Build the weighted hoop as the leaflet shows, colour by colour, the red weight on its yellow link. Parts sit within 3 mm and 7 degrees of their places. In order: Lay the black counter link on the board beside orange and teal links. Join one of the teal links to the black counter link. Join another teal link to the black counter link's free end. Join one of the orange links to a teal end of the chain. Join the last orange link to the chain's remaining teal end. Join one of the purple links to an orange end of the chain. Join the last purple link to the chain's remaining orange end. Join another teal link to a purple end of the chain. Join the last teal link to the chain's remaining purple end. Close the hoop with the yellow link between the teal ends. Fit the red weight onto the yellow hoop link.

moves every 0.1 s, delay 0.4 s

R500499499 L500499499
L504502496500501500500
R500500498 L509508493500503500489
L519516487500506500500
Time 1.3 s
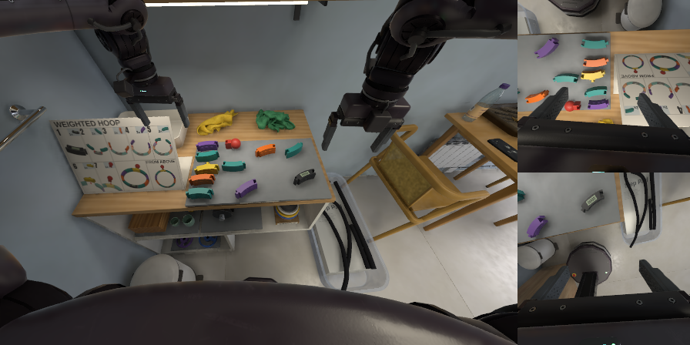C553 R557578326500600500600500495110e602501266 L432583356500600500400500505110e408506285

L531526479500510500478
L539533475500513500500
L541535473500514500468e503508509
L542535473500514500500e508507512
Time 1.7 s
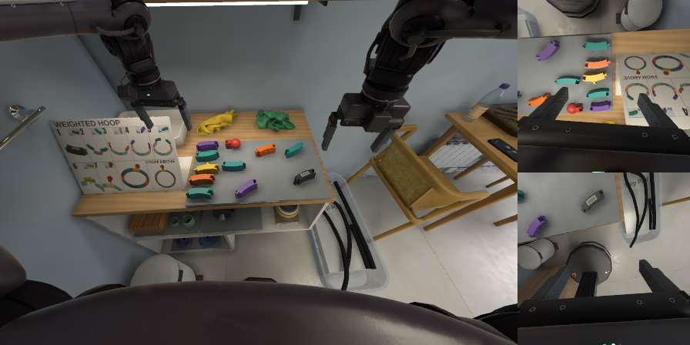C553 R557578326500600500600500495110e602501266 L437587353500600500400500510110e407507285

L542535473500513499486e511511516
L542536473500513499500e513516519
L542535473500514500489
L541534474500514500500
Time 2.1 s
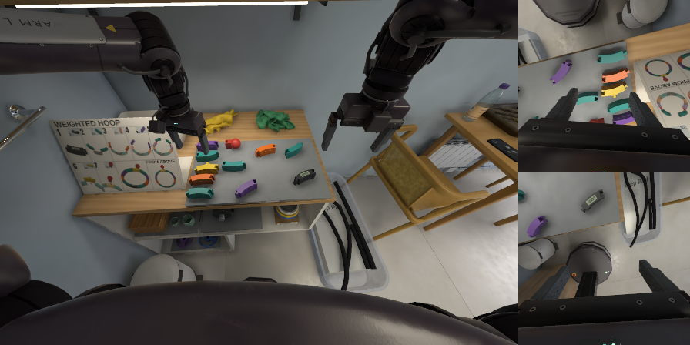C553 R557578326500600500600500495110e602501266 L454603343499600500405499530077e408511288

R500499499 L539533475500513499489
L531527479500510499500
L521517485501507499500
L510509492501504500500
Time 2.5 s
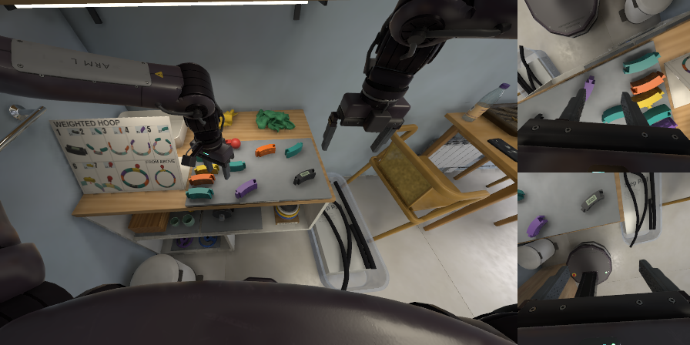C553 R557577326500600500600500495110e602501266 L473618331499600500413500549055e415517297

Le506500502
hold
L499499499
hold
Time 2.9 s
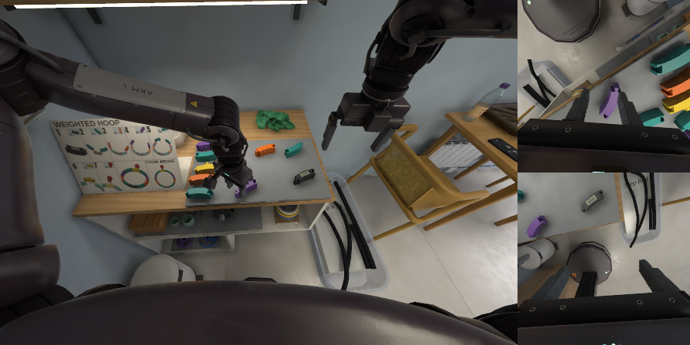C553 R557577326500600500600500495110e602501266 L483627325500600500419499559044e422521302

B503499496
B510498485
B520495470
B529492456
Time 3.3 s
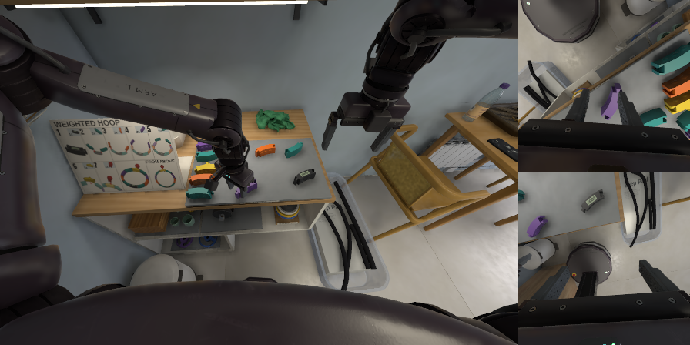C553 R557577326500600500600500495110e602501266 L483627325500600500419499559044e423520302

L503501503499500500500 B535490446
B540488439
B543487435
B542488435
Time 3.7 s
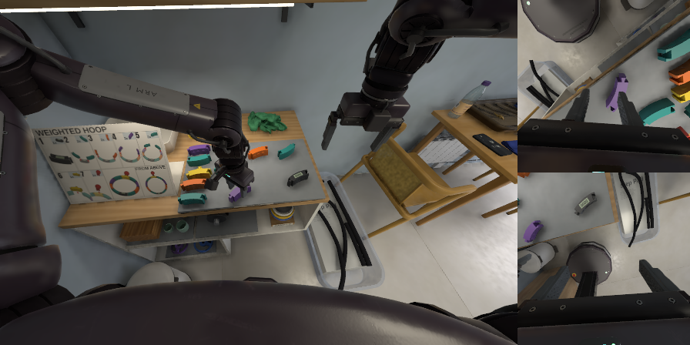C553 R557577327500600500600500495110e601501269 L484627326500600501419500559044e422521301

L500498497 B538489439
B534490447
B528492458
B519495471
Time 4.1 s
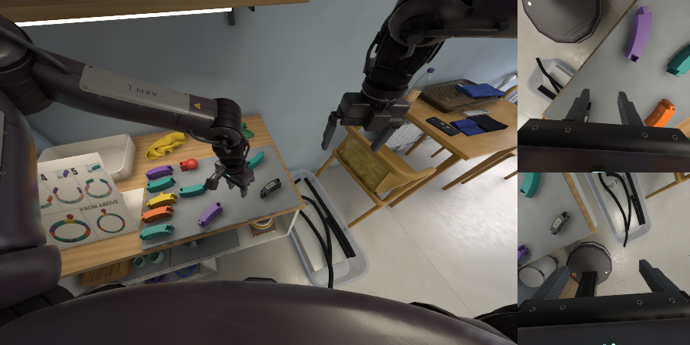C553 R557578326500600500600500495110e600500266 L483628325500600500419500559044e420520297

B509497485
hold
hold
hold
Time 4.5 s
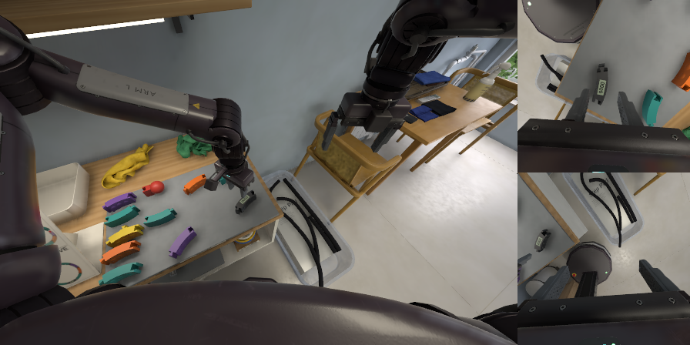C553 R556578325500600500600500495110e601500265 L483627324500600500419500559044e422520300

hold
hold
hold
hold
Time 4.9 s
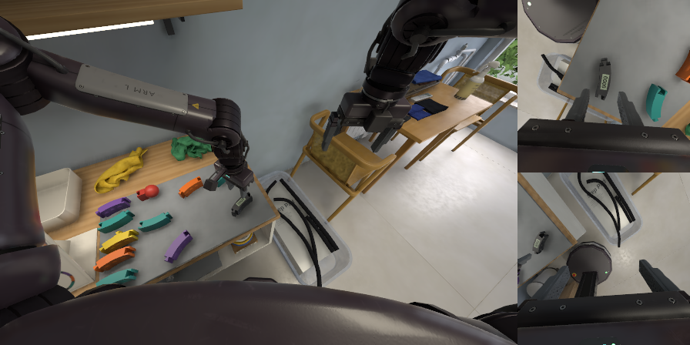C553 R557577326500600500600500495110e602501267 L483627325500600500419500559044e423520302

hold
hold
L499500499
L499506500
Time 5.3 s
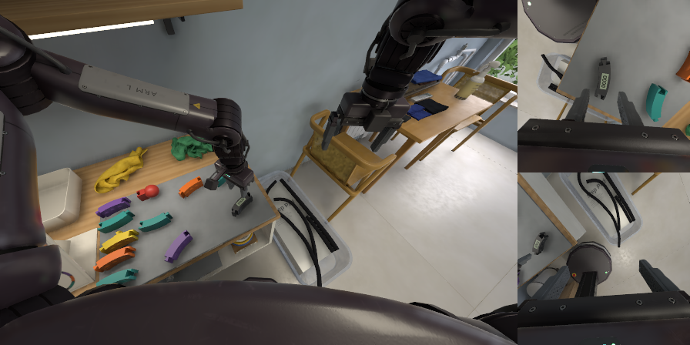C553 R557578326500600500600500495110e602500266 L483628325500600500419500559044e422520301

L499515500
L499529501
L499538501
L499532500
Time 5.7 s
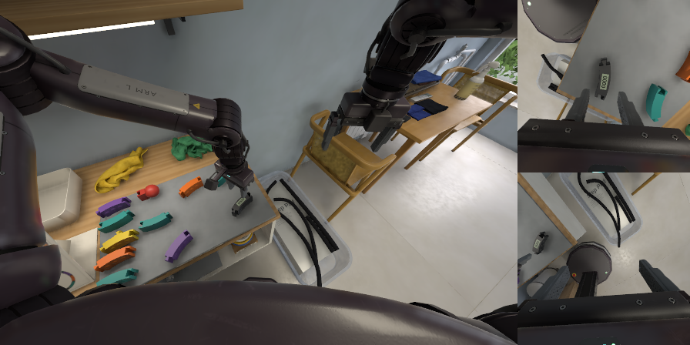C553 R557577326500600500600500495110e602501267 L483629325500600500419500559044e423521302

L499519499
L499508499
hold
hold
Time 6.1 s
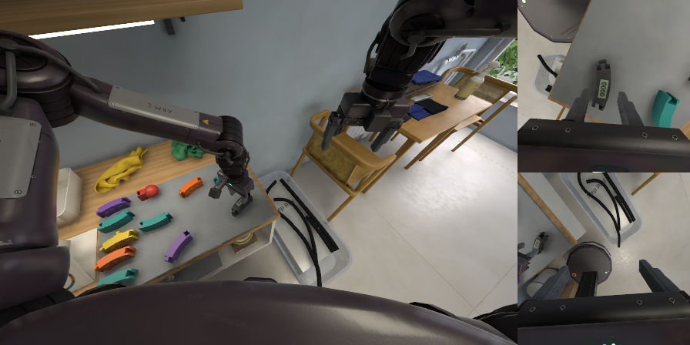C553 R557577326500600500600500495110e602500266 L483642325500600499419500559044e425530306

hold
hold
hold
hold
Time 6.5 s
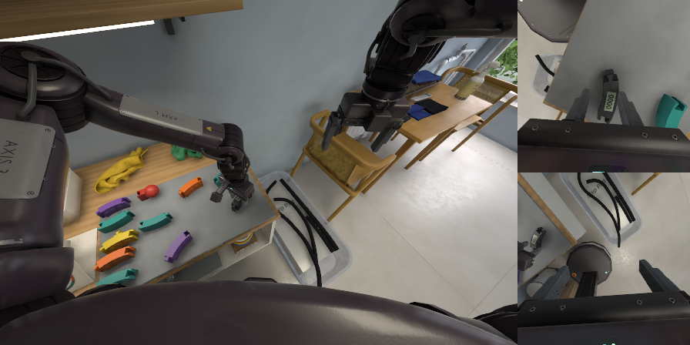C553 R557577326500600500600500495110e602501266 L483645326500600500419500559044e425531307

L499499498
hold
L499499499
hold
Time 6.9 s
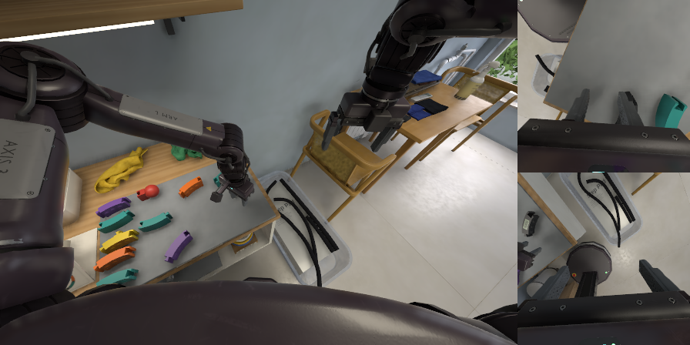C553 R557577326500600500600500495110e602501266 L483645326500600500419500559044e425531306

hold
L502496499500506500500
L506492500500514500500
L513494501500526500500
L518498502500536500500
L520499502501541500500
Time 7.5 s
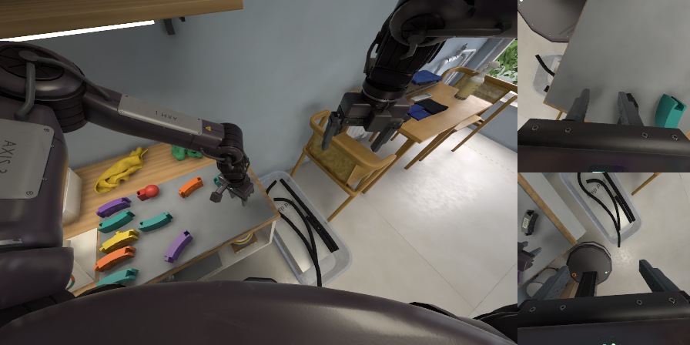C553 R557577326500600500600500495110e602501266 L483644325500600500420500560044e426531306

L520499502501543500500e520500503
L520499502500544500500
L520500502500544500500
L521499503500544500500e521501502
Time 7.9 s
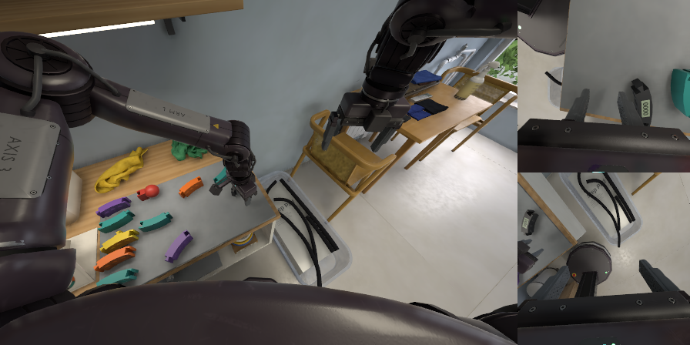C553 R557577326500600500600500495110e602500266 L489643327500600500453500588044e433528307

L521499502500543500500
L520499502500544499500
L520499503500544499500e521500499
L520499502500544500500e522502499
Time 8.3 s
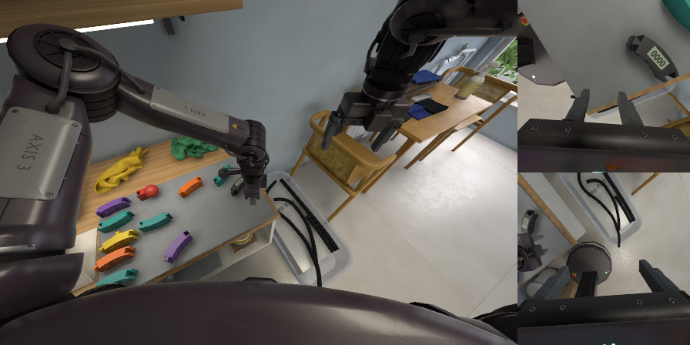C553 R557577326500600500600500495110e602500266 L498642328500600500518500598044e443527308

L520500502501544500500e523501498
L520499503501544500500e521504498
L520499502500543500500e517510500
L520499502500544500500e515513501
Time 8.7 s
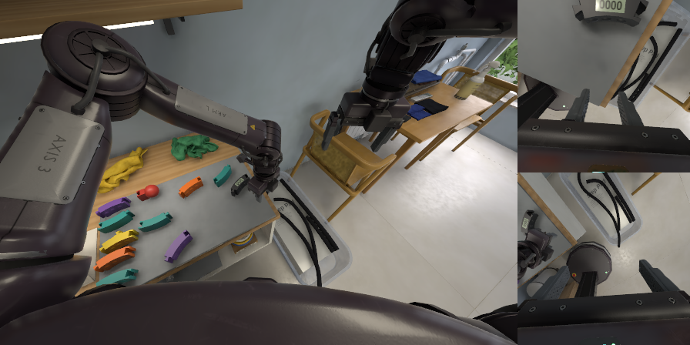C553 R557577326500600500600500495110e602500266 L508642329500600500575500566044e452527308

L520499503500544499500e514514501
L519500502500543499500e514514500
L518500502501540500500e513515500
L513503501501529500500e513512499
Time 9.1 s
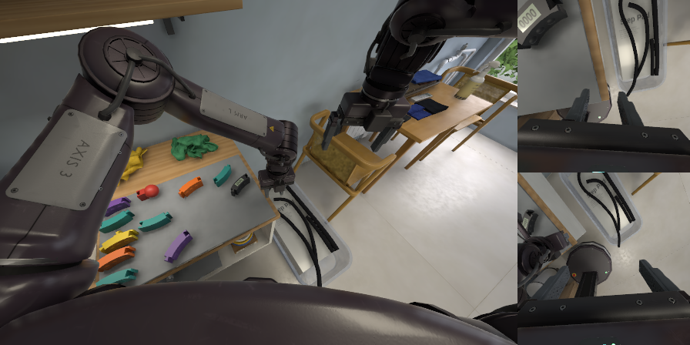C553 R556577326500600500600500495110e601500266 L517642331500600500600500505044e460530307

L507506500500518500500e510509499
L502504500500509500500e504507500
hold
hold
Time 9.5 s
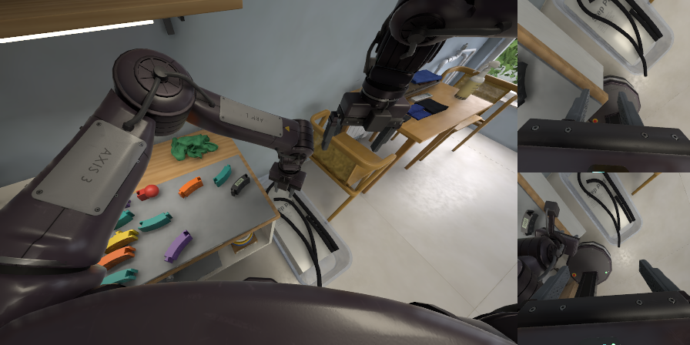C553 R556577326500600500600500495110e601500266 L526643332500600500584500446044e466535307

hold
L499499498500494500500
L499500498500486500500
L499500497500474500500
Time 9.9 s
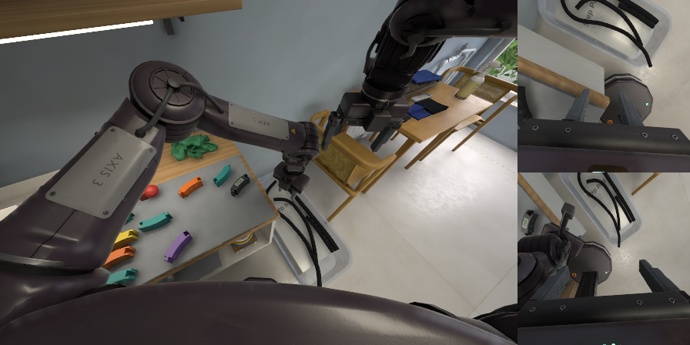C553 R556577326500600500600500495110e601500266 L527644332500600500577500436044e466537307

L499499496500464500500
L499499495500459500500
L499499496500457500500
L499500495500456500500
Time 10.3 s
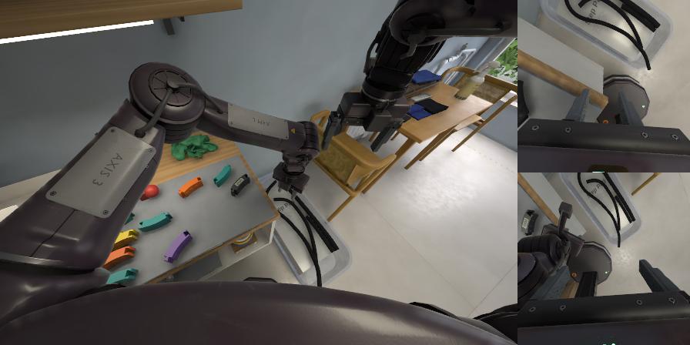C553 R556577326500600500600500495110e601500266 L527644332500600500583500444044e466538308

L499500495500456500500
L499499495500456500500
L499499495500456500500e498509501
Re498500503 L499499495500457500500e500501500
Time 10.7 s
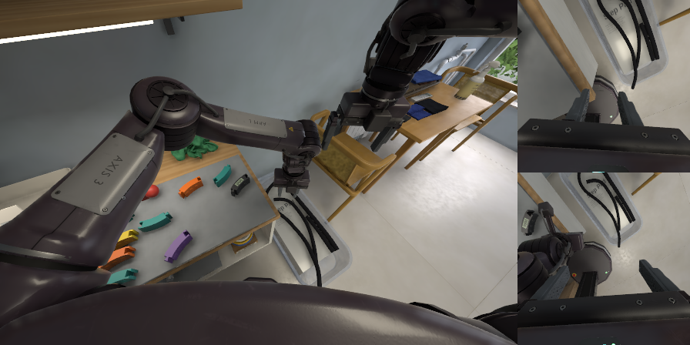C553 R556577326500600500600500495110e601500266 L527644331500600500600500509044e462545309

L499499495500457500500e501498500
L499499495500456500500e501499500
L499500496500456500500e501500500
L499500496500456500500e501502500
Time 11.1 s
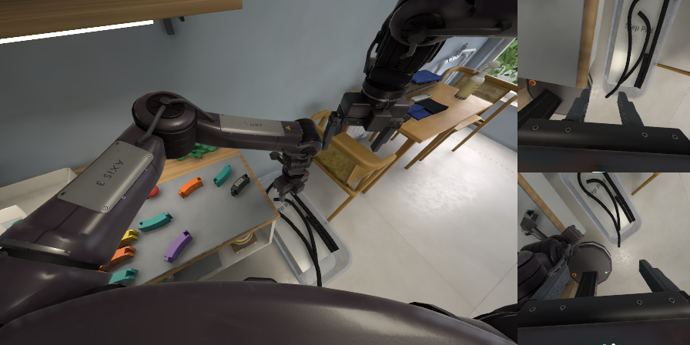C553 R556577326500600500600500495110e601500266 L527644329500600500572500569044e461548310

L499499495500456500500e501500500
L499499495500456500500e501500500
Re498501502 L499500495500457500500e502499499
L499499495500457500500e501500500
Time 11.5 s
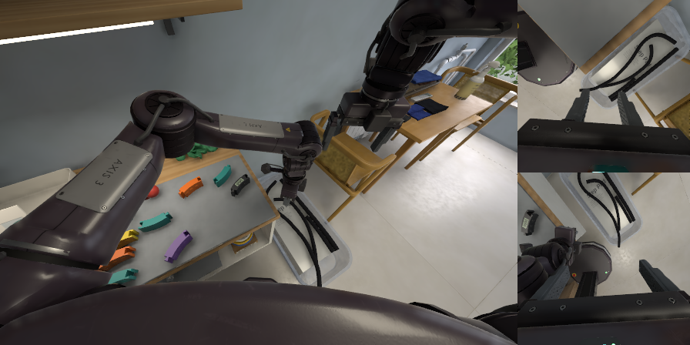C553 R556577326500600500600500495110e601500266 L527644328500600500514500599044e460548310

L499498496500456500500e501499500
L499499496500457500500e500503501
L499500496500461500500e499509501
L499500496500470500500e499510500
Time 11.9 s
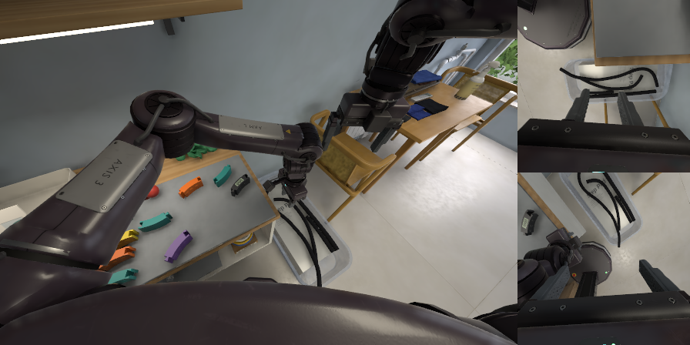C553 R556577326500600500600500495110e601500266 L527645326500600500449500586044e460548310

L500499497500482499500e499506501
L499499498500492499500
hold
hold
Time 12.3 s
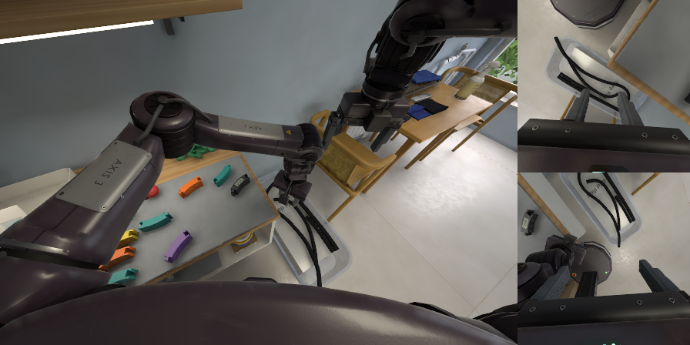C553 R556577326500600500600500495110e601500266 L527644325500600500411500546044e460549310

L499499499500500500500
hold
Le507488498
Le510474497
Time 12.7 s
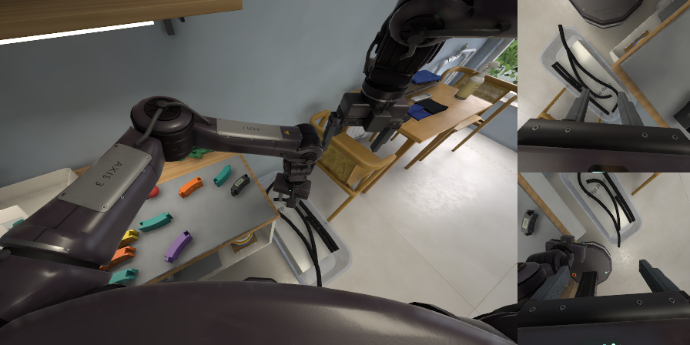C553 R556578326500600500600500495110e601500266 L527645324500600500405500531044e459551310

Le514466495
Le514470493
Le514475492
Le515476491
L500499499500505500500
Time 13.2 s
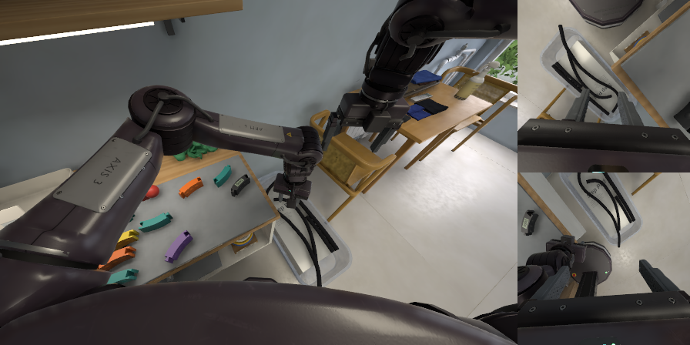C553 R556578326500600500600500495110e602501266 L527645324500600500405500530044e462542309

L501499497500512500500
L503500495500524500500e510492494
L504500494500536500500e514488491
L505499493500543500500e509498496
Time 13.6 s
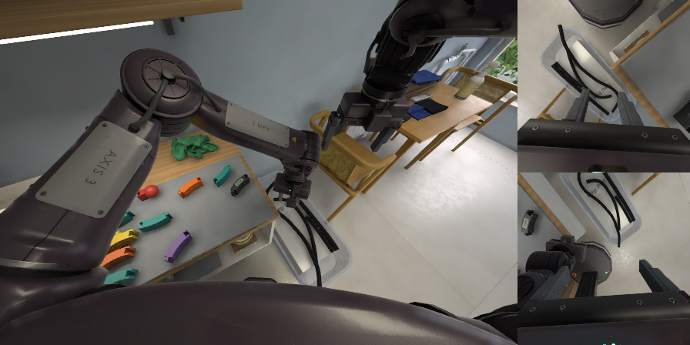C553 R556577326500600500600500495110e601500266 L527645324500600500405500531044e466533306

L506498493500545500500e500510503
L506499493500545500500e499512504
L505500494500546500500e501509502
L506500493500547500500e501510502
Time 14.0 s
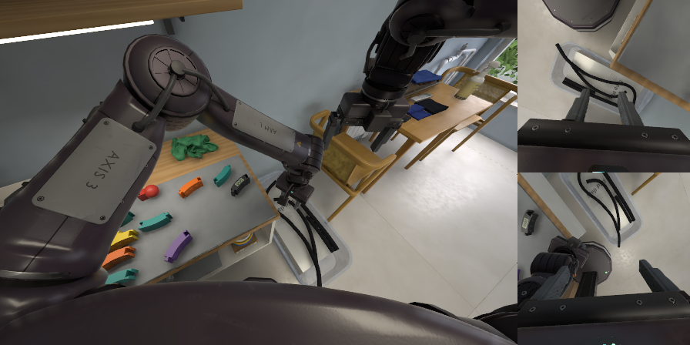C553 R556577326500600500600500495110e601500266 L529645322500600500427500568044e471529304

L506499492500546500500e501511502
L506499493500546500500e500515503
L506499493500546500500e501512502
L505499493500547500500e504508500
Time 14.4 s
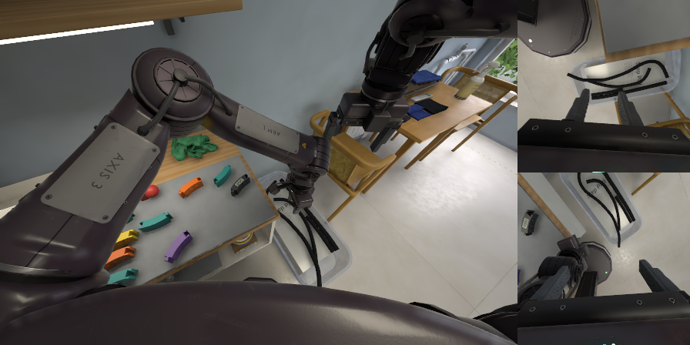C553 R556578326500600500600500495110e601500266 L532645320500600500488500599044e471532305

L506499493501546500500e503507500
L506500493501545499500e504504499
L505500493500544500500e506503498
L504499494500534500500e505500498
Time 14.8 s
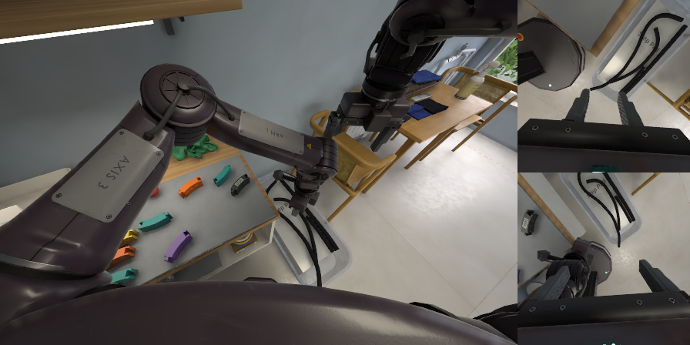C553 R556577326500600500600500495110e601500266 L535644317500600500555501583044e471537306

L502499496500521500500e503501499
L500499498500511500500e501503500
hold
hold
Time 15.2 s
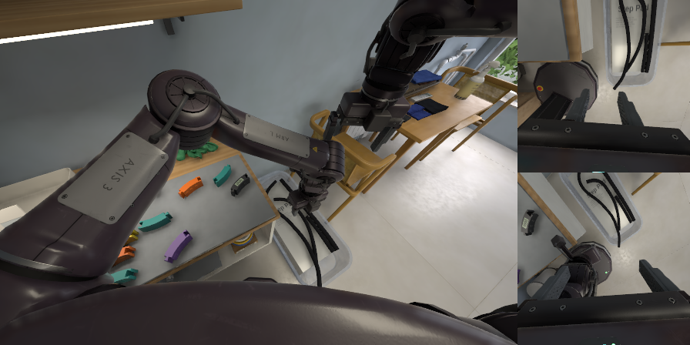C553 R556577326500600500600500495110e601500266 L538644314500600500596500527044e473539305

hold
hold
B500500492
B500500478
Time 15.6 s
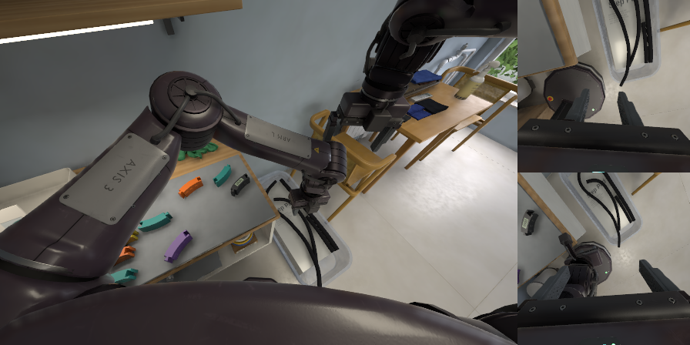C553 R556577326500600500600500495110e601500266 L539644314500600500598500517044e473539305

B500500469
B500500473
hold
hold
hold
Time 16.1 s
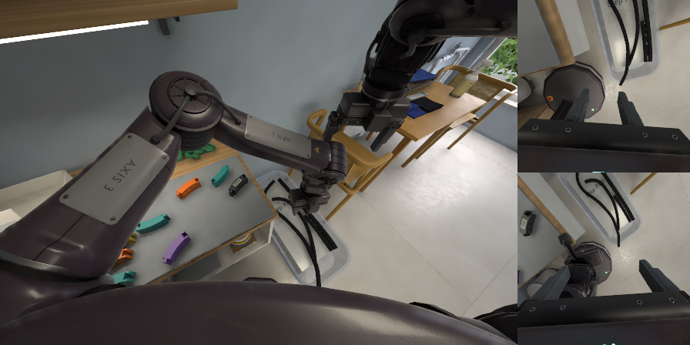C553 R556577326500600500600500495110e602500265 L539644314500600500598500518044e475539305

hold
hold
hold
L494495501500494500500
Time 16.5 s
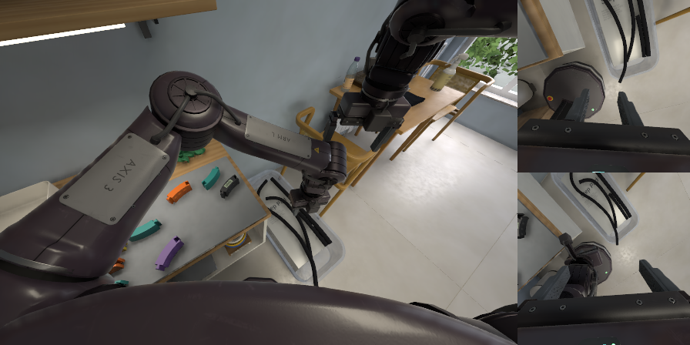C553 R556577326500600500600500495110e600500267 L538644314500600500598500518044e473539305

L486492505500487500500
L473495512500476500500e477498508
L464498516500465500500e469496509
L459499517500460500500e464500509
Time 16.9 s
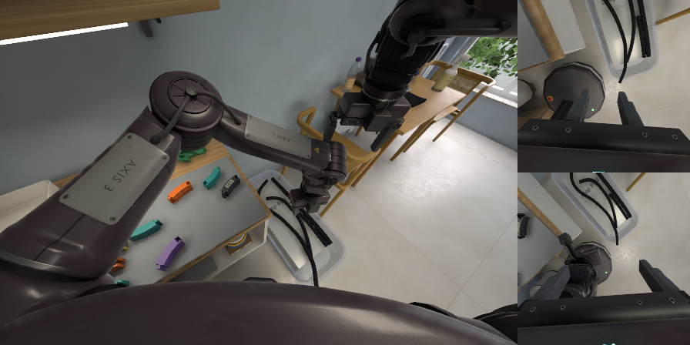C553 R556577326500600500600500495110e601500266 L538644314500600500598500519044e472539306

L458499518500459500500e462504508
L458500518500458500500e462507506
L459499518500458500500
L458499518500458500500
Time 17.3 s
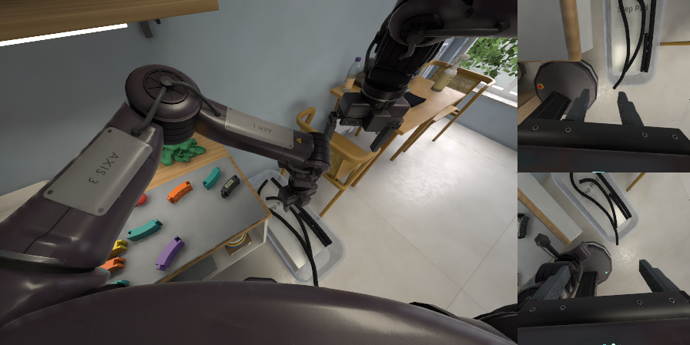C553 R556577326500600500600500495110e601500266 L526642320500600500582500557044e459538309

L458499518500457500500
L458500518500457500500
L458500518500458500500e470506496
L458499518500458500500e470505494
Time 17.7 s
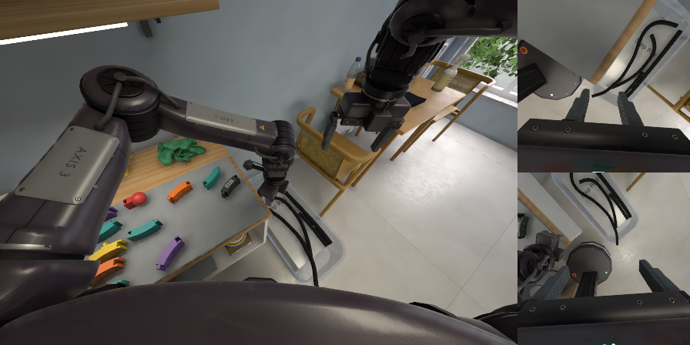C553 R556577326500600500600500495110e601500266 L508642328500600500531500595044e441541311

L458499518500458500500e473505493
L459500517500459500500
L463499516500462500500
L472503512500472501500
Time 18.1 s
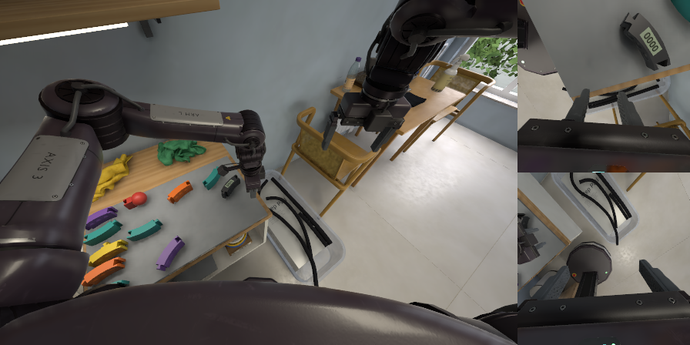C553 R557578326500600500600500495110e602501266 L490643337500600500467500594044e426545309

L483506507500483501500
L493505502500493500500
hold
L500499499
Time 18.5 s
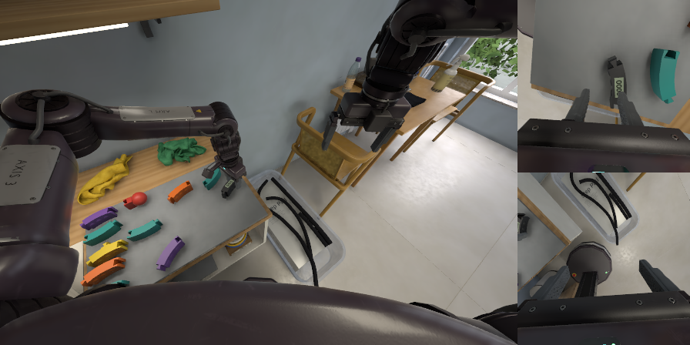C553 R557577326500600500600500495110e602500266 L473643344500600500420500559044e416547305

hold
L500500499
L500506499500499500500
L499513500
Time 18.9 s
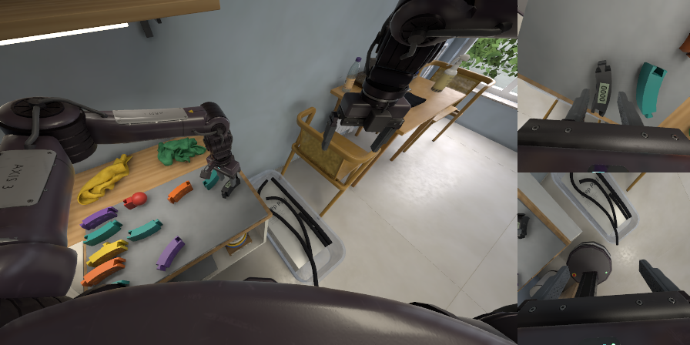C553 R557577326500600500600500495110e602500266 L470644346500600500414500551044e415548305

L499518500501499500500
L500520499
L500516498
L499510499
L500504499
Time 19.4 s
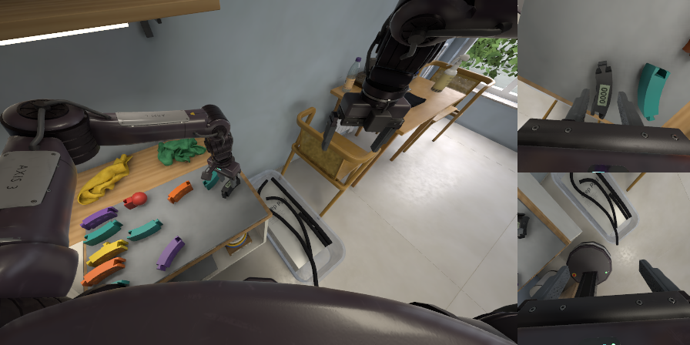C553 R557577326500600500600500495110e602500266 L470648346500600500413500550044e416551306

L500501498
hold
L499499499500500500460
L499499499500500500460
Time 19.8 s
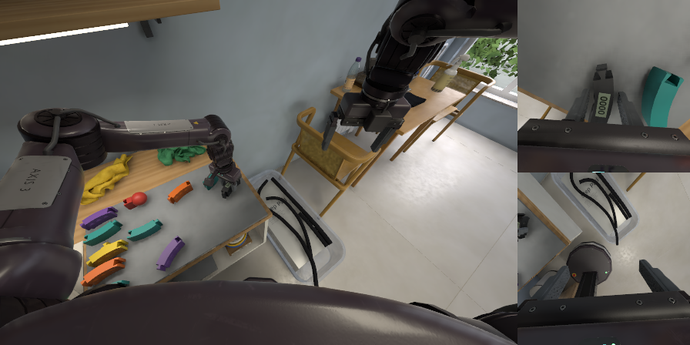C553 R557577326500600500600500495110e602500266 L470655346500600501413500550044e416553306

L500499499500500500460
hold
hold
L499500499500500500471
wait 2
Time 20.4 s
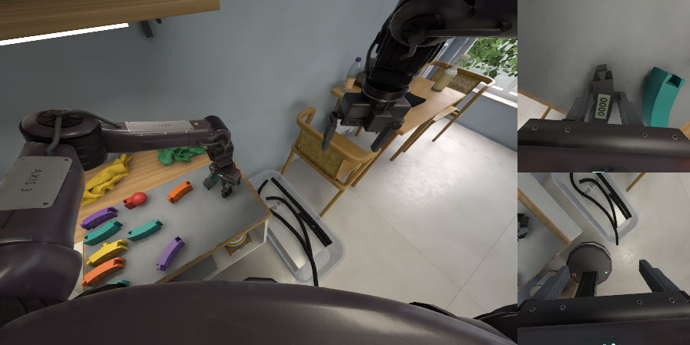C553 R557577326500600500600500495110e602500266 L470655346500600501413500550036e416553306

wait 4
L500493499e503494502
L500484499
L500474499
L499469499500501500500
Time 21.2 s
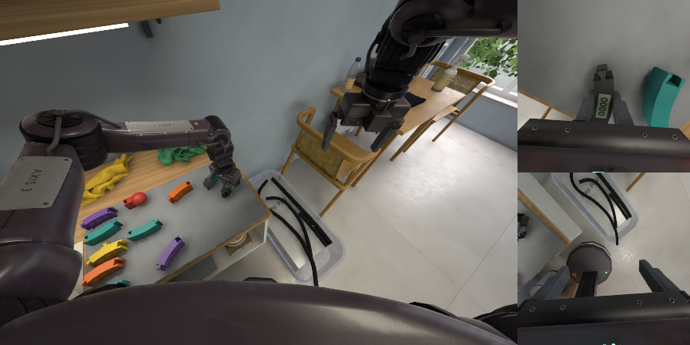C553 R557577326500600500600500495110e602500266 L470655346500600500413500550025e416554306

L494473502500505500500
L486481505500512500500
L472490511500522500500
L459497517500532500500e490489494
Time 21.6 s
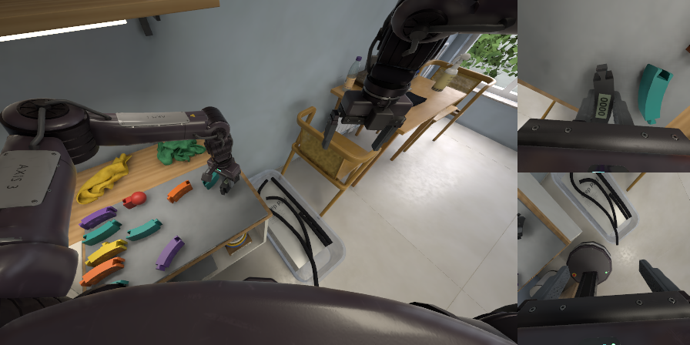C553 R557576326500600500600500495110e602500266 L470644346500600501414500550025e415547305

L454499520500537500500
L453499520500538500500
L453499519500538500500
L457499518501536500500
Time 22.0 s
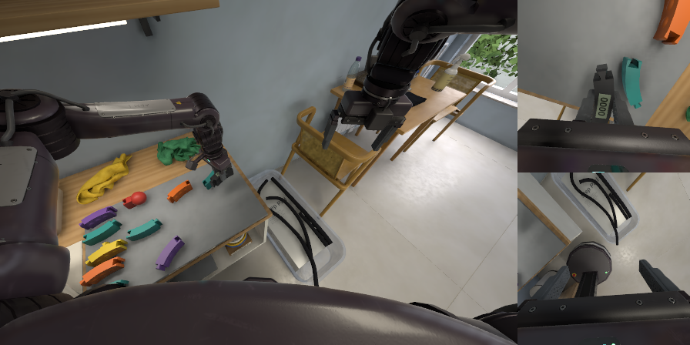C553 R557577326500600500600500495110e602500266 L458640351500600500434500575025e409542302

L468504513501527501500
L481508508500517501500e503507503
L491506503500508501500e504509504
hold
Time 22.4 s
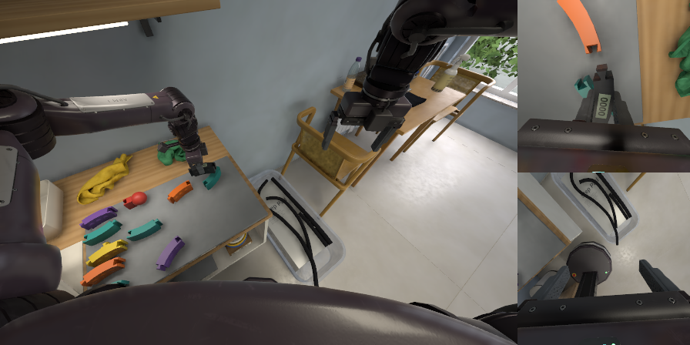C553 R557577326500600500600500495110e602500266 L438640360501600500485500599025e406540299

hold
hold
hold
hold
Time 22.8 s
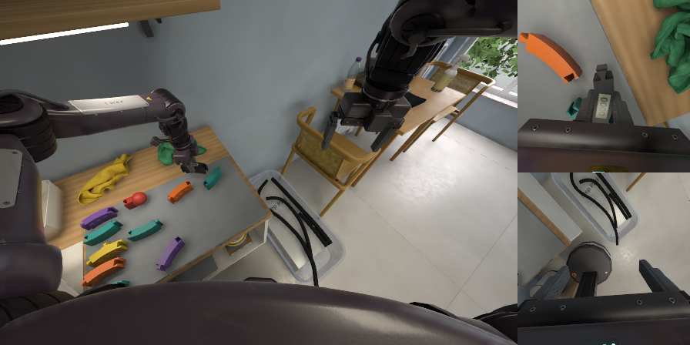C553 R557577326500600500600500495110e602500266 L433643362500600500500500600025e406542299

L501499498
hold
hold
hold
L501505498500500499500
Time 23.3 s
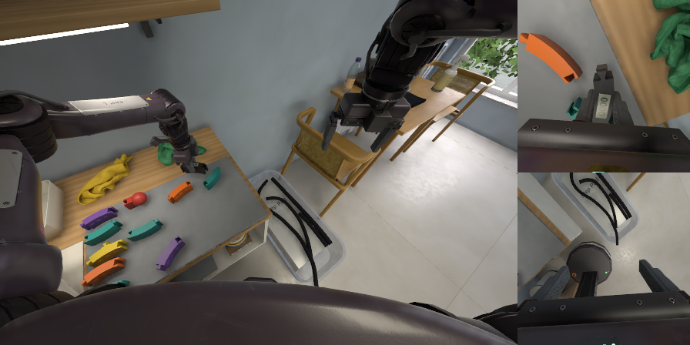C553 R557577326500600500600500495110e602500266 L433643362500600500500500600025e406542300

L501513498
L500520499
L501522499
L501519498
L500513499501501500510
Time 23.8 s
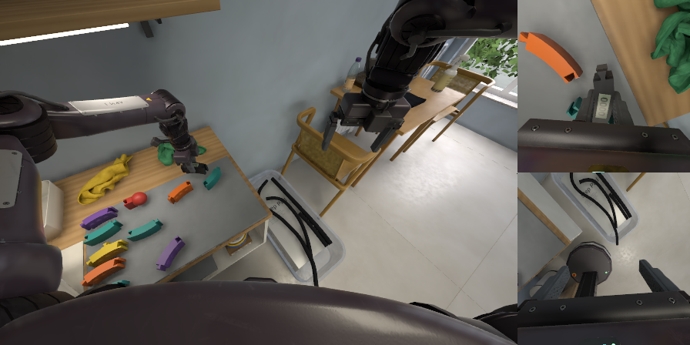C553 R557577326500600500600500495110e602500266 L433645362500600500500500600025e406544300

L500506499
L500501499500500500500
hold
hold
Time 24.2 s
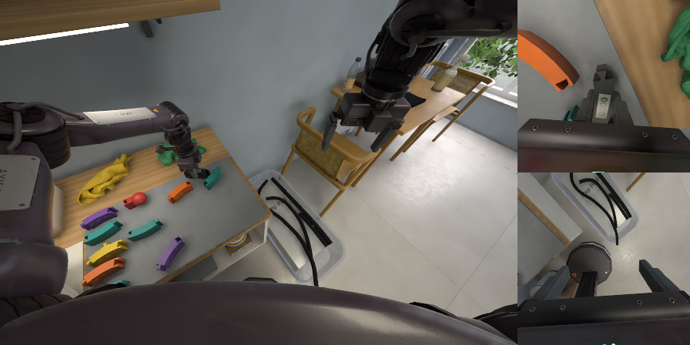C553 R557577326500600500600500495110e602500266 L433654362500600500500500600025e407548301

hold
hold
hold
L500492498500500500509
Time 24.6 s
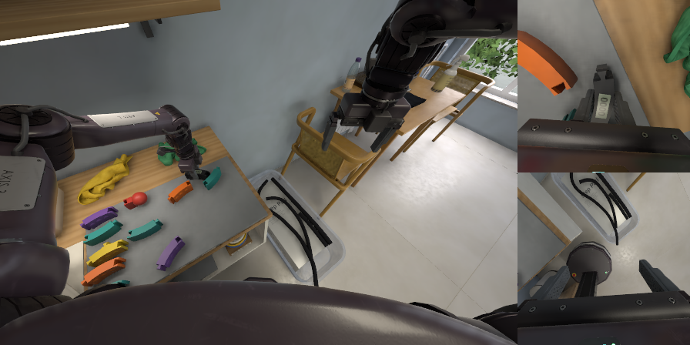C553 R557577326500600500600500495110e602500266 L433655362501600500501500600035e407549301

L500484498
L500477499
L500475498
L496478492500498500500
L492484483500497500500
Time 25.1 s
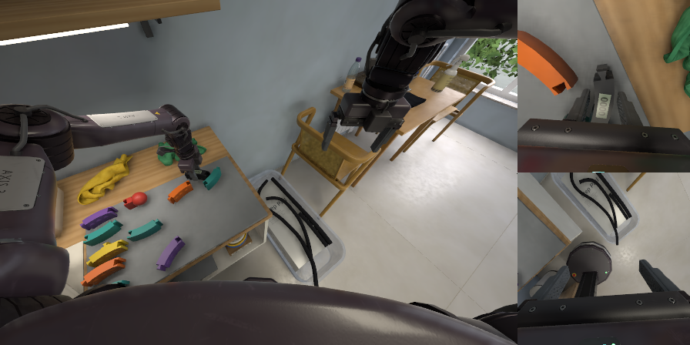C553 R557577326500600500600500495110e602500266 L433653362501600500501500600044e407547301

L483492468500494500500e473493479
L476497455500491500500e466495470
R499499498 L472499449500490500500
L472500447500490500500
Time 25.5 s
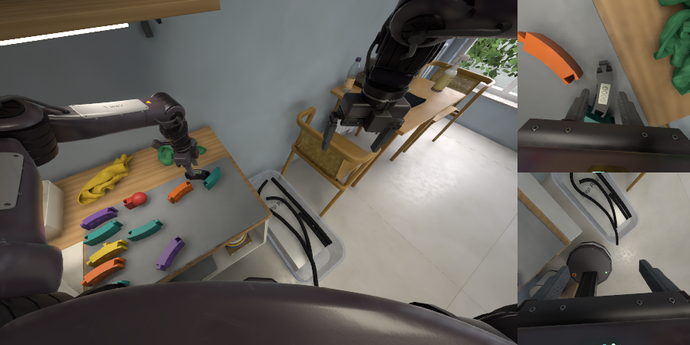C553 R557578326500600500600500495110e602500266 L433644361501600500500500600044e404543298

L471500447499489500500
L471500447499489500500
L472499448500489500500
L473499448500490500500
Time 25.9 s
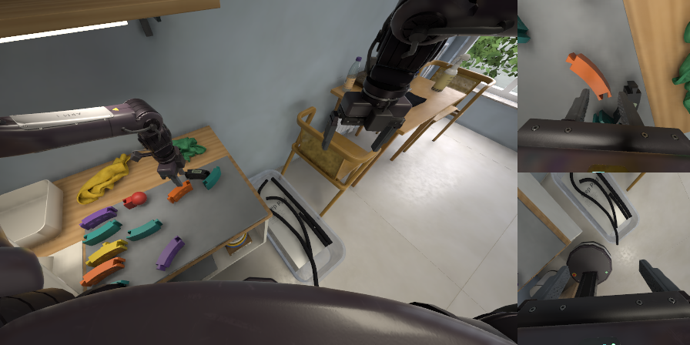C553 R557577326500600500600500495110e602500266 L422641341500600501486499599044e384542279

L474500448499490500500
L475501452499490500500
L481503465500493501500e496509461
L489506478500496501500
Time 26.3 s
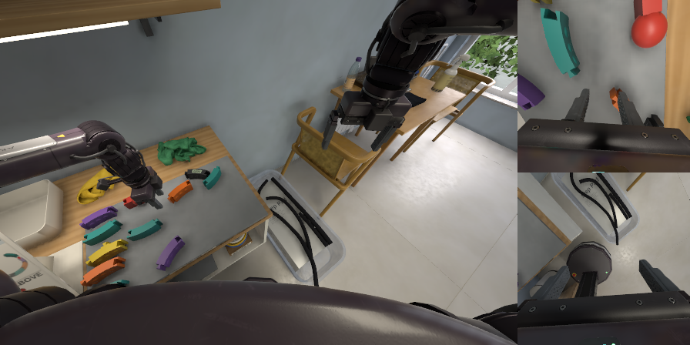C553 R557577326500600500600500495110e602500266 L409642318501600501469499595044e373548254

L496505489499498500500
hold
hold
hold
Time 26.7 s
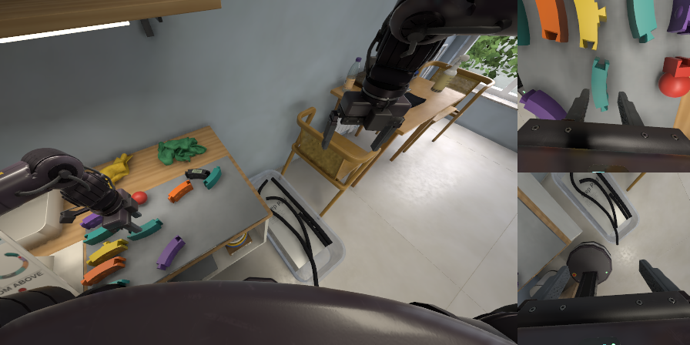C553 R557577327500600500600500495110e602500267 L400643300500600501458499591044e371554235

L500505499
L500512499
L500518499500500501500
L501520499
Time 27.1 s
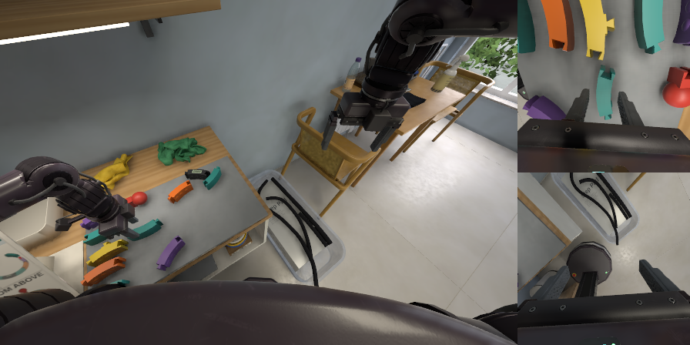C553 R557577327500600500600500495110e602500267 L399644299500600500457500590044e371554234

L501516499
L501509499
L500504499
hold
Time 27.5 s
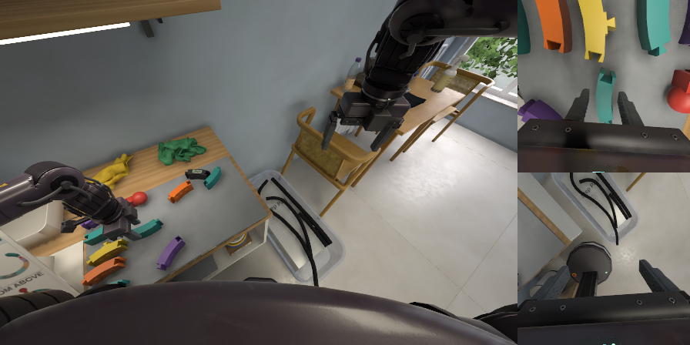C553 R557577326500600500600500495110e602500267 L399649299500600500457500590044e371553236

L501499499
L501499499500500500460
L501499499500500500460
L501499499501500500460
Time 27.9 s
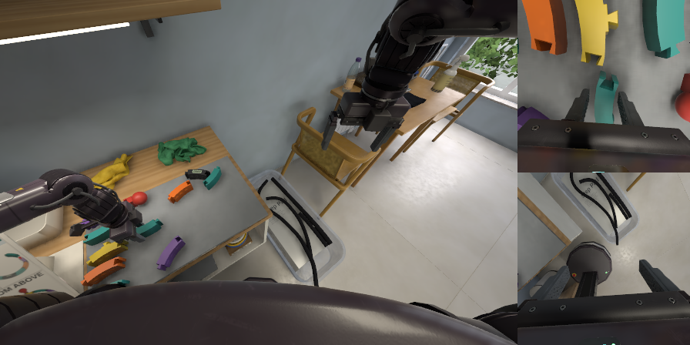C553 R557577326500600500600500495110e602500267 L398655299500600500457500590044e371553239

hold
L501498499500500500467
hold
L500499499
hold
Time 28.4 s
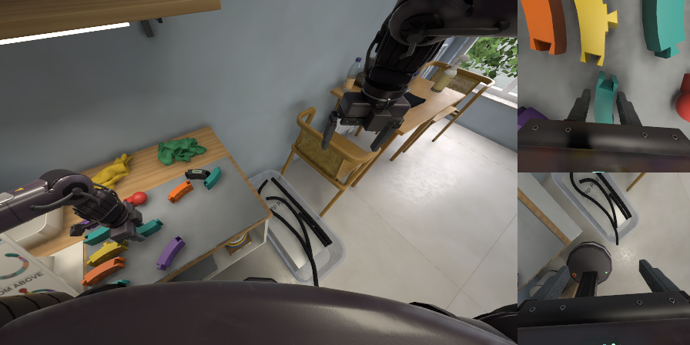C553 R557577326500600500600500495110e602500267 L399655299500600500457500590033e371553238

hold
L501499499
hold
hold
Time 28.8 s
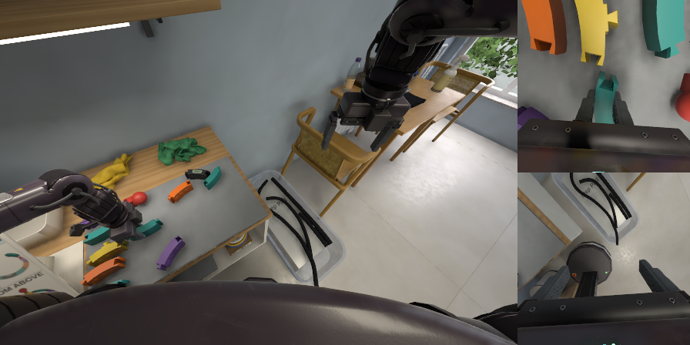C553 R557577326500600500600500495110e602500267 L399655299500600500457500590025e371553238

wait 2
L501492499
L501483499
L501475499
L501470500500501500500
L502473503500506500500
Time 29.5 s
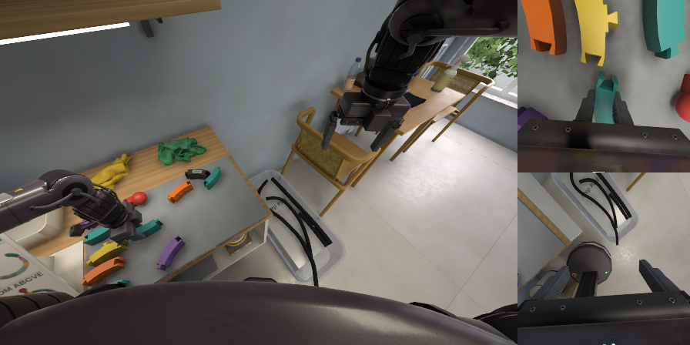C553 R557577326500600500600500495110e602500267 L399654298500600500457500590025e371553237

L504480509500514500500
L507490518500527500500
L509497526500539500500
L510499529500545500500
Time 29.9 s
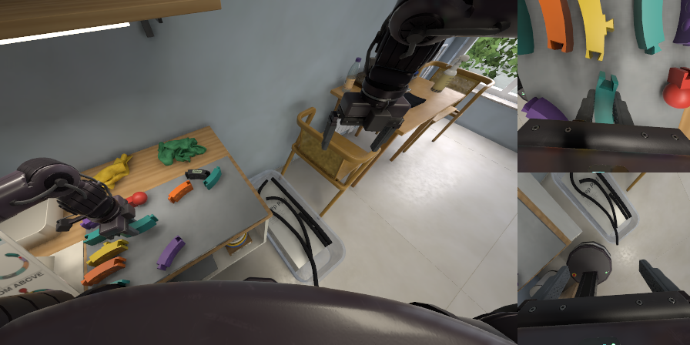C553 R557577326500600500600500495110e602500267 L399644299500600501459499591025e371553235

L510499530500547501500
L511499530501548501500
L511499531501548500500e510492535
L510498531500547500500e511489535
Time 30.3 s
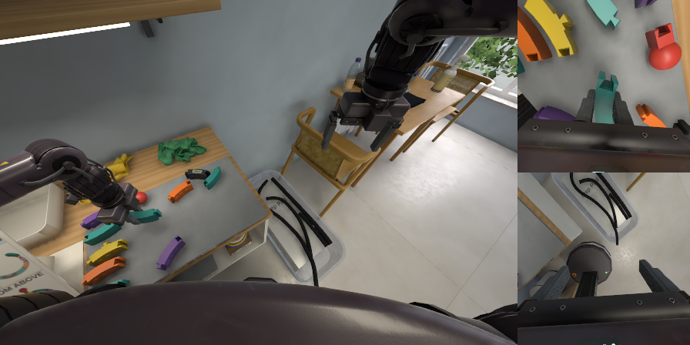C553 R557577327500600500600500495110e602500267 L402640310500600500513500599025e371551246

L510498531500548500500
L510499530500548500500
L511499530500547500500
L511498530501547500500
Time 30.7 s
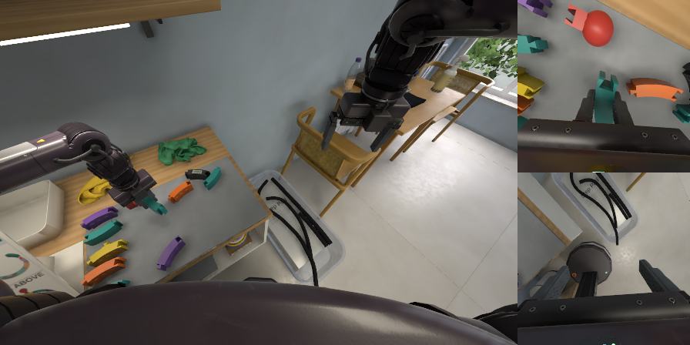C553 R557578326500600500600500495110e602501267 L406641322500600500570500572025e373549258

L510498530501548500500e520492531
L510499530500548500500
L511499531501548500500
L510499529501547500500
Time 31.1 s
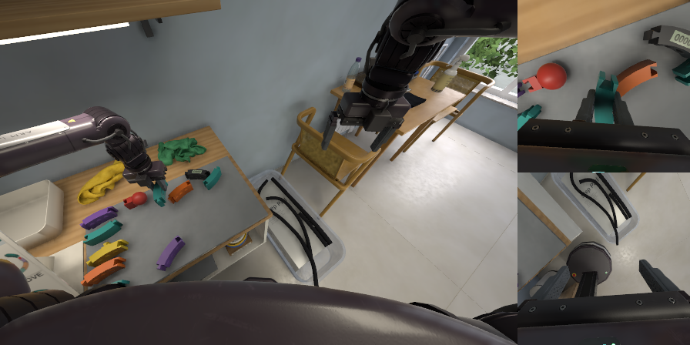C553 R557577326500600500600500495110e602500266 L410640338500600500600500498025e381545275

L509499527500543500500
L507504520500532501500
L504509511501520500500
L502507504501510500500
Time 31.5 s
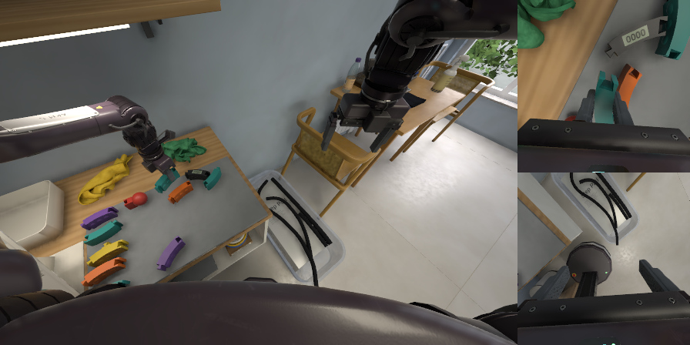C553 R557578326500600500600500495110e602501266 L415641351500600500573500432025e390543287

hold
L500499499500500500500
hold
hold
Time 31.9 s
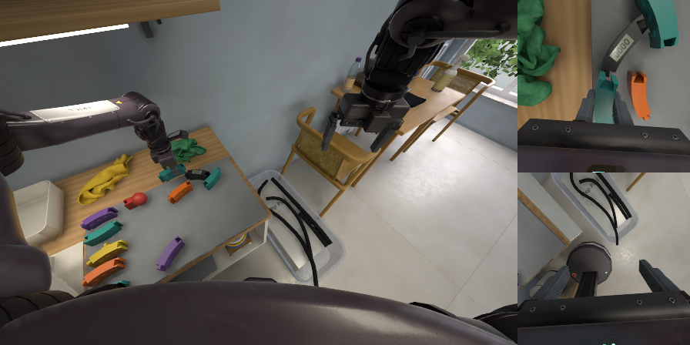C553 R557578326500600500600500495110e602501266 L416644358500600500546500411025e396543292

L501500499
L501503498
L501505498
L500507498
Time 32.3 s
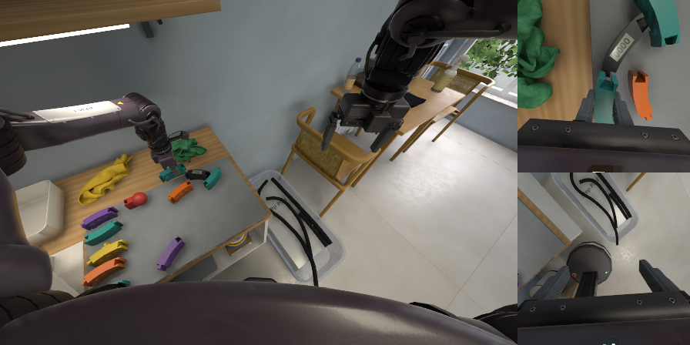C553 R557578326500600500600500495110e602501266 L416644358500600500546500411025e396543293

L500509499
L501512499
L501515499
L500516498
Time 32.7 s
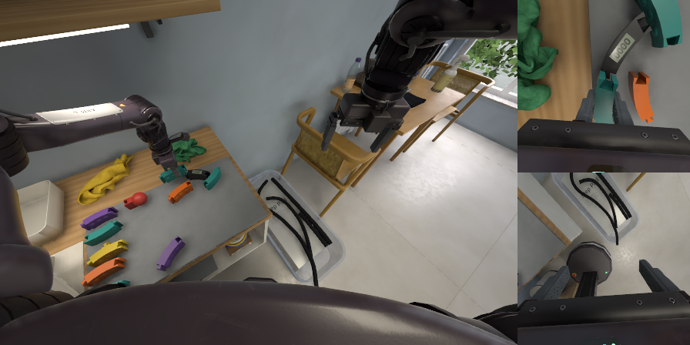C553 R557578326500600500600500495110e602501266 L416646358500600500546500411025e396545293

L500512499
L500507499500500500510
hold
L501500498
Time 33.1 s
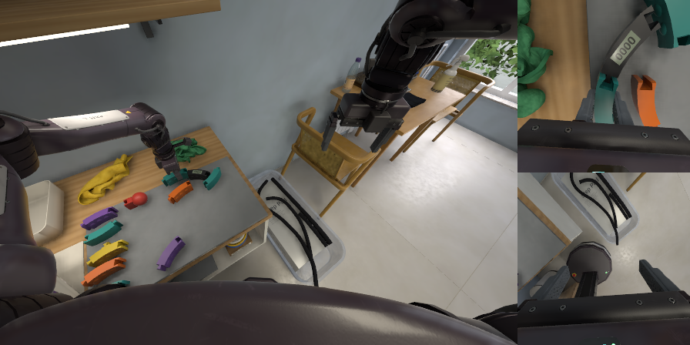C553 R557578326500600500600500495110e602501266 L416653358500600500546500411025e398548294

hold
hold
hold
hold
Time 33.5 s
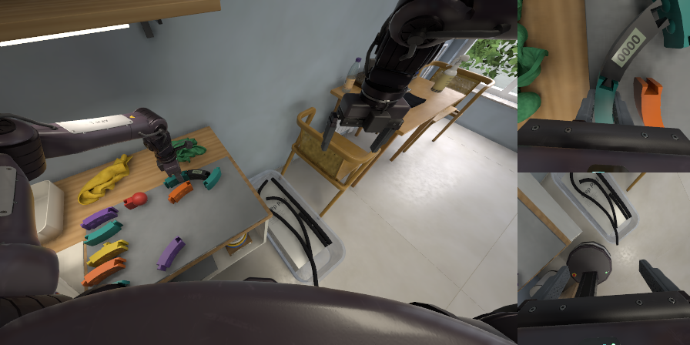C553 R557578326500600500600500495110e602501266 L416655358500600500546500411028e398549295

hold
L500492499
L500484499e502489501
L501477499e501487500
L502474498500499500500
L508478496500496500500
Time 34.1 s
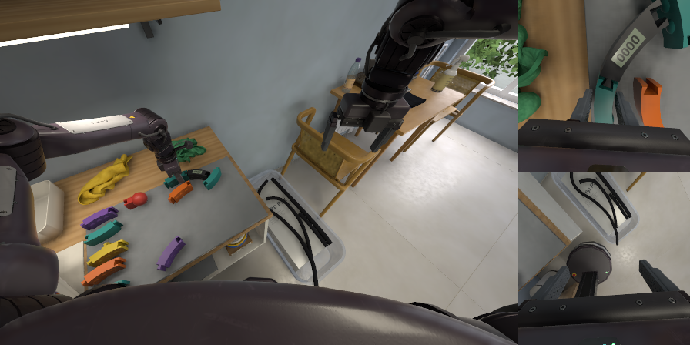C553 R557578326500600500600500495110e602501266 L416655358500600500546500411035e398549295

L518484495500493500500
L534492491500487501500
L549497488500482500500
L554499486500479500500
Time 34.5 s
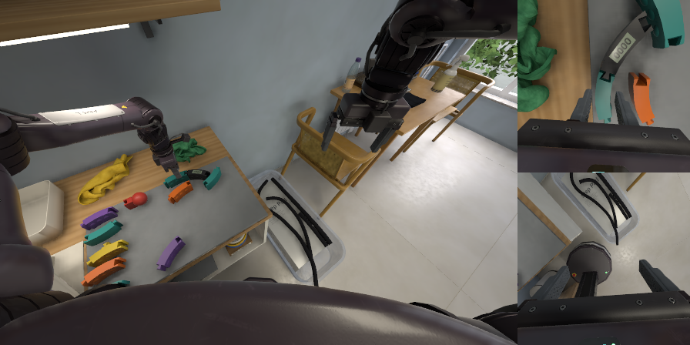C553 R557578326500600500600500495110e602501266 L417645358500600500547500412035e397544293

L552500486500479500500
L540503489500484500500
L524506493500491500500
L511505496500496500500
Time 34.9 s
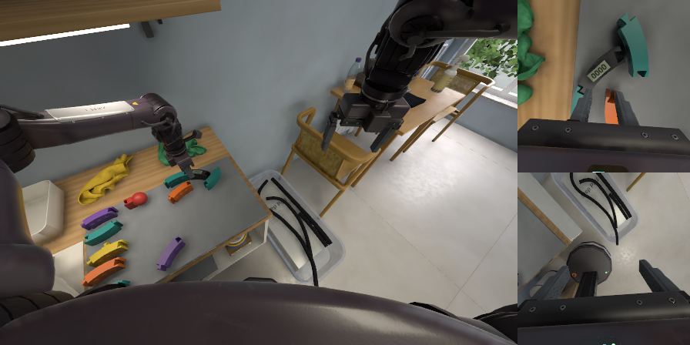C553 R557578326500600500600500495110e602500266 L434643354500600500565500424035e398543294

hold
hold
hold
hold
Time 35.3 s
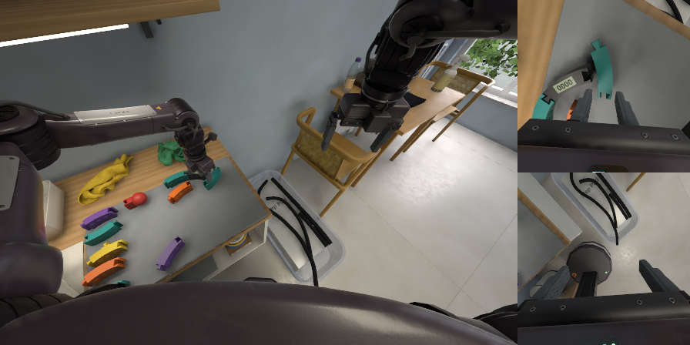C553 R556578326500600500600500495110e602501266 L448645350499600500579501439035e404546299

hold
L500505499
L499513499
L499518499
L500519500
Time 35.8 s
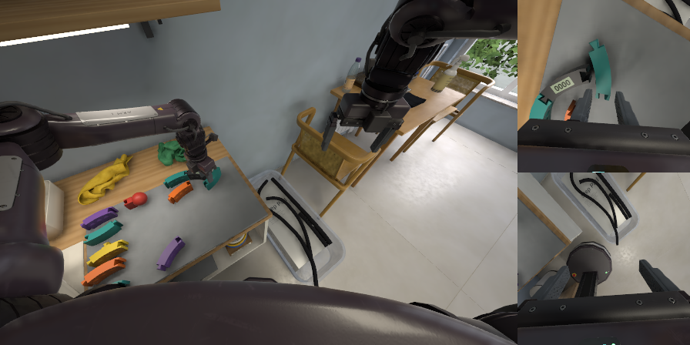C553 R556578326500600500600500495110e602501266 L449645350500600500579500439035e404546299

L500516499
L500511498
hold
L500500499
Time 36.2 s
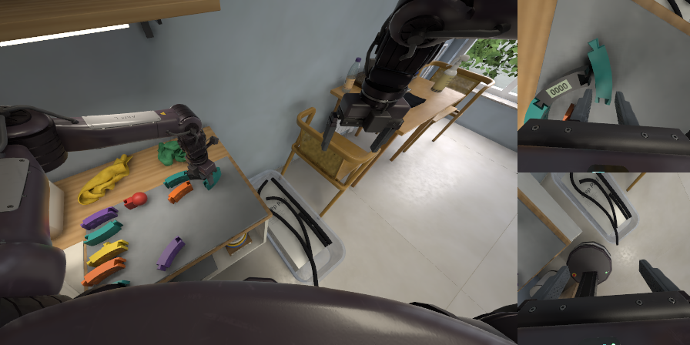C553 R557578326500600500600500495110e602501266 L449651350500600500579500439035e405550300

L500499499500500499465
Le502498502
hold
hold
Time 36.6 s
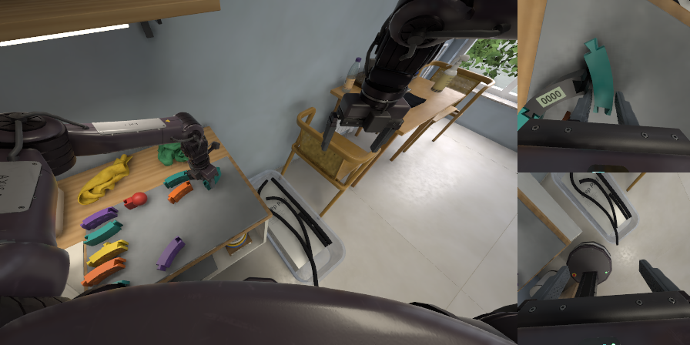C553 R556578326500600500600500495110e602501266 L449655350500600500579500439035e406551300

hold
hold
hold
hold
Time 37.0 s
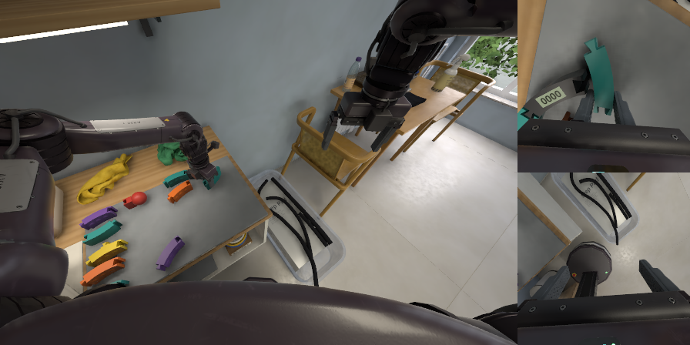C553 R557577326500600500600500495110e602500266 L449654350500600500579500439026e406550300

L500493499
L500485499
L500475499
L500469499500499500500
L502472499500495500500
L504481498500488500500
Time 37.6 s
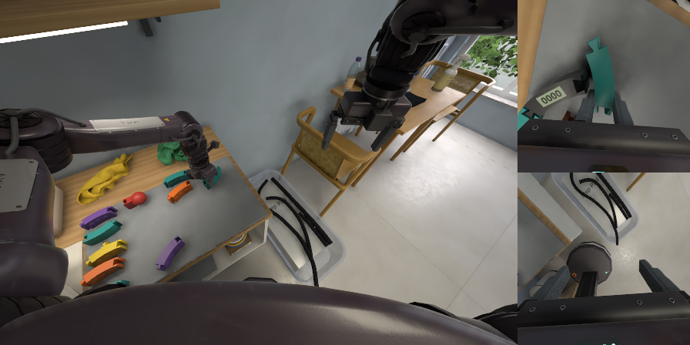C553 R556577326500600500600500495110e602500266 L449652350500600500579500439025e405548300

L507490498500478501500
L510497498500468501500e509502506
L513500498500463500500e509498506
L513499497500462500500e510498506
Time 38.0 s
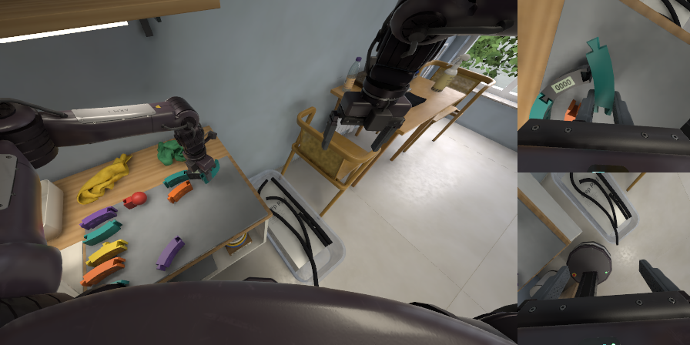C553 R556577326500600500600500495110e602500266 L449642350500600500581500442025e403544299

L513499497501462500500e508501505
L513499497501462500500e508501505
L512499498500462500500e508500505
L512500498500465500500e511500506
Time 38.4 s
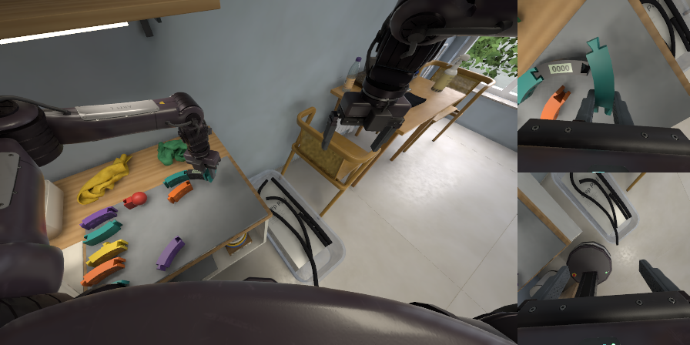C553 R556577326500600500600500495110e602500266 L454640350500600500599500489025e406544300

L509505498500474500500e509500505
L505509498500484500500e507502504
L501507498500492500500
L500501499
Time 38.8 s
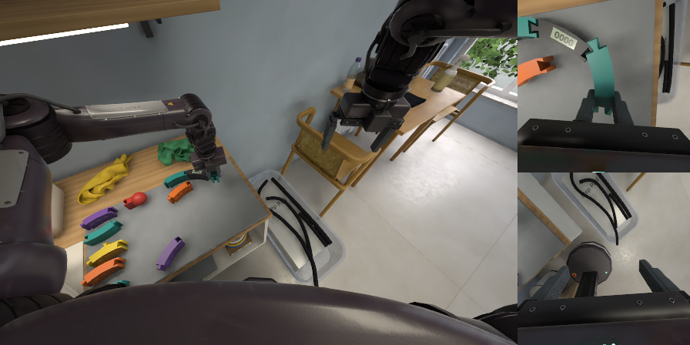C553 R556577326500600500600500495110e602500266 L459640349500600500589500545025e409544302

hold
hold
L499499499503500501500
L499500500505499503500
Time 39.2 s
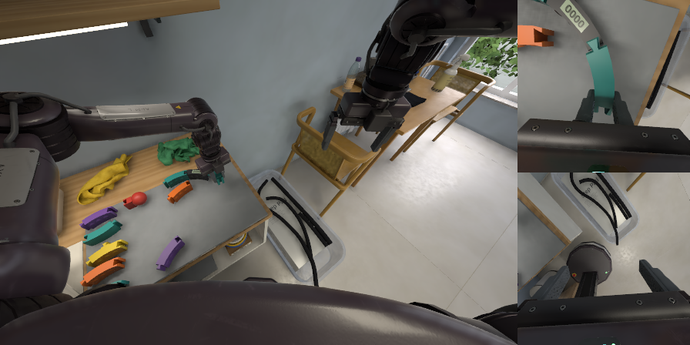C553 R556577326500600500600500495110e602500266 L461643349500600500577500563025e411545303

L499500500505498504500
L500500500505499503500
L500500499504500502500
L499501499
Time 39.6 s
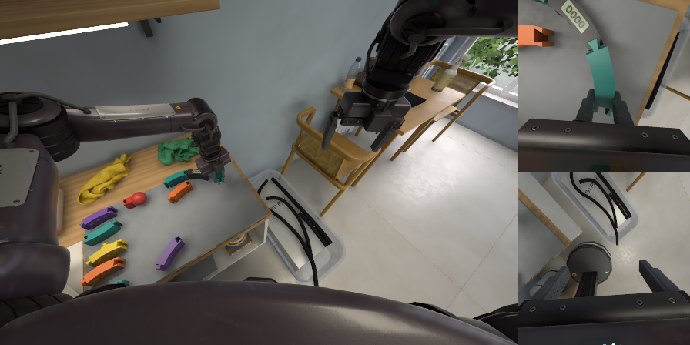C553 R556577326500600500600500495110e602500266 L461643349498600503577499564025e410545303

L499504499
L499507499
L500510499
L500513499
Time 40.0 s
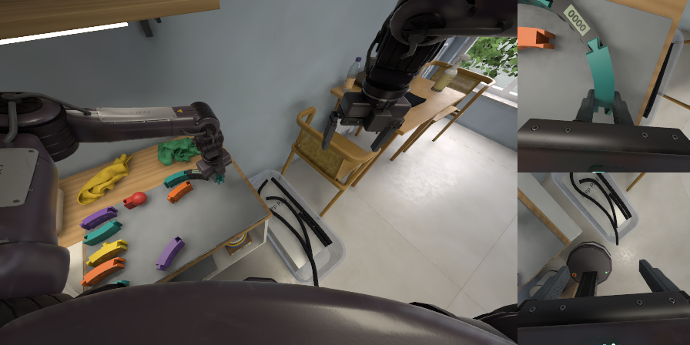C553 R556577326500600500600500495110e602500266 L461643349494599508576499564025e410544303

L500516498
L500521498
L499518499498500498500
L499513499498500498510
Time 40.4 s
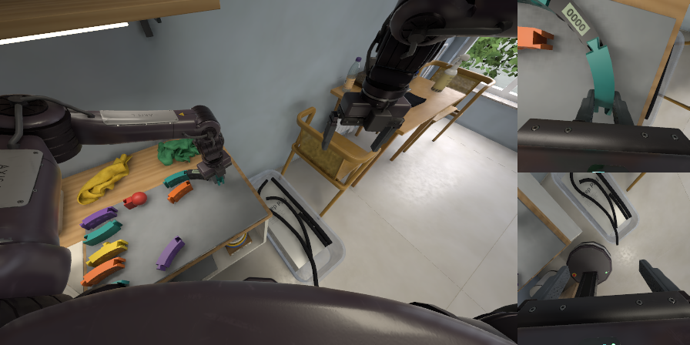C553 R556577326500600500600500495110e602500266 L461647350493599509576499565025e412546304

L499509498499500498509
hold
hold
L500498499
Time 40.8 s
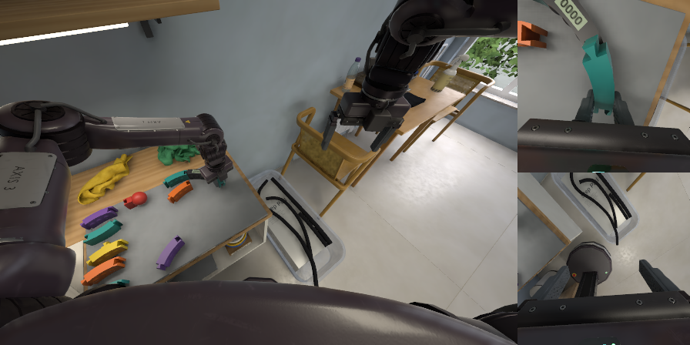C553 R556577326500600500600500495110e601500267 L461653350492599509576500565026e413550305

hold
hold
hold
hold
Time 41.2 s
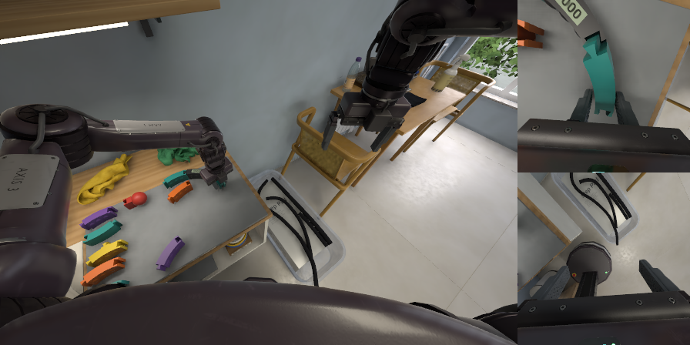C553 R556577326500600500600500495110e602500266 L461655349494599509576499565035e413550304

hold
L500499499500500500509
hold
hold
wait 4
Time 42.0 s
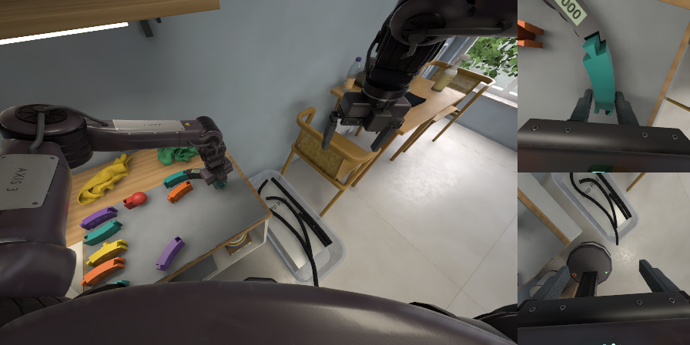C553 R556577326500600500600500495110e602500266 L461654349494599509576499565036e413550304

hold
L498499500501498500500
L496497503503496501500
L493495506507493502500
L491493509509490504500
L490493510510489504500
L490493509510489504500
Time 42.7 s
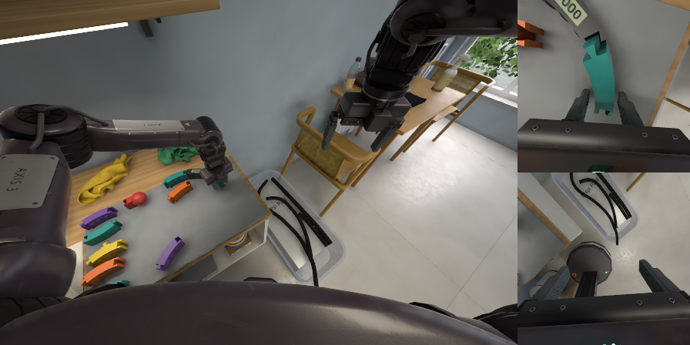C553 R556577326500600500600500495110e602500266 L460654350493599510575499566044e412550304

L491495506508492503500
L495497504505495502500
L497498502
hold
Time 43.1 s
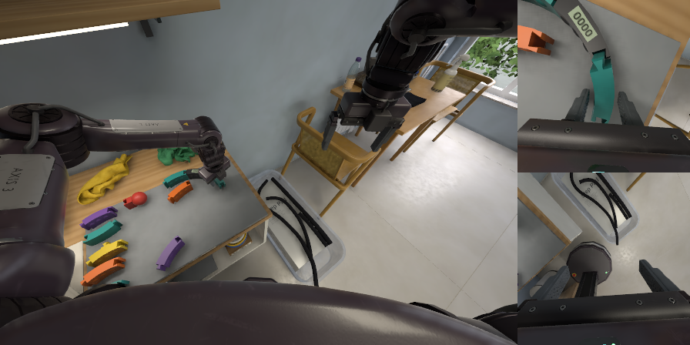C553 R556577326500600500600500495110e602500266 L457652354487597520566493575044e411550303

L500499499
L500499499500500500460
L500499499500500500460
L500499499500500500460
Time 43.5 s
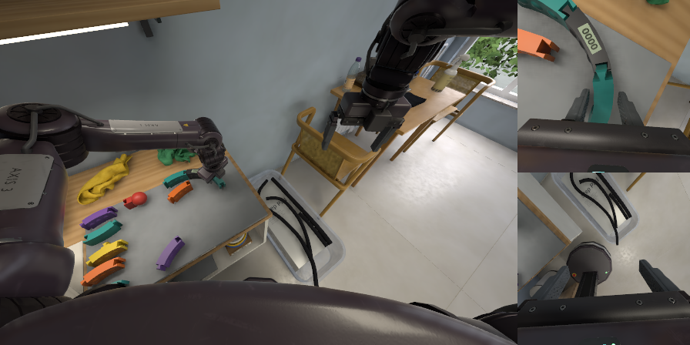C553 R556577326500600500600500495110e602500266 L454651356482595526560489580044e411549303

hold
L500499498500500500468
hold
hold
hold
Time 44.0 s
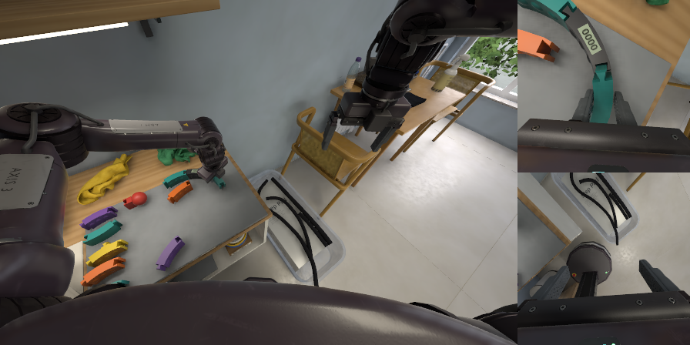C553 R556577326500600500600500495110e602500266 L454650356482595526560490580026e411549303

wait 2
L500495499498500498500
L500490499495500496500
L499487500492499494500e500492500
L499486500490498493500e500494500
L500487500489499492500e500499500
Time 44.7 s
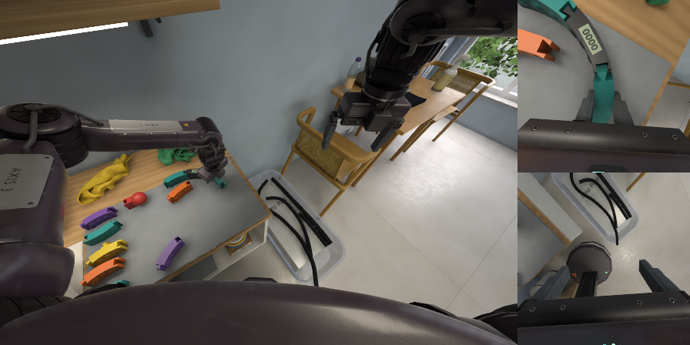C553 R556577326500600500600500495110e602500266 L454650356482595525560490580025e411549303

L500491500488499491500e502499501
L499495500491499493500
L500496500494499495500
hold
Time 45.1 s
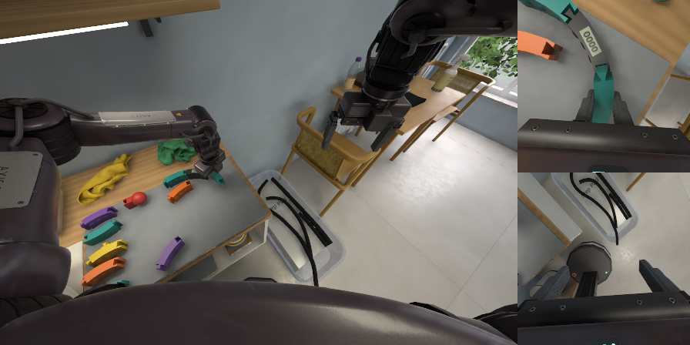C553 R556578326500600500600500495110e602500266 L454645356491599513557495582025e409547302

hold
hold
hold
L500501499
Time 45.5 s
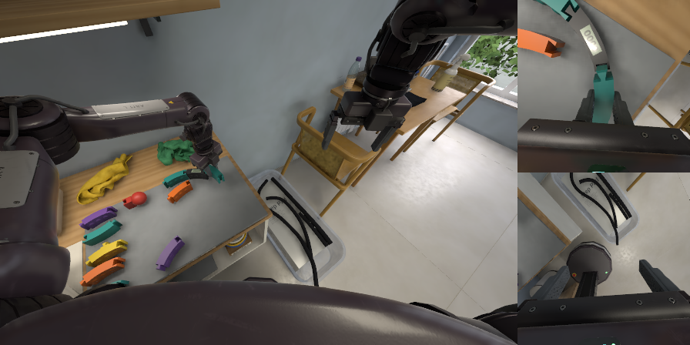C553 R556577326500600500600500495110e602500266 L454643356500600501556499583025e410546302

L500503499
L500505499
L500507499
L500510499
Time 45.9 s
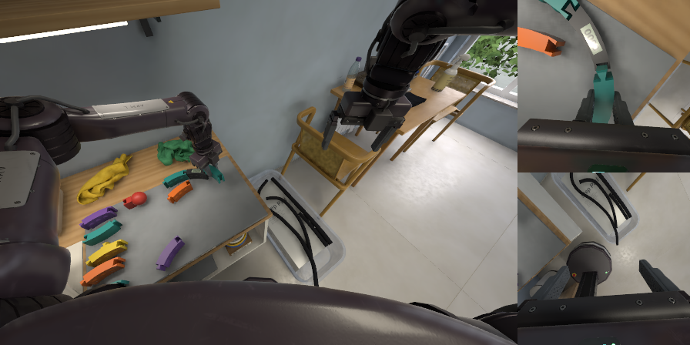C553 R556577326500600500600500495110e602500266 L454643356501600500556499583025e410546303

L500513499
L499515499
L499515499
L500512498
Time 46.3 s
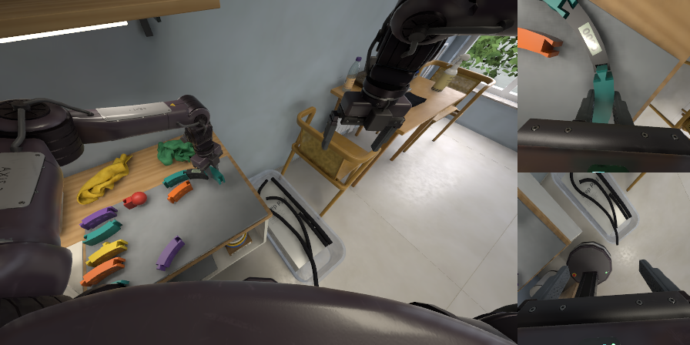C553 R556577326500600500600500495110e602500266 L454646356501600500556499583025e410547303

L500508499500500500510
hold
hold
hold
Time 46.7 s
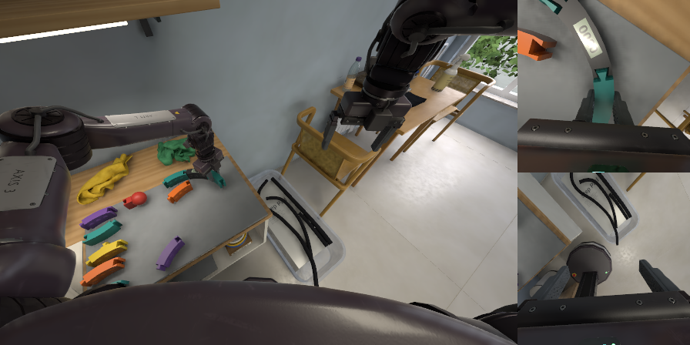C553 R556577326500600500600500495110e602500266 L454653356501600500556500583025e412552304

hold
hold
L500493498500500500508
L500485498
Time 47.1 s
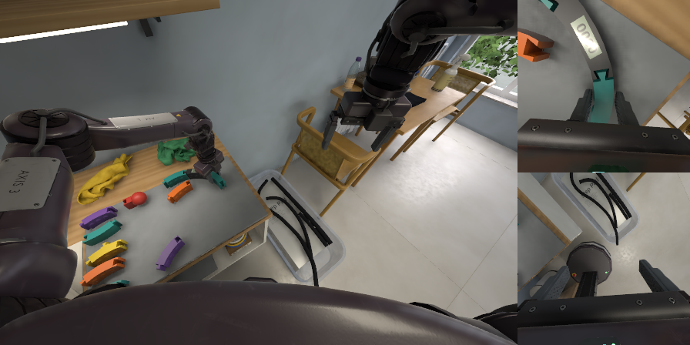C553 R556577326500600500600500495110e602500266 L454654357501600500556500583035e412552304

L500478499
L499475498500499501500
L496478497500494500500
L490485494500487500500
L479492489500475500500
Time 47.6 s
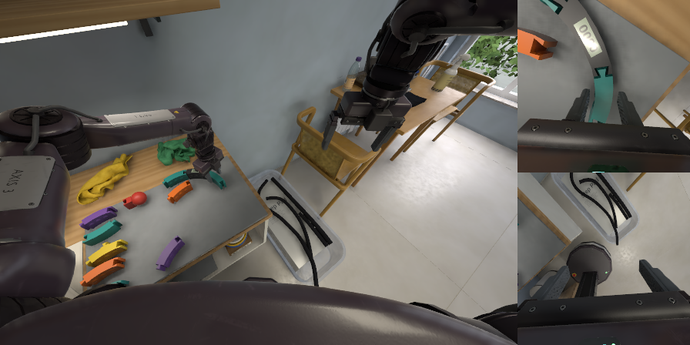C553 R556577326500600500600500495110e602500266 L454649356501600500556500583043e411550303

L471497485500464500500e476501485
L466500481500458500500e477496483
L466499481500457500500e476497481
L466499482500456500500e477501480
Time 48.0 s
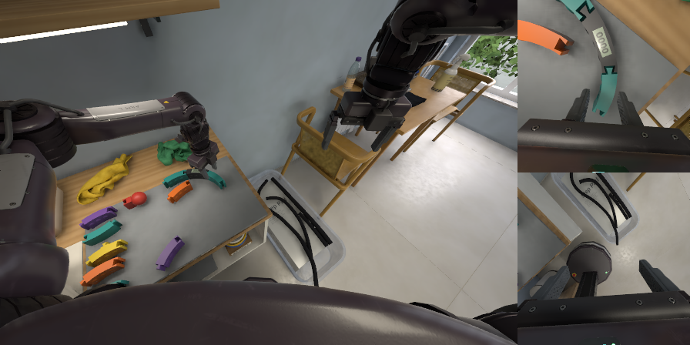C553 R556577326500600500600500495110e601500266 L449642354500600500537499593043e405547300

L466500482499456500500
L467499482500458500500
L470500483500461500500
L478503487500470500500
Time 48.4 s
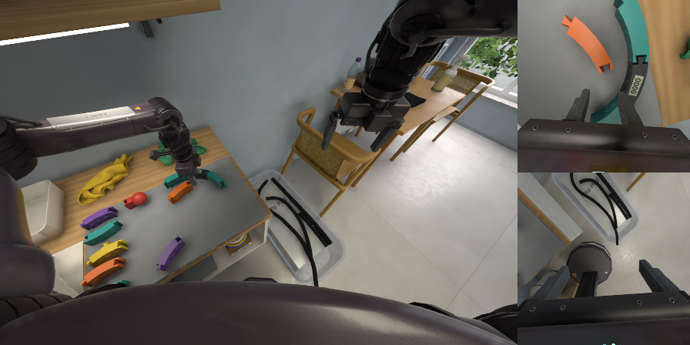C553 R557577326500600500600500495110e602500266 L436642347500600501481499598043e396547293

L487506492500482500500
L494505496500492500500
L499501499
hold
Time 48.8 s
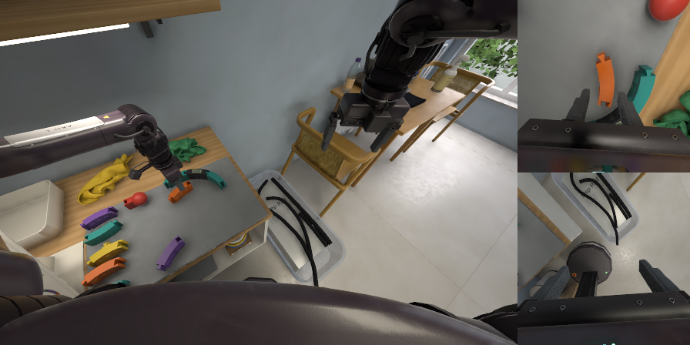C553 R557578326500600500600500495110e602501267 L422643340500600501425500566043e385550281

hold
hold
hold
L501505499
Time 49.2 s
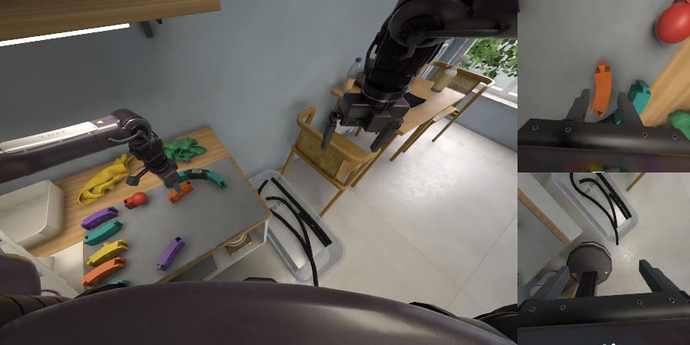C553 R557578326500600500600500495110e602500266 L420645339500600500420500560043e384551279

L501513499499499500500
L501518499
L501520499
L500516499
L500510499
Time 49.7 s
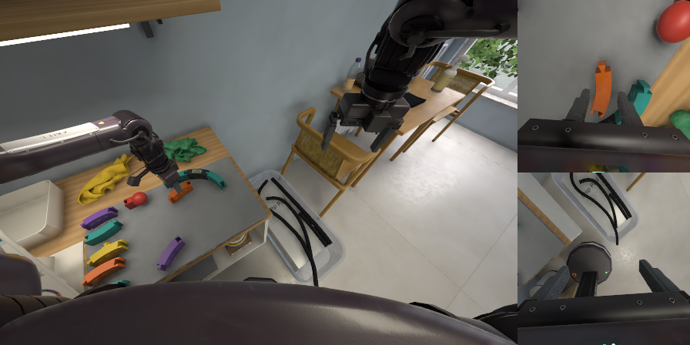C553 R557578326500600500600500495110e602501267 L420648339500600500420500560043e384552280

hold
L501500498
L501499499501500500460
L501499499501500501460
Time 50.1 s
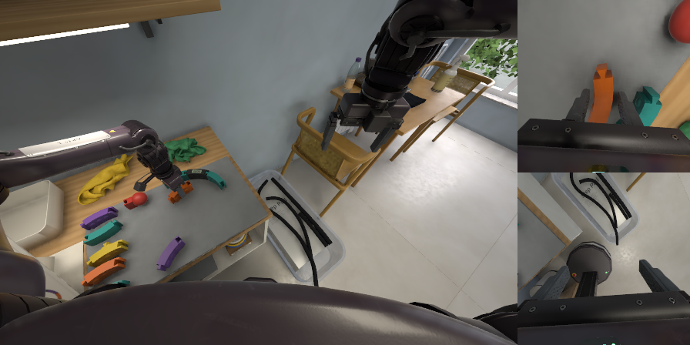C553 R557578326500600500600500495110e602500266 L420654339500600499420501560043e386554281

L500499499500500501460
L500499499500500500460
hold
hold
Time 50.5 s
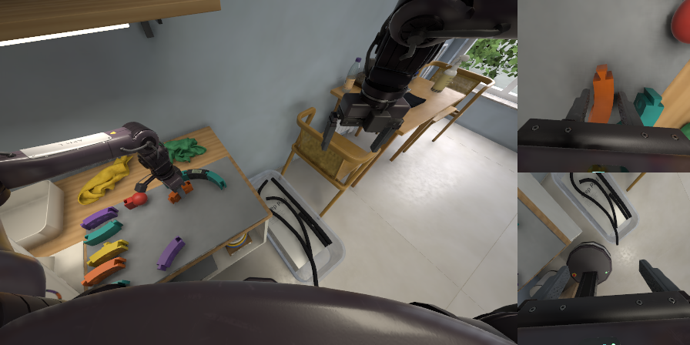C553 R557578326500600500600500495110e602501266 L420655339500600500420500560041e386554282

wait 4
L501492499
L501484499e500492501
L500475499
L501469499500501500500
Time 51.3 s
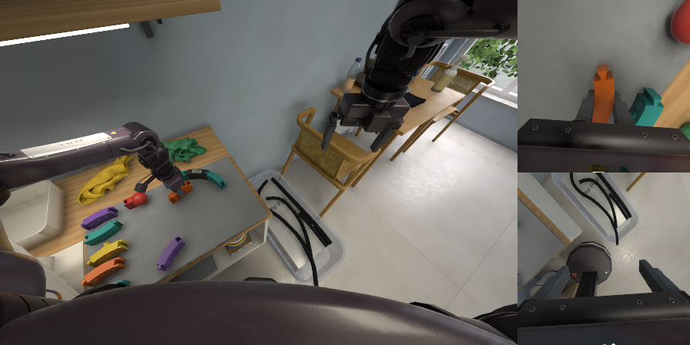C553 R557578326500600500600500495110e602500266 L420655339500600500420500560025e385554282

L505473499500506500500
Re498501503 L511481499500513500500e505488506
L521490499499525500500e510487513
L529496499500535500500e513491516
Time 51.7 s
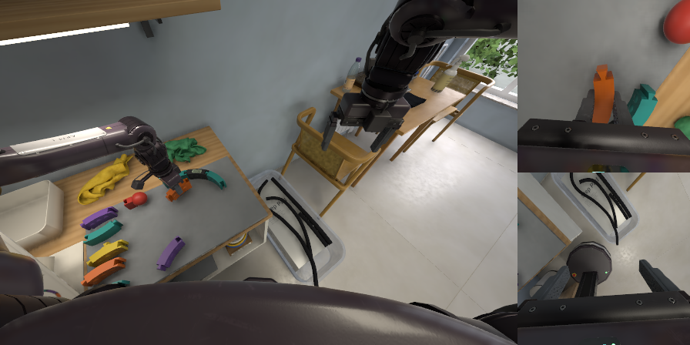C553 R557577326500600500600500495110e602500266 L420647339500600500420500560025e384550280

L533499499500540500500e514495517
L534499499500542500500e517495519
L533499498500542500500e520495520
L533499498500542500500
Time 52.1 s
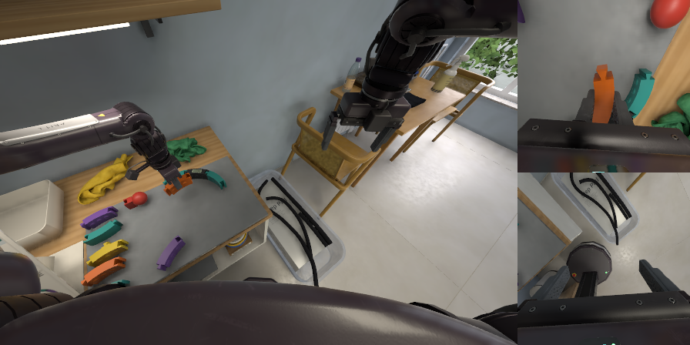C553 R557577326500600500600500495110e602500267 L427640339500600500440500580025e387545284

L534499498500543500500
L534499499501543500500
L533499499500542499500e523494517
L533499498500542499500e526492517
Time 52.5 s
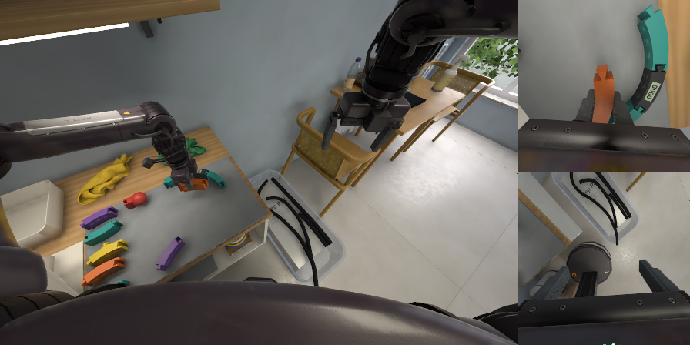C553 R557577326500600500600500495110e602501266 L441640339500600500500500600025e394543291

L533499499501542500500
L530500498500539500500
L522505499500528500500
L513509499500517500500e513509508
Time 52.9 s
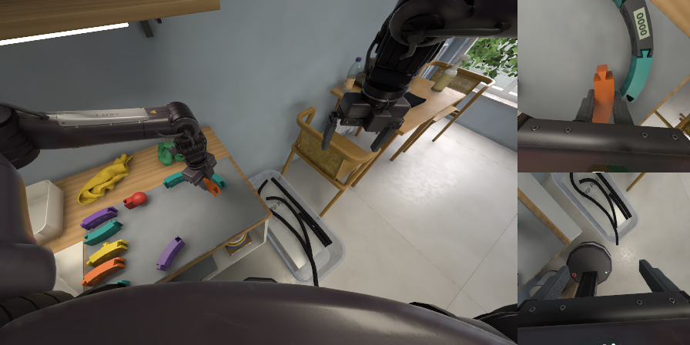C553 R556577326500600500600500495110e602501266 L456640339500600499561500579025e404540298

L505507499500508499500e506508504
L501502499
hold
hold
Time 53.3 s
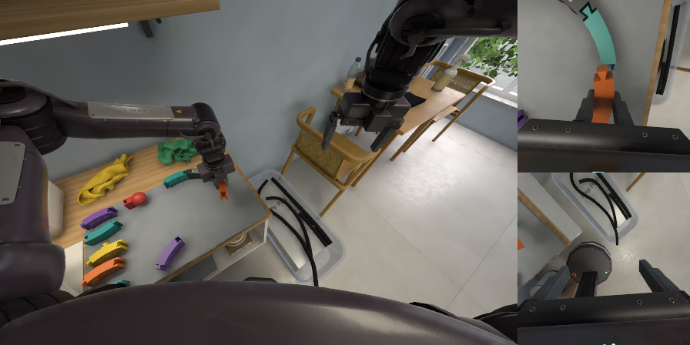C553 R556577326500600500600500495110e602500266 L467642339499600500592501539025e411541303

L500501499
L500503499500500501500
L500505498
L500507498
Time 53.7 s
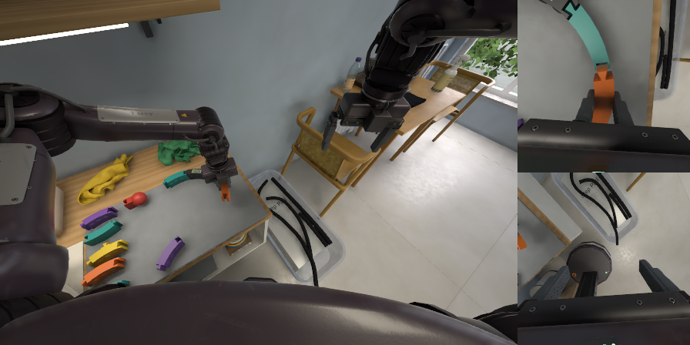C553 R556577326500600500600500495110e602501266 L468643339500600500593500536025e412541303

L499510499
L499512499
L499515499
L500516499
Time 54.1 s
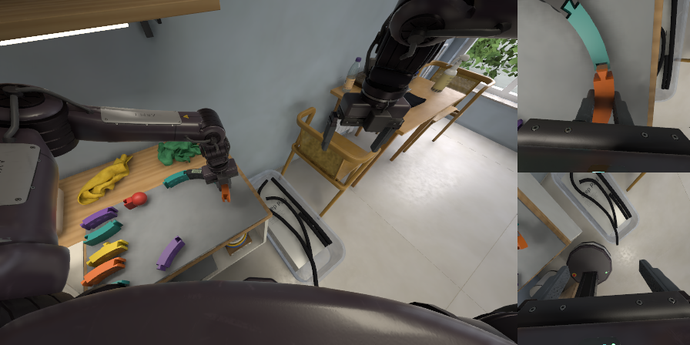C553 R556577326500600500600500495110e602501266 L468645339499600500594501535025e413543304

L500512499501500500500
L500508499501500500510
L500503499
hold
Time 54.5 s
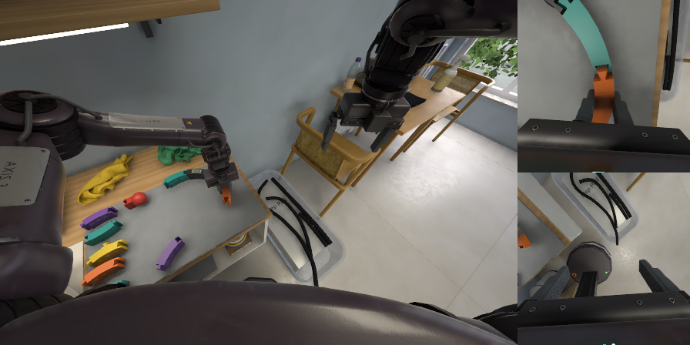C553 R556577326500600500600500495110e602501266 L468652339499600500593501536025e414546305

hold
hold
hold
hold
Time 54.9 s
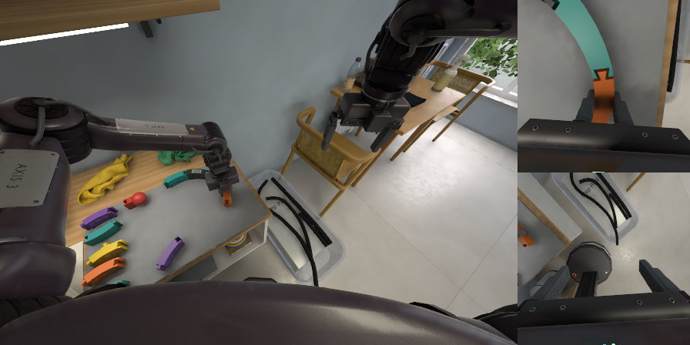C553 R556577326500600500600500495110e602501266 L468655339499600500593500535028e414548305

hold
L499493499
L500485499
L500478499
L498475498500501500500
L493478494500504500500
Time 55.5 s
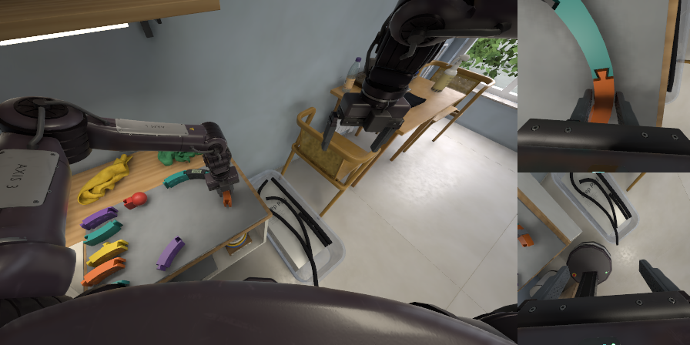C553 R556577326500600500600500495110e602501266 L468655339499600500593500536035e414547305

L485484487500507500500
L470492476500514500500
L457497466499520500500e461491472
L451499460500523500500
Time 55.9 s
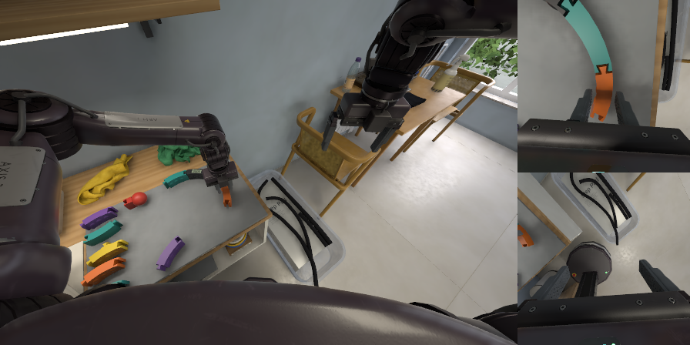C553 R556577326500600500600500495110e602501266 L468647339500600500594500535035e412543303

L450500458500524500500e455505457
L449500459499524500500e456513450
L449500460499524500500
L450500460500524500500
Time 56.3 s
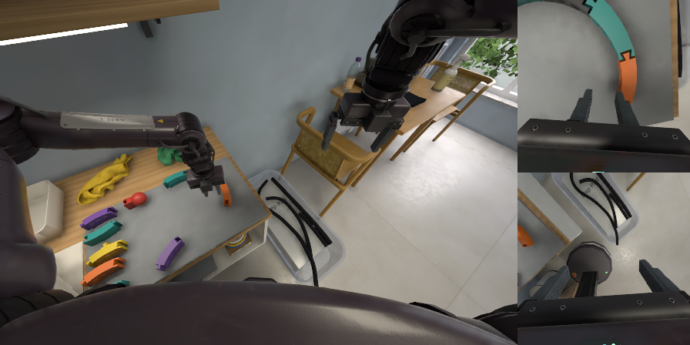C553 R556577326500600500600500495110e602500266 L453642327500600500599500511035e394538290

L451500459500525500500
L451500458500525500500
L451500458500524501500e491522422
L450499459500524501500e500506427
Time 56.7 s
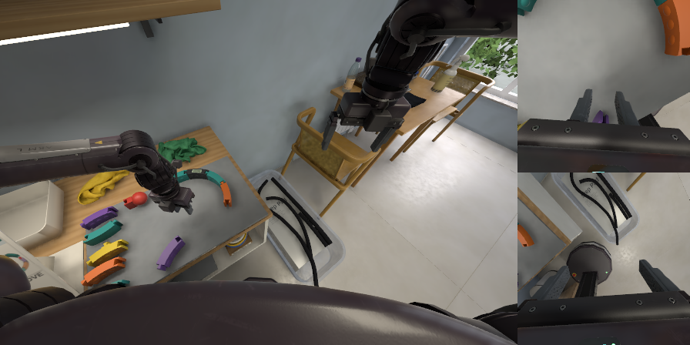C553 R557577326500600500600500495110e602501267 L431642309500600500597500474035e375545263

Re499502501 L449500459499524501500e507489434
Re499502502 L449499459499524501500e512478443
L454499463500523501500e514475455
L466503473500517501500e511484471
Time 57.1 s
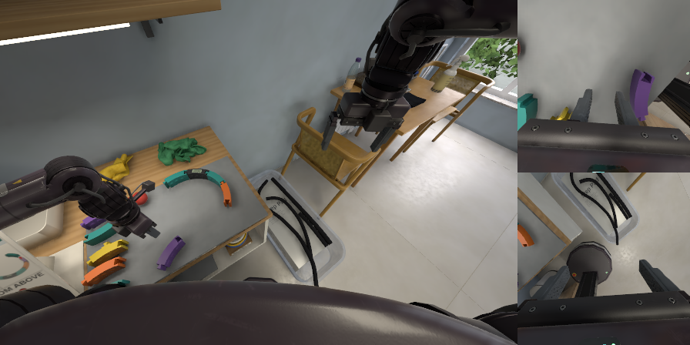C553 R557578326500600500600500495110e602501267 L412643294501600501583500444035e371554236

L480506483500511500500e507496484
L492504492e503501494
Le500499499
L501499499
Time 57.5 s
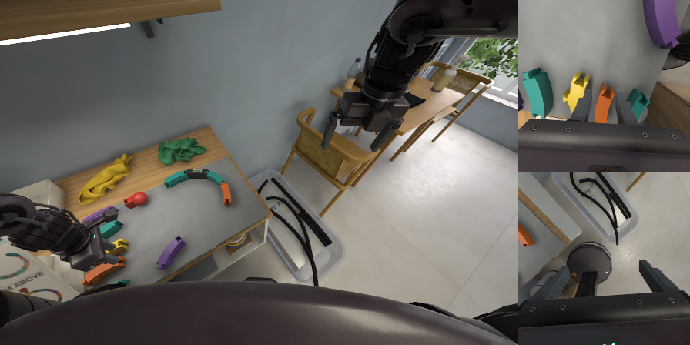C553 R557578327500600500600500495110e602501268 L390643277500600500559500419035e376547210

hold
hold
hold
L501500499
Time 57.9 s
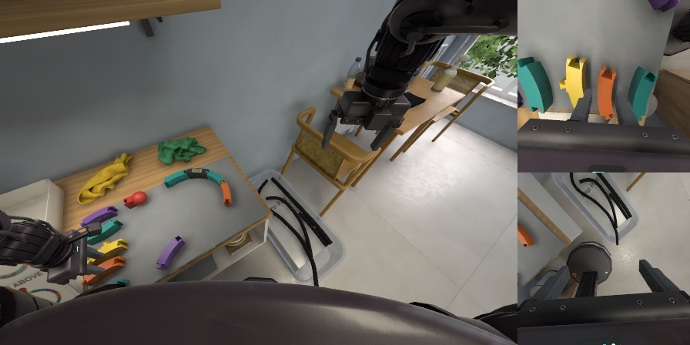C553 R557577327500600500600500495110e602501267 L385644272500600500551500414035e378545205

L502500499
hold
hold
hold
L501503499500500500508
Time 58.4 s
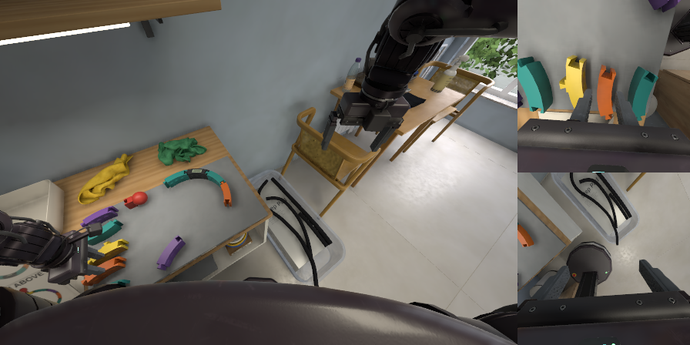C553 R557577327500600500600500495110e602501268 L385644272500600500551500414035e378545206

L500508499
L500517499
L500523500
L501519500
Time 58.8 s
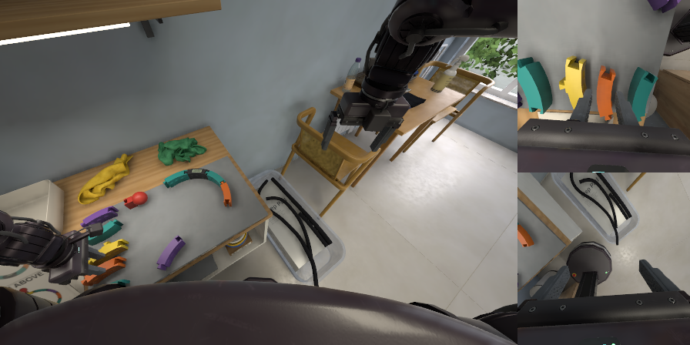C553 R557577327500600500600500495110e602501268 L385645272500600500551500414035e377545206

L501511499
L501504498
hold
hold
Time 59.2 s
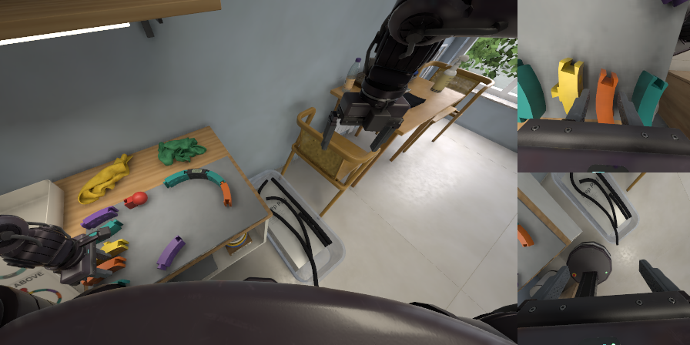C553 R557577327500600500600500495110e602501267 L385653272500600500551499414043e376545210

L501499499500500500460
L501499500500500500460
L501499500500500501460
hold
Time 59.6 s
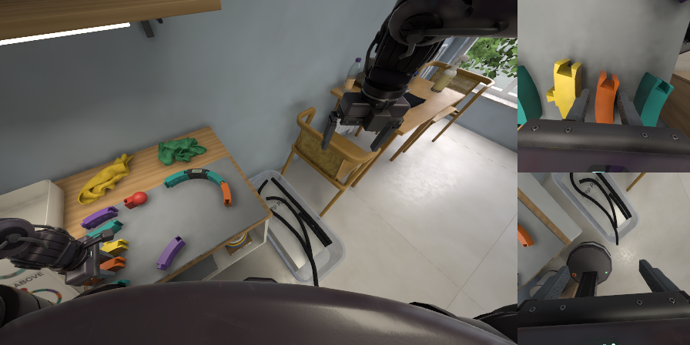C553 R557577327500600500600500495110e602501268 L385655272500600500551500414043e376545211

L501499499500500500468
hold
hold
hold
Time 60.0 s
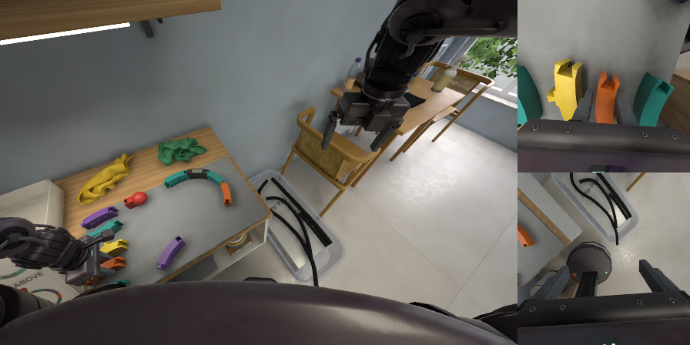C553 R557577327500600500600500495110e602501267 L385655272500600499551500414026e375545211

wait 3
L501492499e502504494
L501484499e503502492
L501475499e504497489
L501470500
L502474506500498500500
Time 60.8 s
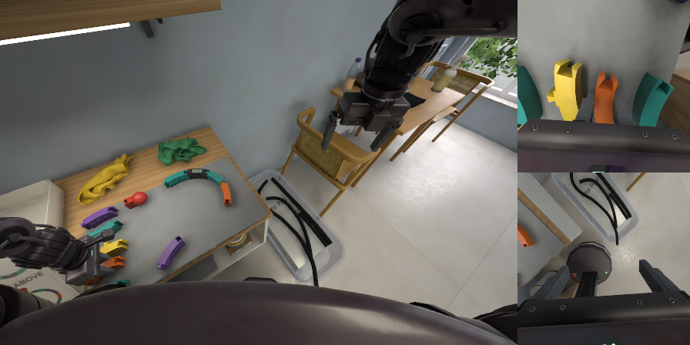C553 R557577327500600500600500495110e602501267 L385653272500600500551500414025e376545210

L504481516500496500500e494495516
L509490533500492500500e487501535
L512497547500488500500
L514500555500487500500
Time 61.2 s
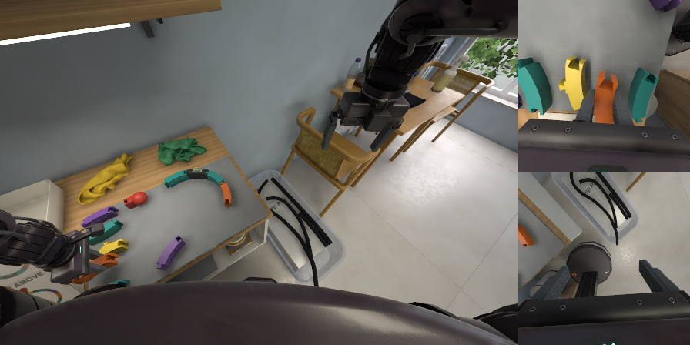C553 R557577327500600500600500495110e602501268 L385642274500600500552500414025e377545206

L514499557501487500500
L514499556501486501500
L515498556501486501500
L515498556501486500500
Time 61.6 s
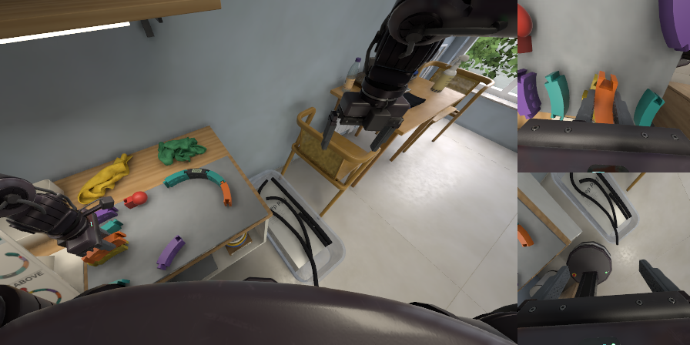C553 R557577327500600500600500495110e602501268 L389640289500600500563499422025e373545219

L514498556500486500500e512507558
L513499555500487500500e517504557
L513499551501488501500e519503549
L510504536501491501500
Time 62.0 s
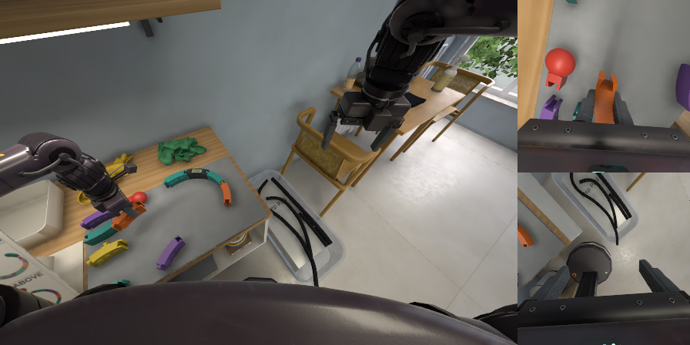C553 R557577326500600500600500495110e602501267 L395640318500600500579500439025e372552251

L506507521501494501500
L502506508
L501502501
hold
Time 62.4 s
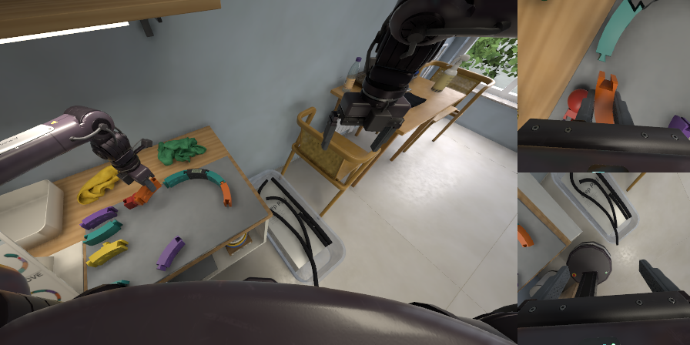C553 R557577326500600500600500495110e602501266 L400640339500600500589500454025e379554271

hold
L501501499
L500503499499500499500
L500505499
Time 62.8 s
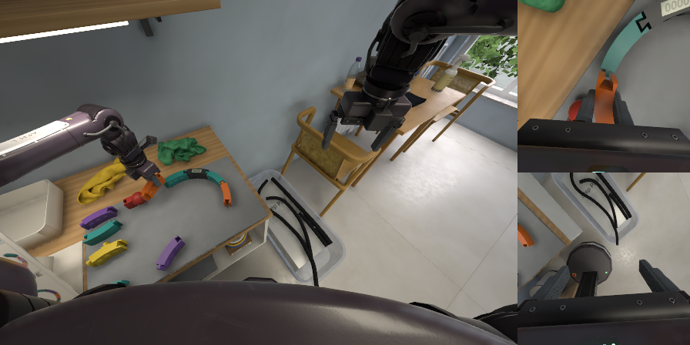C553 R557577326500600500600500495110e602501267 L401642342499600500590501457025e380555274

L501507499
L501510498
L501512498
L501514499
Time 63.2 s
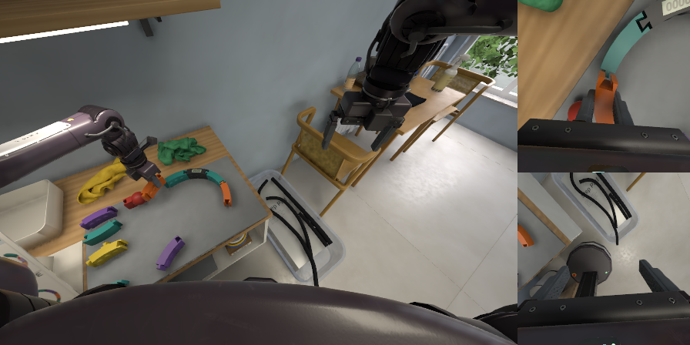C553 R557577326500600500600500495110e602501267 L401644342500600500590499457025e381555274

L500515499
L501512499
L501508499501500501510
hold
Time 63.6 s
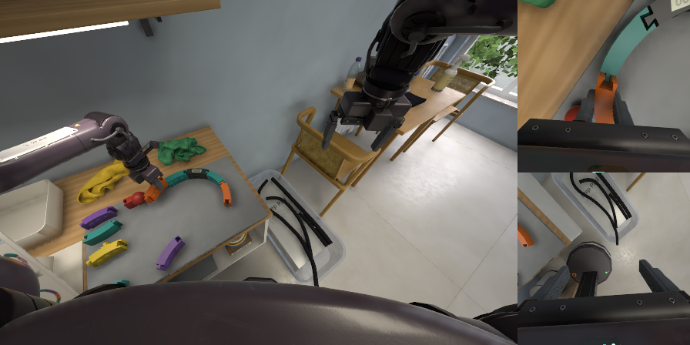C553 R557577326500600500600500495110e602501267 L401650342500600499590499457025e381557275

L501500498500500500500
hold
hold
L500499499
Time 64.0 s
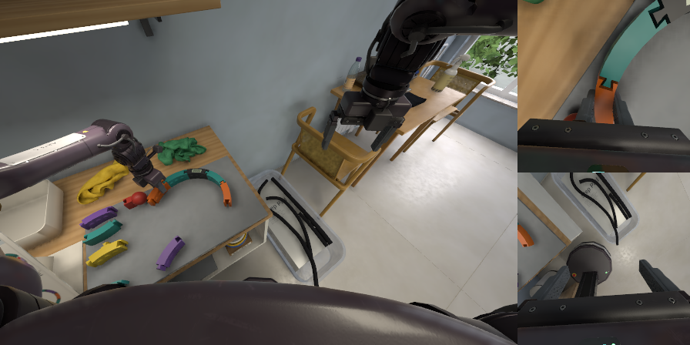C553 R557577326500600500600500495110e602501266 L401654342500600500590500457025e382558275

hold
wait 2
L501492499500500500509
L501484499
L501477499
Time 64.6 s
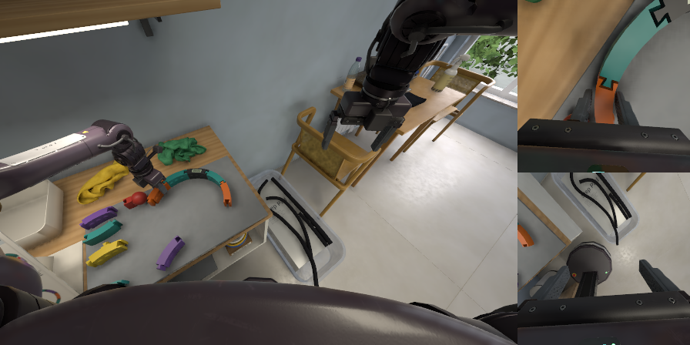C553 R557577326500600500600500495110e602501266 L401654342500600500590500457035e382558276

L501474499500499500500
L501478500500495500500
L500484502500490500500
L499491505500482500500e504492508
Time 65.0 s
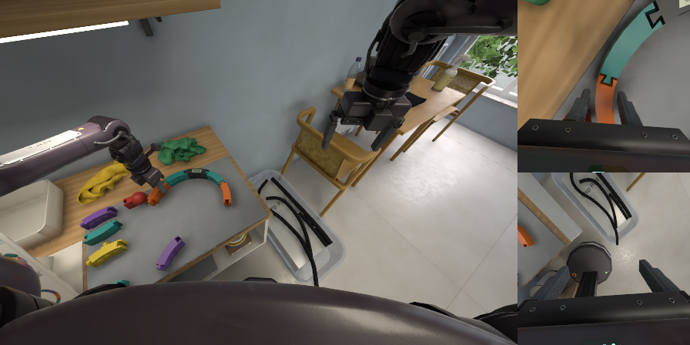C553 R557577326500600500600500495110e602501266 L401650342500600500590500457044e381557275

L499496507500476500500e506488512
L499498506500479500500e505490510
Re497499501 L500498503500487500500e504493507
L500497500500494501500
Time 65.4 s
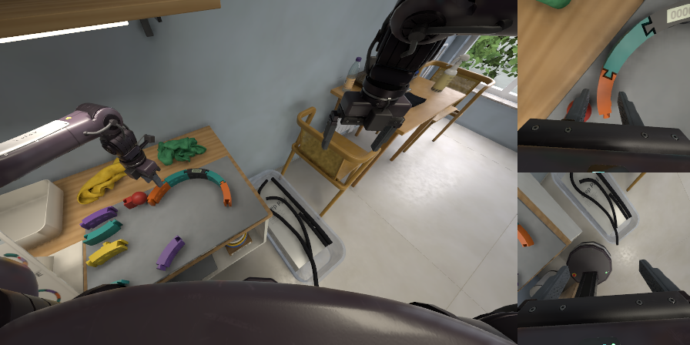C553 R557577326500600500600500495110e602501267 L400642343500600500596500472044e381554275

hold
hold
hold
L495499495501504500500
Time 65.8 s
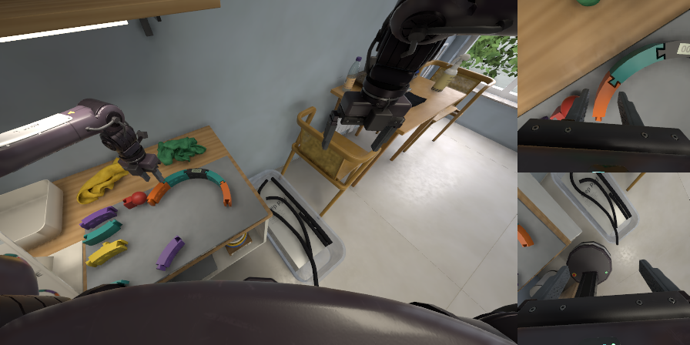C553 R557577326500600500600500495110e602501266 L400641345500600500600500493044e382551277

L488500489501509500500
L476500481500516500500
L465500474500522500500
L460500470500525500500
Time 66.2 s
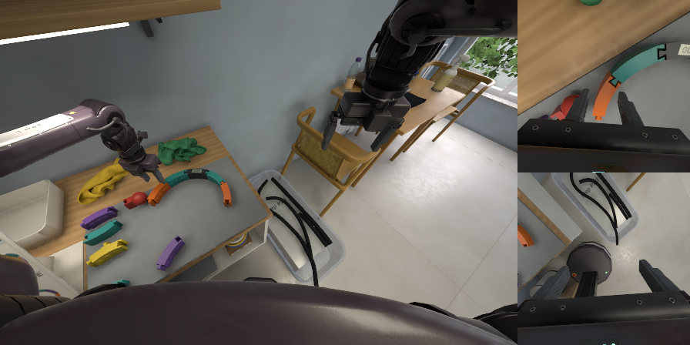C553 R557577326500600500600500495110e602500266 L399641344500600500600500491044e381551276

L459500468500527500500
L459499468500527500500
L459499469500527500500
L460499470500527500500
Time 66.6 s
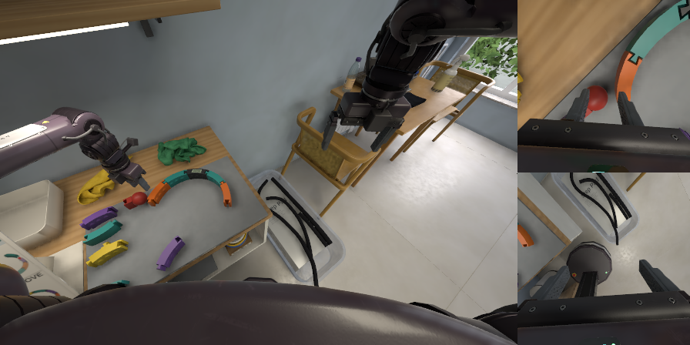C553 R557577326500600500600500495110e602500266 L385642335500600500592500462044e376551264

L462500472500525500500
L472503479500518500500
L484505487500511501500
L494504494500506501500
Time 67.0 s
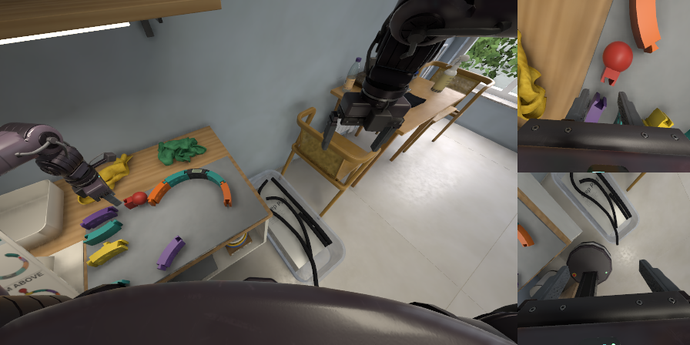C553 R557577326500600500600500495110e602500267 L366642321500600500569500428044e372551251

hold
hold
hold
L500505499
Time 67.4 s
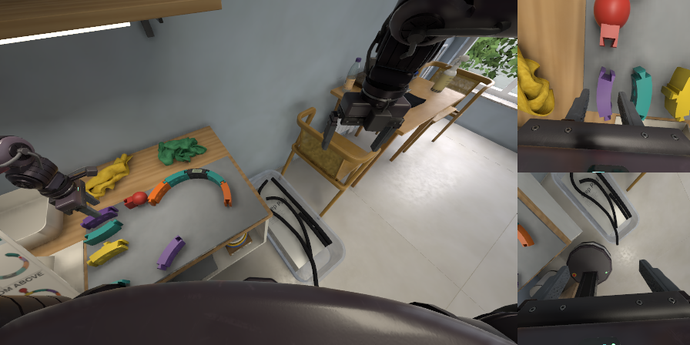C553 R557577326500600500600500495110e602500267 L358644315500600500554500416044e371551246

L500512499
L501517499
L501519499
L501515499
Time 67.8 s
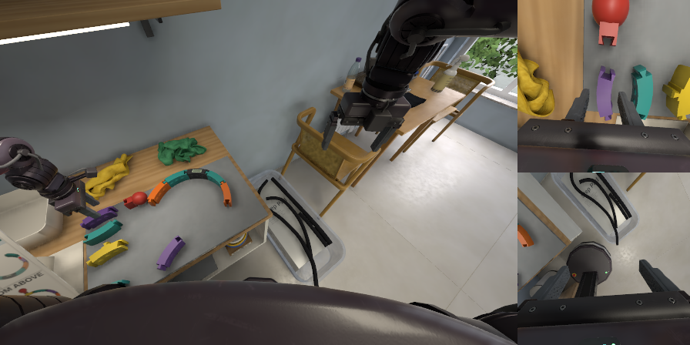C553 R557577326500600500600500495110e602500267 L358645315500600500554500416044e371551246

L501509498
L501504498
hold
hold
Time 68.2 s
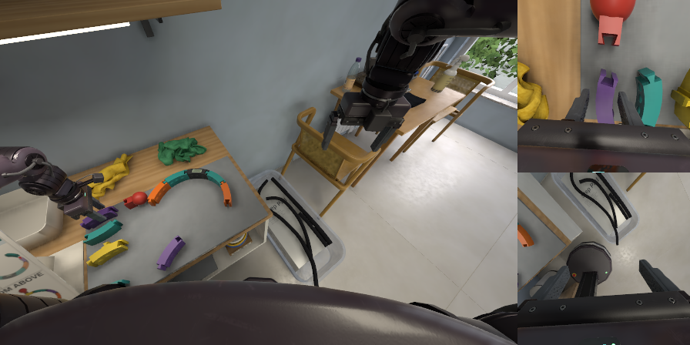C553 R557577326500600500600500495110e602500267 L358653315500600500554500416044e372552249

L501499500500500500460
L501499500500500500460
L501499499500500500460
hold
L501498498500500500460
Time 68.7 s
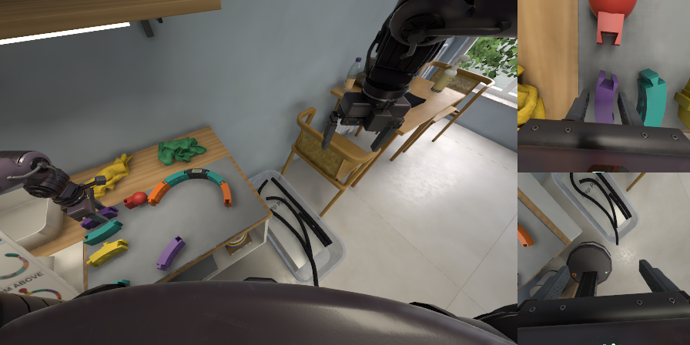C553 R557577326500600500600500495110e602500267 L358655315500600500554500416044e372552249

hold
hold
hold
hold
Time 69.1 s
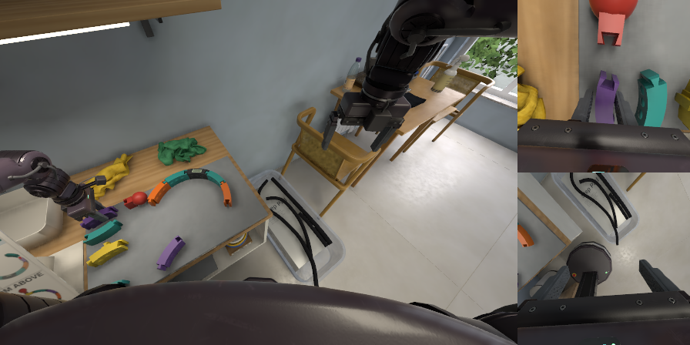C553 R557577326500600500600500495110e602500267 L358655315500600500554500416026e372552249

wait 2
L501492499
L501484500
L501475499
L502470499500499500500
L508473499500494500500
L516481500500486500500
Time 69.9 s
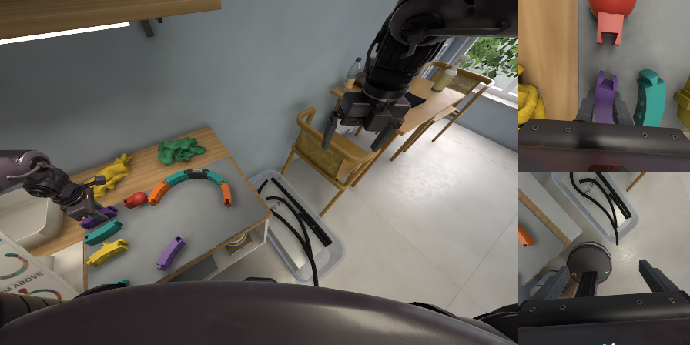C553 R557577326500600500600500495110e602500266 L358652315500600500554500416025e372552248

L532490503500474500500
L545496505500463500500
L552499505499457500500
L553499504500455500500
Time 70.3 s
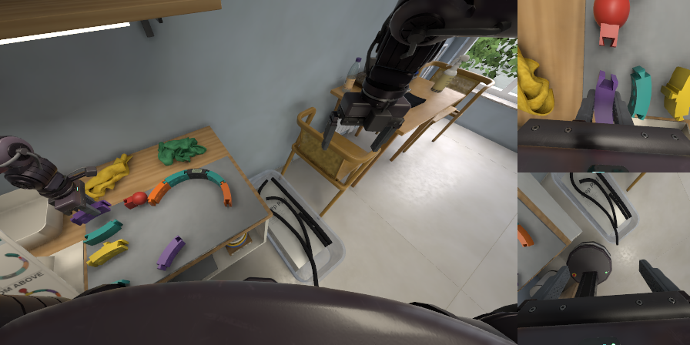C553 R557577326500600500600500495110e602500267 L360641315500600501560500420025e371551245

L552499504500456500500
L549500504500459500500e503498520
Re499499503 L536505503500469500500e504497519
L522509502500480500500
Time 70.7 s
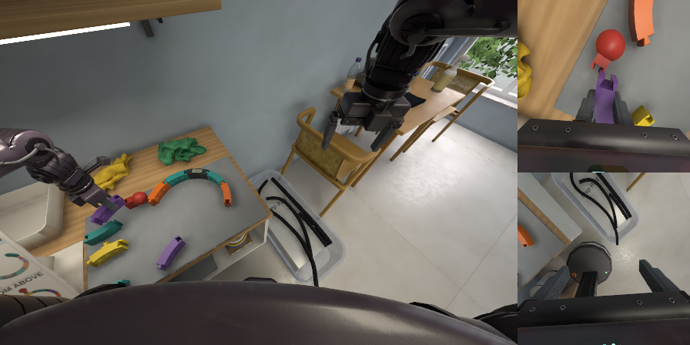C553 R557577326500600500600500495110e602500267 L379640318500600500593500464025e371551248

L510507500500490499500
hold
hold
hold
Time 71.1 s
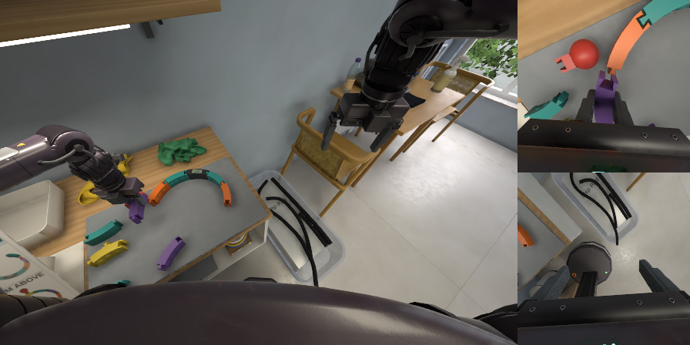C553 R557578326500600500600500495110e602501267 L397642319499600500599501516025e373551255

hold
hold
L501498500
hold
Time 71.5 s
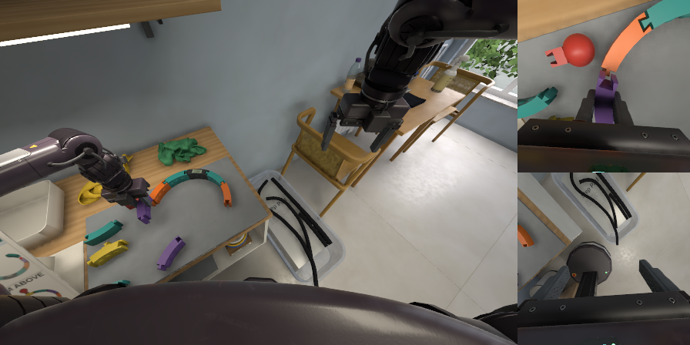C553 R557578326500600500600500495110e602501267 L398644319500600500598500522025e373551255

hold
hold
L501501500
L501503500501501500500
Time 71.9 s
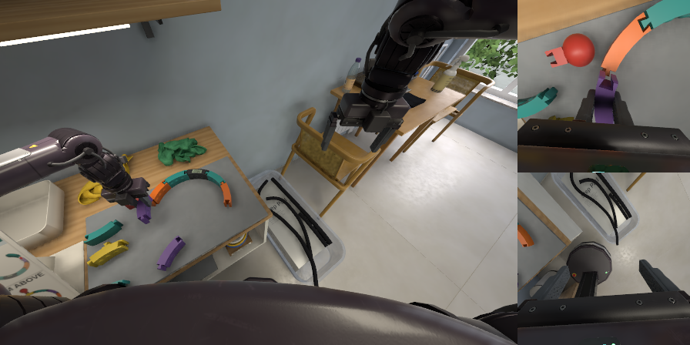C553 R557578326500600500600500495110e602501267 L398644320500600500598500522025e373551255

L500505499
L500506499
L501509499
L501512499
L501515498
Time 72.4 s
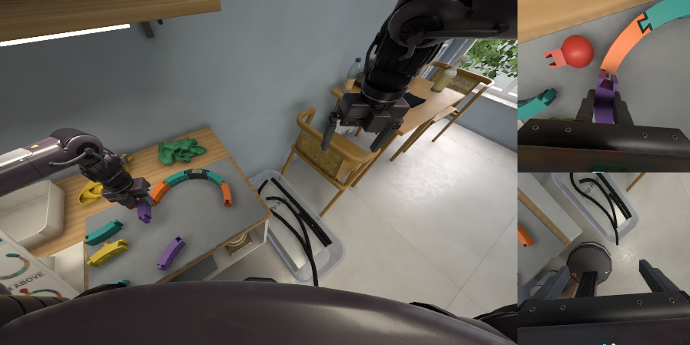C553 R557578326500600500600500495110e602501267 L399644320500600500598500521025e373551255

L501516498
L501512498
L501507499500500501510
L501503499
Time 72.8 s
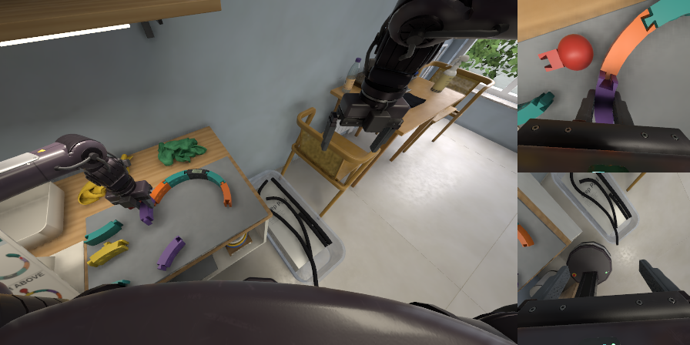C553 R557578326500600500600500495110e602501267 L398650320500600500598500521025e373552256

L501500498500500500500
hold
L501499499
hold
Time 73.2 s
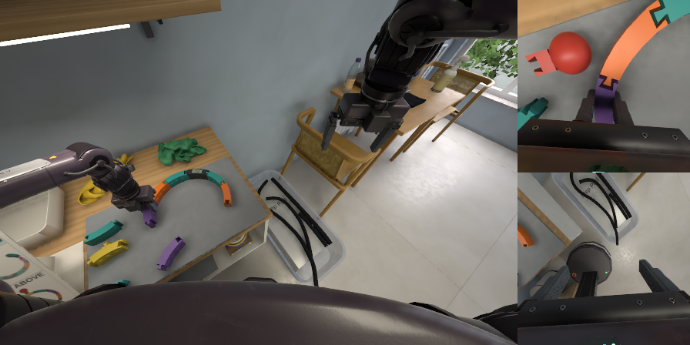C553 R557578326500600500600500495110e602501267 L398655320500600500598500521025e374553258

hold
hold
L501492499500500500509
L501484499
L501477499
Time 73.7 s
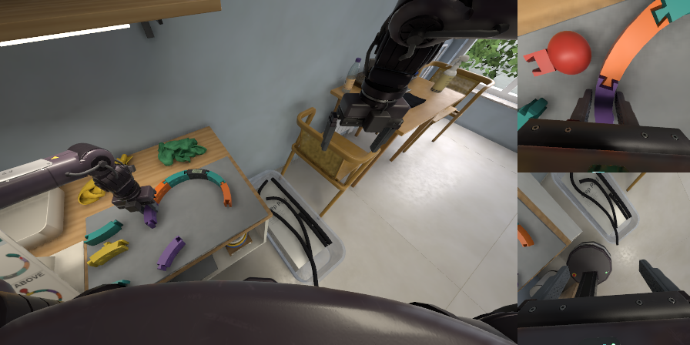C553 R557578326500600500600500495110e602501267 L399655320500600500598500521035e374553258

L501475498500499500500
L503478496500494500500
L506484492500487500500
L511491486500475500500
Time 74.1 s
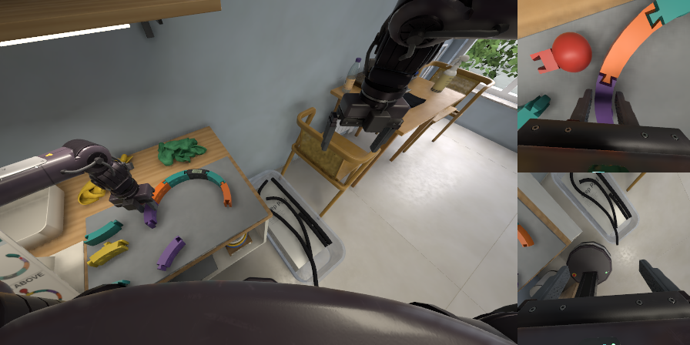C553 R557578326500600500600500495110e602501267 L399649320500600500598500521044e373552256

L515497480500464500500
L518500476500458500500
L519499476500456500500
L518499476499455500500
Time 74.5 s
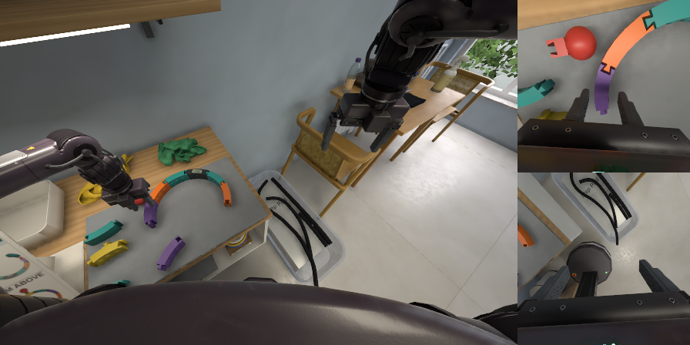C553 R557578326500600500600500495110e602501267 L400643317500600501594500535044e372551253

L518499476499455500500
L519500476500455500500
L519500476500455500500
L518499476500455500500
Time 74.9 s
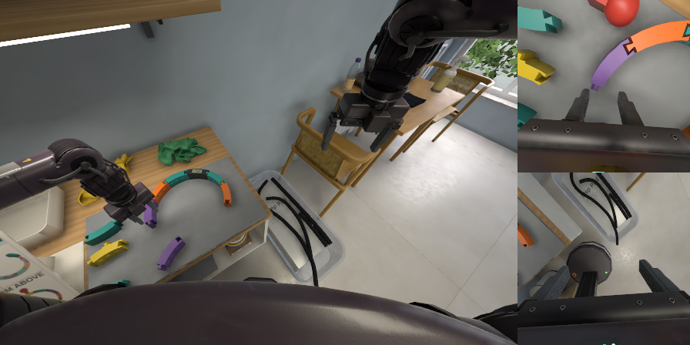C553 R557578326500600500600500495110e602501267 L409642306500600500547500588044e371552247

L518499476500455500500
L518499476500455500500
L518500476500455500500e500503497
L518500477500456500500e500503498
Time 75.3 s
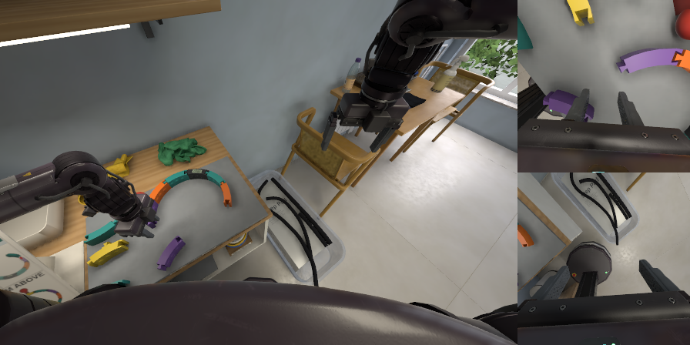C553 R557578326500600500600500495110e602501267 L417643296500600500480500598044e371551244

L517500479500459500500e500502500
L513502484500470500500
L508506490500482500500
L504505495500491499500
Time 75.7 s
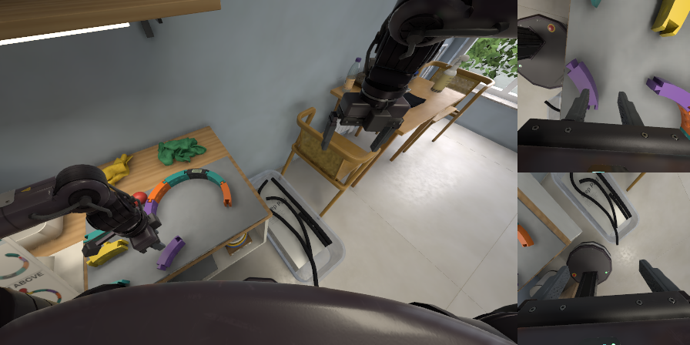C553 R557577326500600500600500495110e602500267 L424642286499600500423500564044e371551242

L501501498500497499500
hold
hold
L501506499
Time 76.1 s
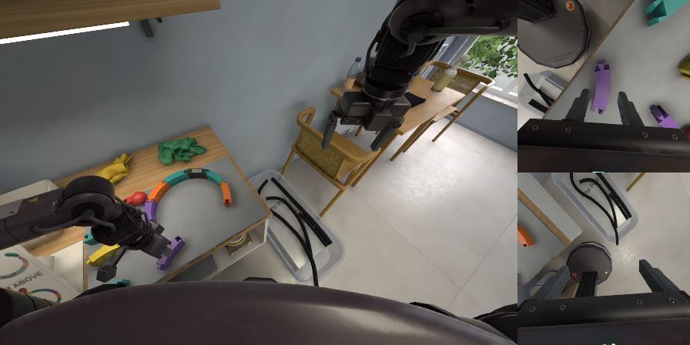C553 R557577326500600500600500495110e602500267 L428644282499600500407499537044e371552243

L501514499
L500519499
L500520499
L500516499
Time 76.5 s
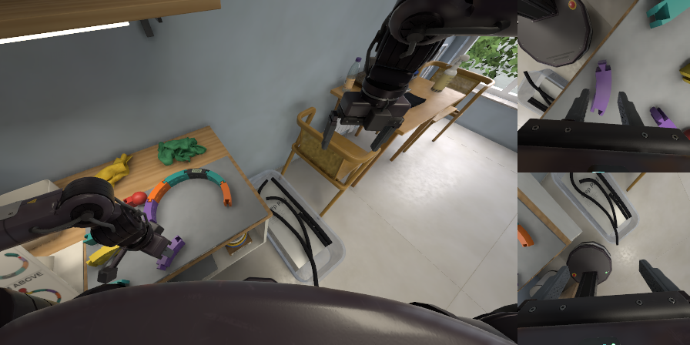C553 R557577326500600500600500495110e602500267 L428645282500600500407500536044e371552243

L500510499
hold
hold
hold
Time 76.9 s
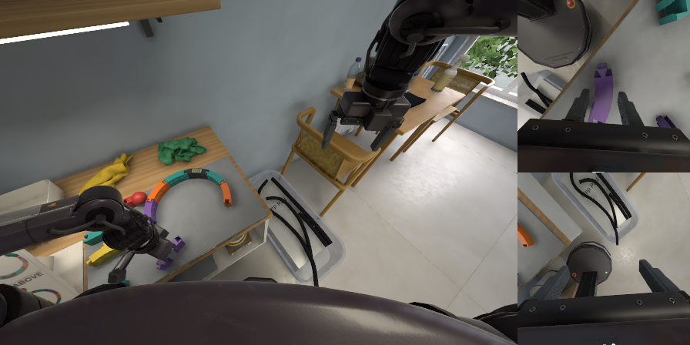C553 R557577326500600500600500495110e602500267 L428653282500600500407500536044e371553246

L501500499500500501460
L501500499500500500460
L501499499500500500460
L500499499500500500460
L500499499500500500472
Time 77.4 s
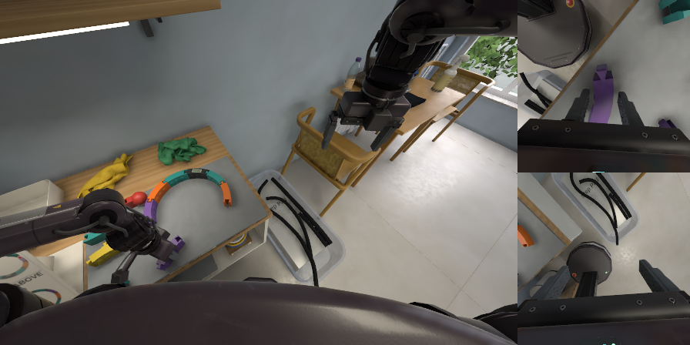C553 R557577326500600500600500495110e602500267 L428654282500600500407500536044e371553246

hold
hold
hold
hold
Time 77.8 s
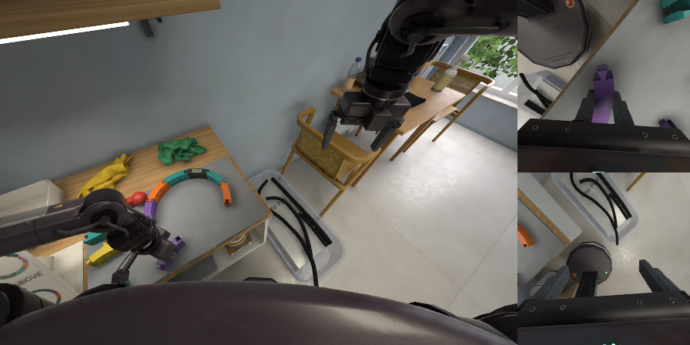C553 R557577326500600500600500495110e602500267 L428654282500600500407500536025e371553246

hold
L501493499
L501485499
L501475499
L501470499500501500500
L503474501500507500500
L507481505500514500500
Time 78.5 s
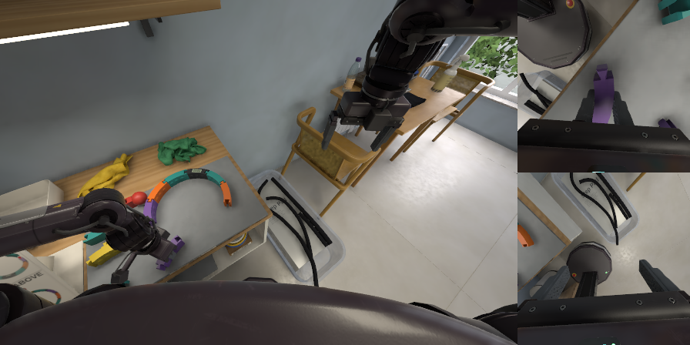C553 R557577326500600500600500495110e602500267 L428653281500600500407500536025e371553246

L514490511500527501500
L519497516500538501500
L522500517500544500500
L523500517500546500500e510503539
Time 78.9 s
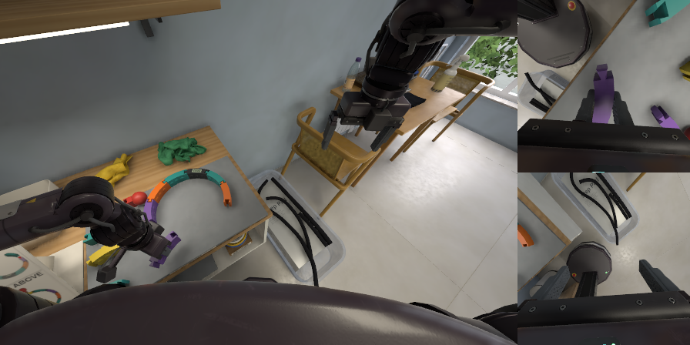C553 R557577327500600500600500495110e602500267 L429641282500600500410500543025e371552244

L523499517500546500500e514500540
L523499517500546500500e515494539
L523499517500547499500e517486537
L522499518501547500500e521482536
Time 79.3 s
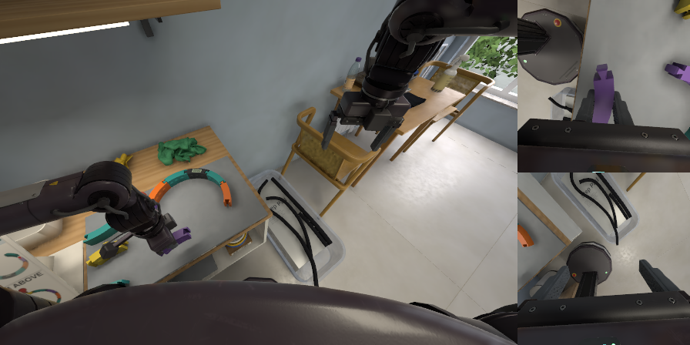C553 R557577326500600500600500495110e602500267 L437640289500600500449500586025e374554261

L522499518501546500500e521487532
L522499517500546500500e522493529
L522499517500547500500e521494526
L522499518500547499500
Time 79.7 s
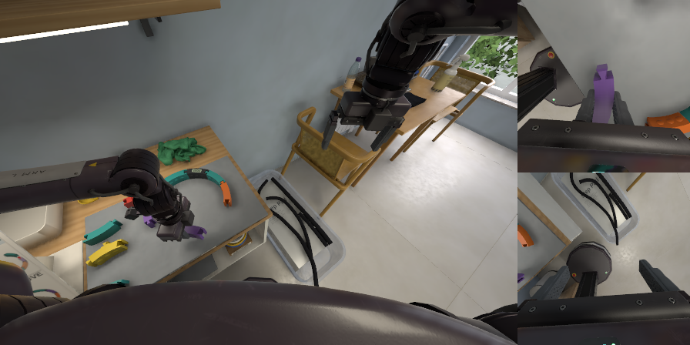C553 R557577326500600500600500495110e602500267 L447640297500600500518500598025e382549277

L522499518500547500500
L522499517501547500500
L522499517501546500500
L520500516500542500500e523493517
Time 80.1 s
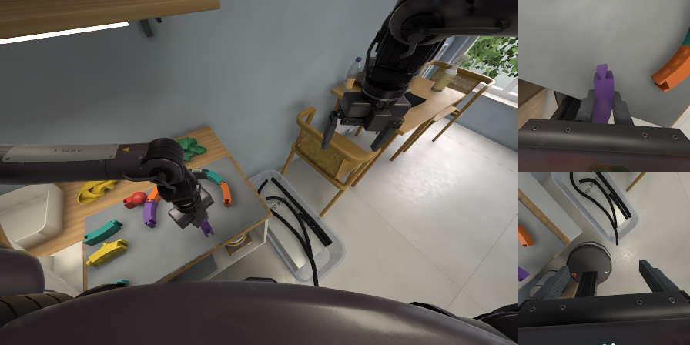C553 R557577326500600500600500495110e602500267 L455640304499600500572500569025e389546286

L515505511500531500500
L508509506500519499500
L503507502500509499500
hold
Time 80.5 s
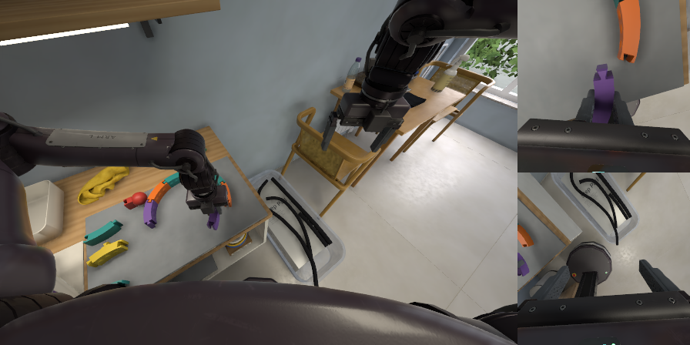C553 R556577326500600500600500495110e602501266 L466640314500600500600500497025e401544297

L500499499
L500499499500500500500
hold
hold
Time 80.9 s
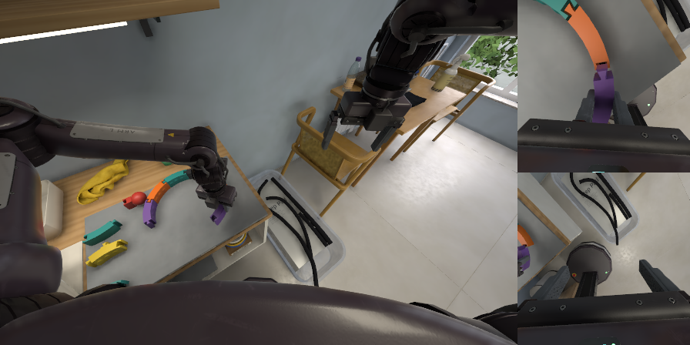C553 R556577326500600500600500495110e602500266 L469643316500600500596500472025e404544299

L499501499
L499503499
L499505499
L500507499
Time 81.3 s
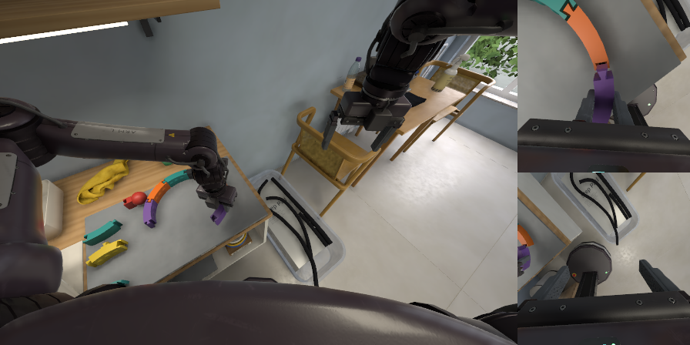C553 R556577326500600500600500495110e602500266 L469643316500600500596500472025e404544299

L500510499
L500513499
L500515499
L499515499
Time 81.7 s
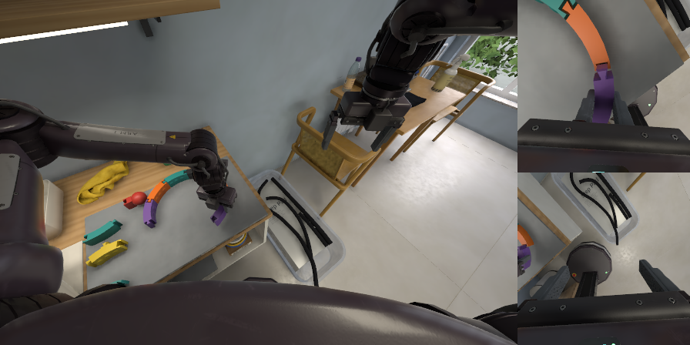C553 R556577326500600500600500495110e602500266 L469645316500600500596500472025e404545299

L499512498
L500508499500500500510
L500504499
hold
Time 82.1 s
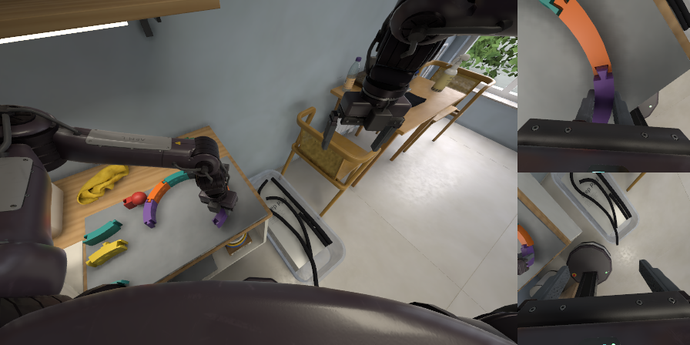C553 R556577326500600500600500495110e602500266 L469651316500600500596500472025e405548300

hold
hold
hold
hold
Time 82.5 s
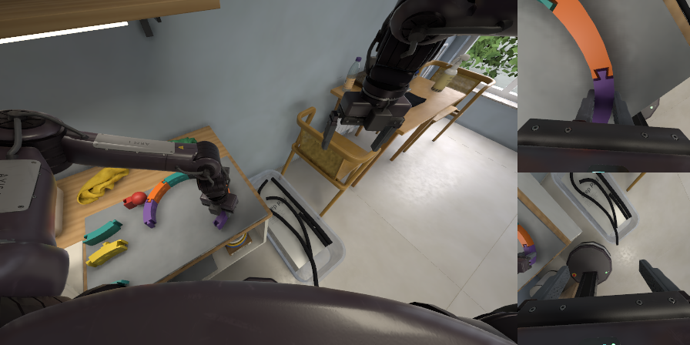C553 R556577326500600500600500495110e602500266 L469654316500600500596500472025e406550301

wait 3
L499499499
hold
L499500499
hold
hold
L500492499501500500508
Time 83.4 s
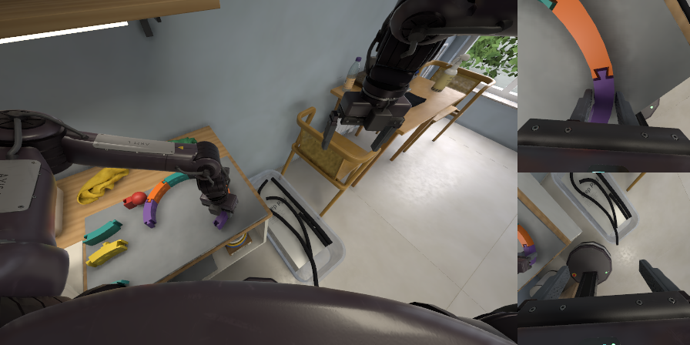C553 R556577326500600500600500495110e602500266 L469654316500600500596500472035e406550300

L500484499
L500478499500500500500
L499476498
L494479494500502500500e492487494
L486484488500505500500e488488490
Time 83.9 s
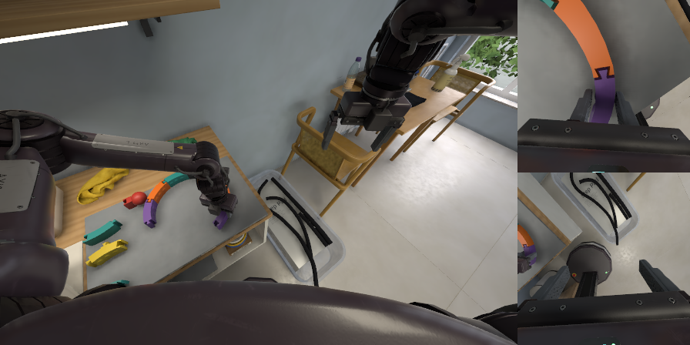C553 R556577326500600500600500495110e602500266 L469652316500600500596500472035e405549300

L473491479500508500500
L462497470500512500500
L456500465500514500500
L454500464500515500500
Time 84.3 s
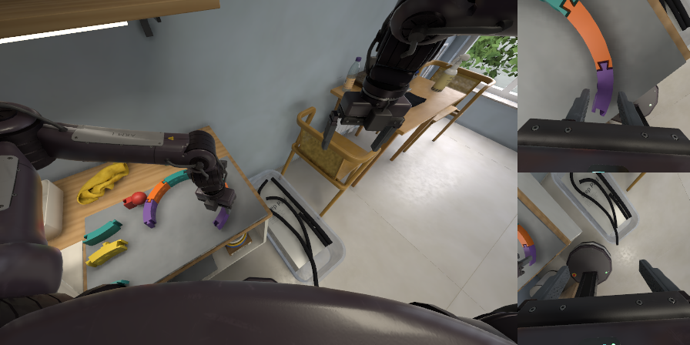C553 R556577326500600500600500495110e602500266 L468644315500600500596500471043e402545298

L455500464500515501500
L455500463500515501500
L456500464500514500500
L458500465499514500500
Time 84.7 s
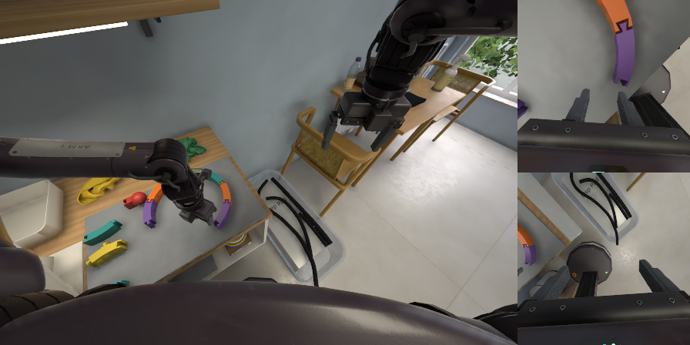C553 R557577326500600500600500495110e602500266 L450642302500600501588500453043e383545278

L457500465499515500500e492515415
L456500464500515500500e504502413
L454500463500515501500e513484421
L455499464500515501500e520469434
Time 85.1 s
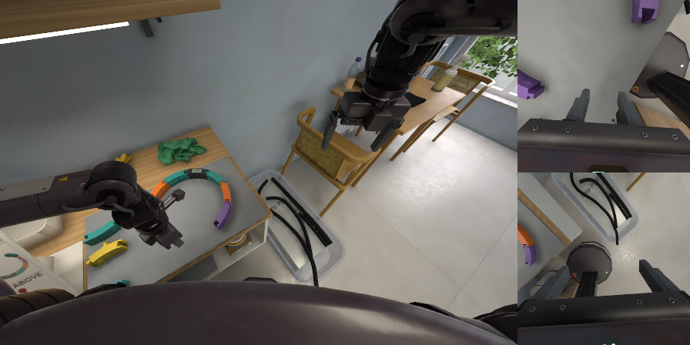C553 R557577326500600500600500495110e602500267 L431642286500600501575500434043e371552244

L455499465500515501500e525468443
L458499467500514501500e528479450
L469502475500510501500e521489467
L481506484500507500500
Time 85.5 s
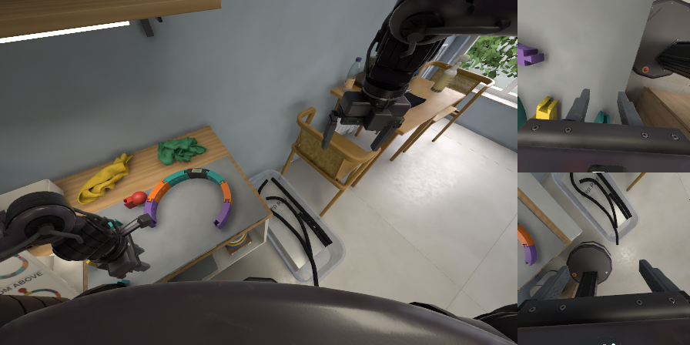C553 R557577327500600500600500495110e602500267 L411642271501600500559500419043e376546209

L491505492
L498502497
hold
hold
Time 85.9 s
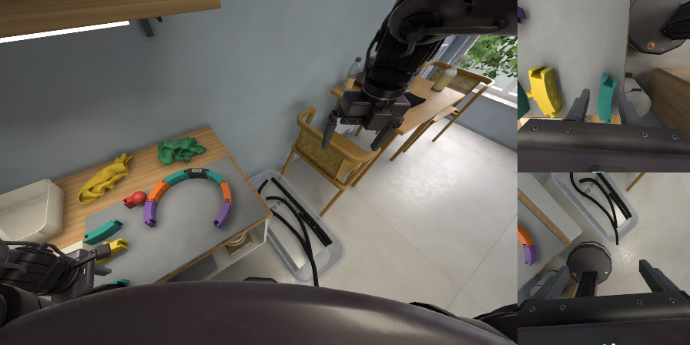C553 R557577327500600500600500495110e602500268 L396642260500600500545500410043e385540194

hold
hold
hold
L502499499
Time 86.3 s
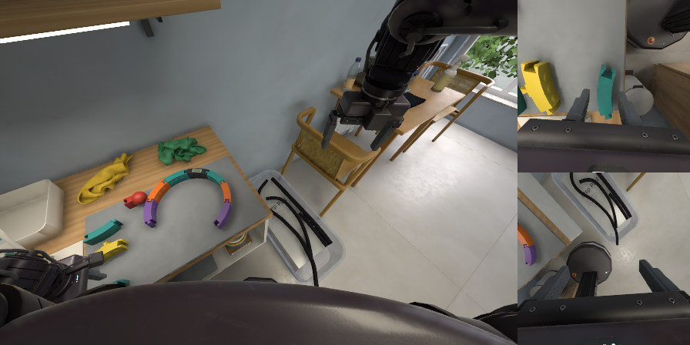C553 R557577327500600500600500495110e602500267 L394644258500600500542500409043e386539193

hold
hold
hold
L500506499
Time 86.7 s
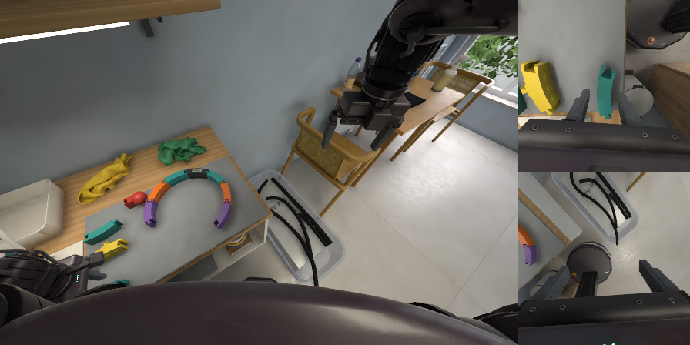C553 R557577327500600500600500495110e602500267 L394644258500600500542500409043e386539193

L500514500
L501519499
L500520499
L501515499
L501509499e497505503
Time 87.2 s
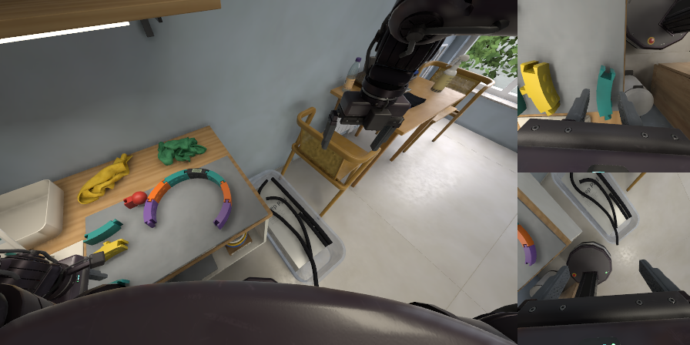C553 R557577327500600500600500495110e602500267 L394645258500600500542500409043e385540193

L501504499
hold
hold
L501499499500500501460
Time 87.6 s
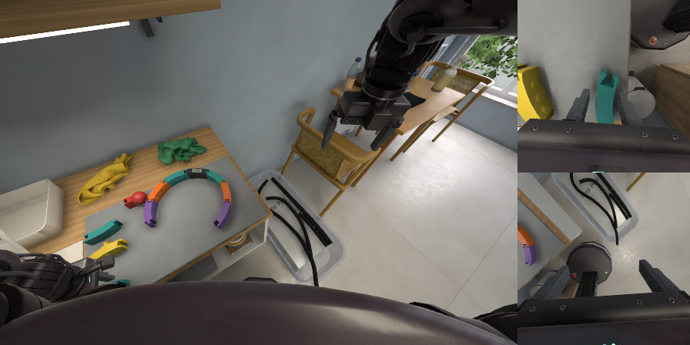C553 R557577327500600500600500495110e602500267 L394653258500600500542500409043e382542197

L501499499500500500460
L501500499500500500460
hold
hold
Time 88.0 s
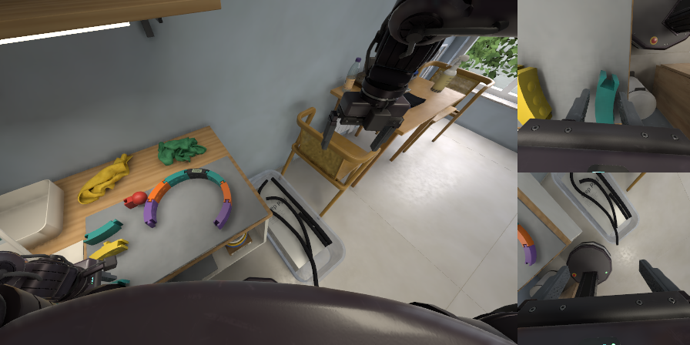C553 R557577327500600500600500495110e602500267 L394654258500600500542500409043e382542198

L500499499500500500465
hold
L501499499
hold
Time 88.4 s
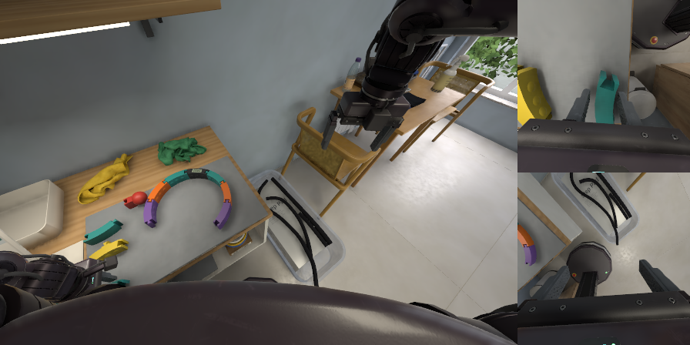C553 R557577327500600500600500495110e602500267 L394655258500600500542500409028e382542198

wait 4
L501492499
L501484499
L501475499
L501470499e509496488
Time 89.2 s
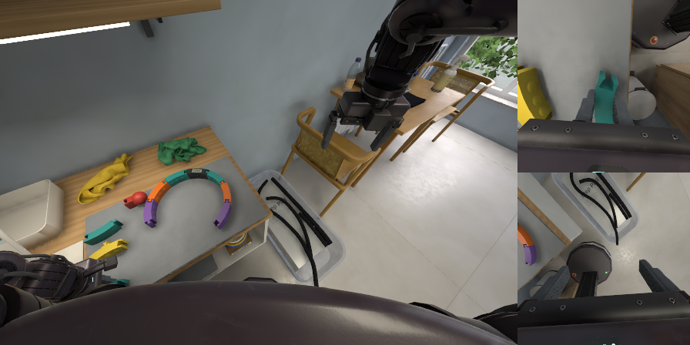C553 R557577327500600500600500495110e602500267 L394654258500600500542500409025e382542198

L503474503500494500500
L505481510500486500500
L508490520500473500500
L511497529500462500500
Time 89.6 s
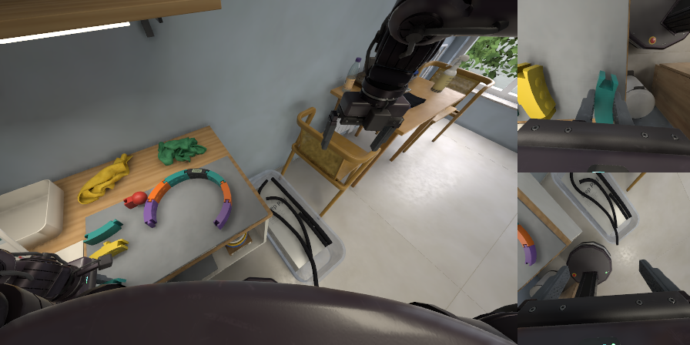C553 R557577327500600500600500495110e602500267 L394648258500600500542500409025e384540195

L512500533500456500500
L513500535501454500500
L514499534501453500500
L515498533501452500500
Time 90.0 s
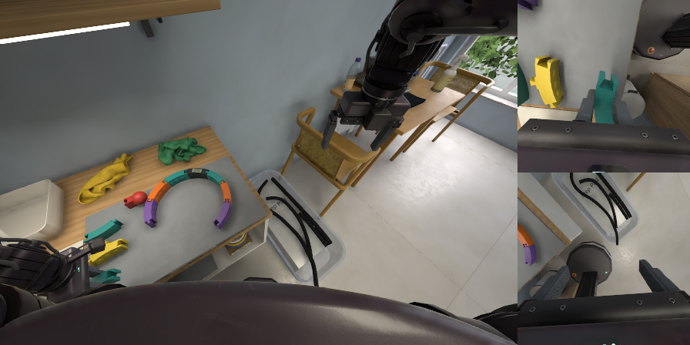C553 R557577327500600500600500495110e602500268 L397640264500600500567500426025e380542201

L514499534500453500500
L514499534500453500500
L514499533500454500500
L512500531501457500500
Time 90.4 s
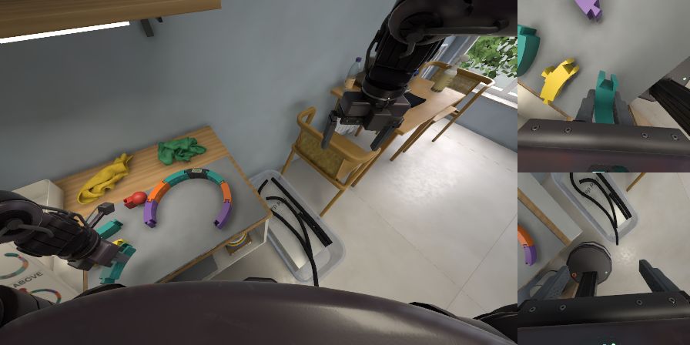C553 R557577327500600500600500495110e602500267 L401640278500600500597500478025e374545214

L509505522501468500500
L506509512500480500500
L503506505500491500500
hold
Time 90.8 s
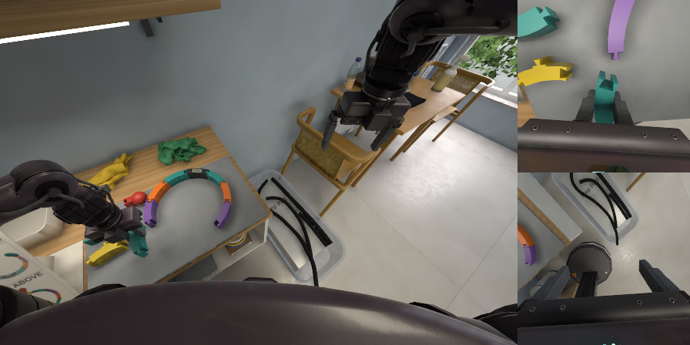C553 R557577327500600500600500495110e602500267 L408640295500600500584500554025e371550237

hold
L501501499500500500500
L501504499
L501506499
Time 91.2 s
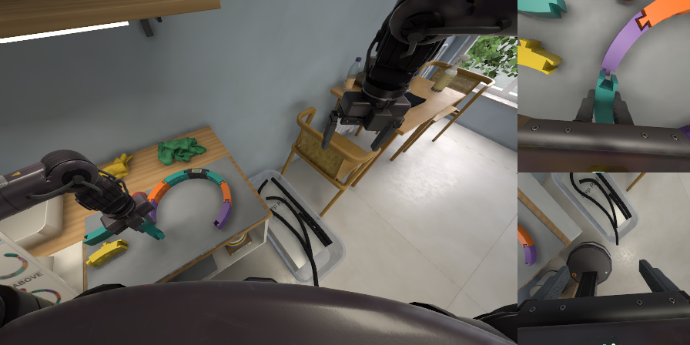C553 R557577326500600500600500495110e602500267 L410643300500600500568500574025e371551242

L501507499
L500509499
L500512499
L501515498
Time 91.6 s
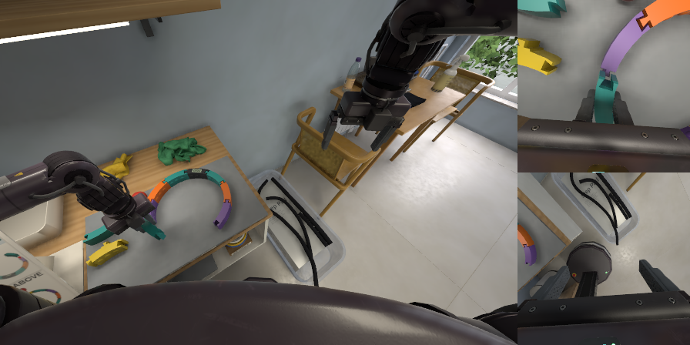C553 R557577326500600500600500495110e602500267 L410644300500600500568500574025e371551243

L501516498
L501512499
L501507499500500500510
L501503498
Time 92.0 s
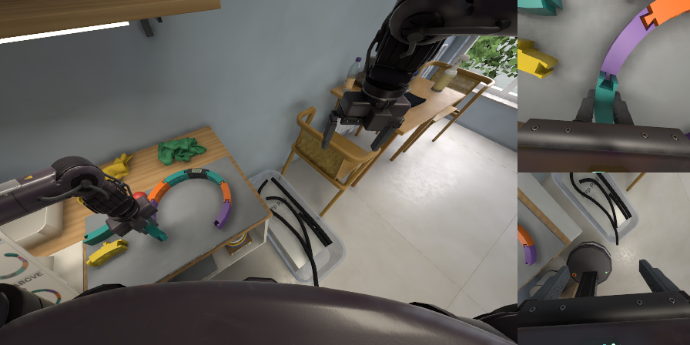C553 R557577326500600500600500495110e602500267 L410649300500600500568500574025e371552245

hold
hold
hold
hold
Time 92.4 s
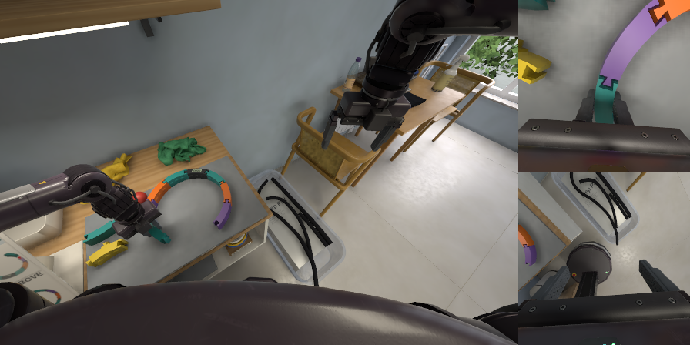C553 R557577326500600500600500495110e602500267 L410654300500600500568500574025e371553246

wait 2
L500492499500500500509
L500484499
L501477499
L501475499500501500500
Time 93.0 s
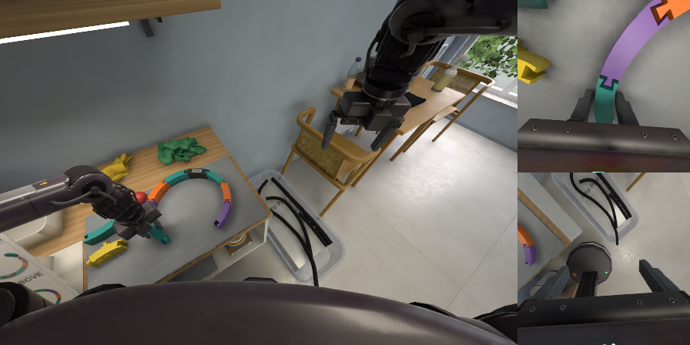C553 R557577326500600500600500495110e602500267 L410654300500600500568500574035e371553246

L495478499500507500500
L488484499500514500500
L476492499500527500500
L465498499500539501500
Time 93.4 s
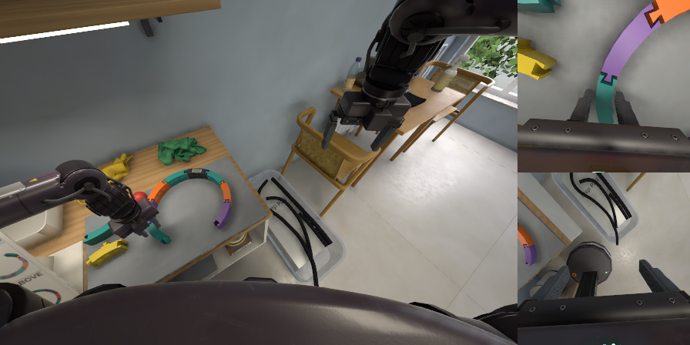C553 R557577326500600500600500495110e602500267 L410647300500600500568500573042e371551243

L460499498500545501500e500499485
L459499498500547500500e500500486
L459499498500547500500e500499490
L459499499500548500500e499498493
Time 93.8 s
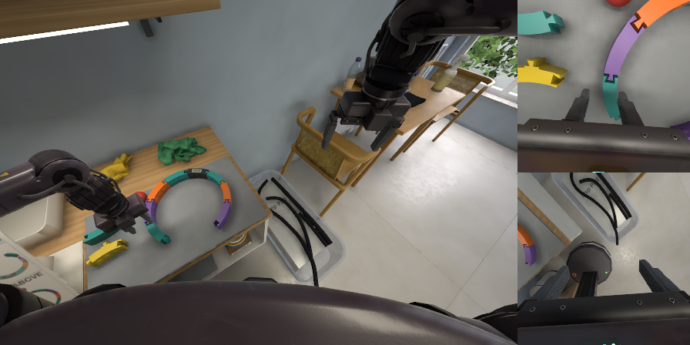C553 R557577326500600500600500495110e602500267 L401642300500600500587500549044e370549237

L460499499500547500500e500499496
L462500499501544501500
L472503498501533501500
L484505498500520500500
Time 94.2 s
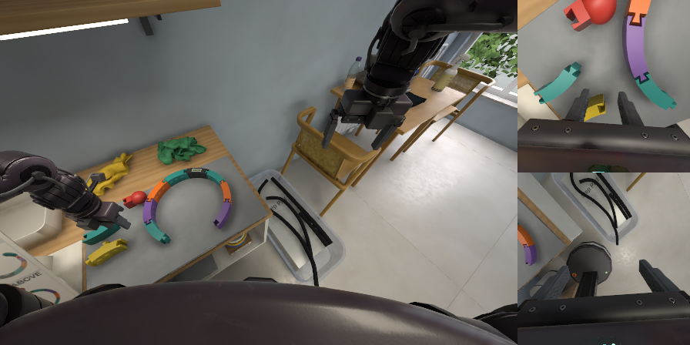C553 R557576326500600500600500495110e602500267 L385641300500600500599500489044e371548232

L494503499500509500500
L499501499
hold
hold
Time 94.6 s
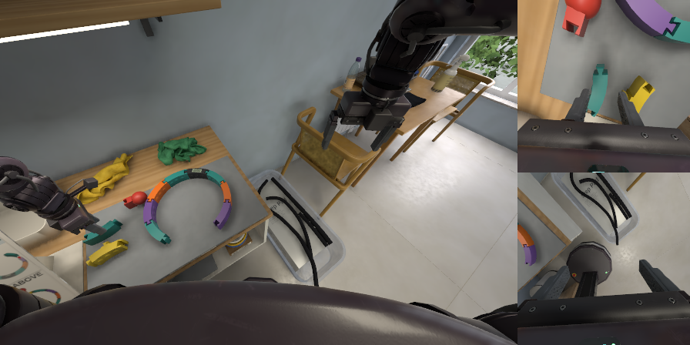C553 R557577326500600500600500495110e602500267 L369643299500600500572500431044e371548230

L501505499
L501513499
L501518499
L501519500
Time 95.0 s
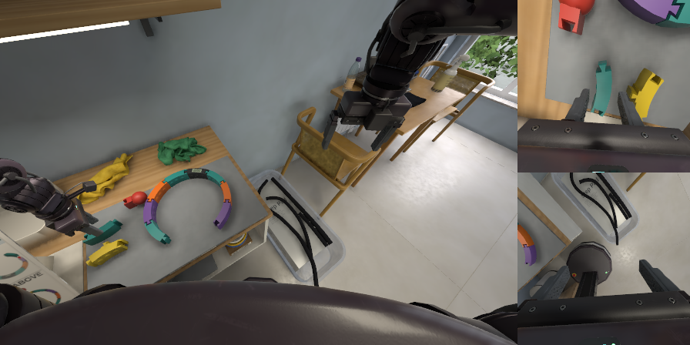C553 R557577326500600500600500495110e602500267 L367644299500600500569500428044e371548230

L501515499500501501500
L501510499
L501504499500500500500
L501500499
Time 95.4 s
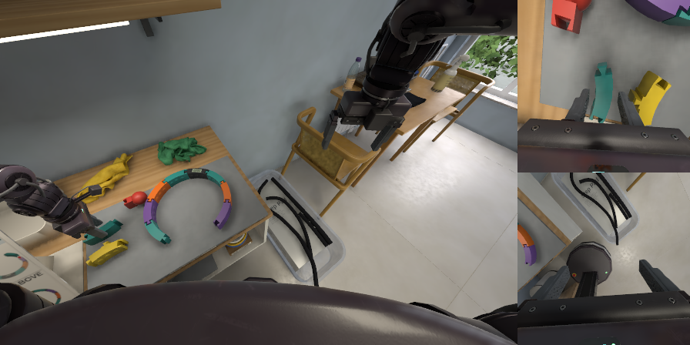C553 R557577326500600500600500495110e602500267 L368651299500600500569500428044e371548233

hold
L501499499500500500460
L501499499500500500460
L501499499500500500460
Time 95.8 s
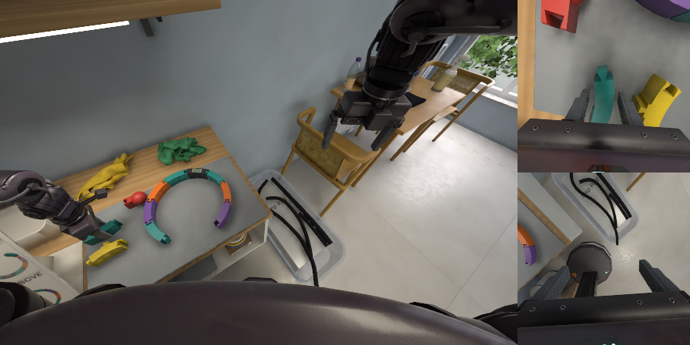C553 R557577326500600500600500495110e602500267 L368654299500600500569500427044e371549234

L501499499500500500460
L500499499500500500472
hold
hold
hold
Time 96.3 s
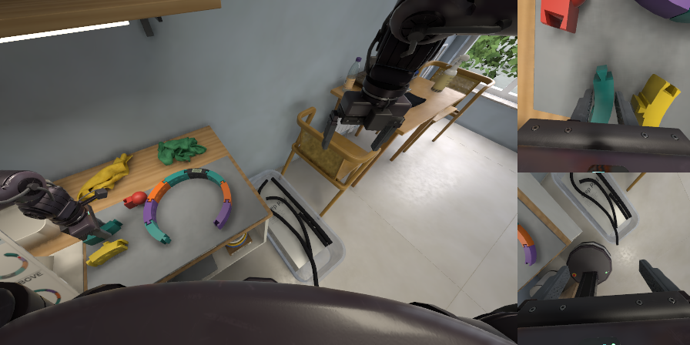C553 R557577326500600500600500495110e602500267 L368654299500600500569500427027e371549234

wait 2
L501492499
L501484499
L501475499
L503469499
L510473499
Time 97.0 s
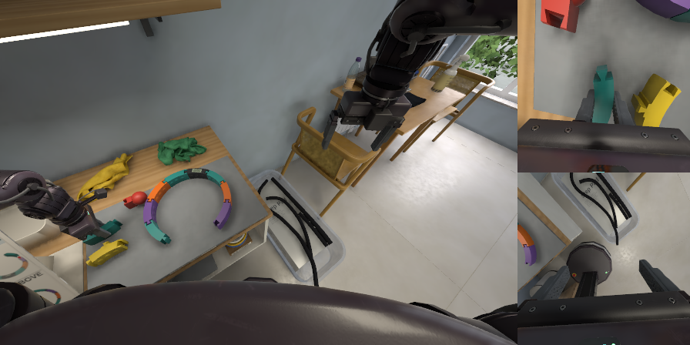C553 R557577326500600500600500495110e602500267 L368653299500600499569500427025e371549234

L520481499
L536490499500501500500
L552497498500502500500
L560499498500502500500
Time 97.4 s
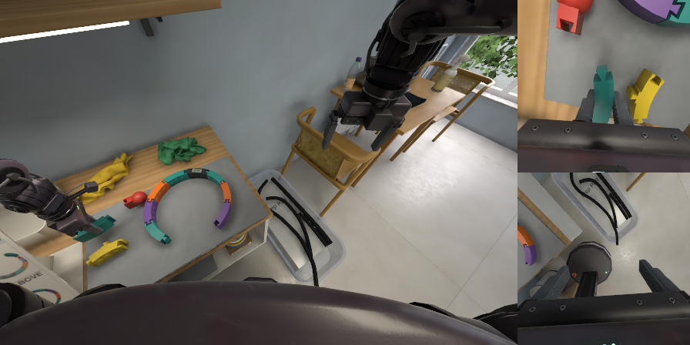C553 R557577326500600500600500495110e602500267 L369642299500600500569500427025e371547230

L563499498500502500500
L563499498
L563500498500502500500
L563500499
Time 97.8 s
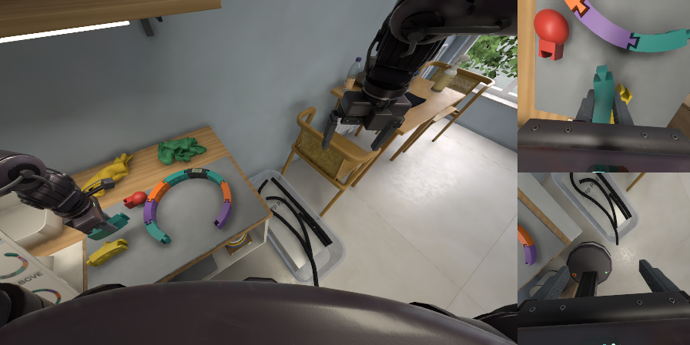C553 R557577326500600500600500495110e602500267 L386639299500600500567500426025e371547231

Re499500502 L563499498500502500500e507511548
L563499498e512509555
L562499499501501500500e519507560
L562500498500502499500e527502563
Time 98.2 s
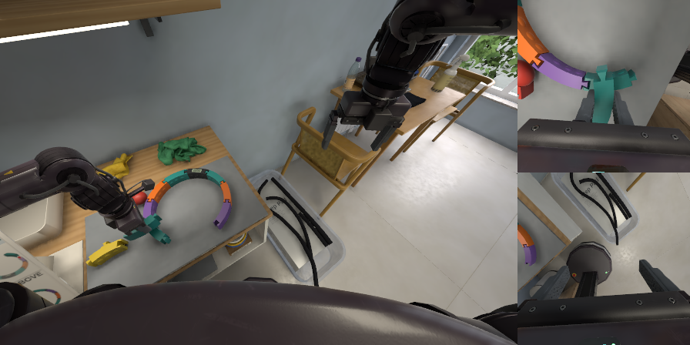C553 R557577326500600500600500495110e602500267 L417640299499600500565500424025e371552246

L557500498e533492561
L542504498500501500500e531488548
L525509498e523492530
L511507498e511497513
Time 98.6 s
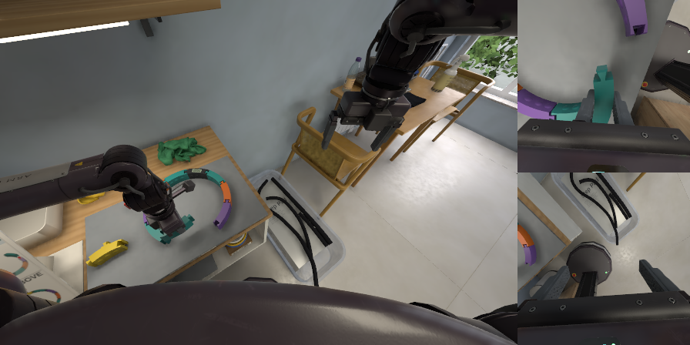C553 R557577326500600500600500495110e602500267 L444640298500600500563500422025e379554272

L503502499
hold
hold
hold
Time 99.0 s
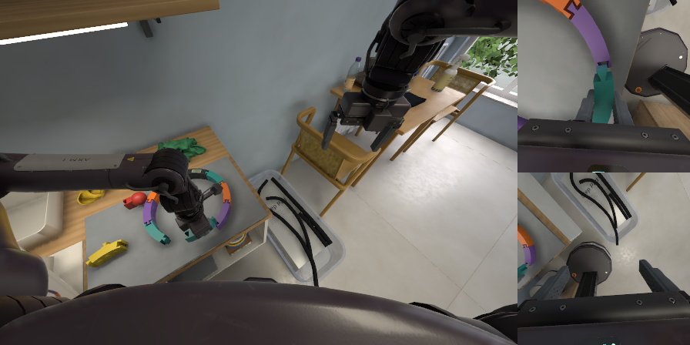C553 R556577326500600500600500495110e601500266 L457643298499600500562501422025e389551286

hold
L499499499
hold
L499499500
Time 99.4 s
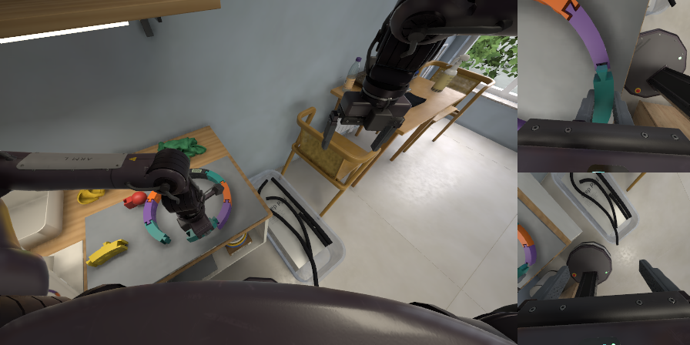C553 R557577326500600500600500495110e602500267 L457643298500600500562500422025e389551286

hold
hold
hold
L501501499
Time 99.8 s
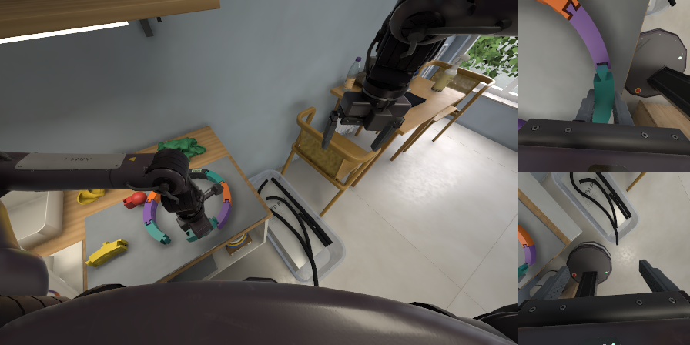C553 R557577326500600500600500495110e602500267 L457643298500600500562500422025e389551286

L501504498e502497504
L500506498e503495504
L500507499e502498504
L501510499e503502504
L500513499
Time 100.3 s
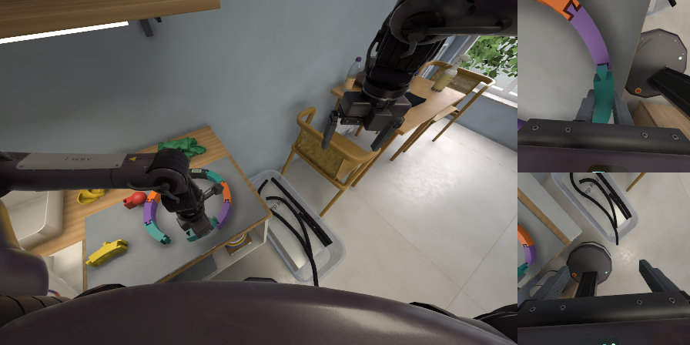C553 R557577326500600500600500495110e602500267 L457644298500600500562500422025e389551287

L500515499
L499516498
L499512499
L500507499500500500510
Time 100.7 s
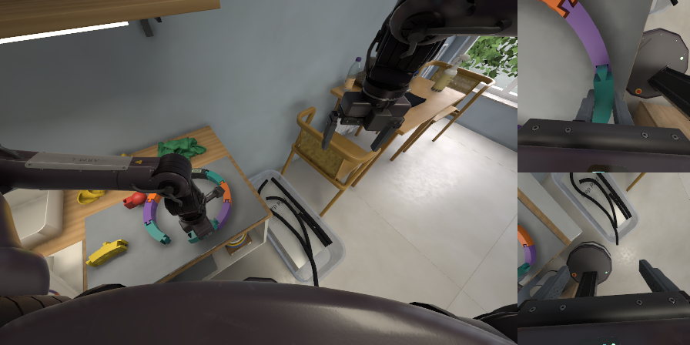C553 R557577326500600500600500495110e602500267 L457647298499600500562500422025e390550288

L500503499
L500501499
hold
hold
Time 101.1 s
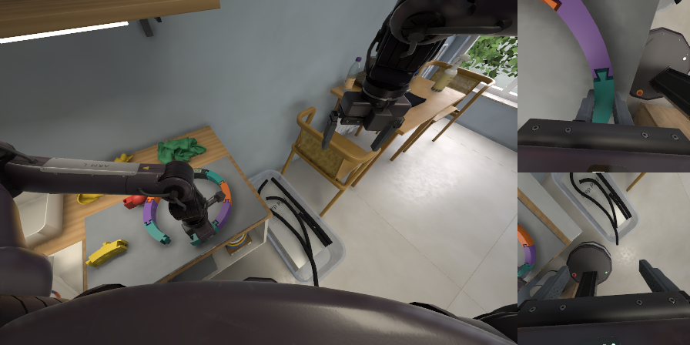C553 R557577326500600500600500495110e602500266 L456654298500600500562500422025e391554288

hold
L500492499500500500522
L500484499
L501478499
L499475498
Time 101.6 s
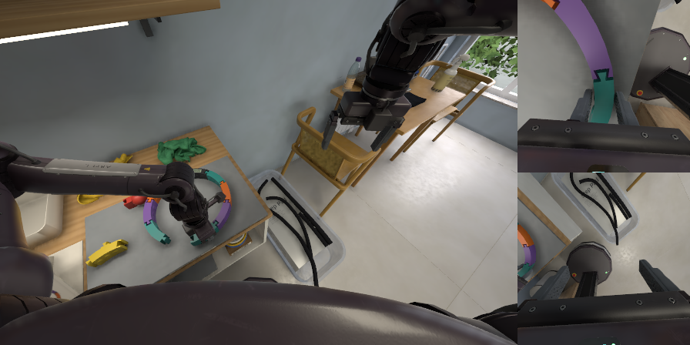C553 R557577326500600500600500495110e602500267 L456654298500600500562500422035e391554288

L493479497
L484485497
L468492494500501500500
L454497491
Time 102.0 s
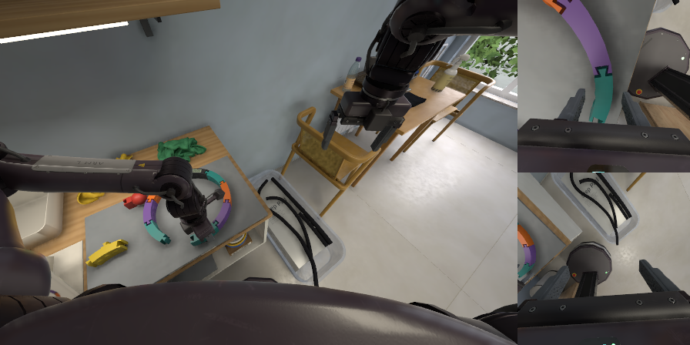C553 R557577326500600500600500495110e602500266 L457649298500600500562500422057e390551287

L447499490
L445500490500501500500
L445500490
L446500490
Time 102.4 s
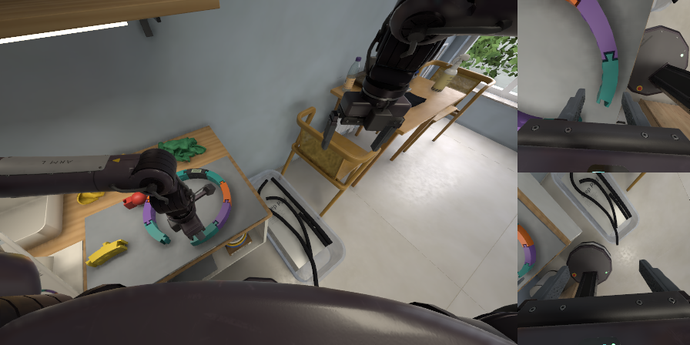C553 R556577326500600500600500495110e602500266 L446642296500600500561500421057e378549271

L447500490500501500500
L446500490
L446499491
Re499500502 L446499491500501501500e504489469
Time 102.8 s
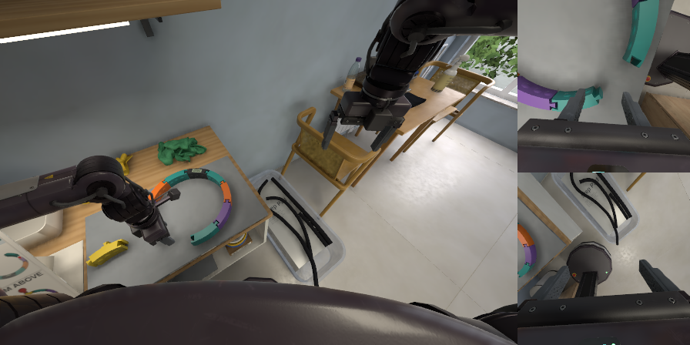C553 R557577326500600500600500495110e602500267 L422642293500600500561500421057e371552242

L447499490e505483478
L451500491500501501500e504487485
L464503494
L479506496
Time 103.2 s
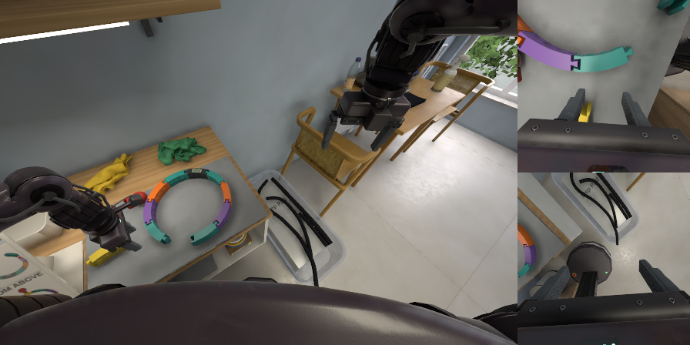C553 R557577327500600500600500495110e602500267 L398642289501600500560500420057e372551222

L491504498
hold
hold
hold
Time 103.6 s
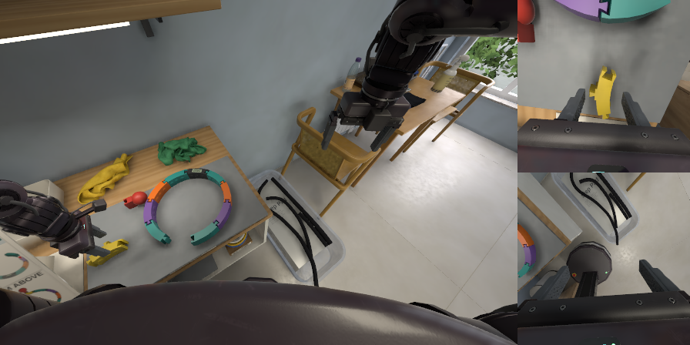C553 R557577327500600500600500495110e602501267 L379643286500600500559500419057e373547217

hold
hold
L502499499
hold
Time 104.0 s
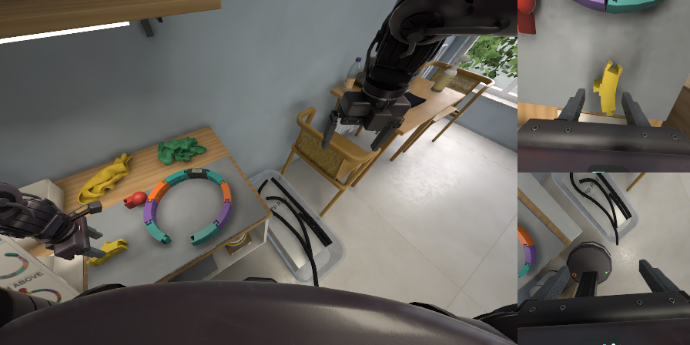C553 R557577327500600500600500495110e602501267 L378644285500600500559500419057e373547217

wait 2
L501505499
L501512499
L501518499
L500520499
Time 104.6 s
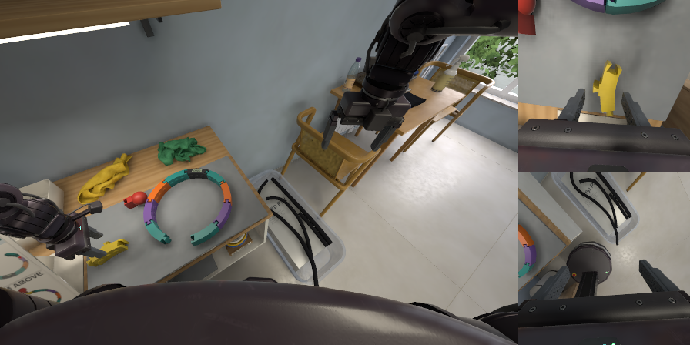C553 R557577327500600500600500495110e602501267 L378644285500600500559500419057e373547217

L500516498
L501509499
L501503499
L501500499
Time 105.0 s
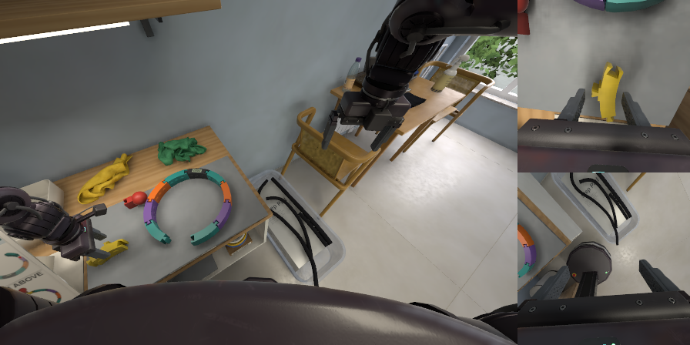C553 R557577327500600500600500495110e602501267 L378650285500600500559500419057e373547220

hold
L501499499500500500460
L501499499500500500460
L500499499500500500460
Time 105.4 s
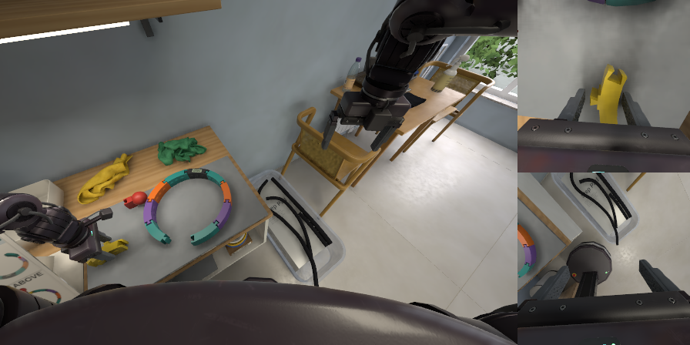C553 R557577327500600500600500495110e602501267 L378654285500600500559500419057e372547221

hold
L501499499500500500460
L501499499500500500490
L501499499500501500490
L501499499501500500490
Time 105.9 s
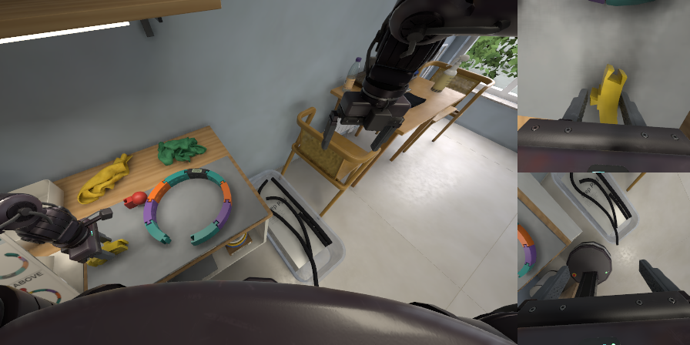C553 R557577327500600500600500495110e602501267 L378654285500600500559500419040e372547221

hold
L501499499500500500500
hold
hold
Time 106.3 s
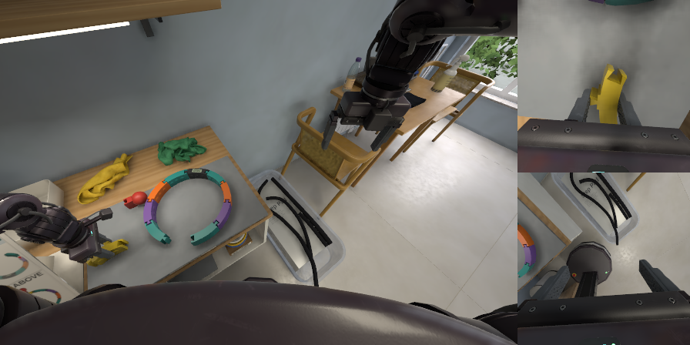C553 R557577327500600500600500495110e602501267 L378654285500600500559500419039e372547221

hold
L501493499
L501485499
L501475499e502502491
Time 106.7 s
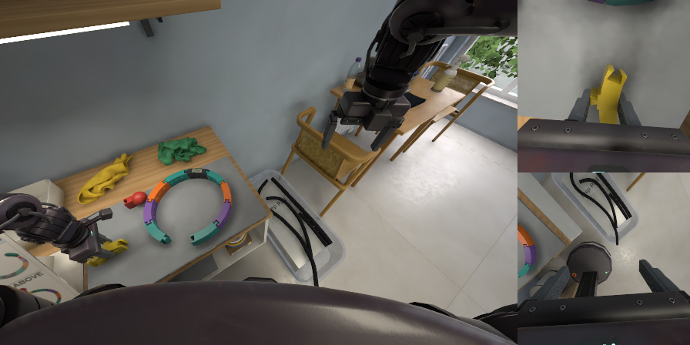C553 R557577327500600500600500495110e602501267 L378654285500600500559500419039e372547221

L502469499500499500500
L505473499500494500500
L511481500500488500500e500492500
L519490501500476500500e499489507
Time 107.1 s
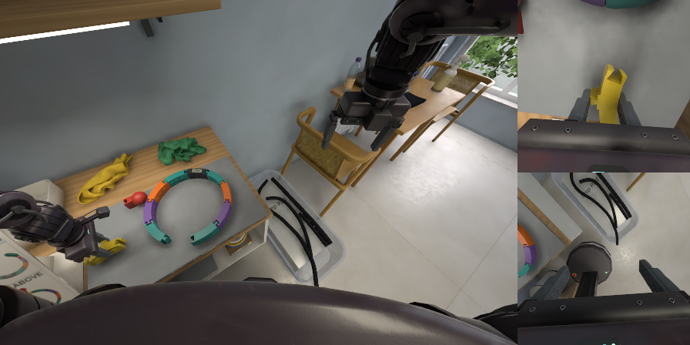C553 R557577327500600500600500495110e602501267 L378648285500600500559500419039e373547218

L528497501500465500500
L533500501500459500500
L534499502500457500500
L534499501500457499500
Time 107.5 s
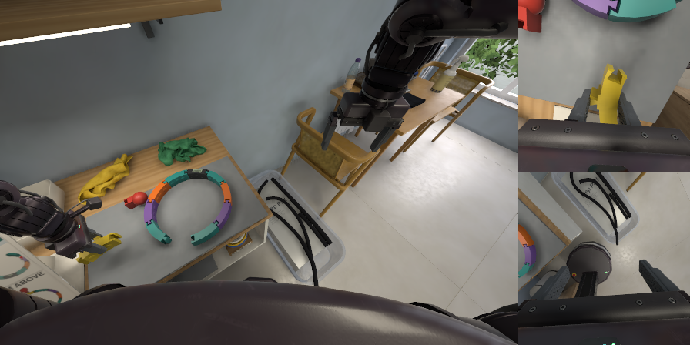C553 R557578327500600500600500495110e602501268 L383640286500600500575500433039e373545217

L534499501500457499500
L534499501500457500500
L534499501500457500500
L533499501500457500500
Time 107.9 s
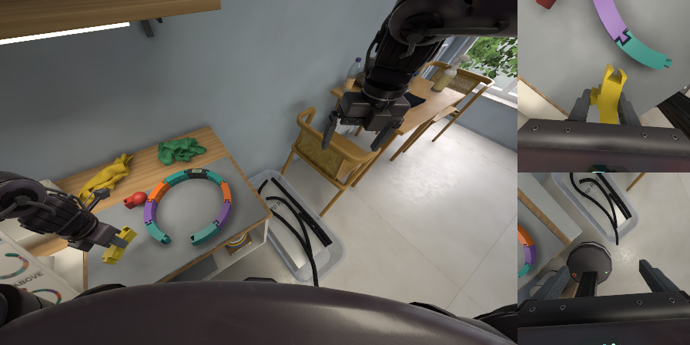C553 R557577327500600500600500495110e602501267 L397640287500600500600500490039e372546222

L533499501500456500500
L534499501500456500500
L534499501500457500500
L533499501500458500500
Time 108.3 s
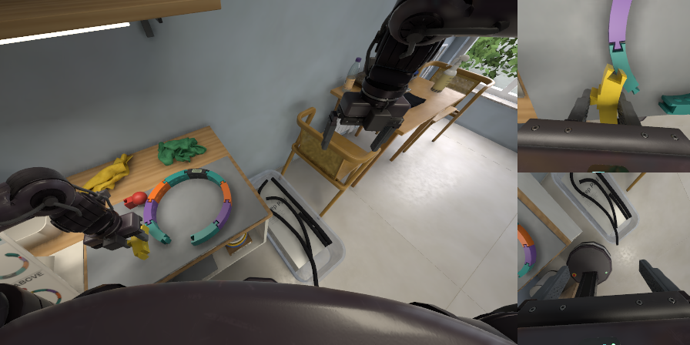C553 R557577327500600500600500495110e602501267 L412640287500600500585500553039e371548231

L531500501500460499500
L522505500500470500500
L513509500500482500500
L506507499500491500500
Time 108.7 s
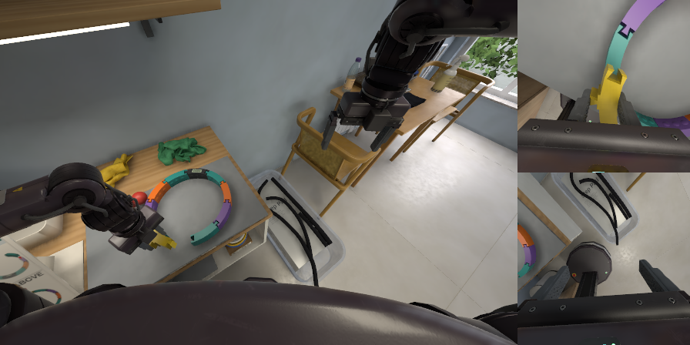C553 R557577326500600500600500495110e602501267 L424640288500600500542500591039e371550241

Le500498506
hold
L501498499
hold
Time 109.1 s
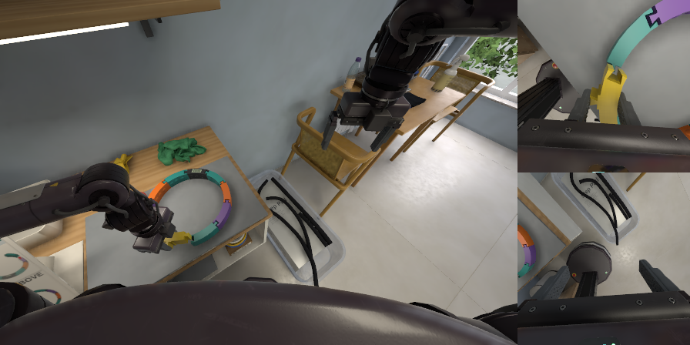C553 R557577326500600500600500495110e602501267 L433643289500600500504500600039e372554253

L501500499
L500502499
L500503499
L500505499
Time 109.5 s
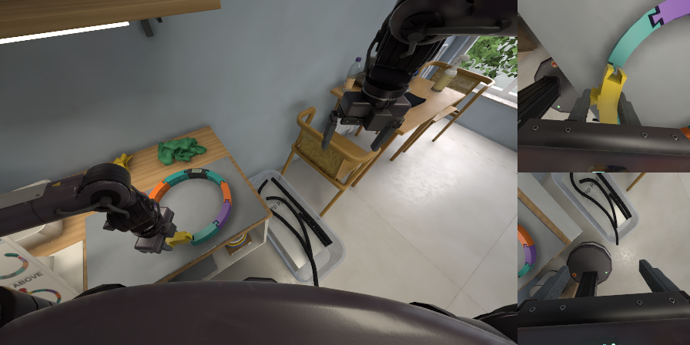C553 R557577326500600500600500495110e602500267 L433643289500600500504500600039e372553253

L501507499
L501510499
L500513500
L500515500
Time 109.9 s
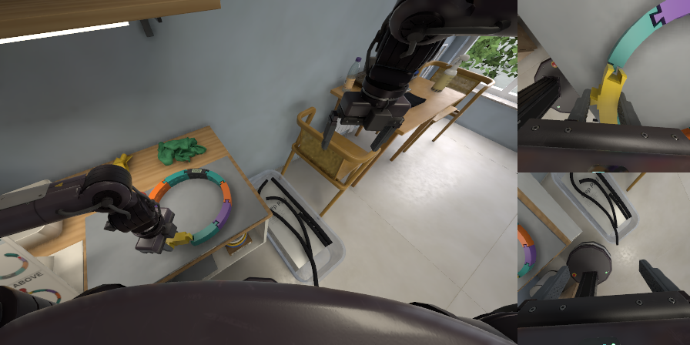C553 R557577326500600500600500495110e602500267 L433644289500600500504500600039e372554254

L500515499
L501512499
L501508499500500500510
hold
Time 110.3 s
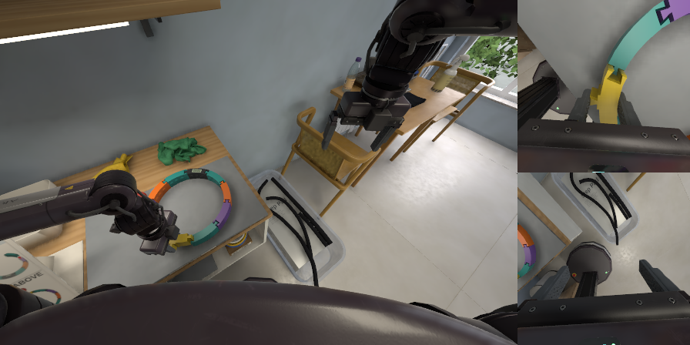C553 R557577326500600500600500495110e602500267 L433649289500600500504500600039e373555255

hold
L500500499
hold
hold
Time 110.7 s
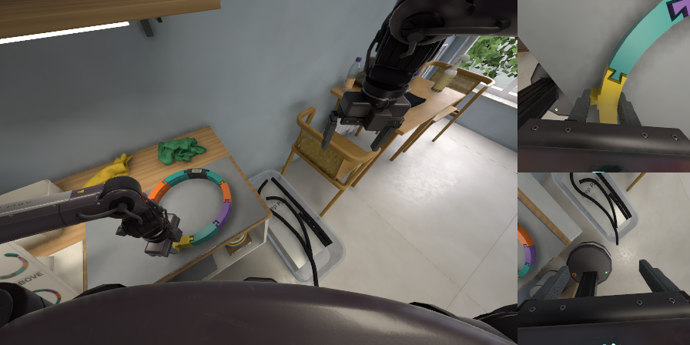C553 R557577326500600500600500495110e602500267 L433654289500600500504500600039e373556256

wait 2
L501492499500500500495
L501485499
L500478499
L499475500500501500500
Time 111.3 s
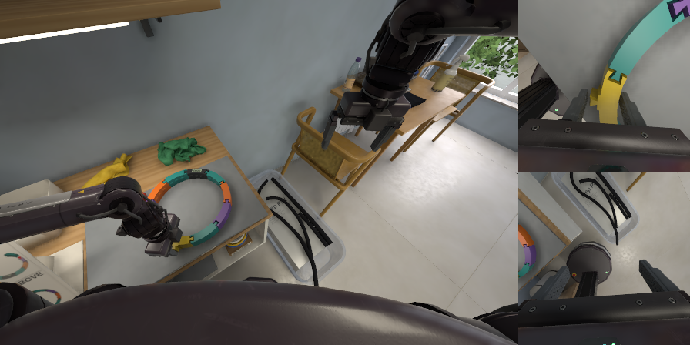C553 R557577326500600500600500495110e602500267 L433654289500600500504500600049e373556256

L497478504500506500500
L494485512500514500500
L486492525500526500500
L479497536500538500500
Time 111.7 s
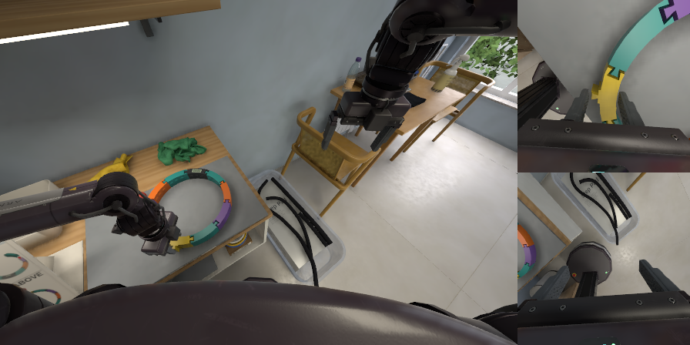C553 R557577326500600500600500495110e602500267 L433649289500600500504500600044e373555254

L475499542500544500500
L474500543500546500500
L474499543501546500500
L475499542501547500500e506498520
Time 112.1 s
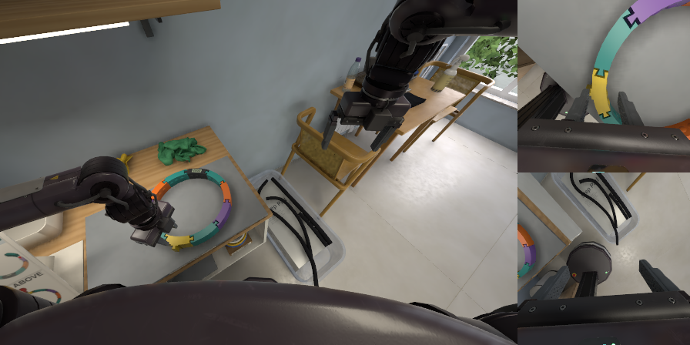C553 R557577326500600500600500495110e602501267 L428642297500600500534500594044e372553254

L475499543501547500500e508497523
L475499543501546501500e510499525
L475499541501545501500e511500525
L477499539501543500500e512499524
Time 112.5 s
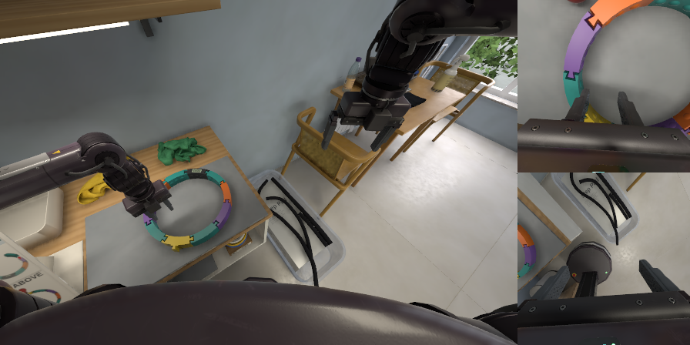C553 R557577326500600500600500495110e602500267 L416642316501600499586500551044e375553261

L483503528501532500500
L490505517501520501500
L496504506500509501500
L500501501500503500500
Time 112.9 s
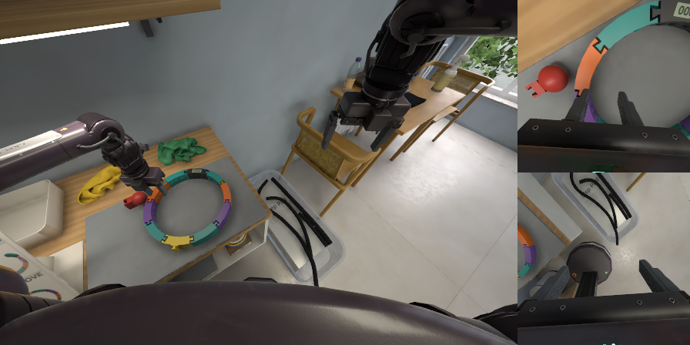C553 R557577326500600500600500495110e602501267 L405642335501600500599499484044e379553271

hold
hold
L501505498
L501513498
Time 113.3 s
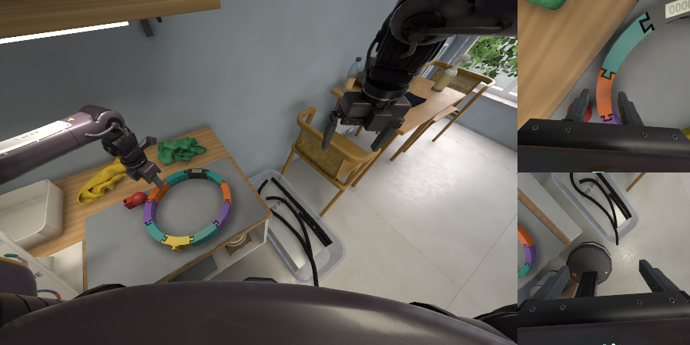C553 R557577326500600500600500495110e602500266 L401644342500600499591500459044e381553275

L500518499
L501519499
L501515499501500501500
L501510499
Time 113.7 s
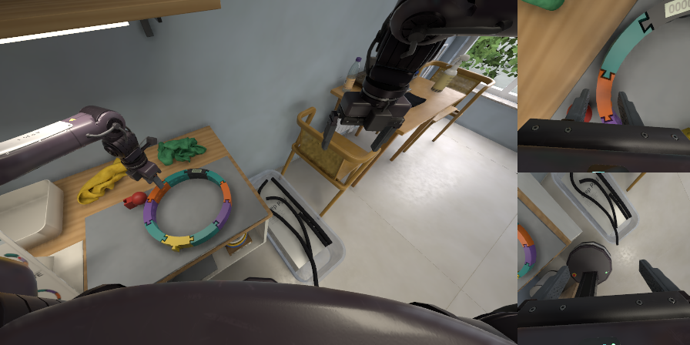C553 R557577326500600500600500495110e602500267 L401646342500600500591499459044e381554275

L501504499
hold
hold
L500499499500500500460
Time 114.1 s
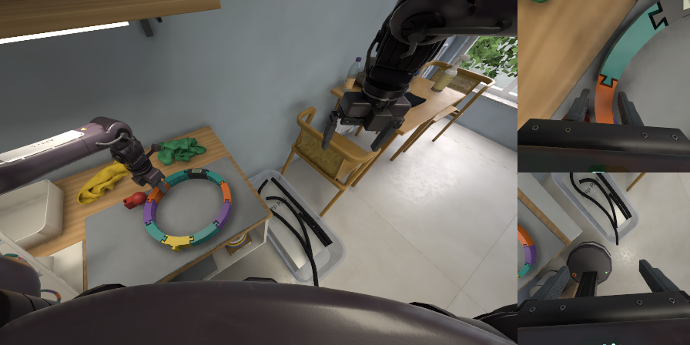C553 R557577326500600500600500495110e602500266 L401653342500600500591500459044e382556276

L501499499500500500460
L501499499500500500460
L501499499500500500460
L501499499500500500473
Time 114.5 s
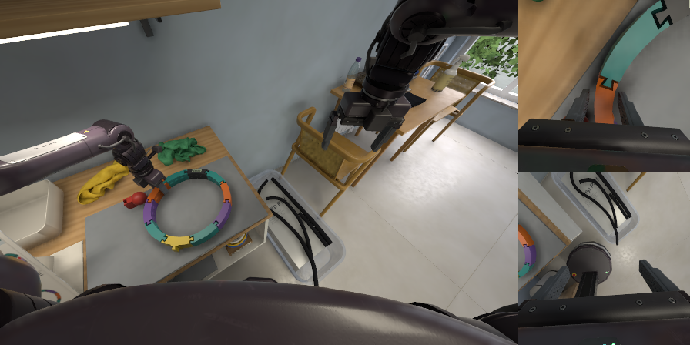C553 R557577326500600500600500495110e602500266 L401654342500600500591500459044e382557276

hold
hold
hold
hold
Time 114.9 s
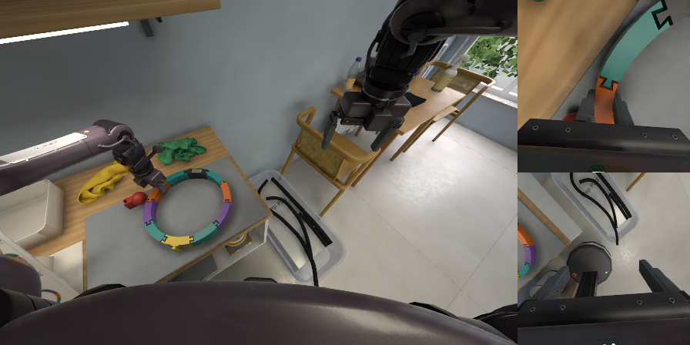C553 R557577326500600500600500495110e602500266 L401654342500600500591500459025e382557276

hold
L501499498
L501499497500500500510
hold
L501499498
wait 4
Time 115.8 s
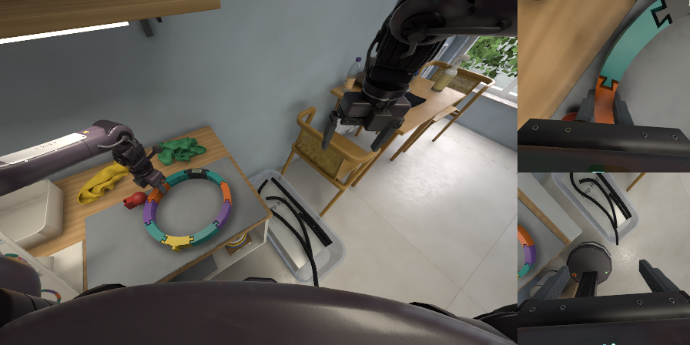C553 R557577326500600500600500495110e602500266 L401654342500600500591500459025e382557276

hold
L501491499500500500509
L501484499
L501478499
L501474499500499500500
L501477499500494500500
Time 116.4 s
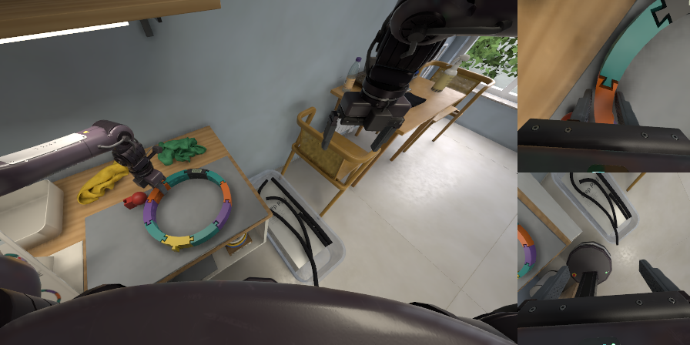C553 R557577326500600500600500495110e602500266 L401654342500600500591500459035e382557276

L501484498500487500500
L503492497500475500500
L503497497500466500500
L502498497500471500500
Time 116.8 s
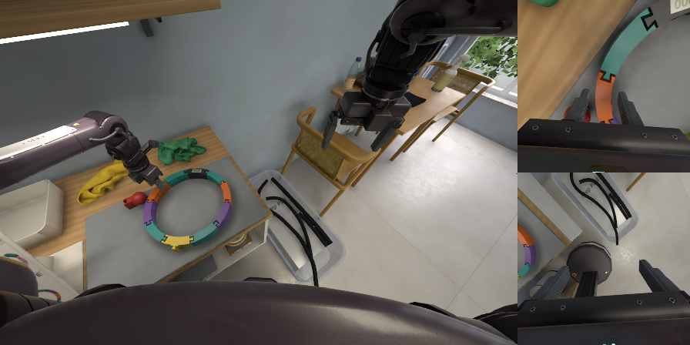C553 R557577326500600500600500495110e602500266 L401644342500600500592500461044e380554274

L502497498500481500500
L502498499500491500500
hold
hold
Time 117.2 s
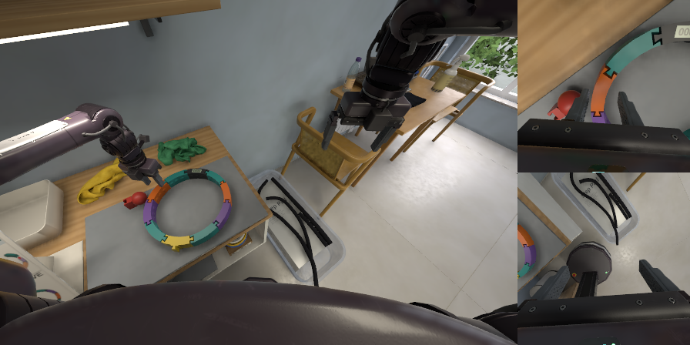C553 R557577326500600500600500495110e602500266 L402642341500600500600500499044e380554273

L498499497500495500500
L495499495500487500500
L490500493500477500500e498498497
L486501491500467500500
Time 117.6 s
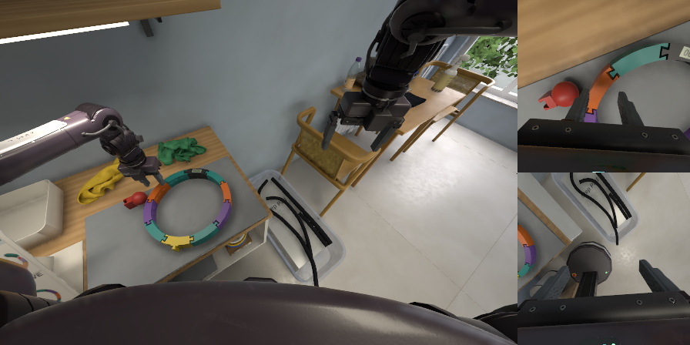C553 R557577326500600500600500495110e602500267 L402641341500600500599500511044e380554273

L483501490500462500500
L482501489500460500500
L483500489500459501500
L483500489500459501500
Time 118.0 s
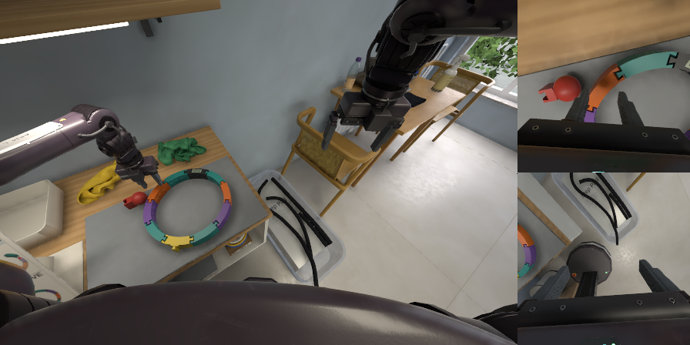C553 R557577326500600500600500495110e602501267 L398642339500600500593500537044e378554270

L483500490500460500500
L483501490500460500500
L482501489500459500500
L483501489500459500500
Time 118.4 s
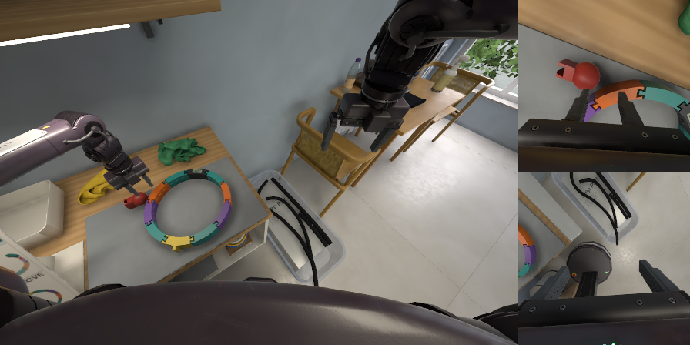C553 R557578326500600500600500495110e603501267 L391643335500600500561500580044e377555266

L483500489500461500500
L485500490500464500500
L489500493500473501500
L493500495500483501500
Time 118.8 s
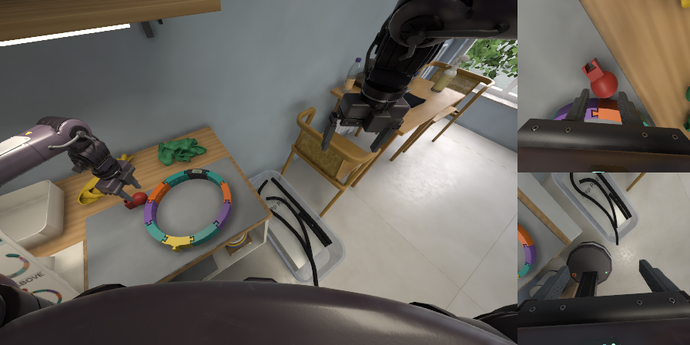C553 R557578326500600500600500495110e602501267 L383644331500600500503500600044e375555261

L497499498500492500500
hold
hold
hold
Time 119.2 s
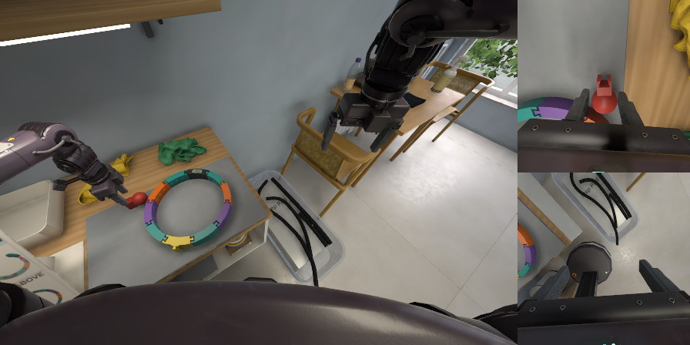C553 R557578326500600500600500495110e603501267 L377644327500600500452500588044e374555257

L502505499
L502513499501500500500
L501518499
L500519499
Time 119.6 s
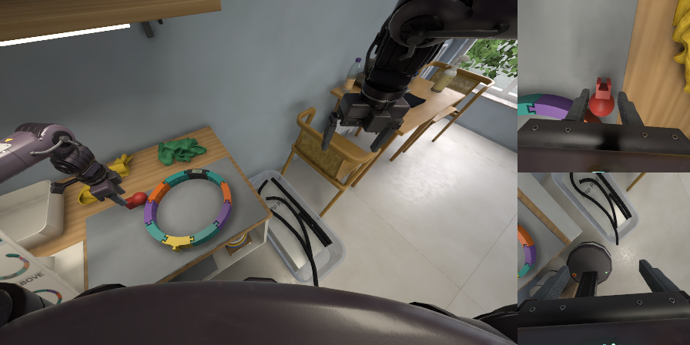C553 R557578326500600500600500495110e603501267 L376644327500600500446500584044e373555256

L501516499
L501510498
L501504499
hold
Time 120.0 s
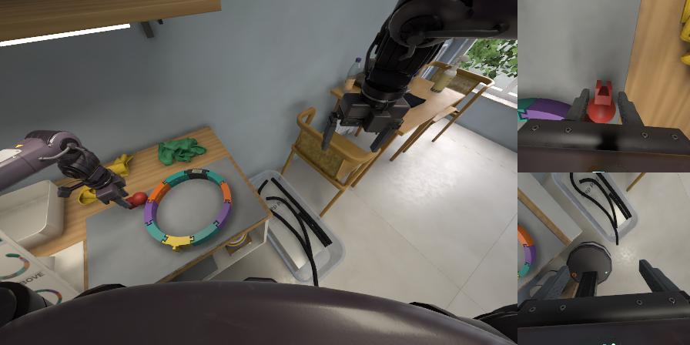C553 R557578326500600500600500495110e603501267 L376652327500600500446500584044e374556258

hold
L501498499500500500460
L501498499500500500460
L501499499500500500460
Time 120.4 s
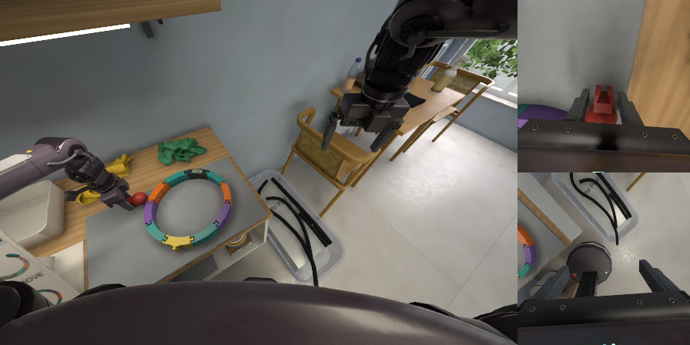C553 R557578326500600500600500495110e603501267 L376655327500600500446500584044e374557258

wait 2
L501499499500500501471
hold
L501499499500500500500
hold
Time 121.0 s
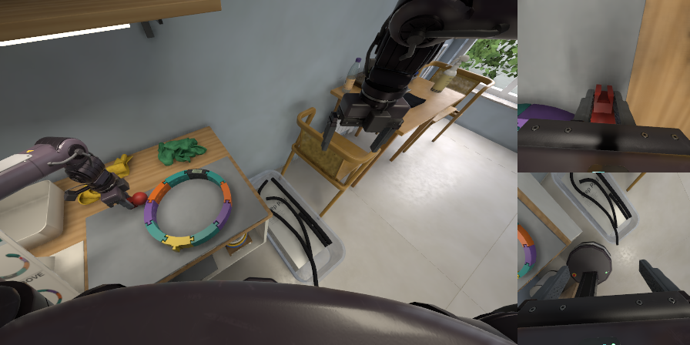C553 R557578326500600500600500495110e603501267 L376655327500600500446500584026e374557258

hold
hold
hold
L501492499
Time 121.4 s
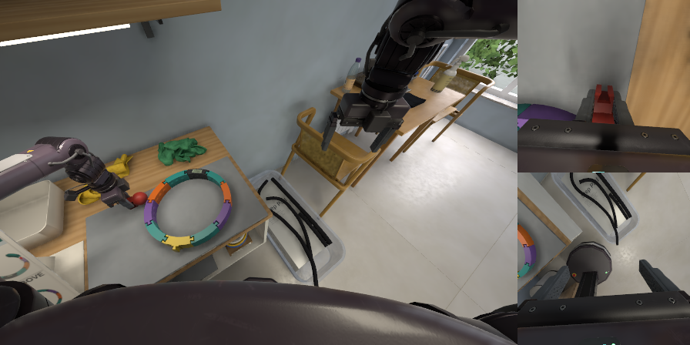C553 R557578326500600500600500495110e603501267 L376655327500600500446500584026e374557259

L501484499
L501474499
L502467498500501500500
L506470495500506500500
L513480489500513500500
L524490481500525500500
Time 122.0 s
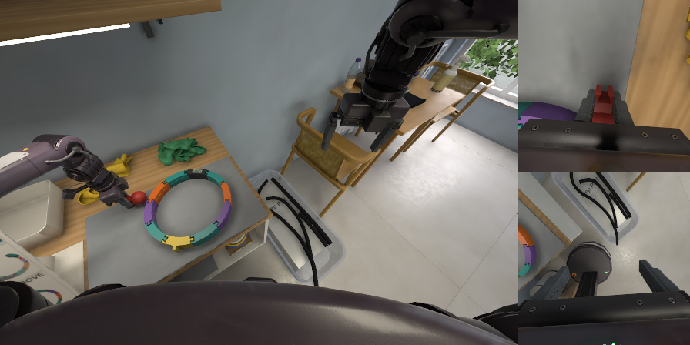C553 R557578326500600500600500495110e603501267 L376651327500600500446500584026e374556257

L533496474500536500500
L538499470500541500500
L540499469500543499500
L540498468500543499500
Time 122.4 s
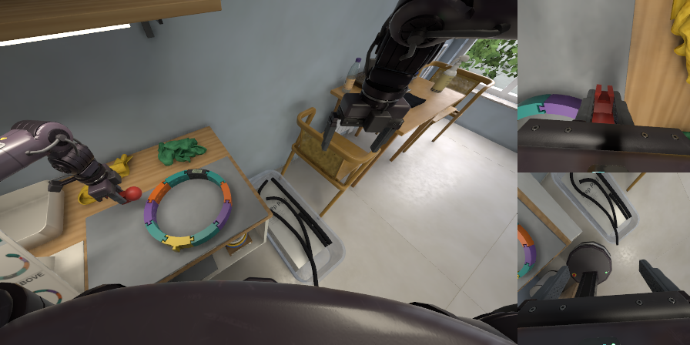C553 R557578326500600500600500495110e603501267 L380640324499600500459500591026e372553252

L540498468500543500500
L541499469499544500500
L540499469499544500500
L540499469500543499500
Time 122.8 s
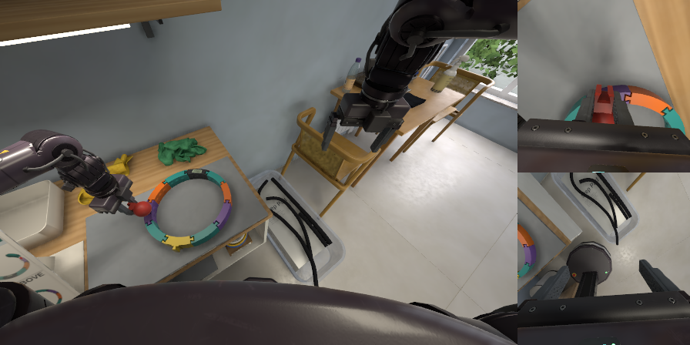C553 R557578326500600500600500495110e603501267 L396640311500600500522500598026e371551244

L540499469500543499500
L539499469499542500500
L536499471499540500500
L527504479499529500500
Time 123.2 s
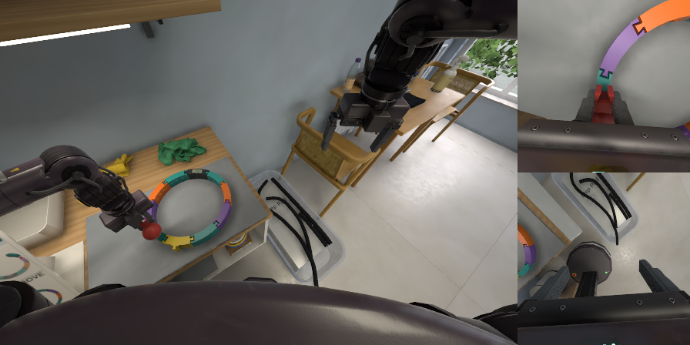C553 R557578326500600500600500495110e602501267 L412640299499600500573501569026e371550243

L517509487500517499500
L508507493500508499500
hold
hold
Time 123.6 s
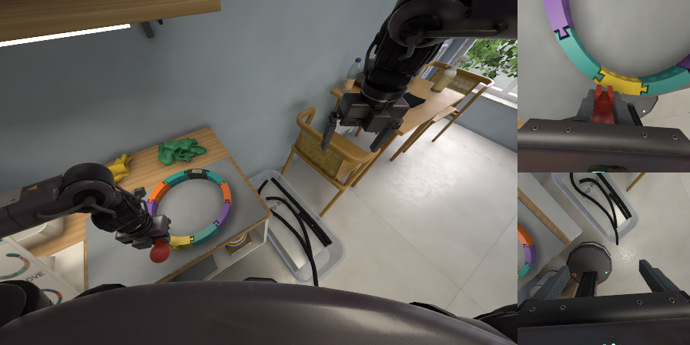C553 R557578326500600500600500495110e602501267 L428641287499600500599501511026e371552246

hold
L500500499499500501500
L500503499
L500505499
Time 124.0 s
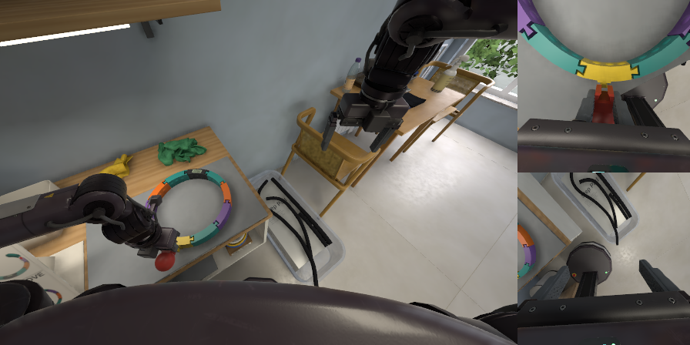C553 R557578326500600500600500495110e602501267 L433644283500600501600500495026e371554249

L500506499500500500500
L500509498
L500512498
L500514499
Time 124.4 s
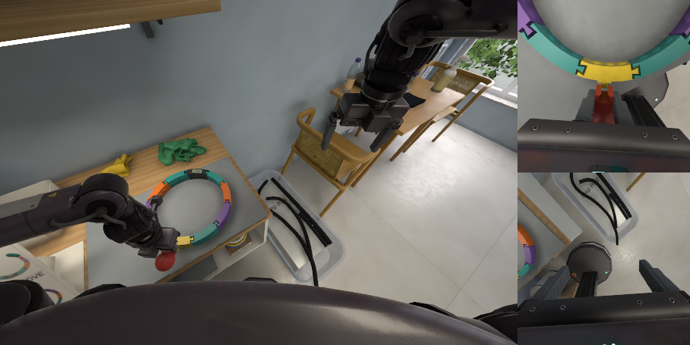C553 R557578326500600500600500495110e602501267 L433644283499600500600501495026e372555250

L500515499
L500512498
L499508499500500500510
L500503499500500500509
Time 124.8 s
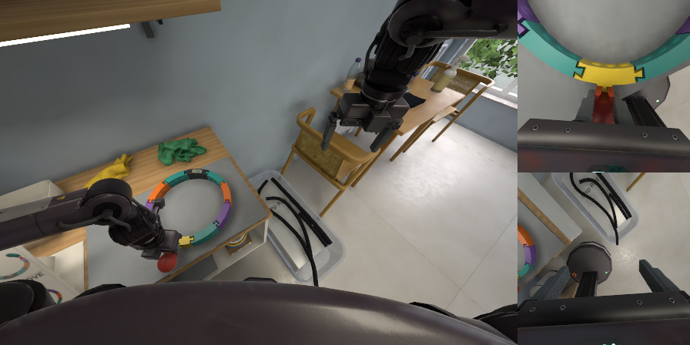C553 R557578326500600500600500495110e602501267 L432650283499600500600501495026e372556251

L500500499
hold
hold
hold
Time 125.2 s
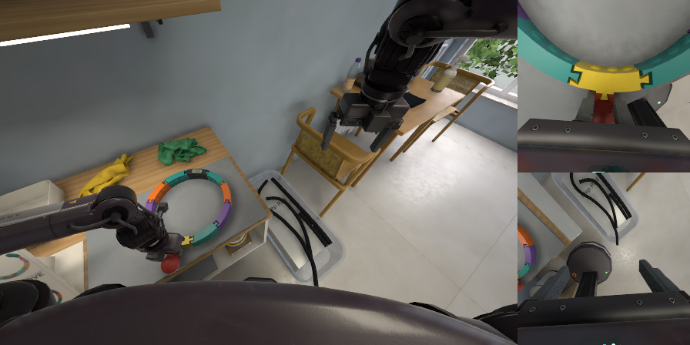C553 R557578326500600500600500495110e602501267 L432655283500600500600500494026e372557251

hold
hold
L501492499500500500515
L501484499
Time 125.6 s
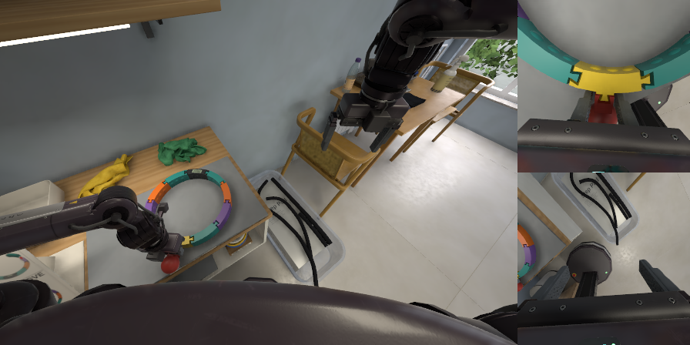C553 R557578326500600500600500495110e602501267 L432655283499600500600501494035e372557251

L500478499
L500475499500500500540
L500476502500500500540
L499480506500500500540
L498485506500500500532
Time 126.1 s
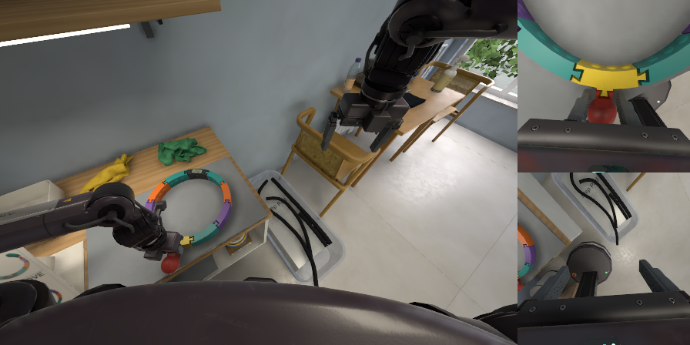C553 R557578326500600500600500495110e602501267 L432649283500600500600500494050e372556250

L499490504
L499492502
L500492502
L500492502
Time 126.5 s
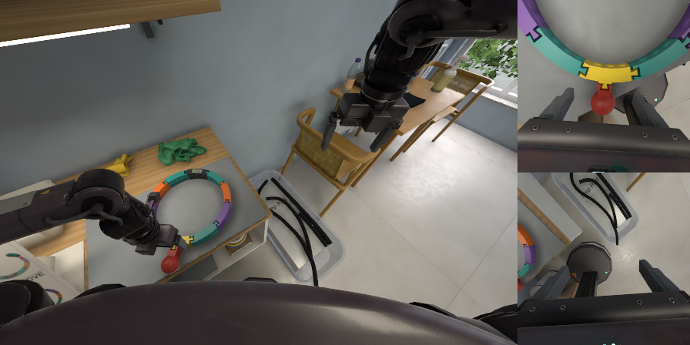C553 R557578326500600500600500495110e602501267 L431641285500600500600500495100e371554249

L500492502
L500492503
L500492503e500498504
L499493502e500497504
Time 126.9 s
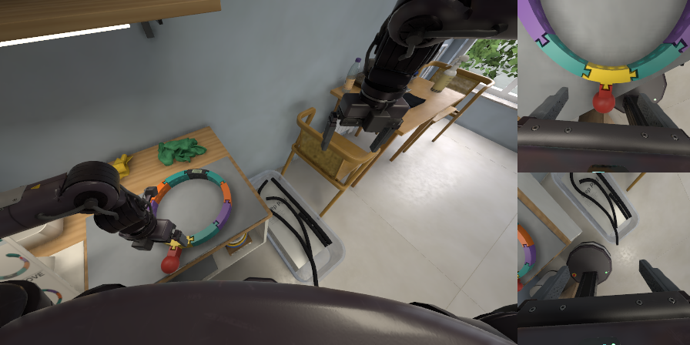C553 R557578326500600500600500495110e602501267 L431637287500600500600500494110e371553249

Re499500502 L499493502e501493504
Re499502502 L500492502e501491505
Re499502502 L500490503e501490504
Re499502502 L499489504e501489504
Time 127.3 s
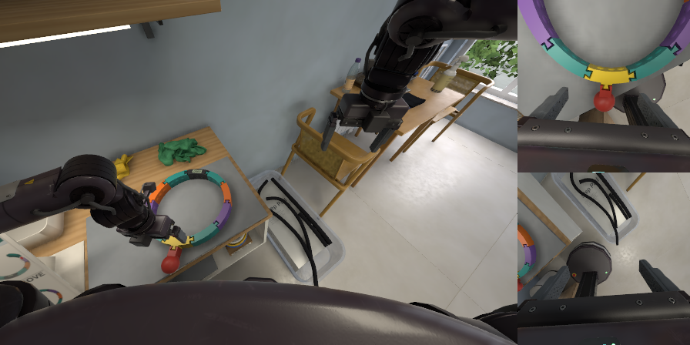C553 R557578326500600500600500495110e602501267 L431635288500600500600500495110e371552249

L499488504e502489504
L499488504e502489503
Re499501502 L499489503e501488503
L499486505e502486504
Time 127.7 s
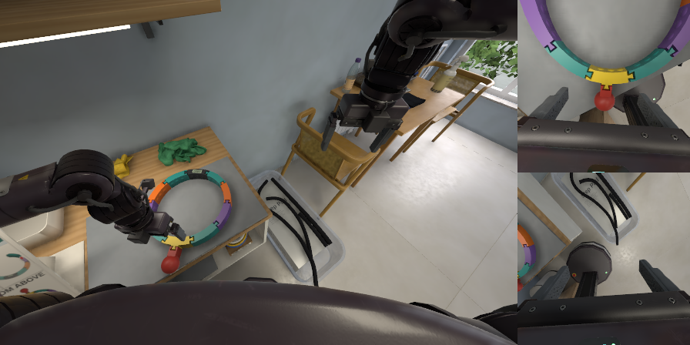C553 R557578326500600500600500495110e602501267 L431632289500600500600500494110e371550249

L499484506e502486504
L499491503
L500497501
hold
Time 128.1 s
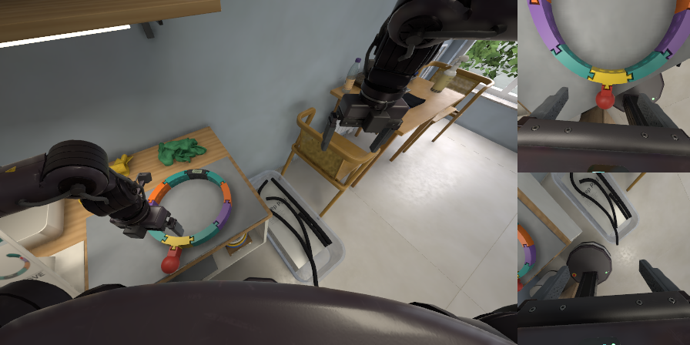C553 R557578326500600500600500495110e603501268 L430626292500600500600500494110e372545250

hold
hold
L505502501500501500500
L512505506500502500487e508482522
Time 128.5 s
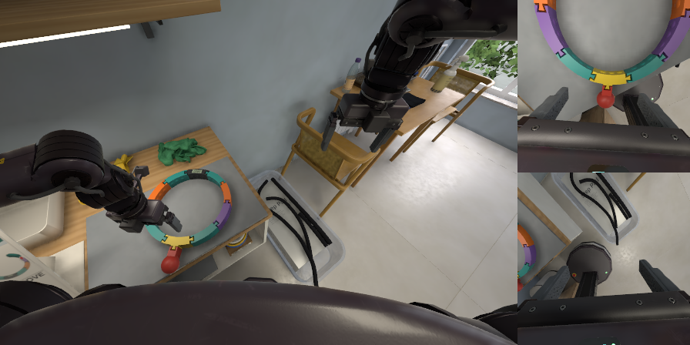C553 R557578326500600500600500495110e603501268 L430624293500600500600500494110e372543251

L523511513500504501500e515476541
L533516519500506500474e525479555
L540519522500507500500e530492560
L542520524501506500460e533500557
L542520523501506499500e538501551
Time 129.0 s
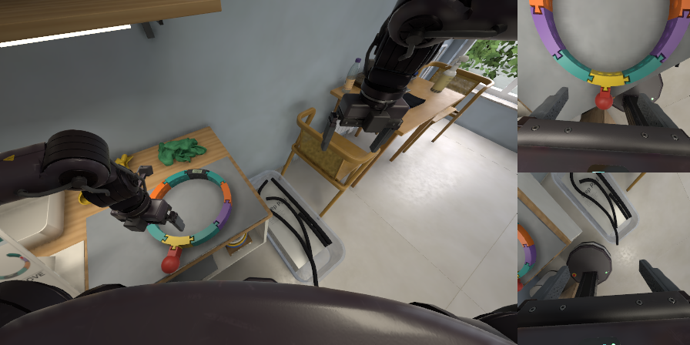C553 R557578326500600500600500495110e603501268 L432625294500600500600500493110e374539255

L540519523501507499474
L539518522501507499500
L537516521501506499487
L527512516501504500500
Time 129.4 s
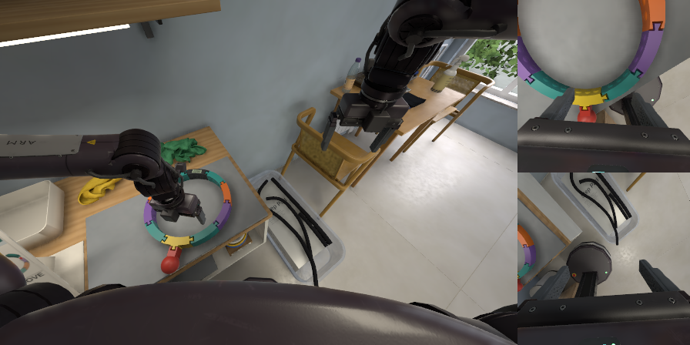C553 R557578326500600500600500495110e602501267 L448634304499600499599501484083e386534280

L516508509500502500500
L507504504
hold
hold
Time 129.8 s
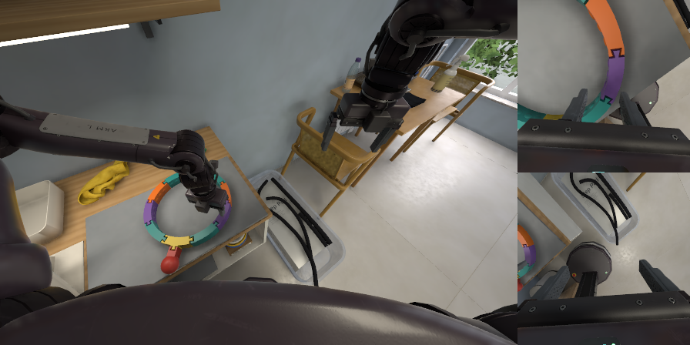C553 R556578326500600500600500495110e602501267 L465642314500600500597500474044e403536297

hold
hold
hold
L499499499
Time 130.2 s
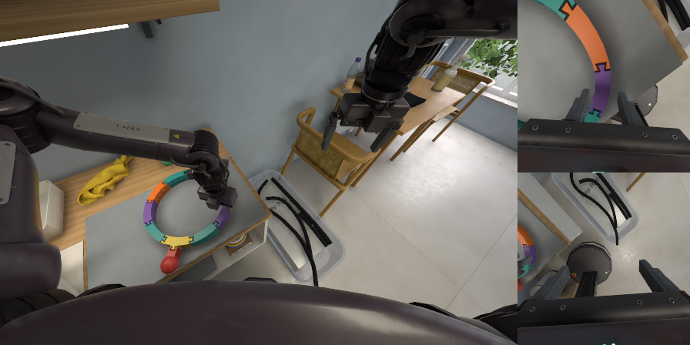C553 R556578326500600500600500495110e602501267 L469644316500600500596500472044e408537300

L498500499
L498500499
hold
hold
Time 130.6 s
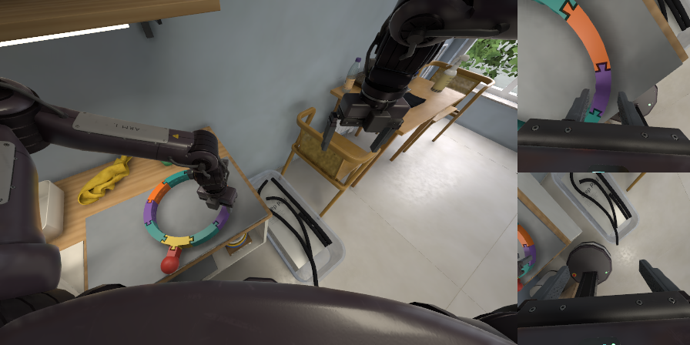C553 R556578326500600500600500495110e602501267 L469644317500600500596500472044e408537300

L500506499501501500500
L501513499
L500518499500501500500
L500520499
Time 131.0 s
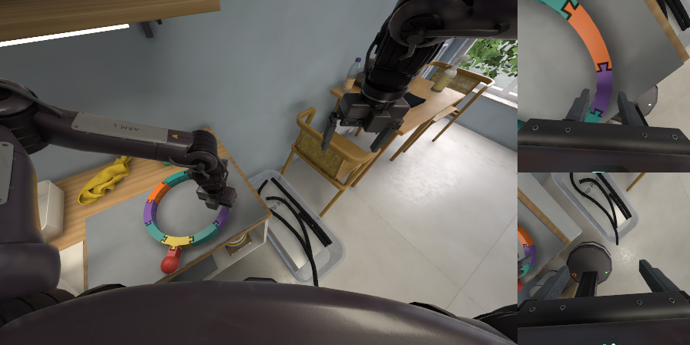C553 R556578326500600500600500495110e602501267 L469645317500600500596500472044e407537300

L500516499
L500510499
L500505499
hold
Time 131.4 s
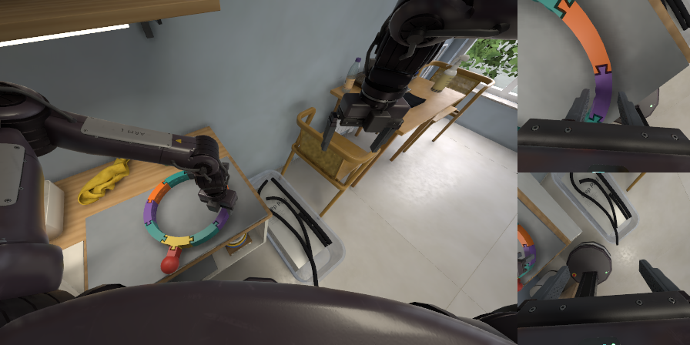C553 R556578326500600500600500495110e602501267 L469651317500600500596500471044e409542302

hold
L499499499500500500460
L499499499500500500460
L500499499500500500460
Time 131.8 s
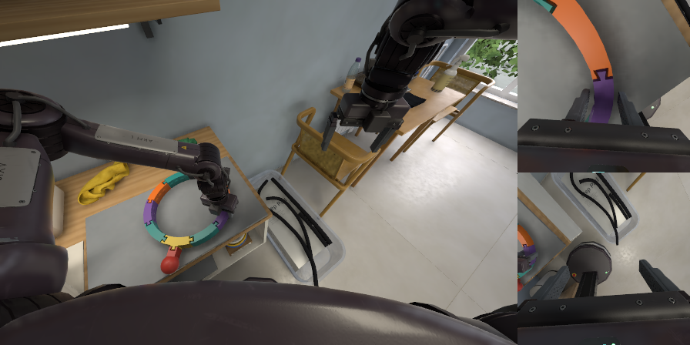C553 R556578326500600500600500495110e602501267 L469655317500600500596500471044e410543302

hold
hold
L500499499500500500463
hold
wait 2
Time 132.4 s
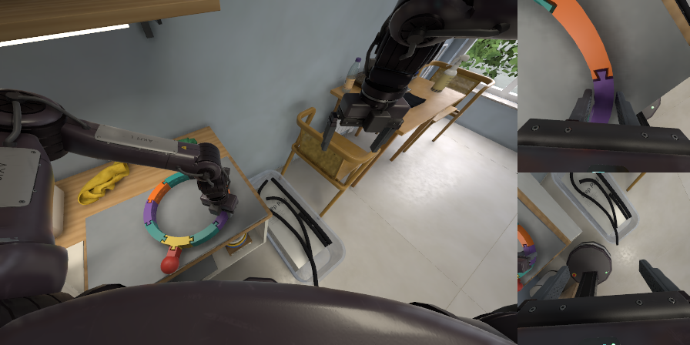C553 R556578326500600500600500495110e602501267 L469655317500600500596500471030e410543302

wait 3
L498500499
L498500498500499500510
hold
L499499498
hold
hold
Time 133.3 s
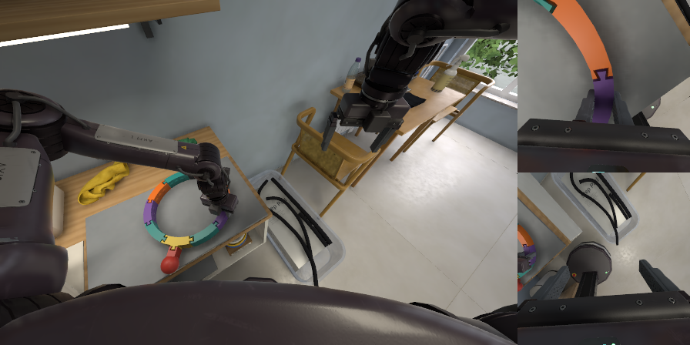C553 R556578326500600500600500495110e602501267 L469655317500600500596500471025e409543302

hold
L500493499501500500515
L500486499
L500479499
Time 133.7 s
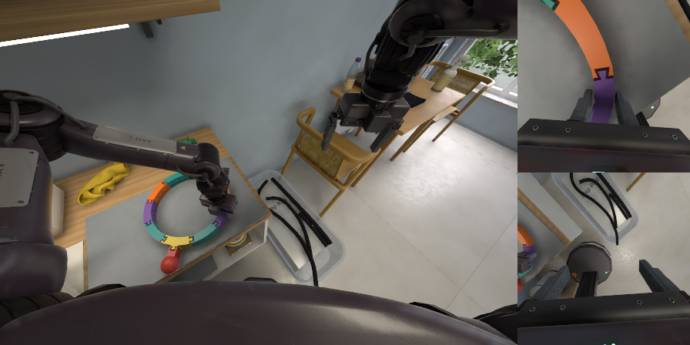C553 R556578326500600500600500495110e602501267 L468655316500600500596500471035e409543302

L500475499500501500540
L502477500500506500540
L504479501500513500540
L507470502499525500531
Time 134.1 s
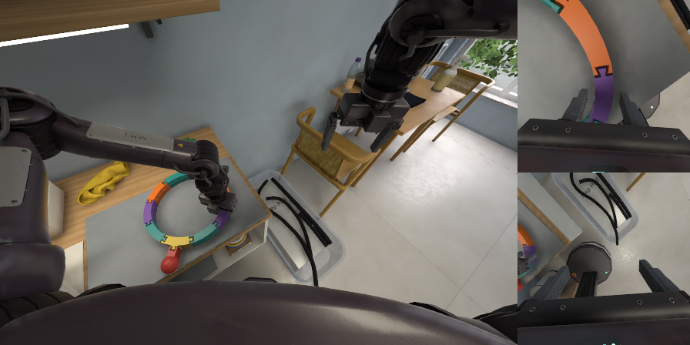C553 R556578326500600500600500495110e602501267 L468649316500600501596500471050e408541301

L510460504500534500500
L509465503500529500500
L505478501500518500500
L502490500500508500500
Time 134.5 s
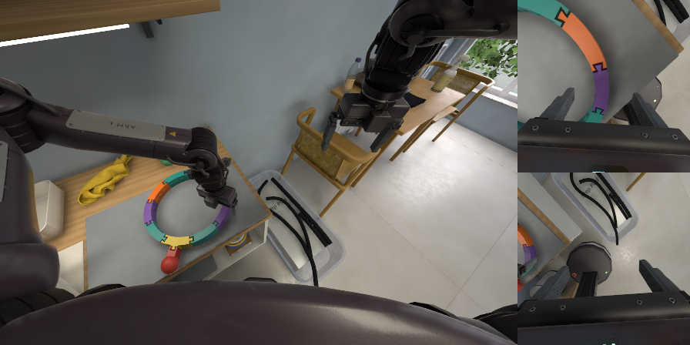C553 R556578326500600500600500495110e602501267 L470638317500600500588500452090e407534299

hold
hold
hold
L500499499
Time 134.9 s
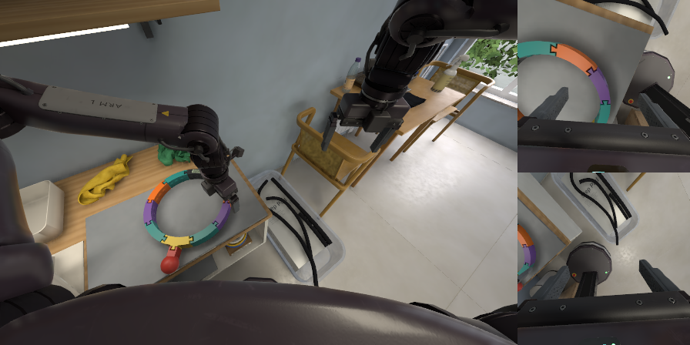C553 R556578326500600500600500495110e602501267 L473628318500600501569500427110e408528298

hold
hold
hold
hold
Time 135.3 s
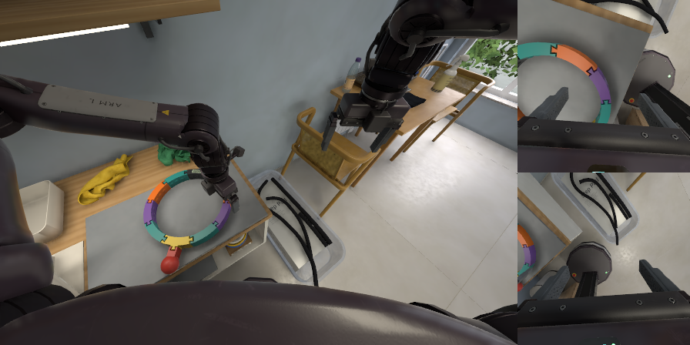C553 R556578326500600500600500495110e602501267 L473628318500600500569500427110e408528298

hold
hold
hold
hold
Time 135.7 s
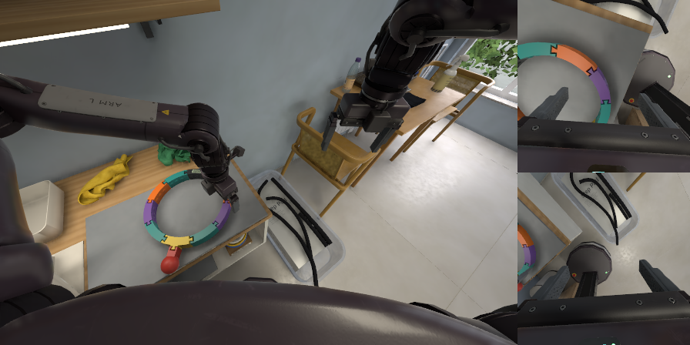C553 R556578326500600500600500495110e602501267 L473627318500600500569500427110e408528298

hold
hold
hold
hold
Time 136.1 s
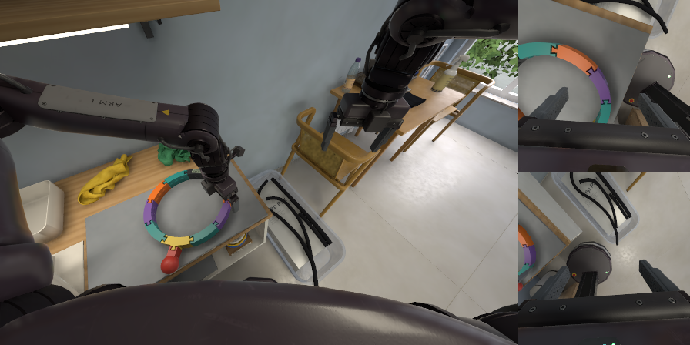C553 R556578326500600500600500495110e602501267 L473627318500600500569500427110e408528298

done
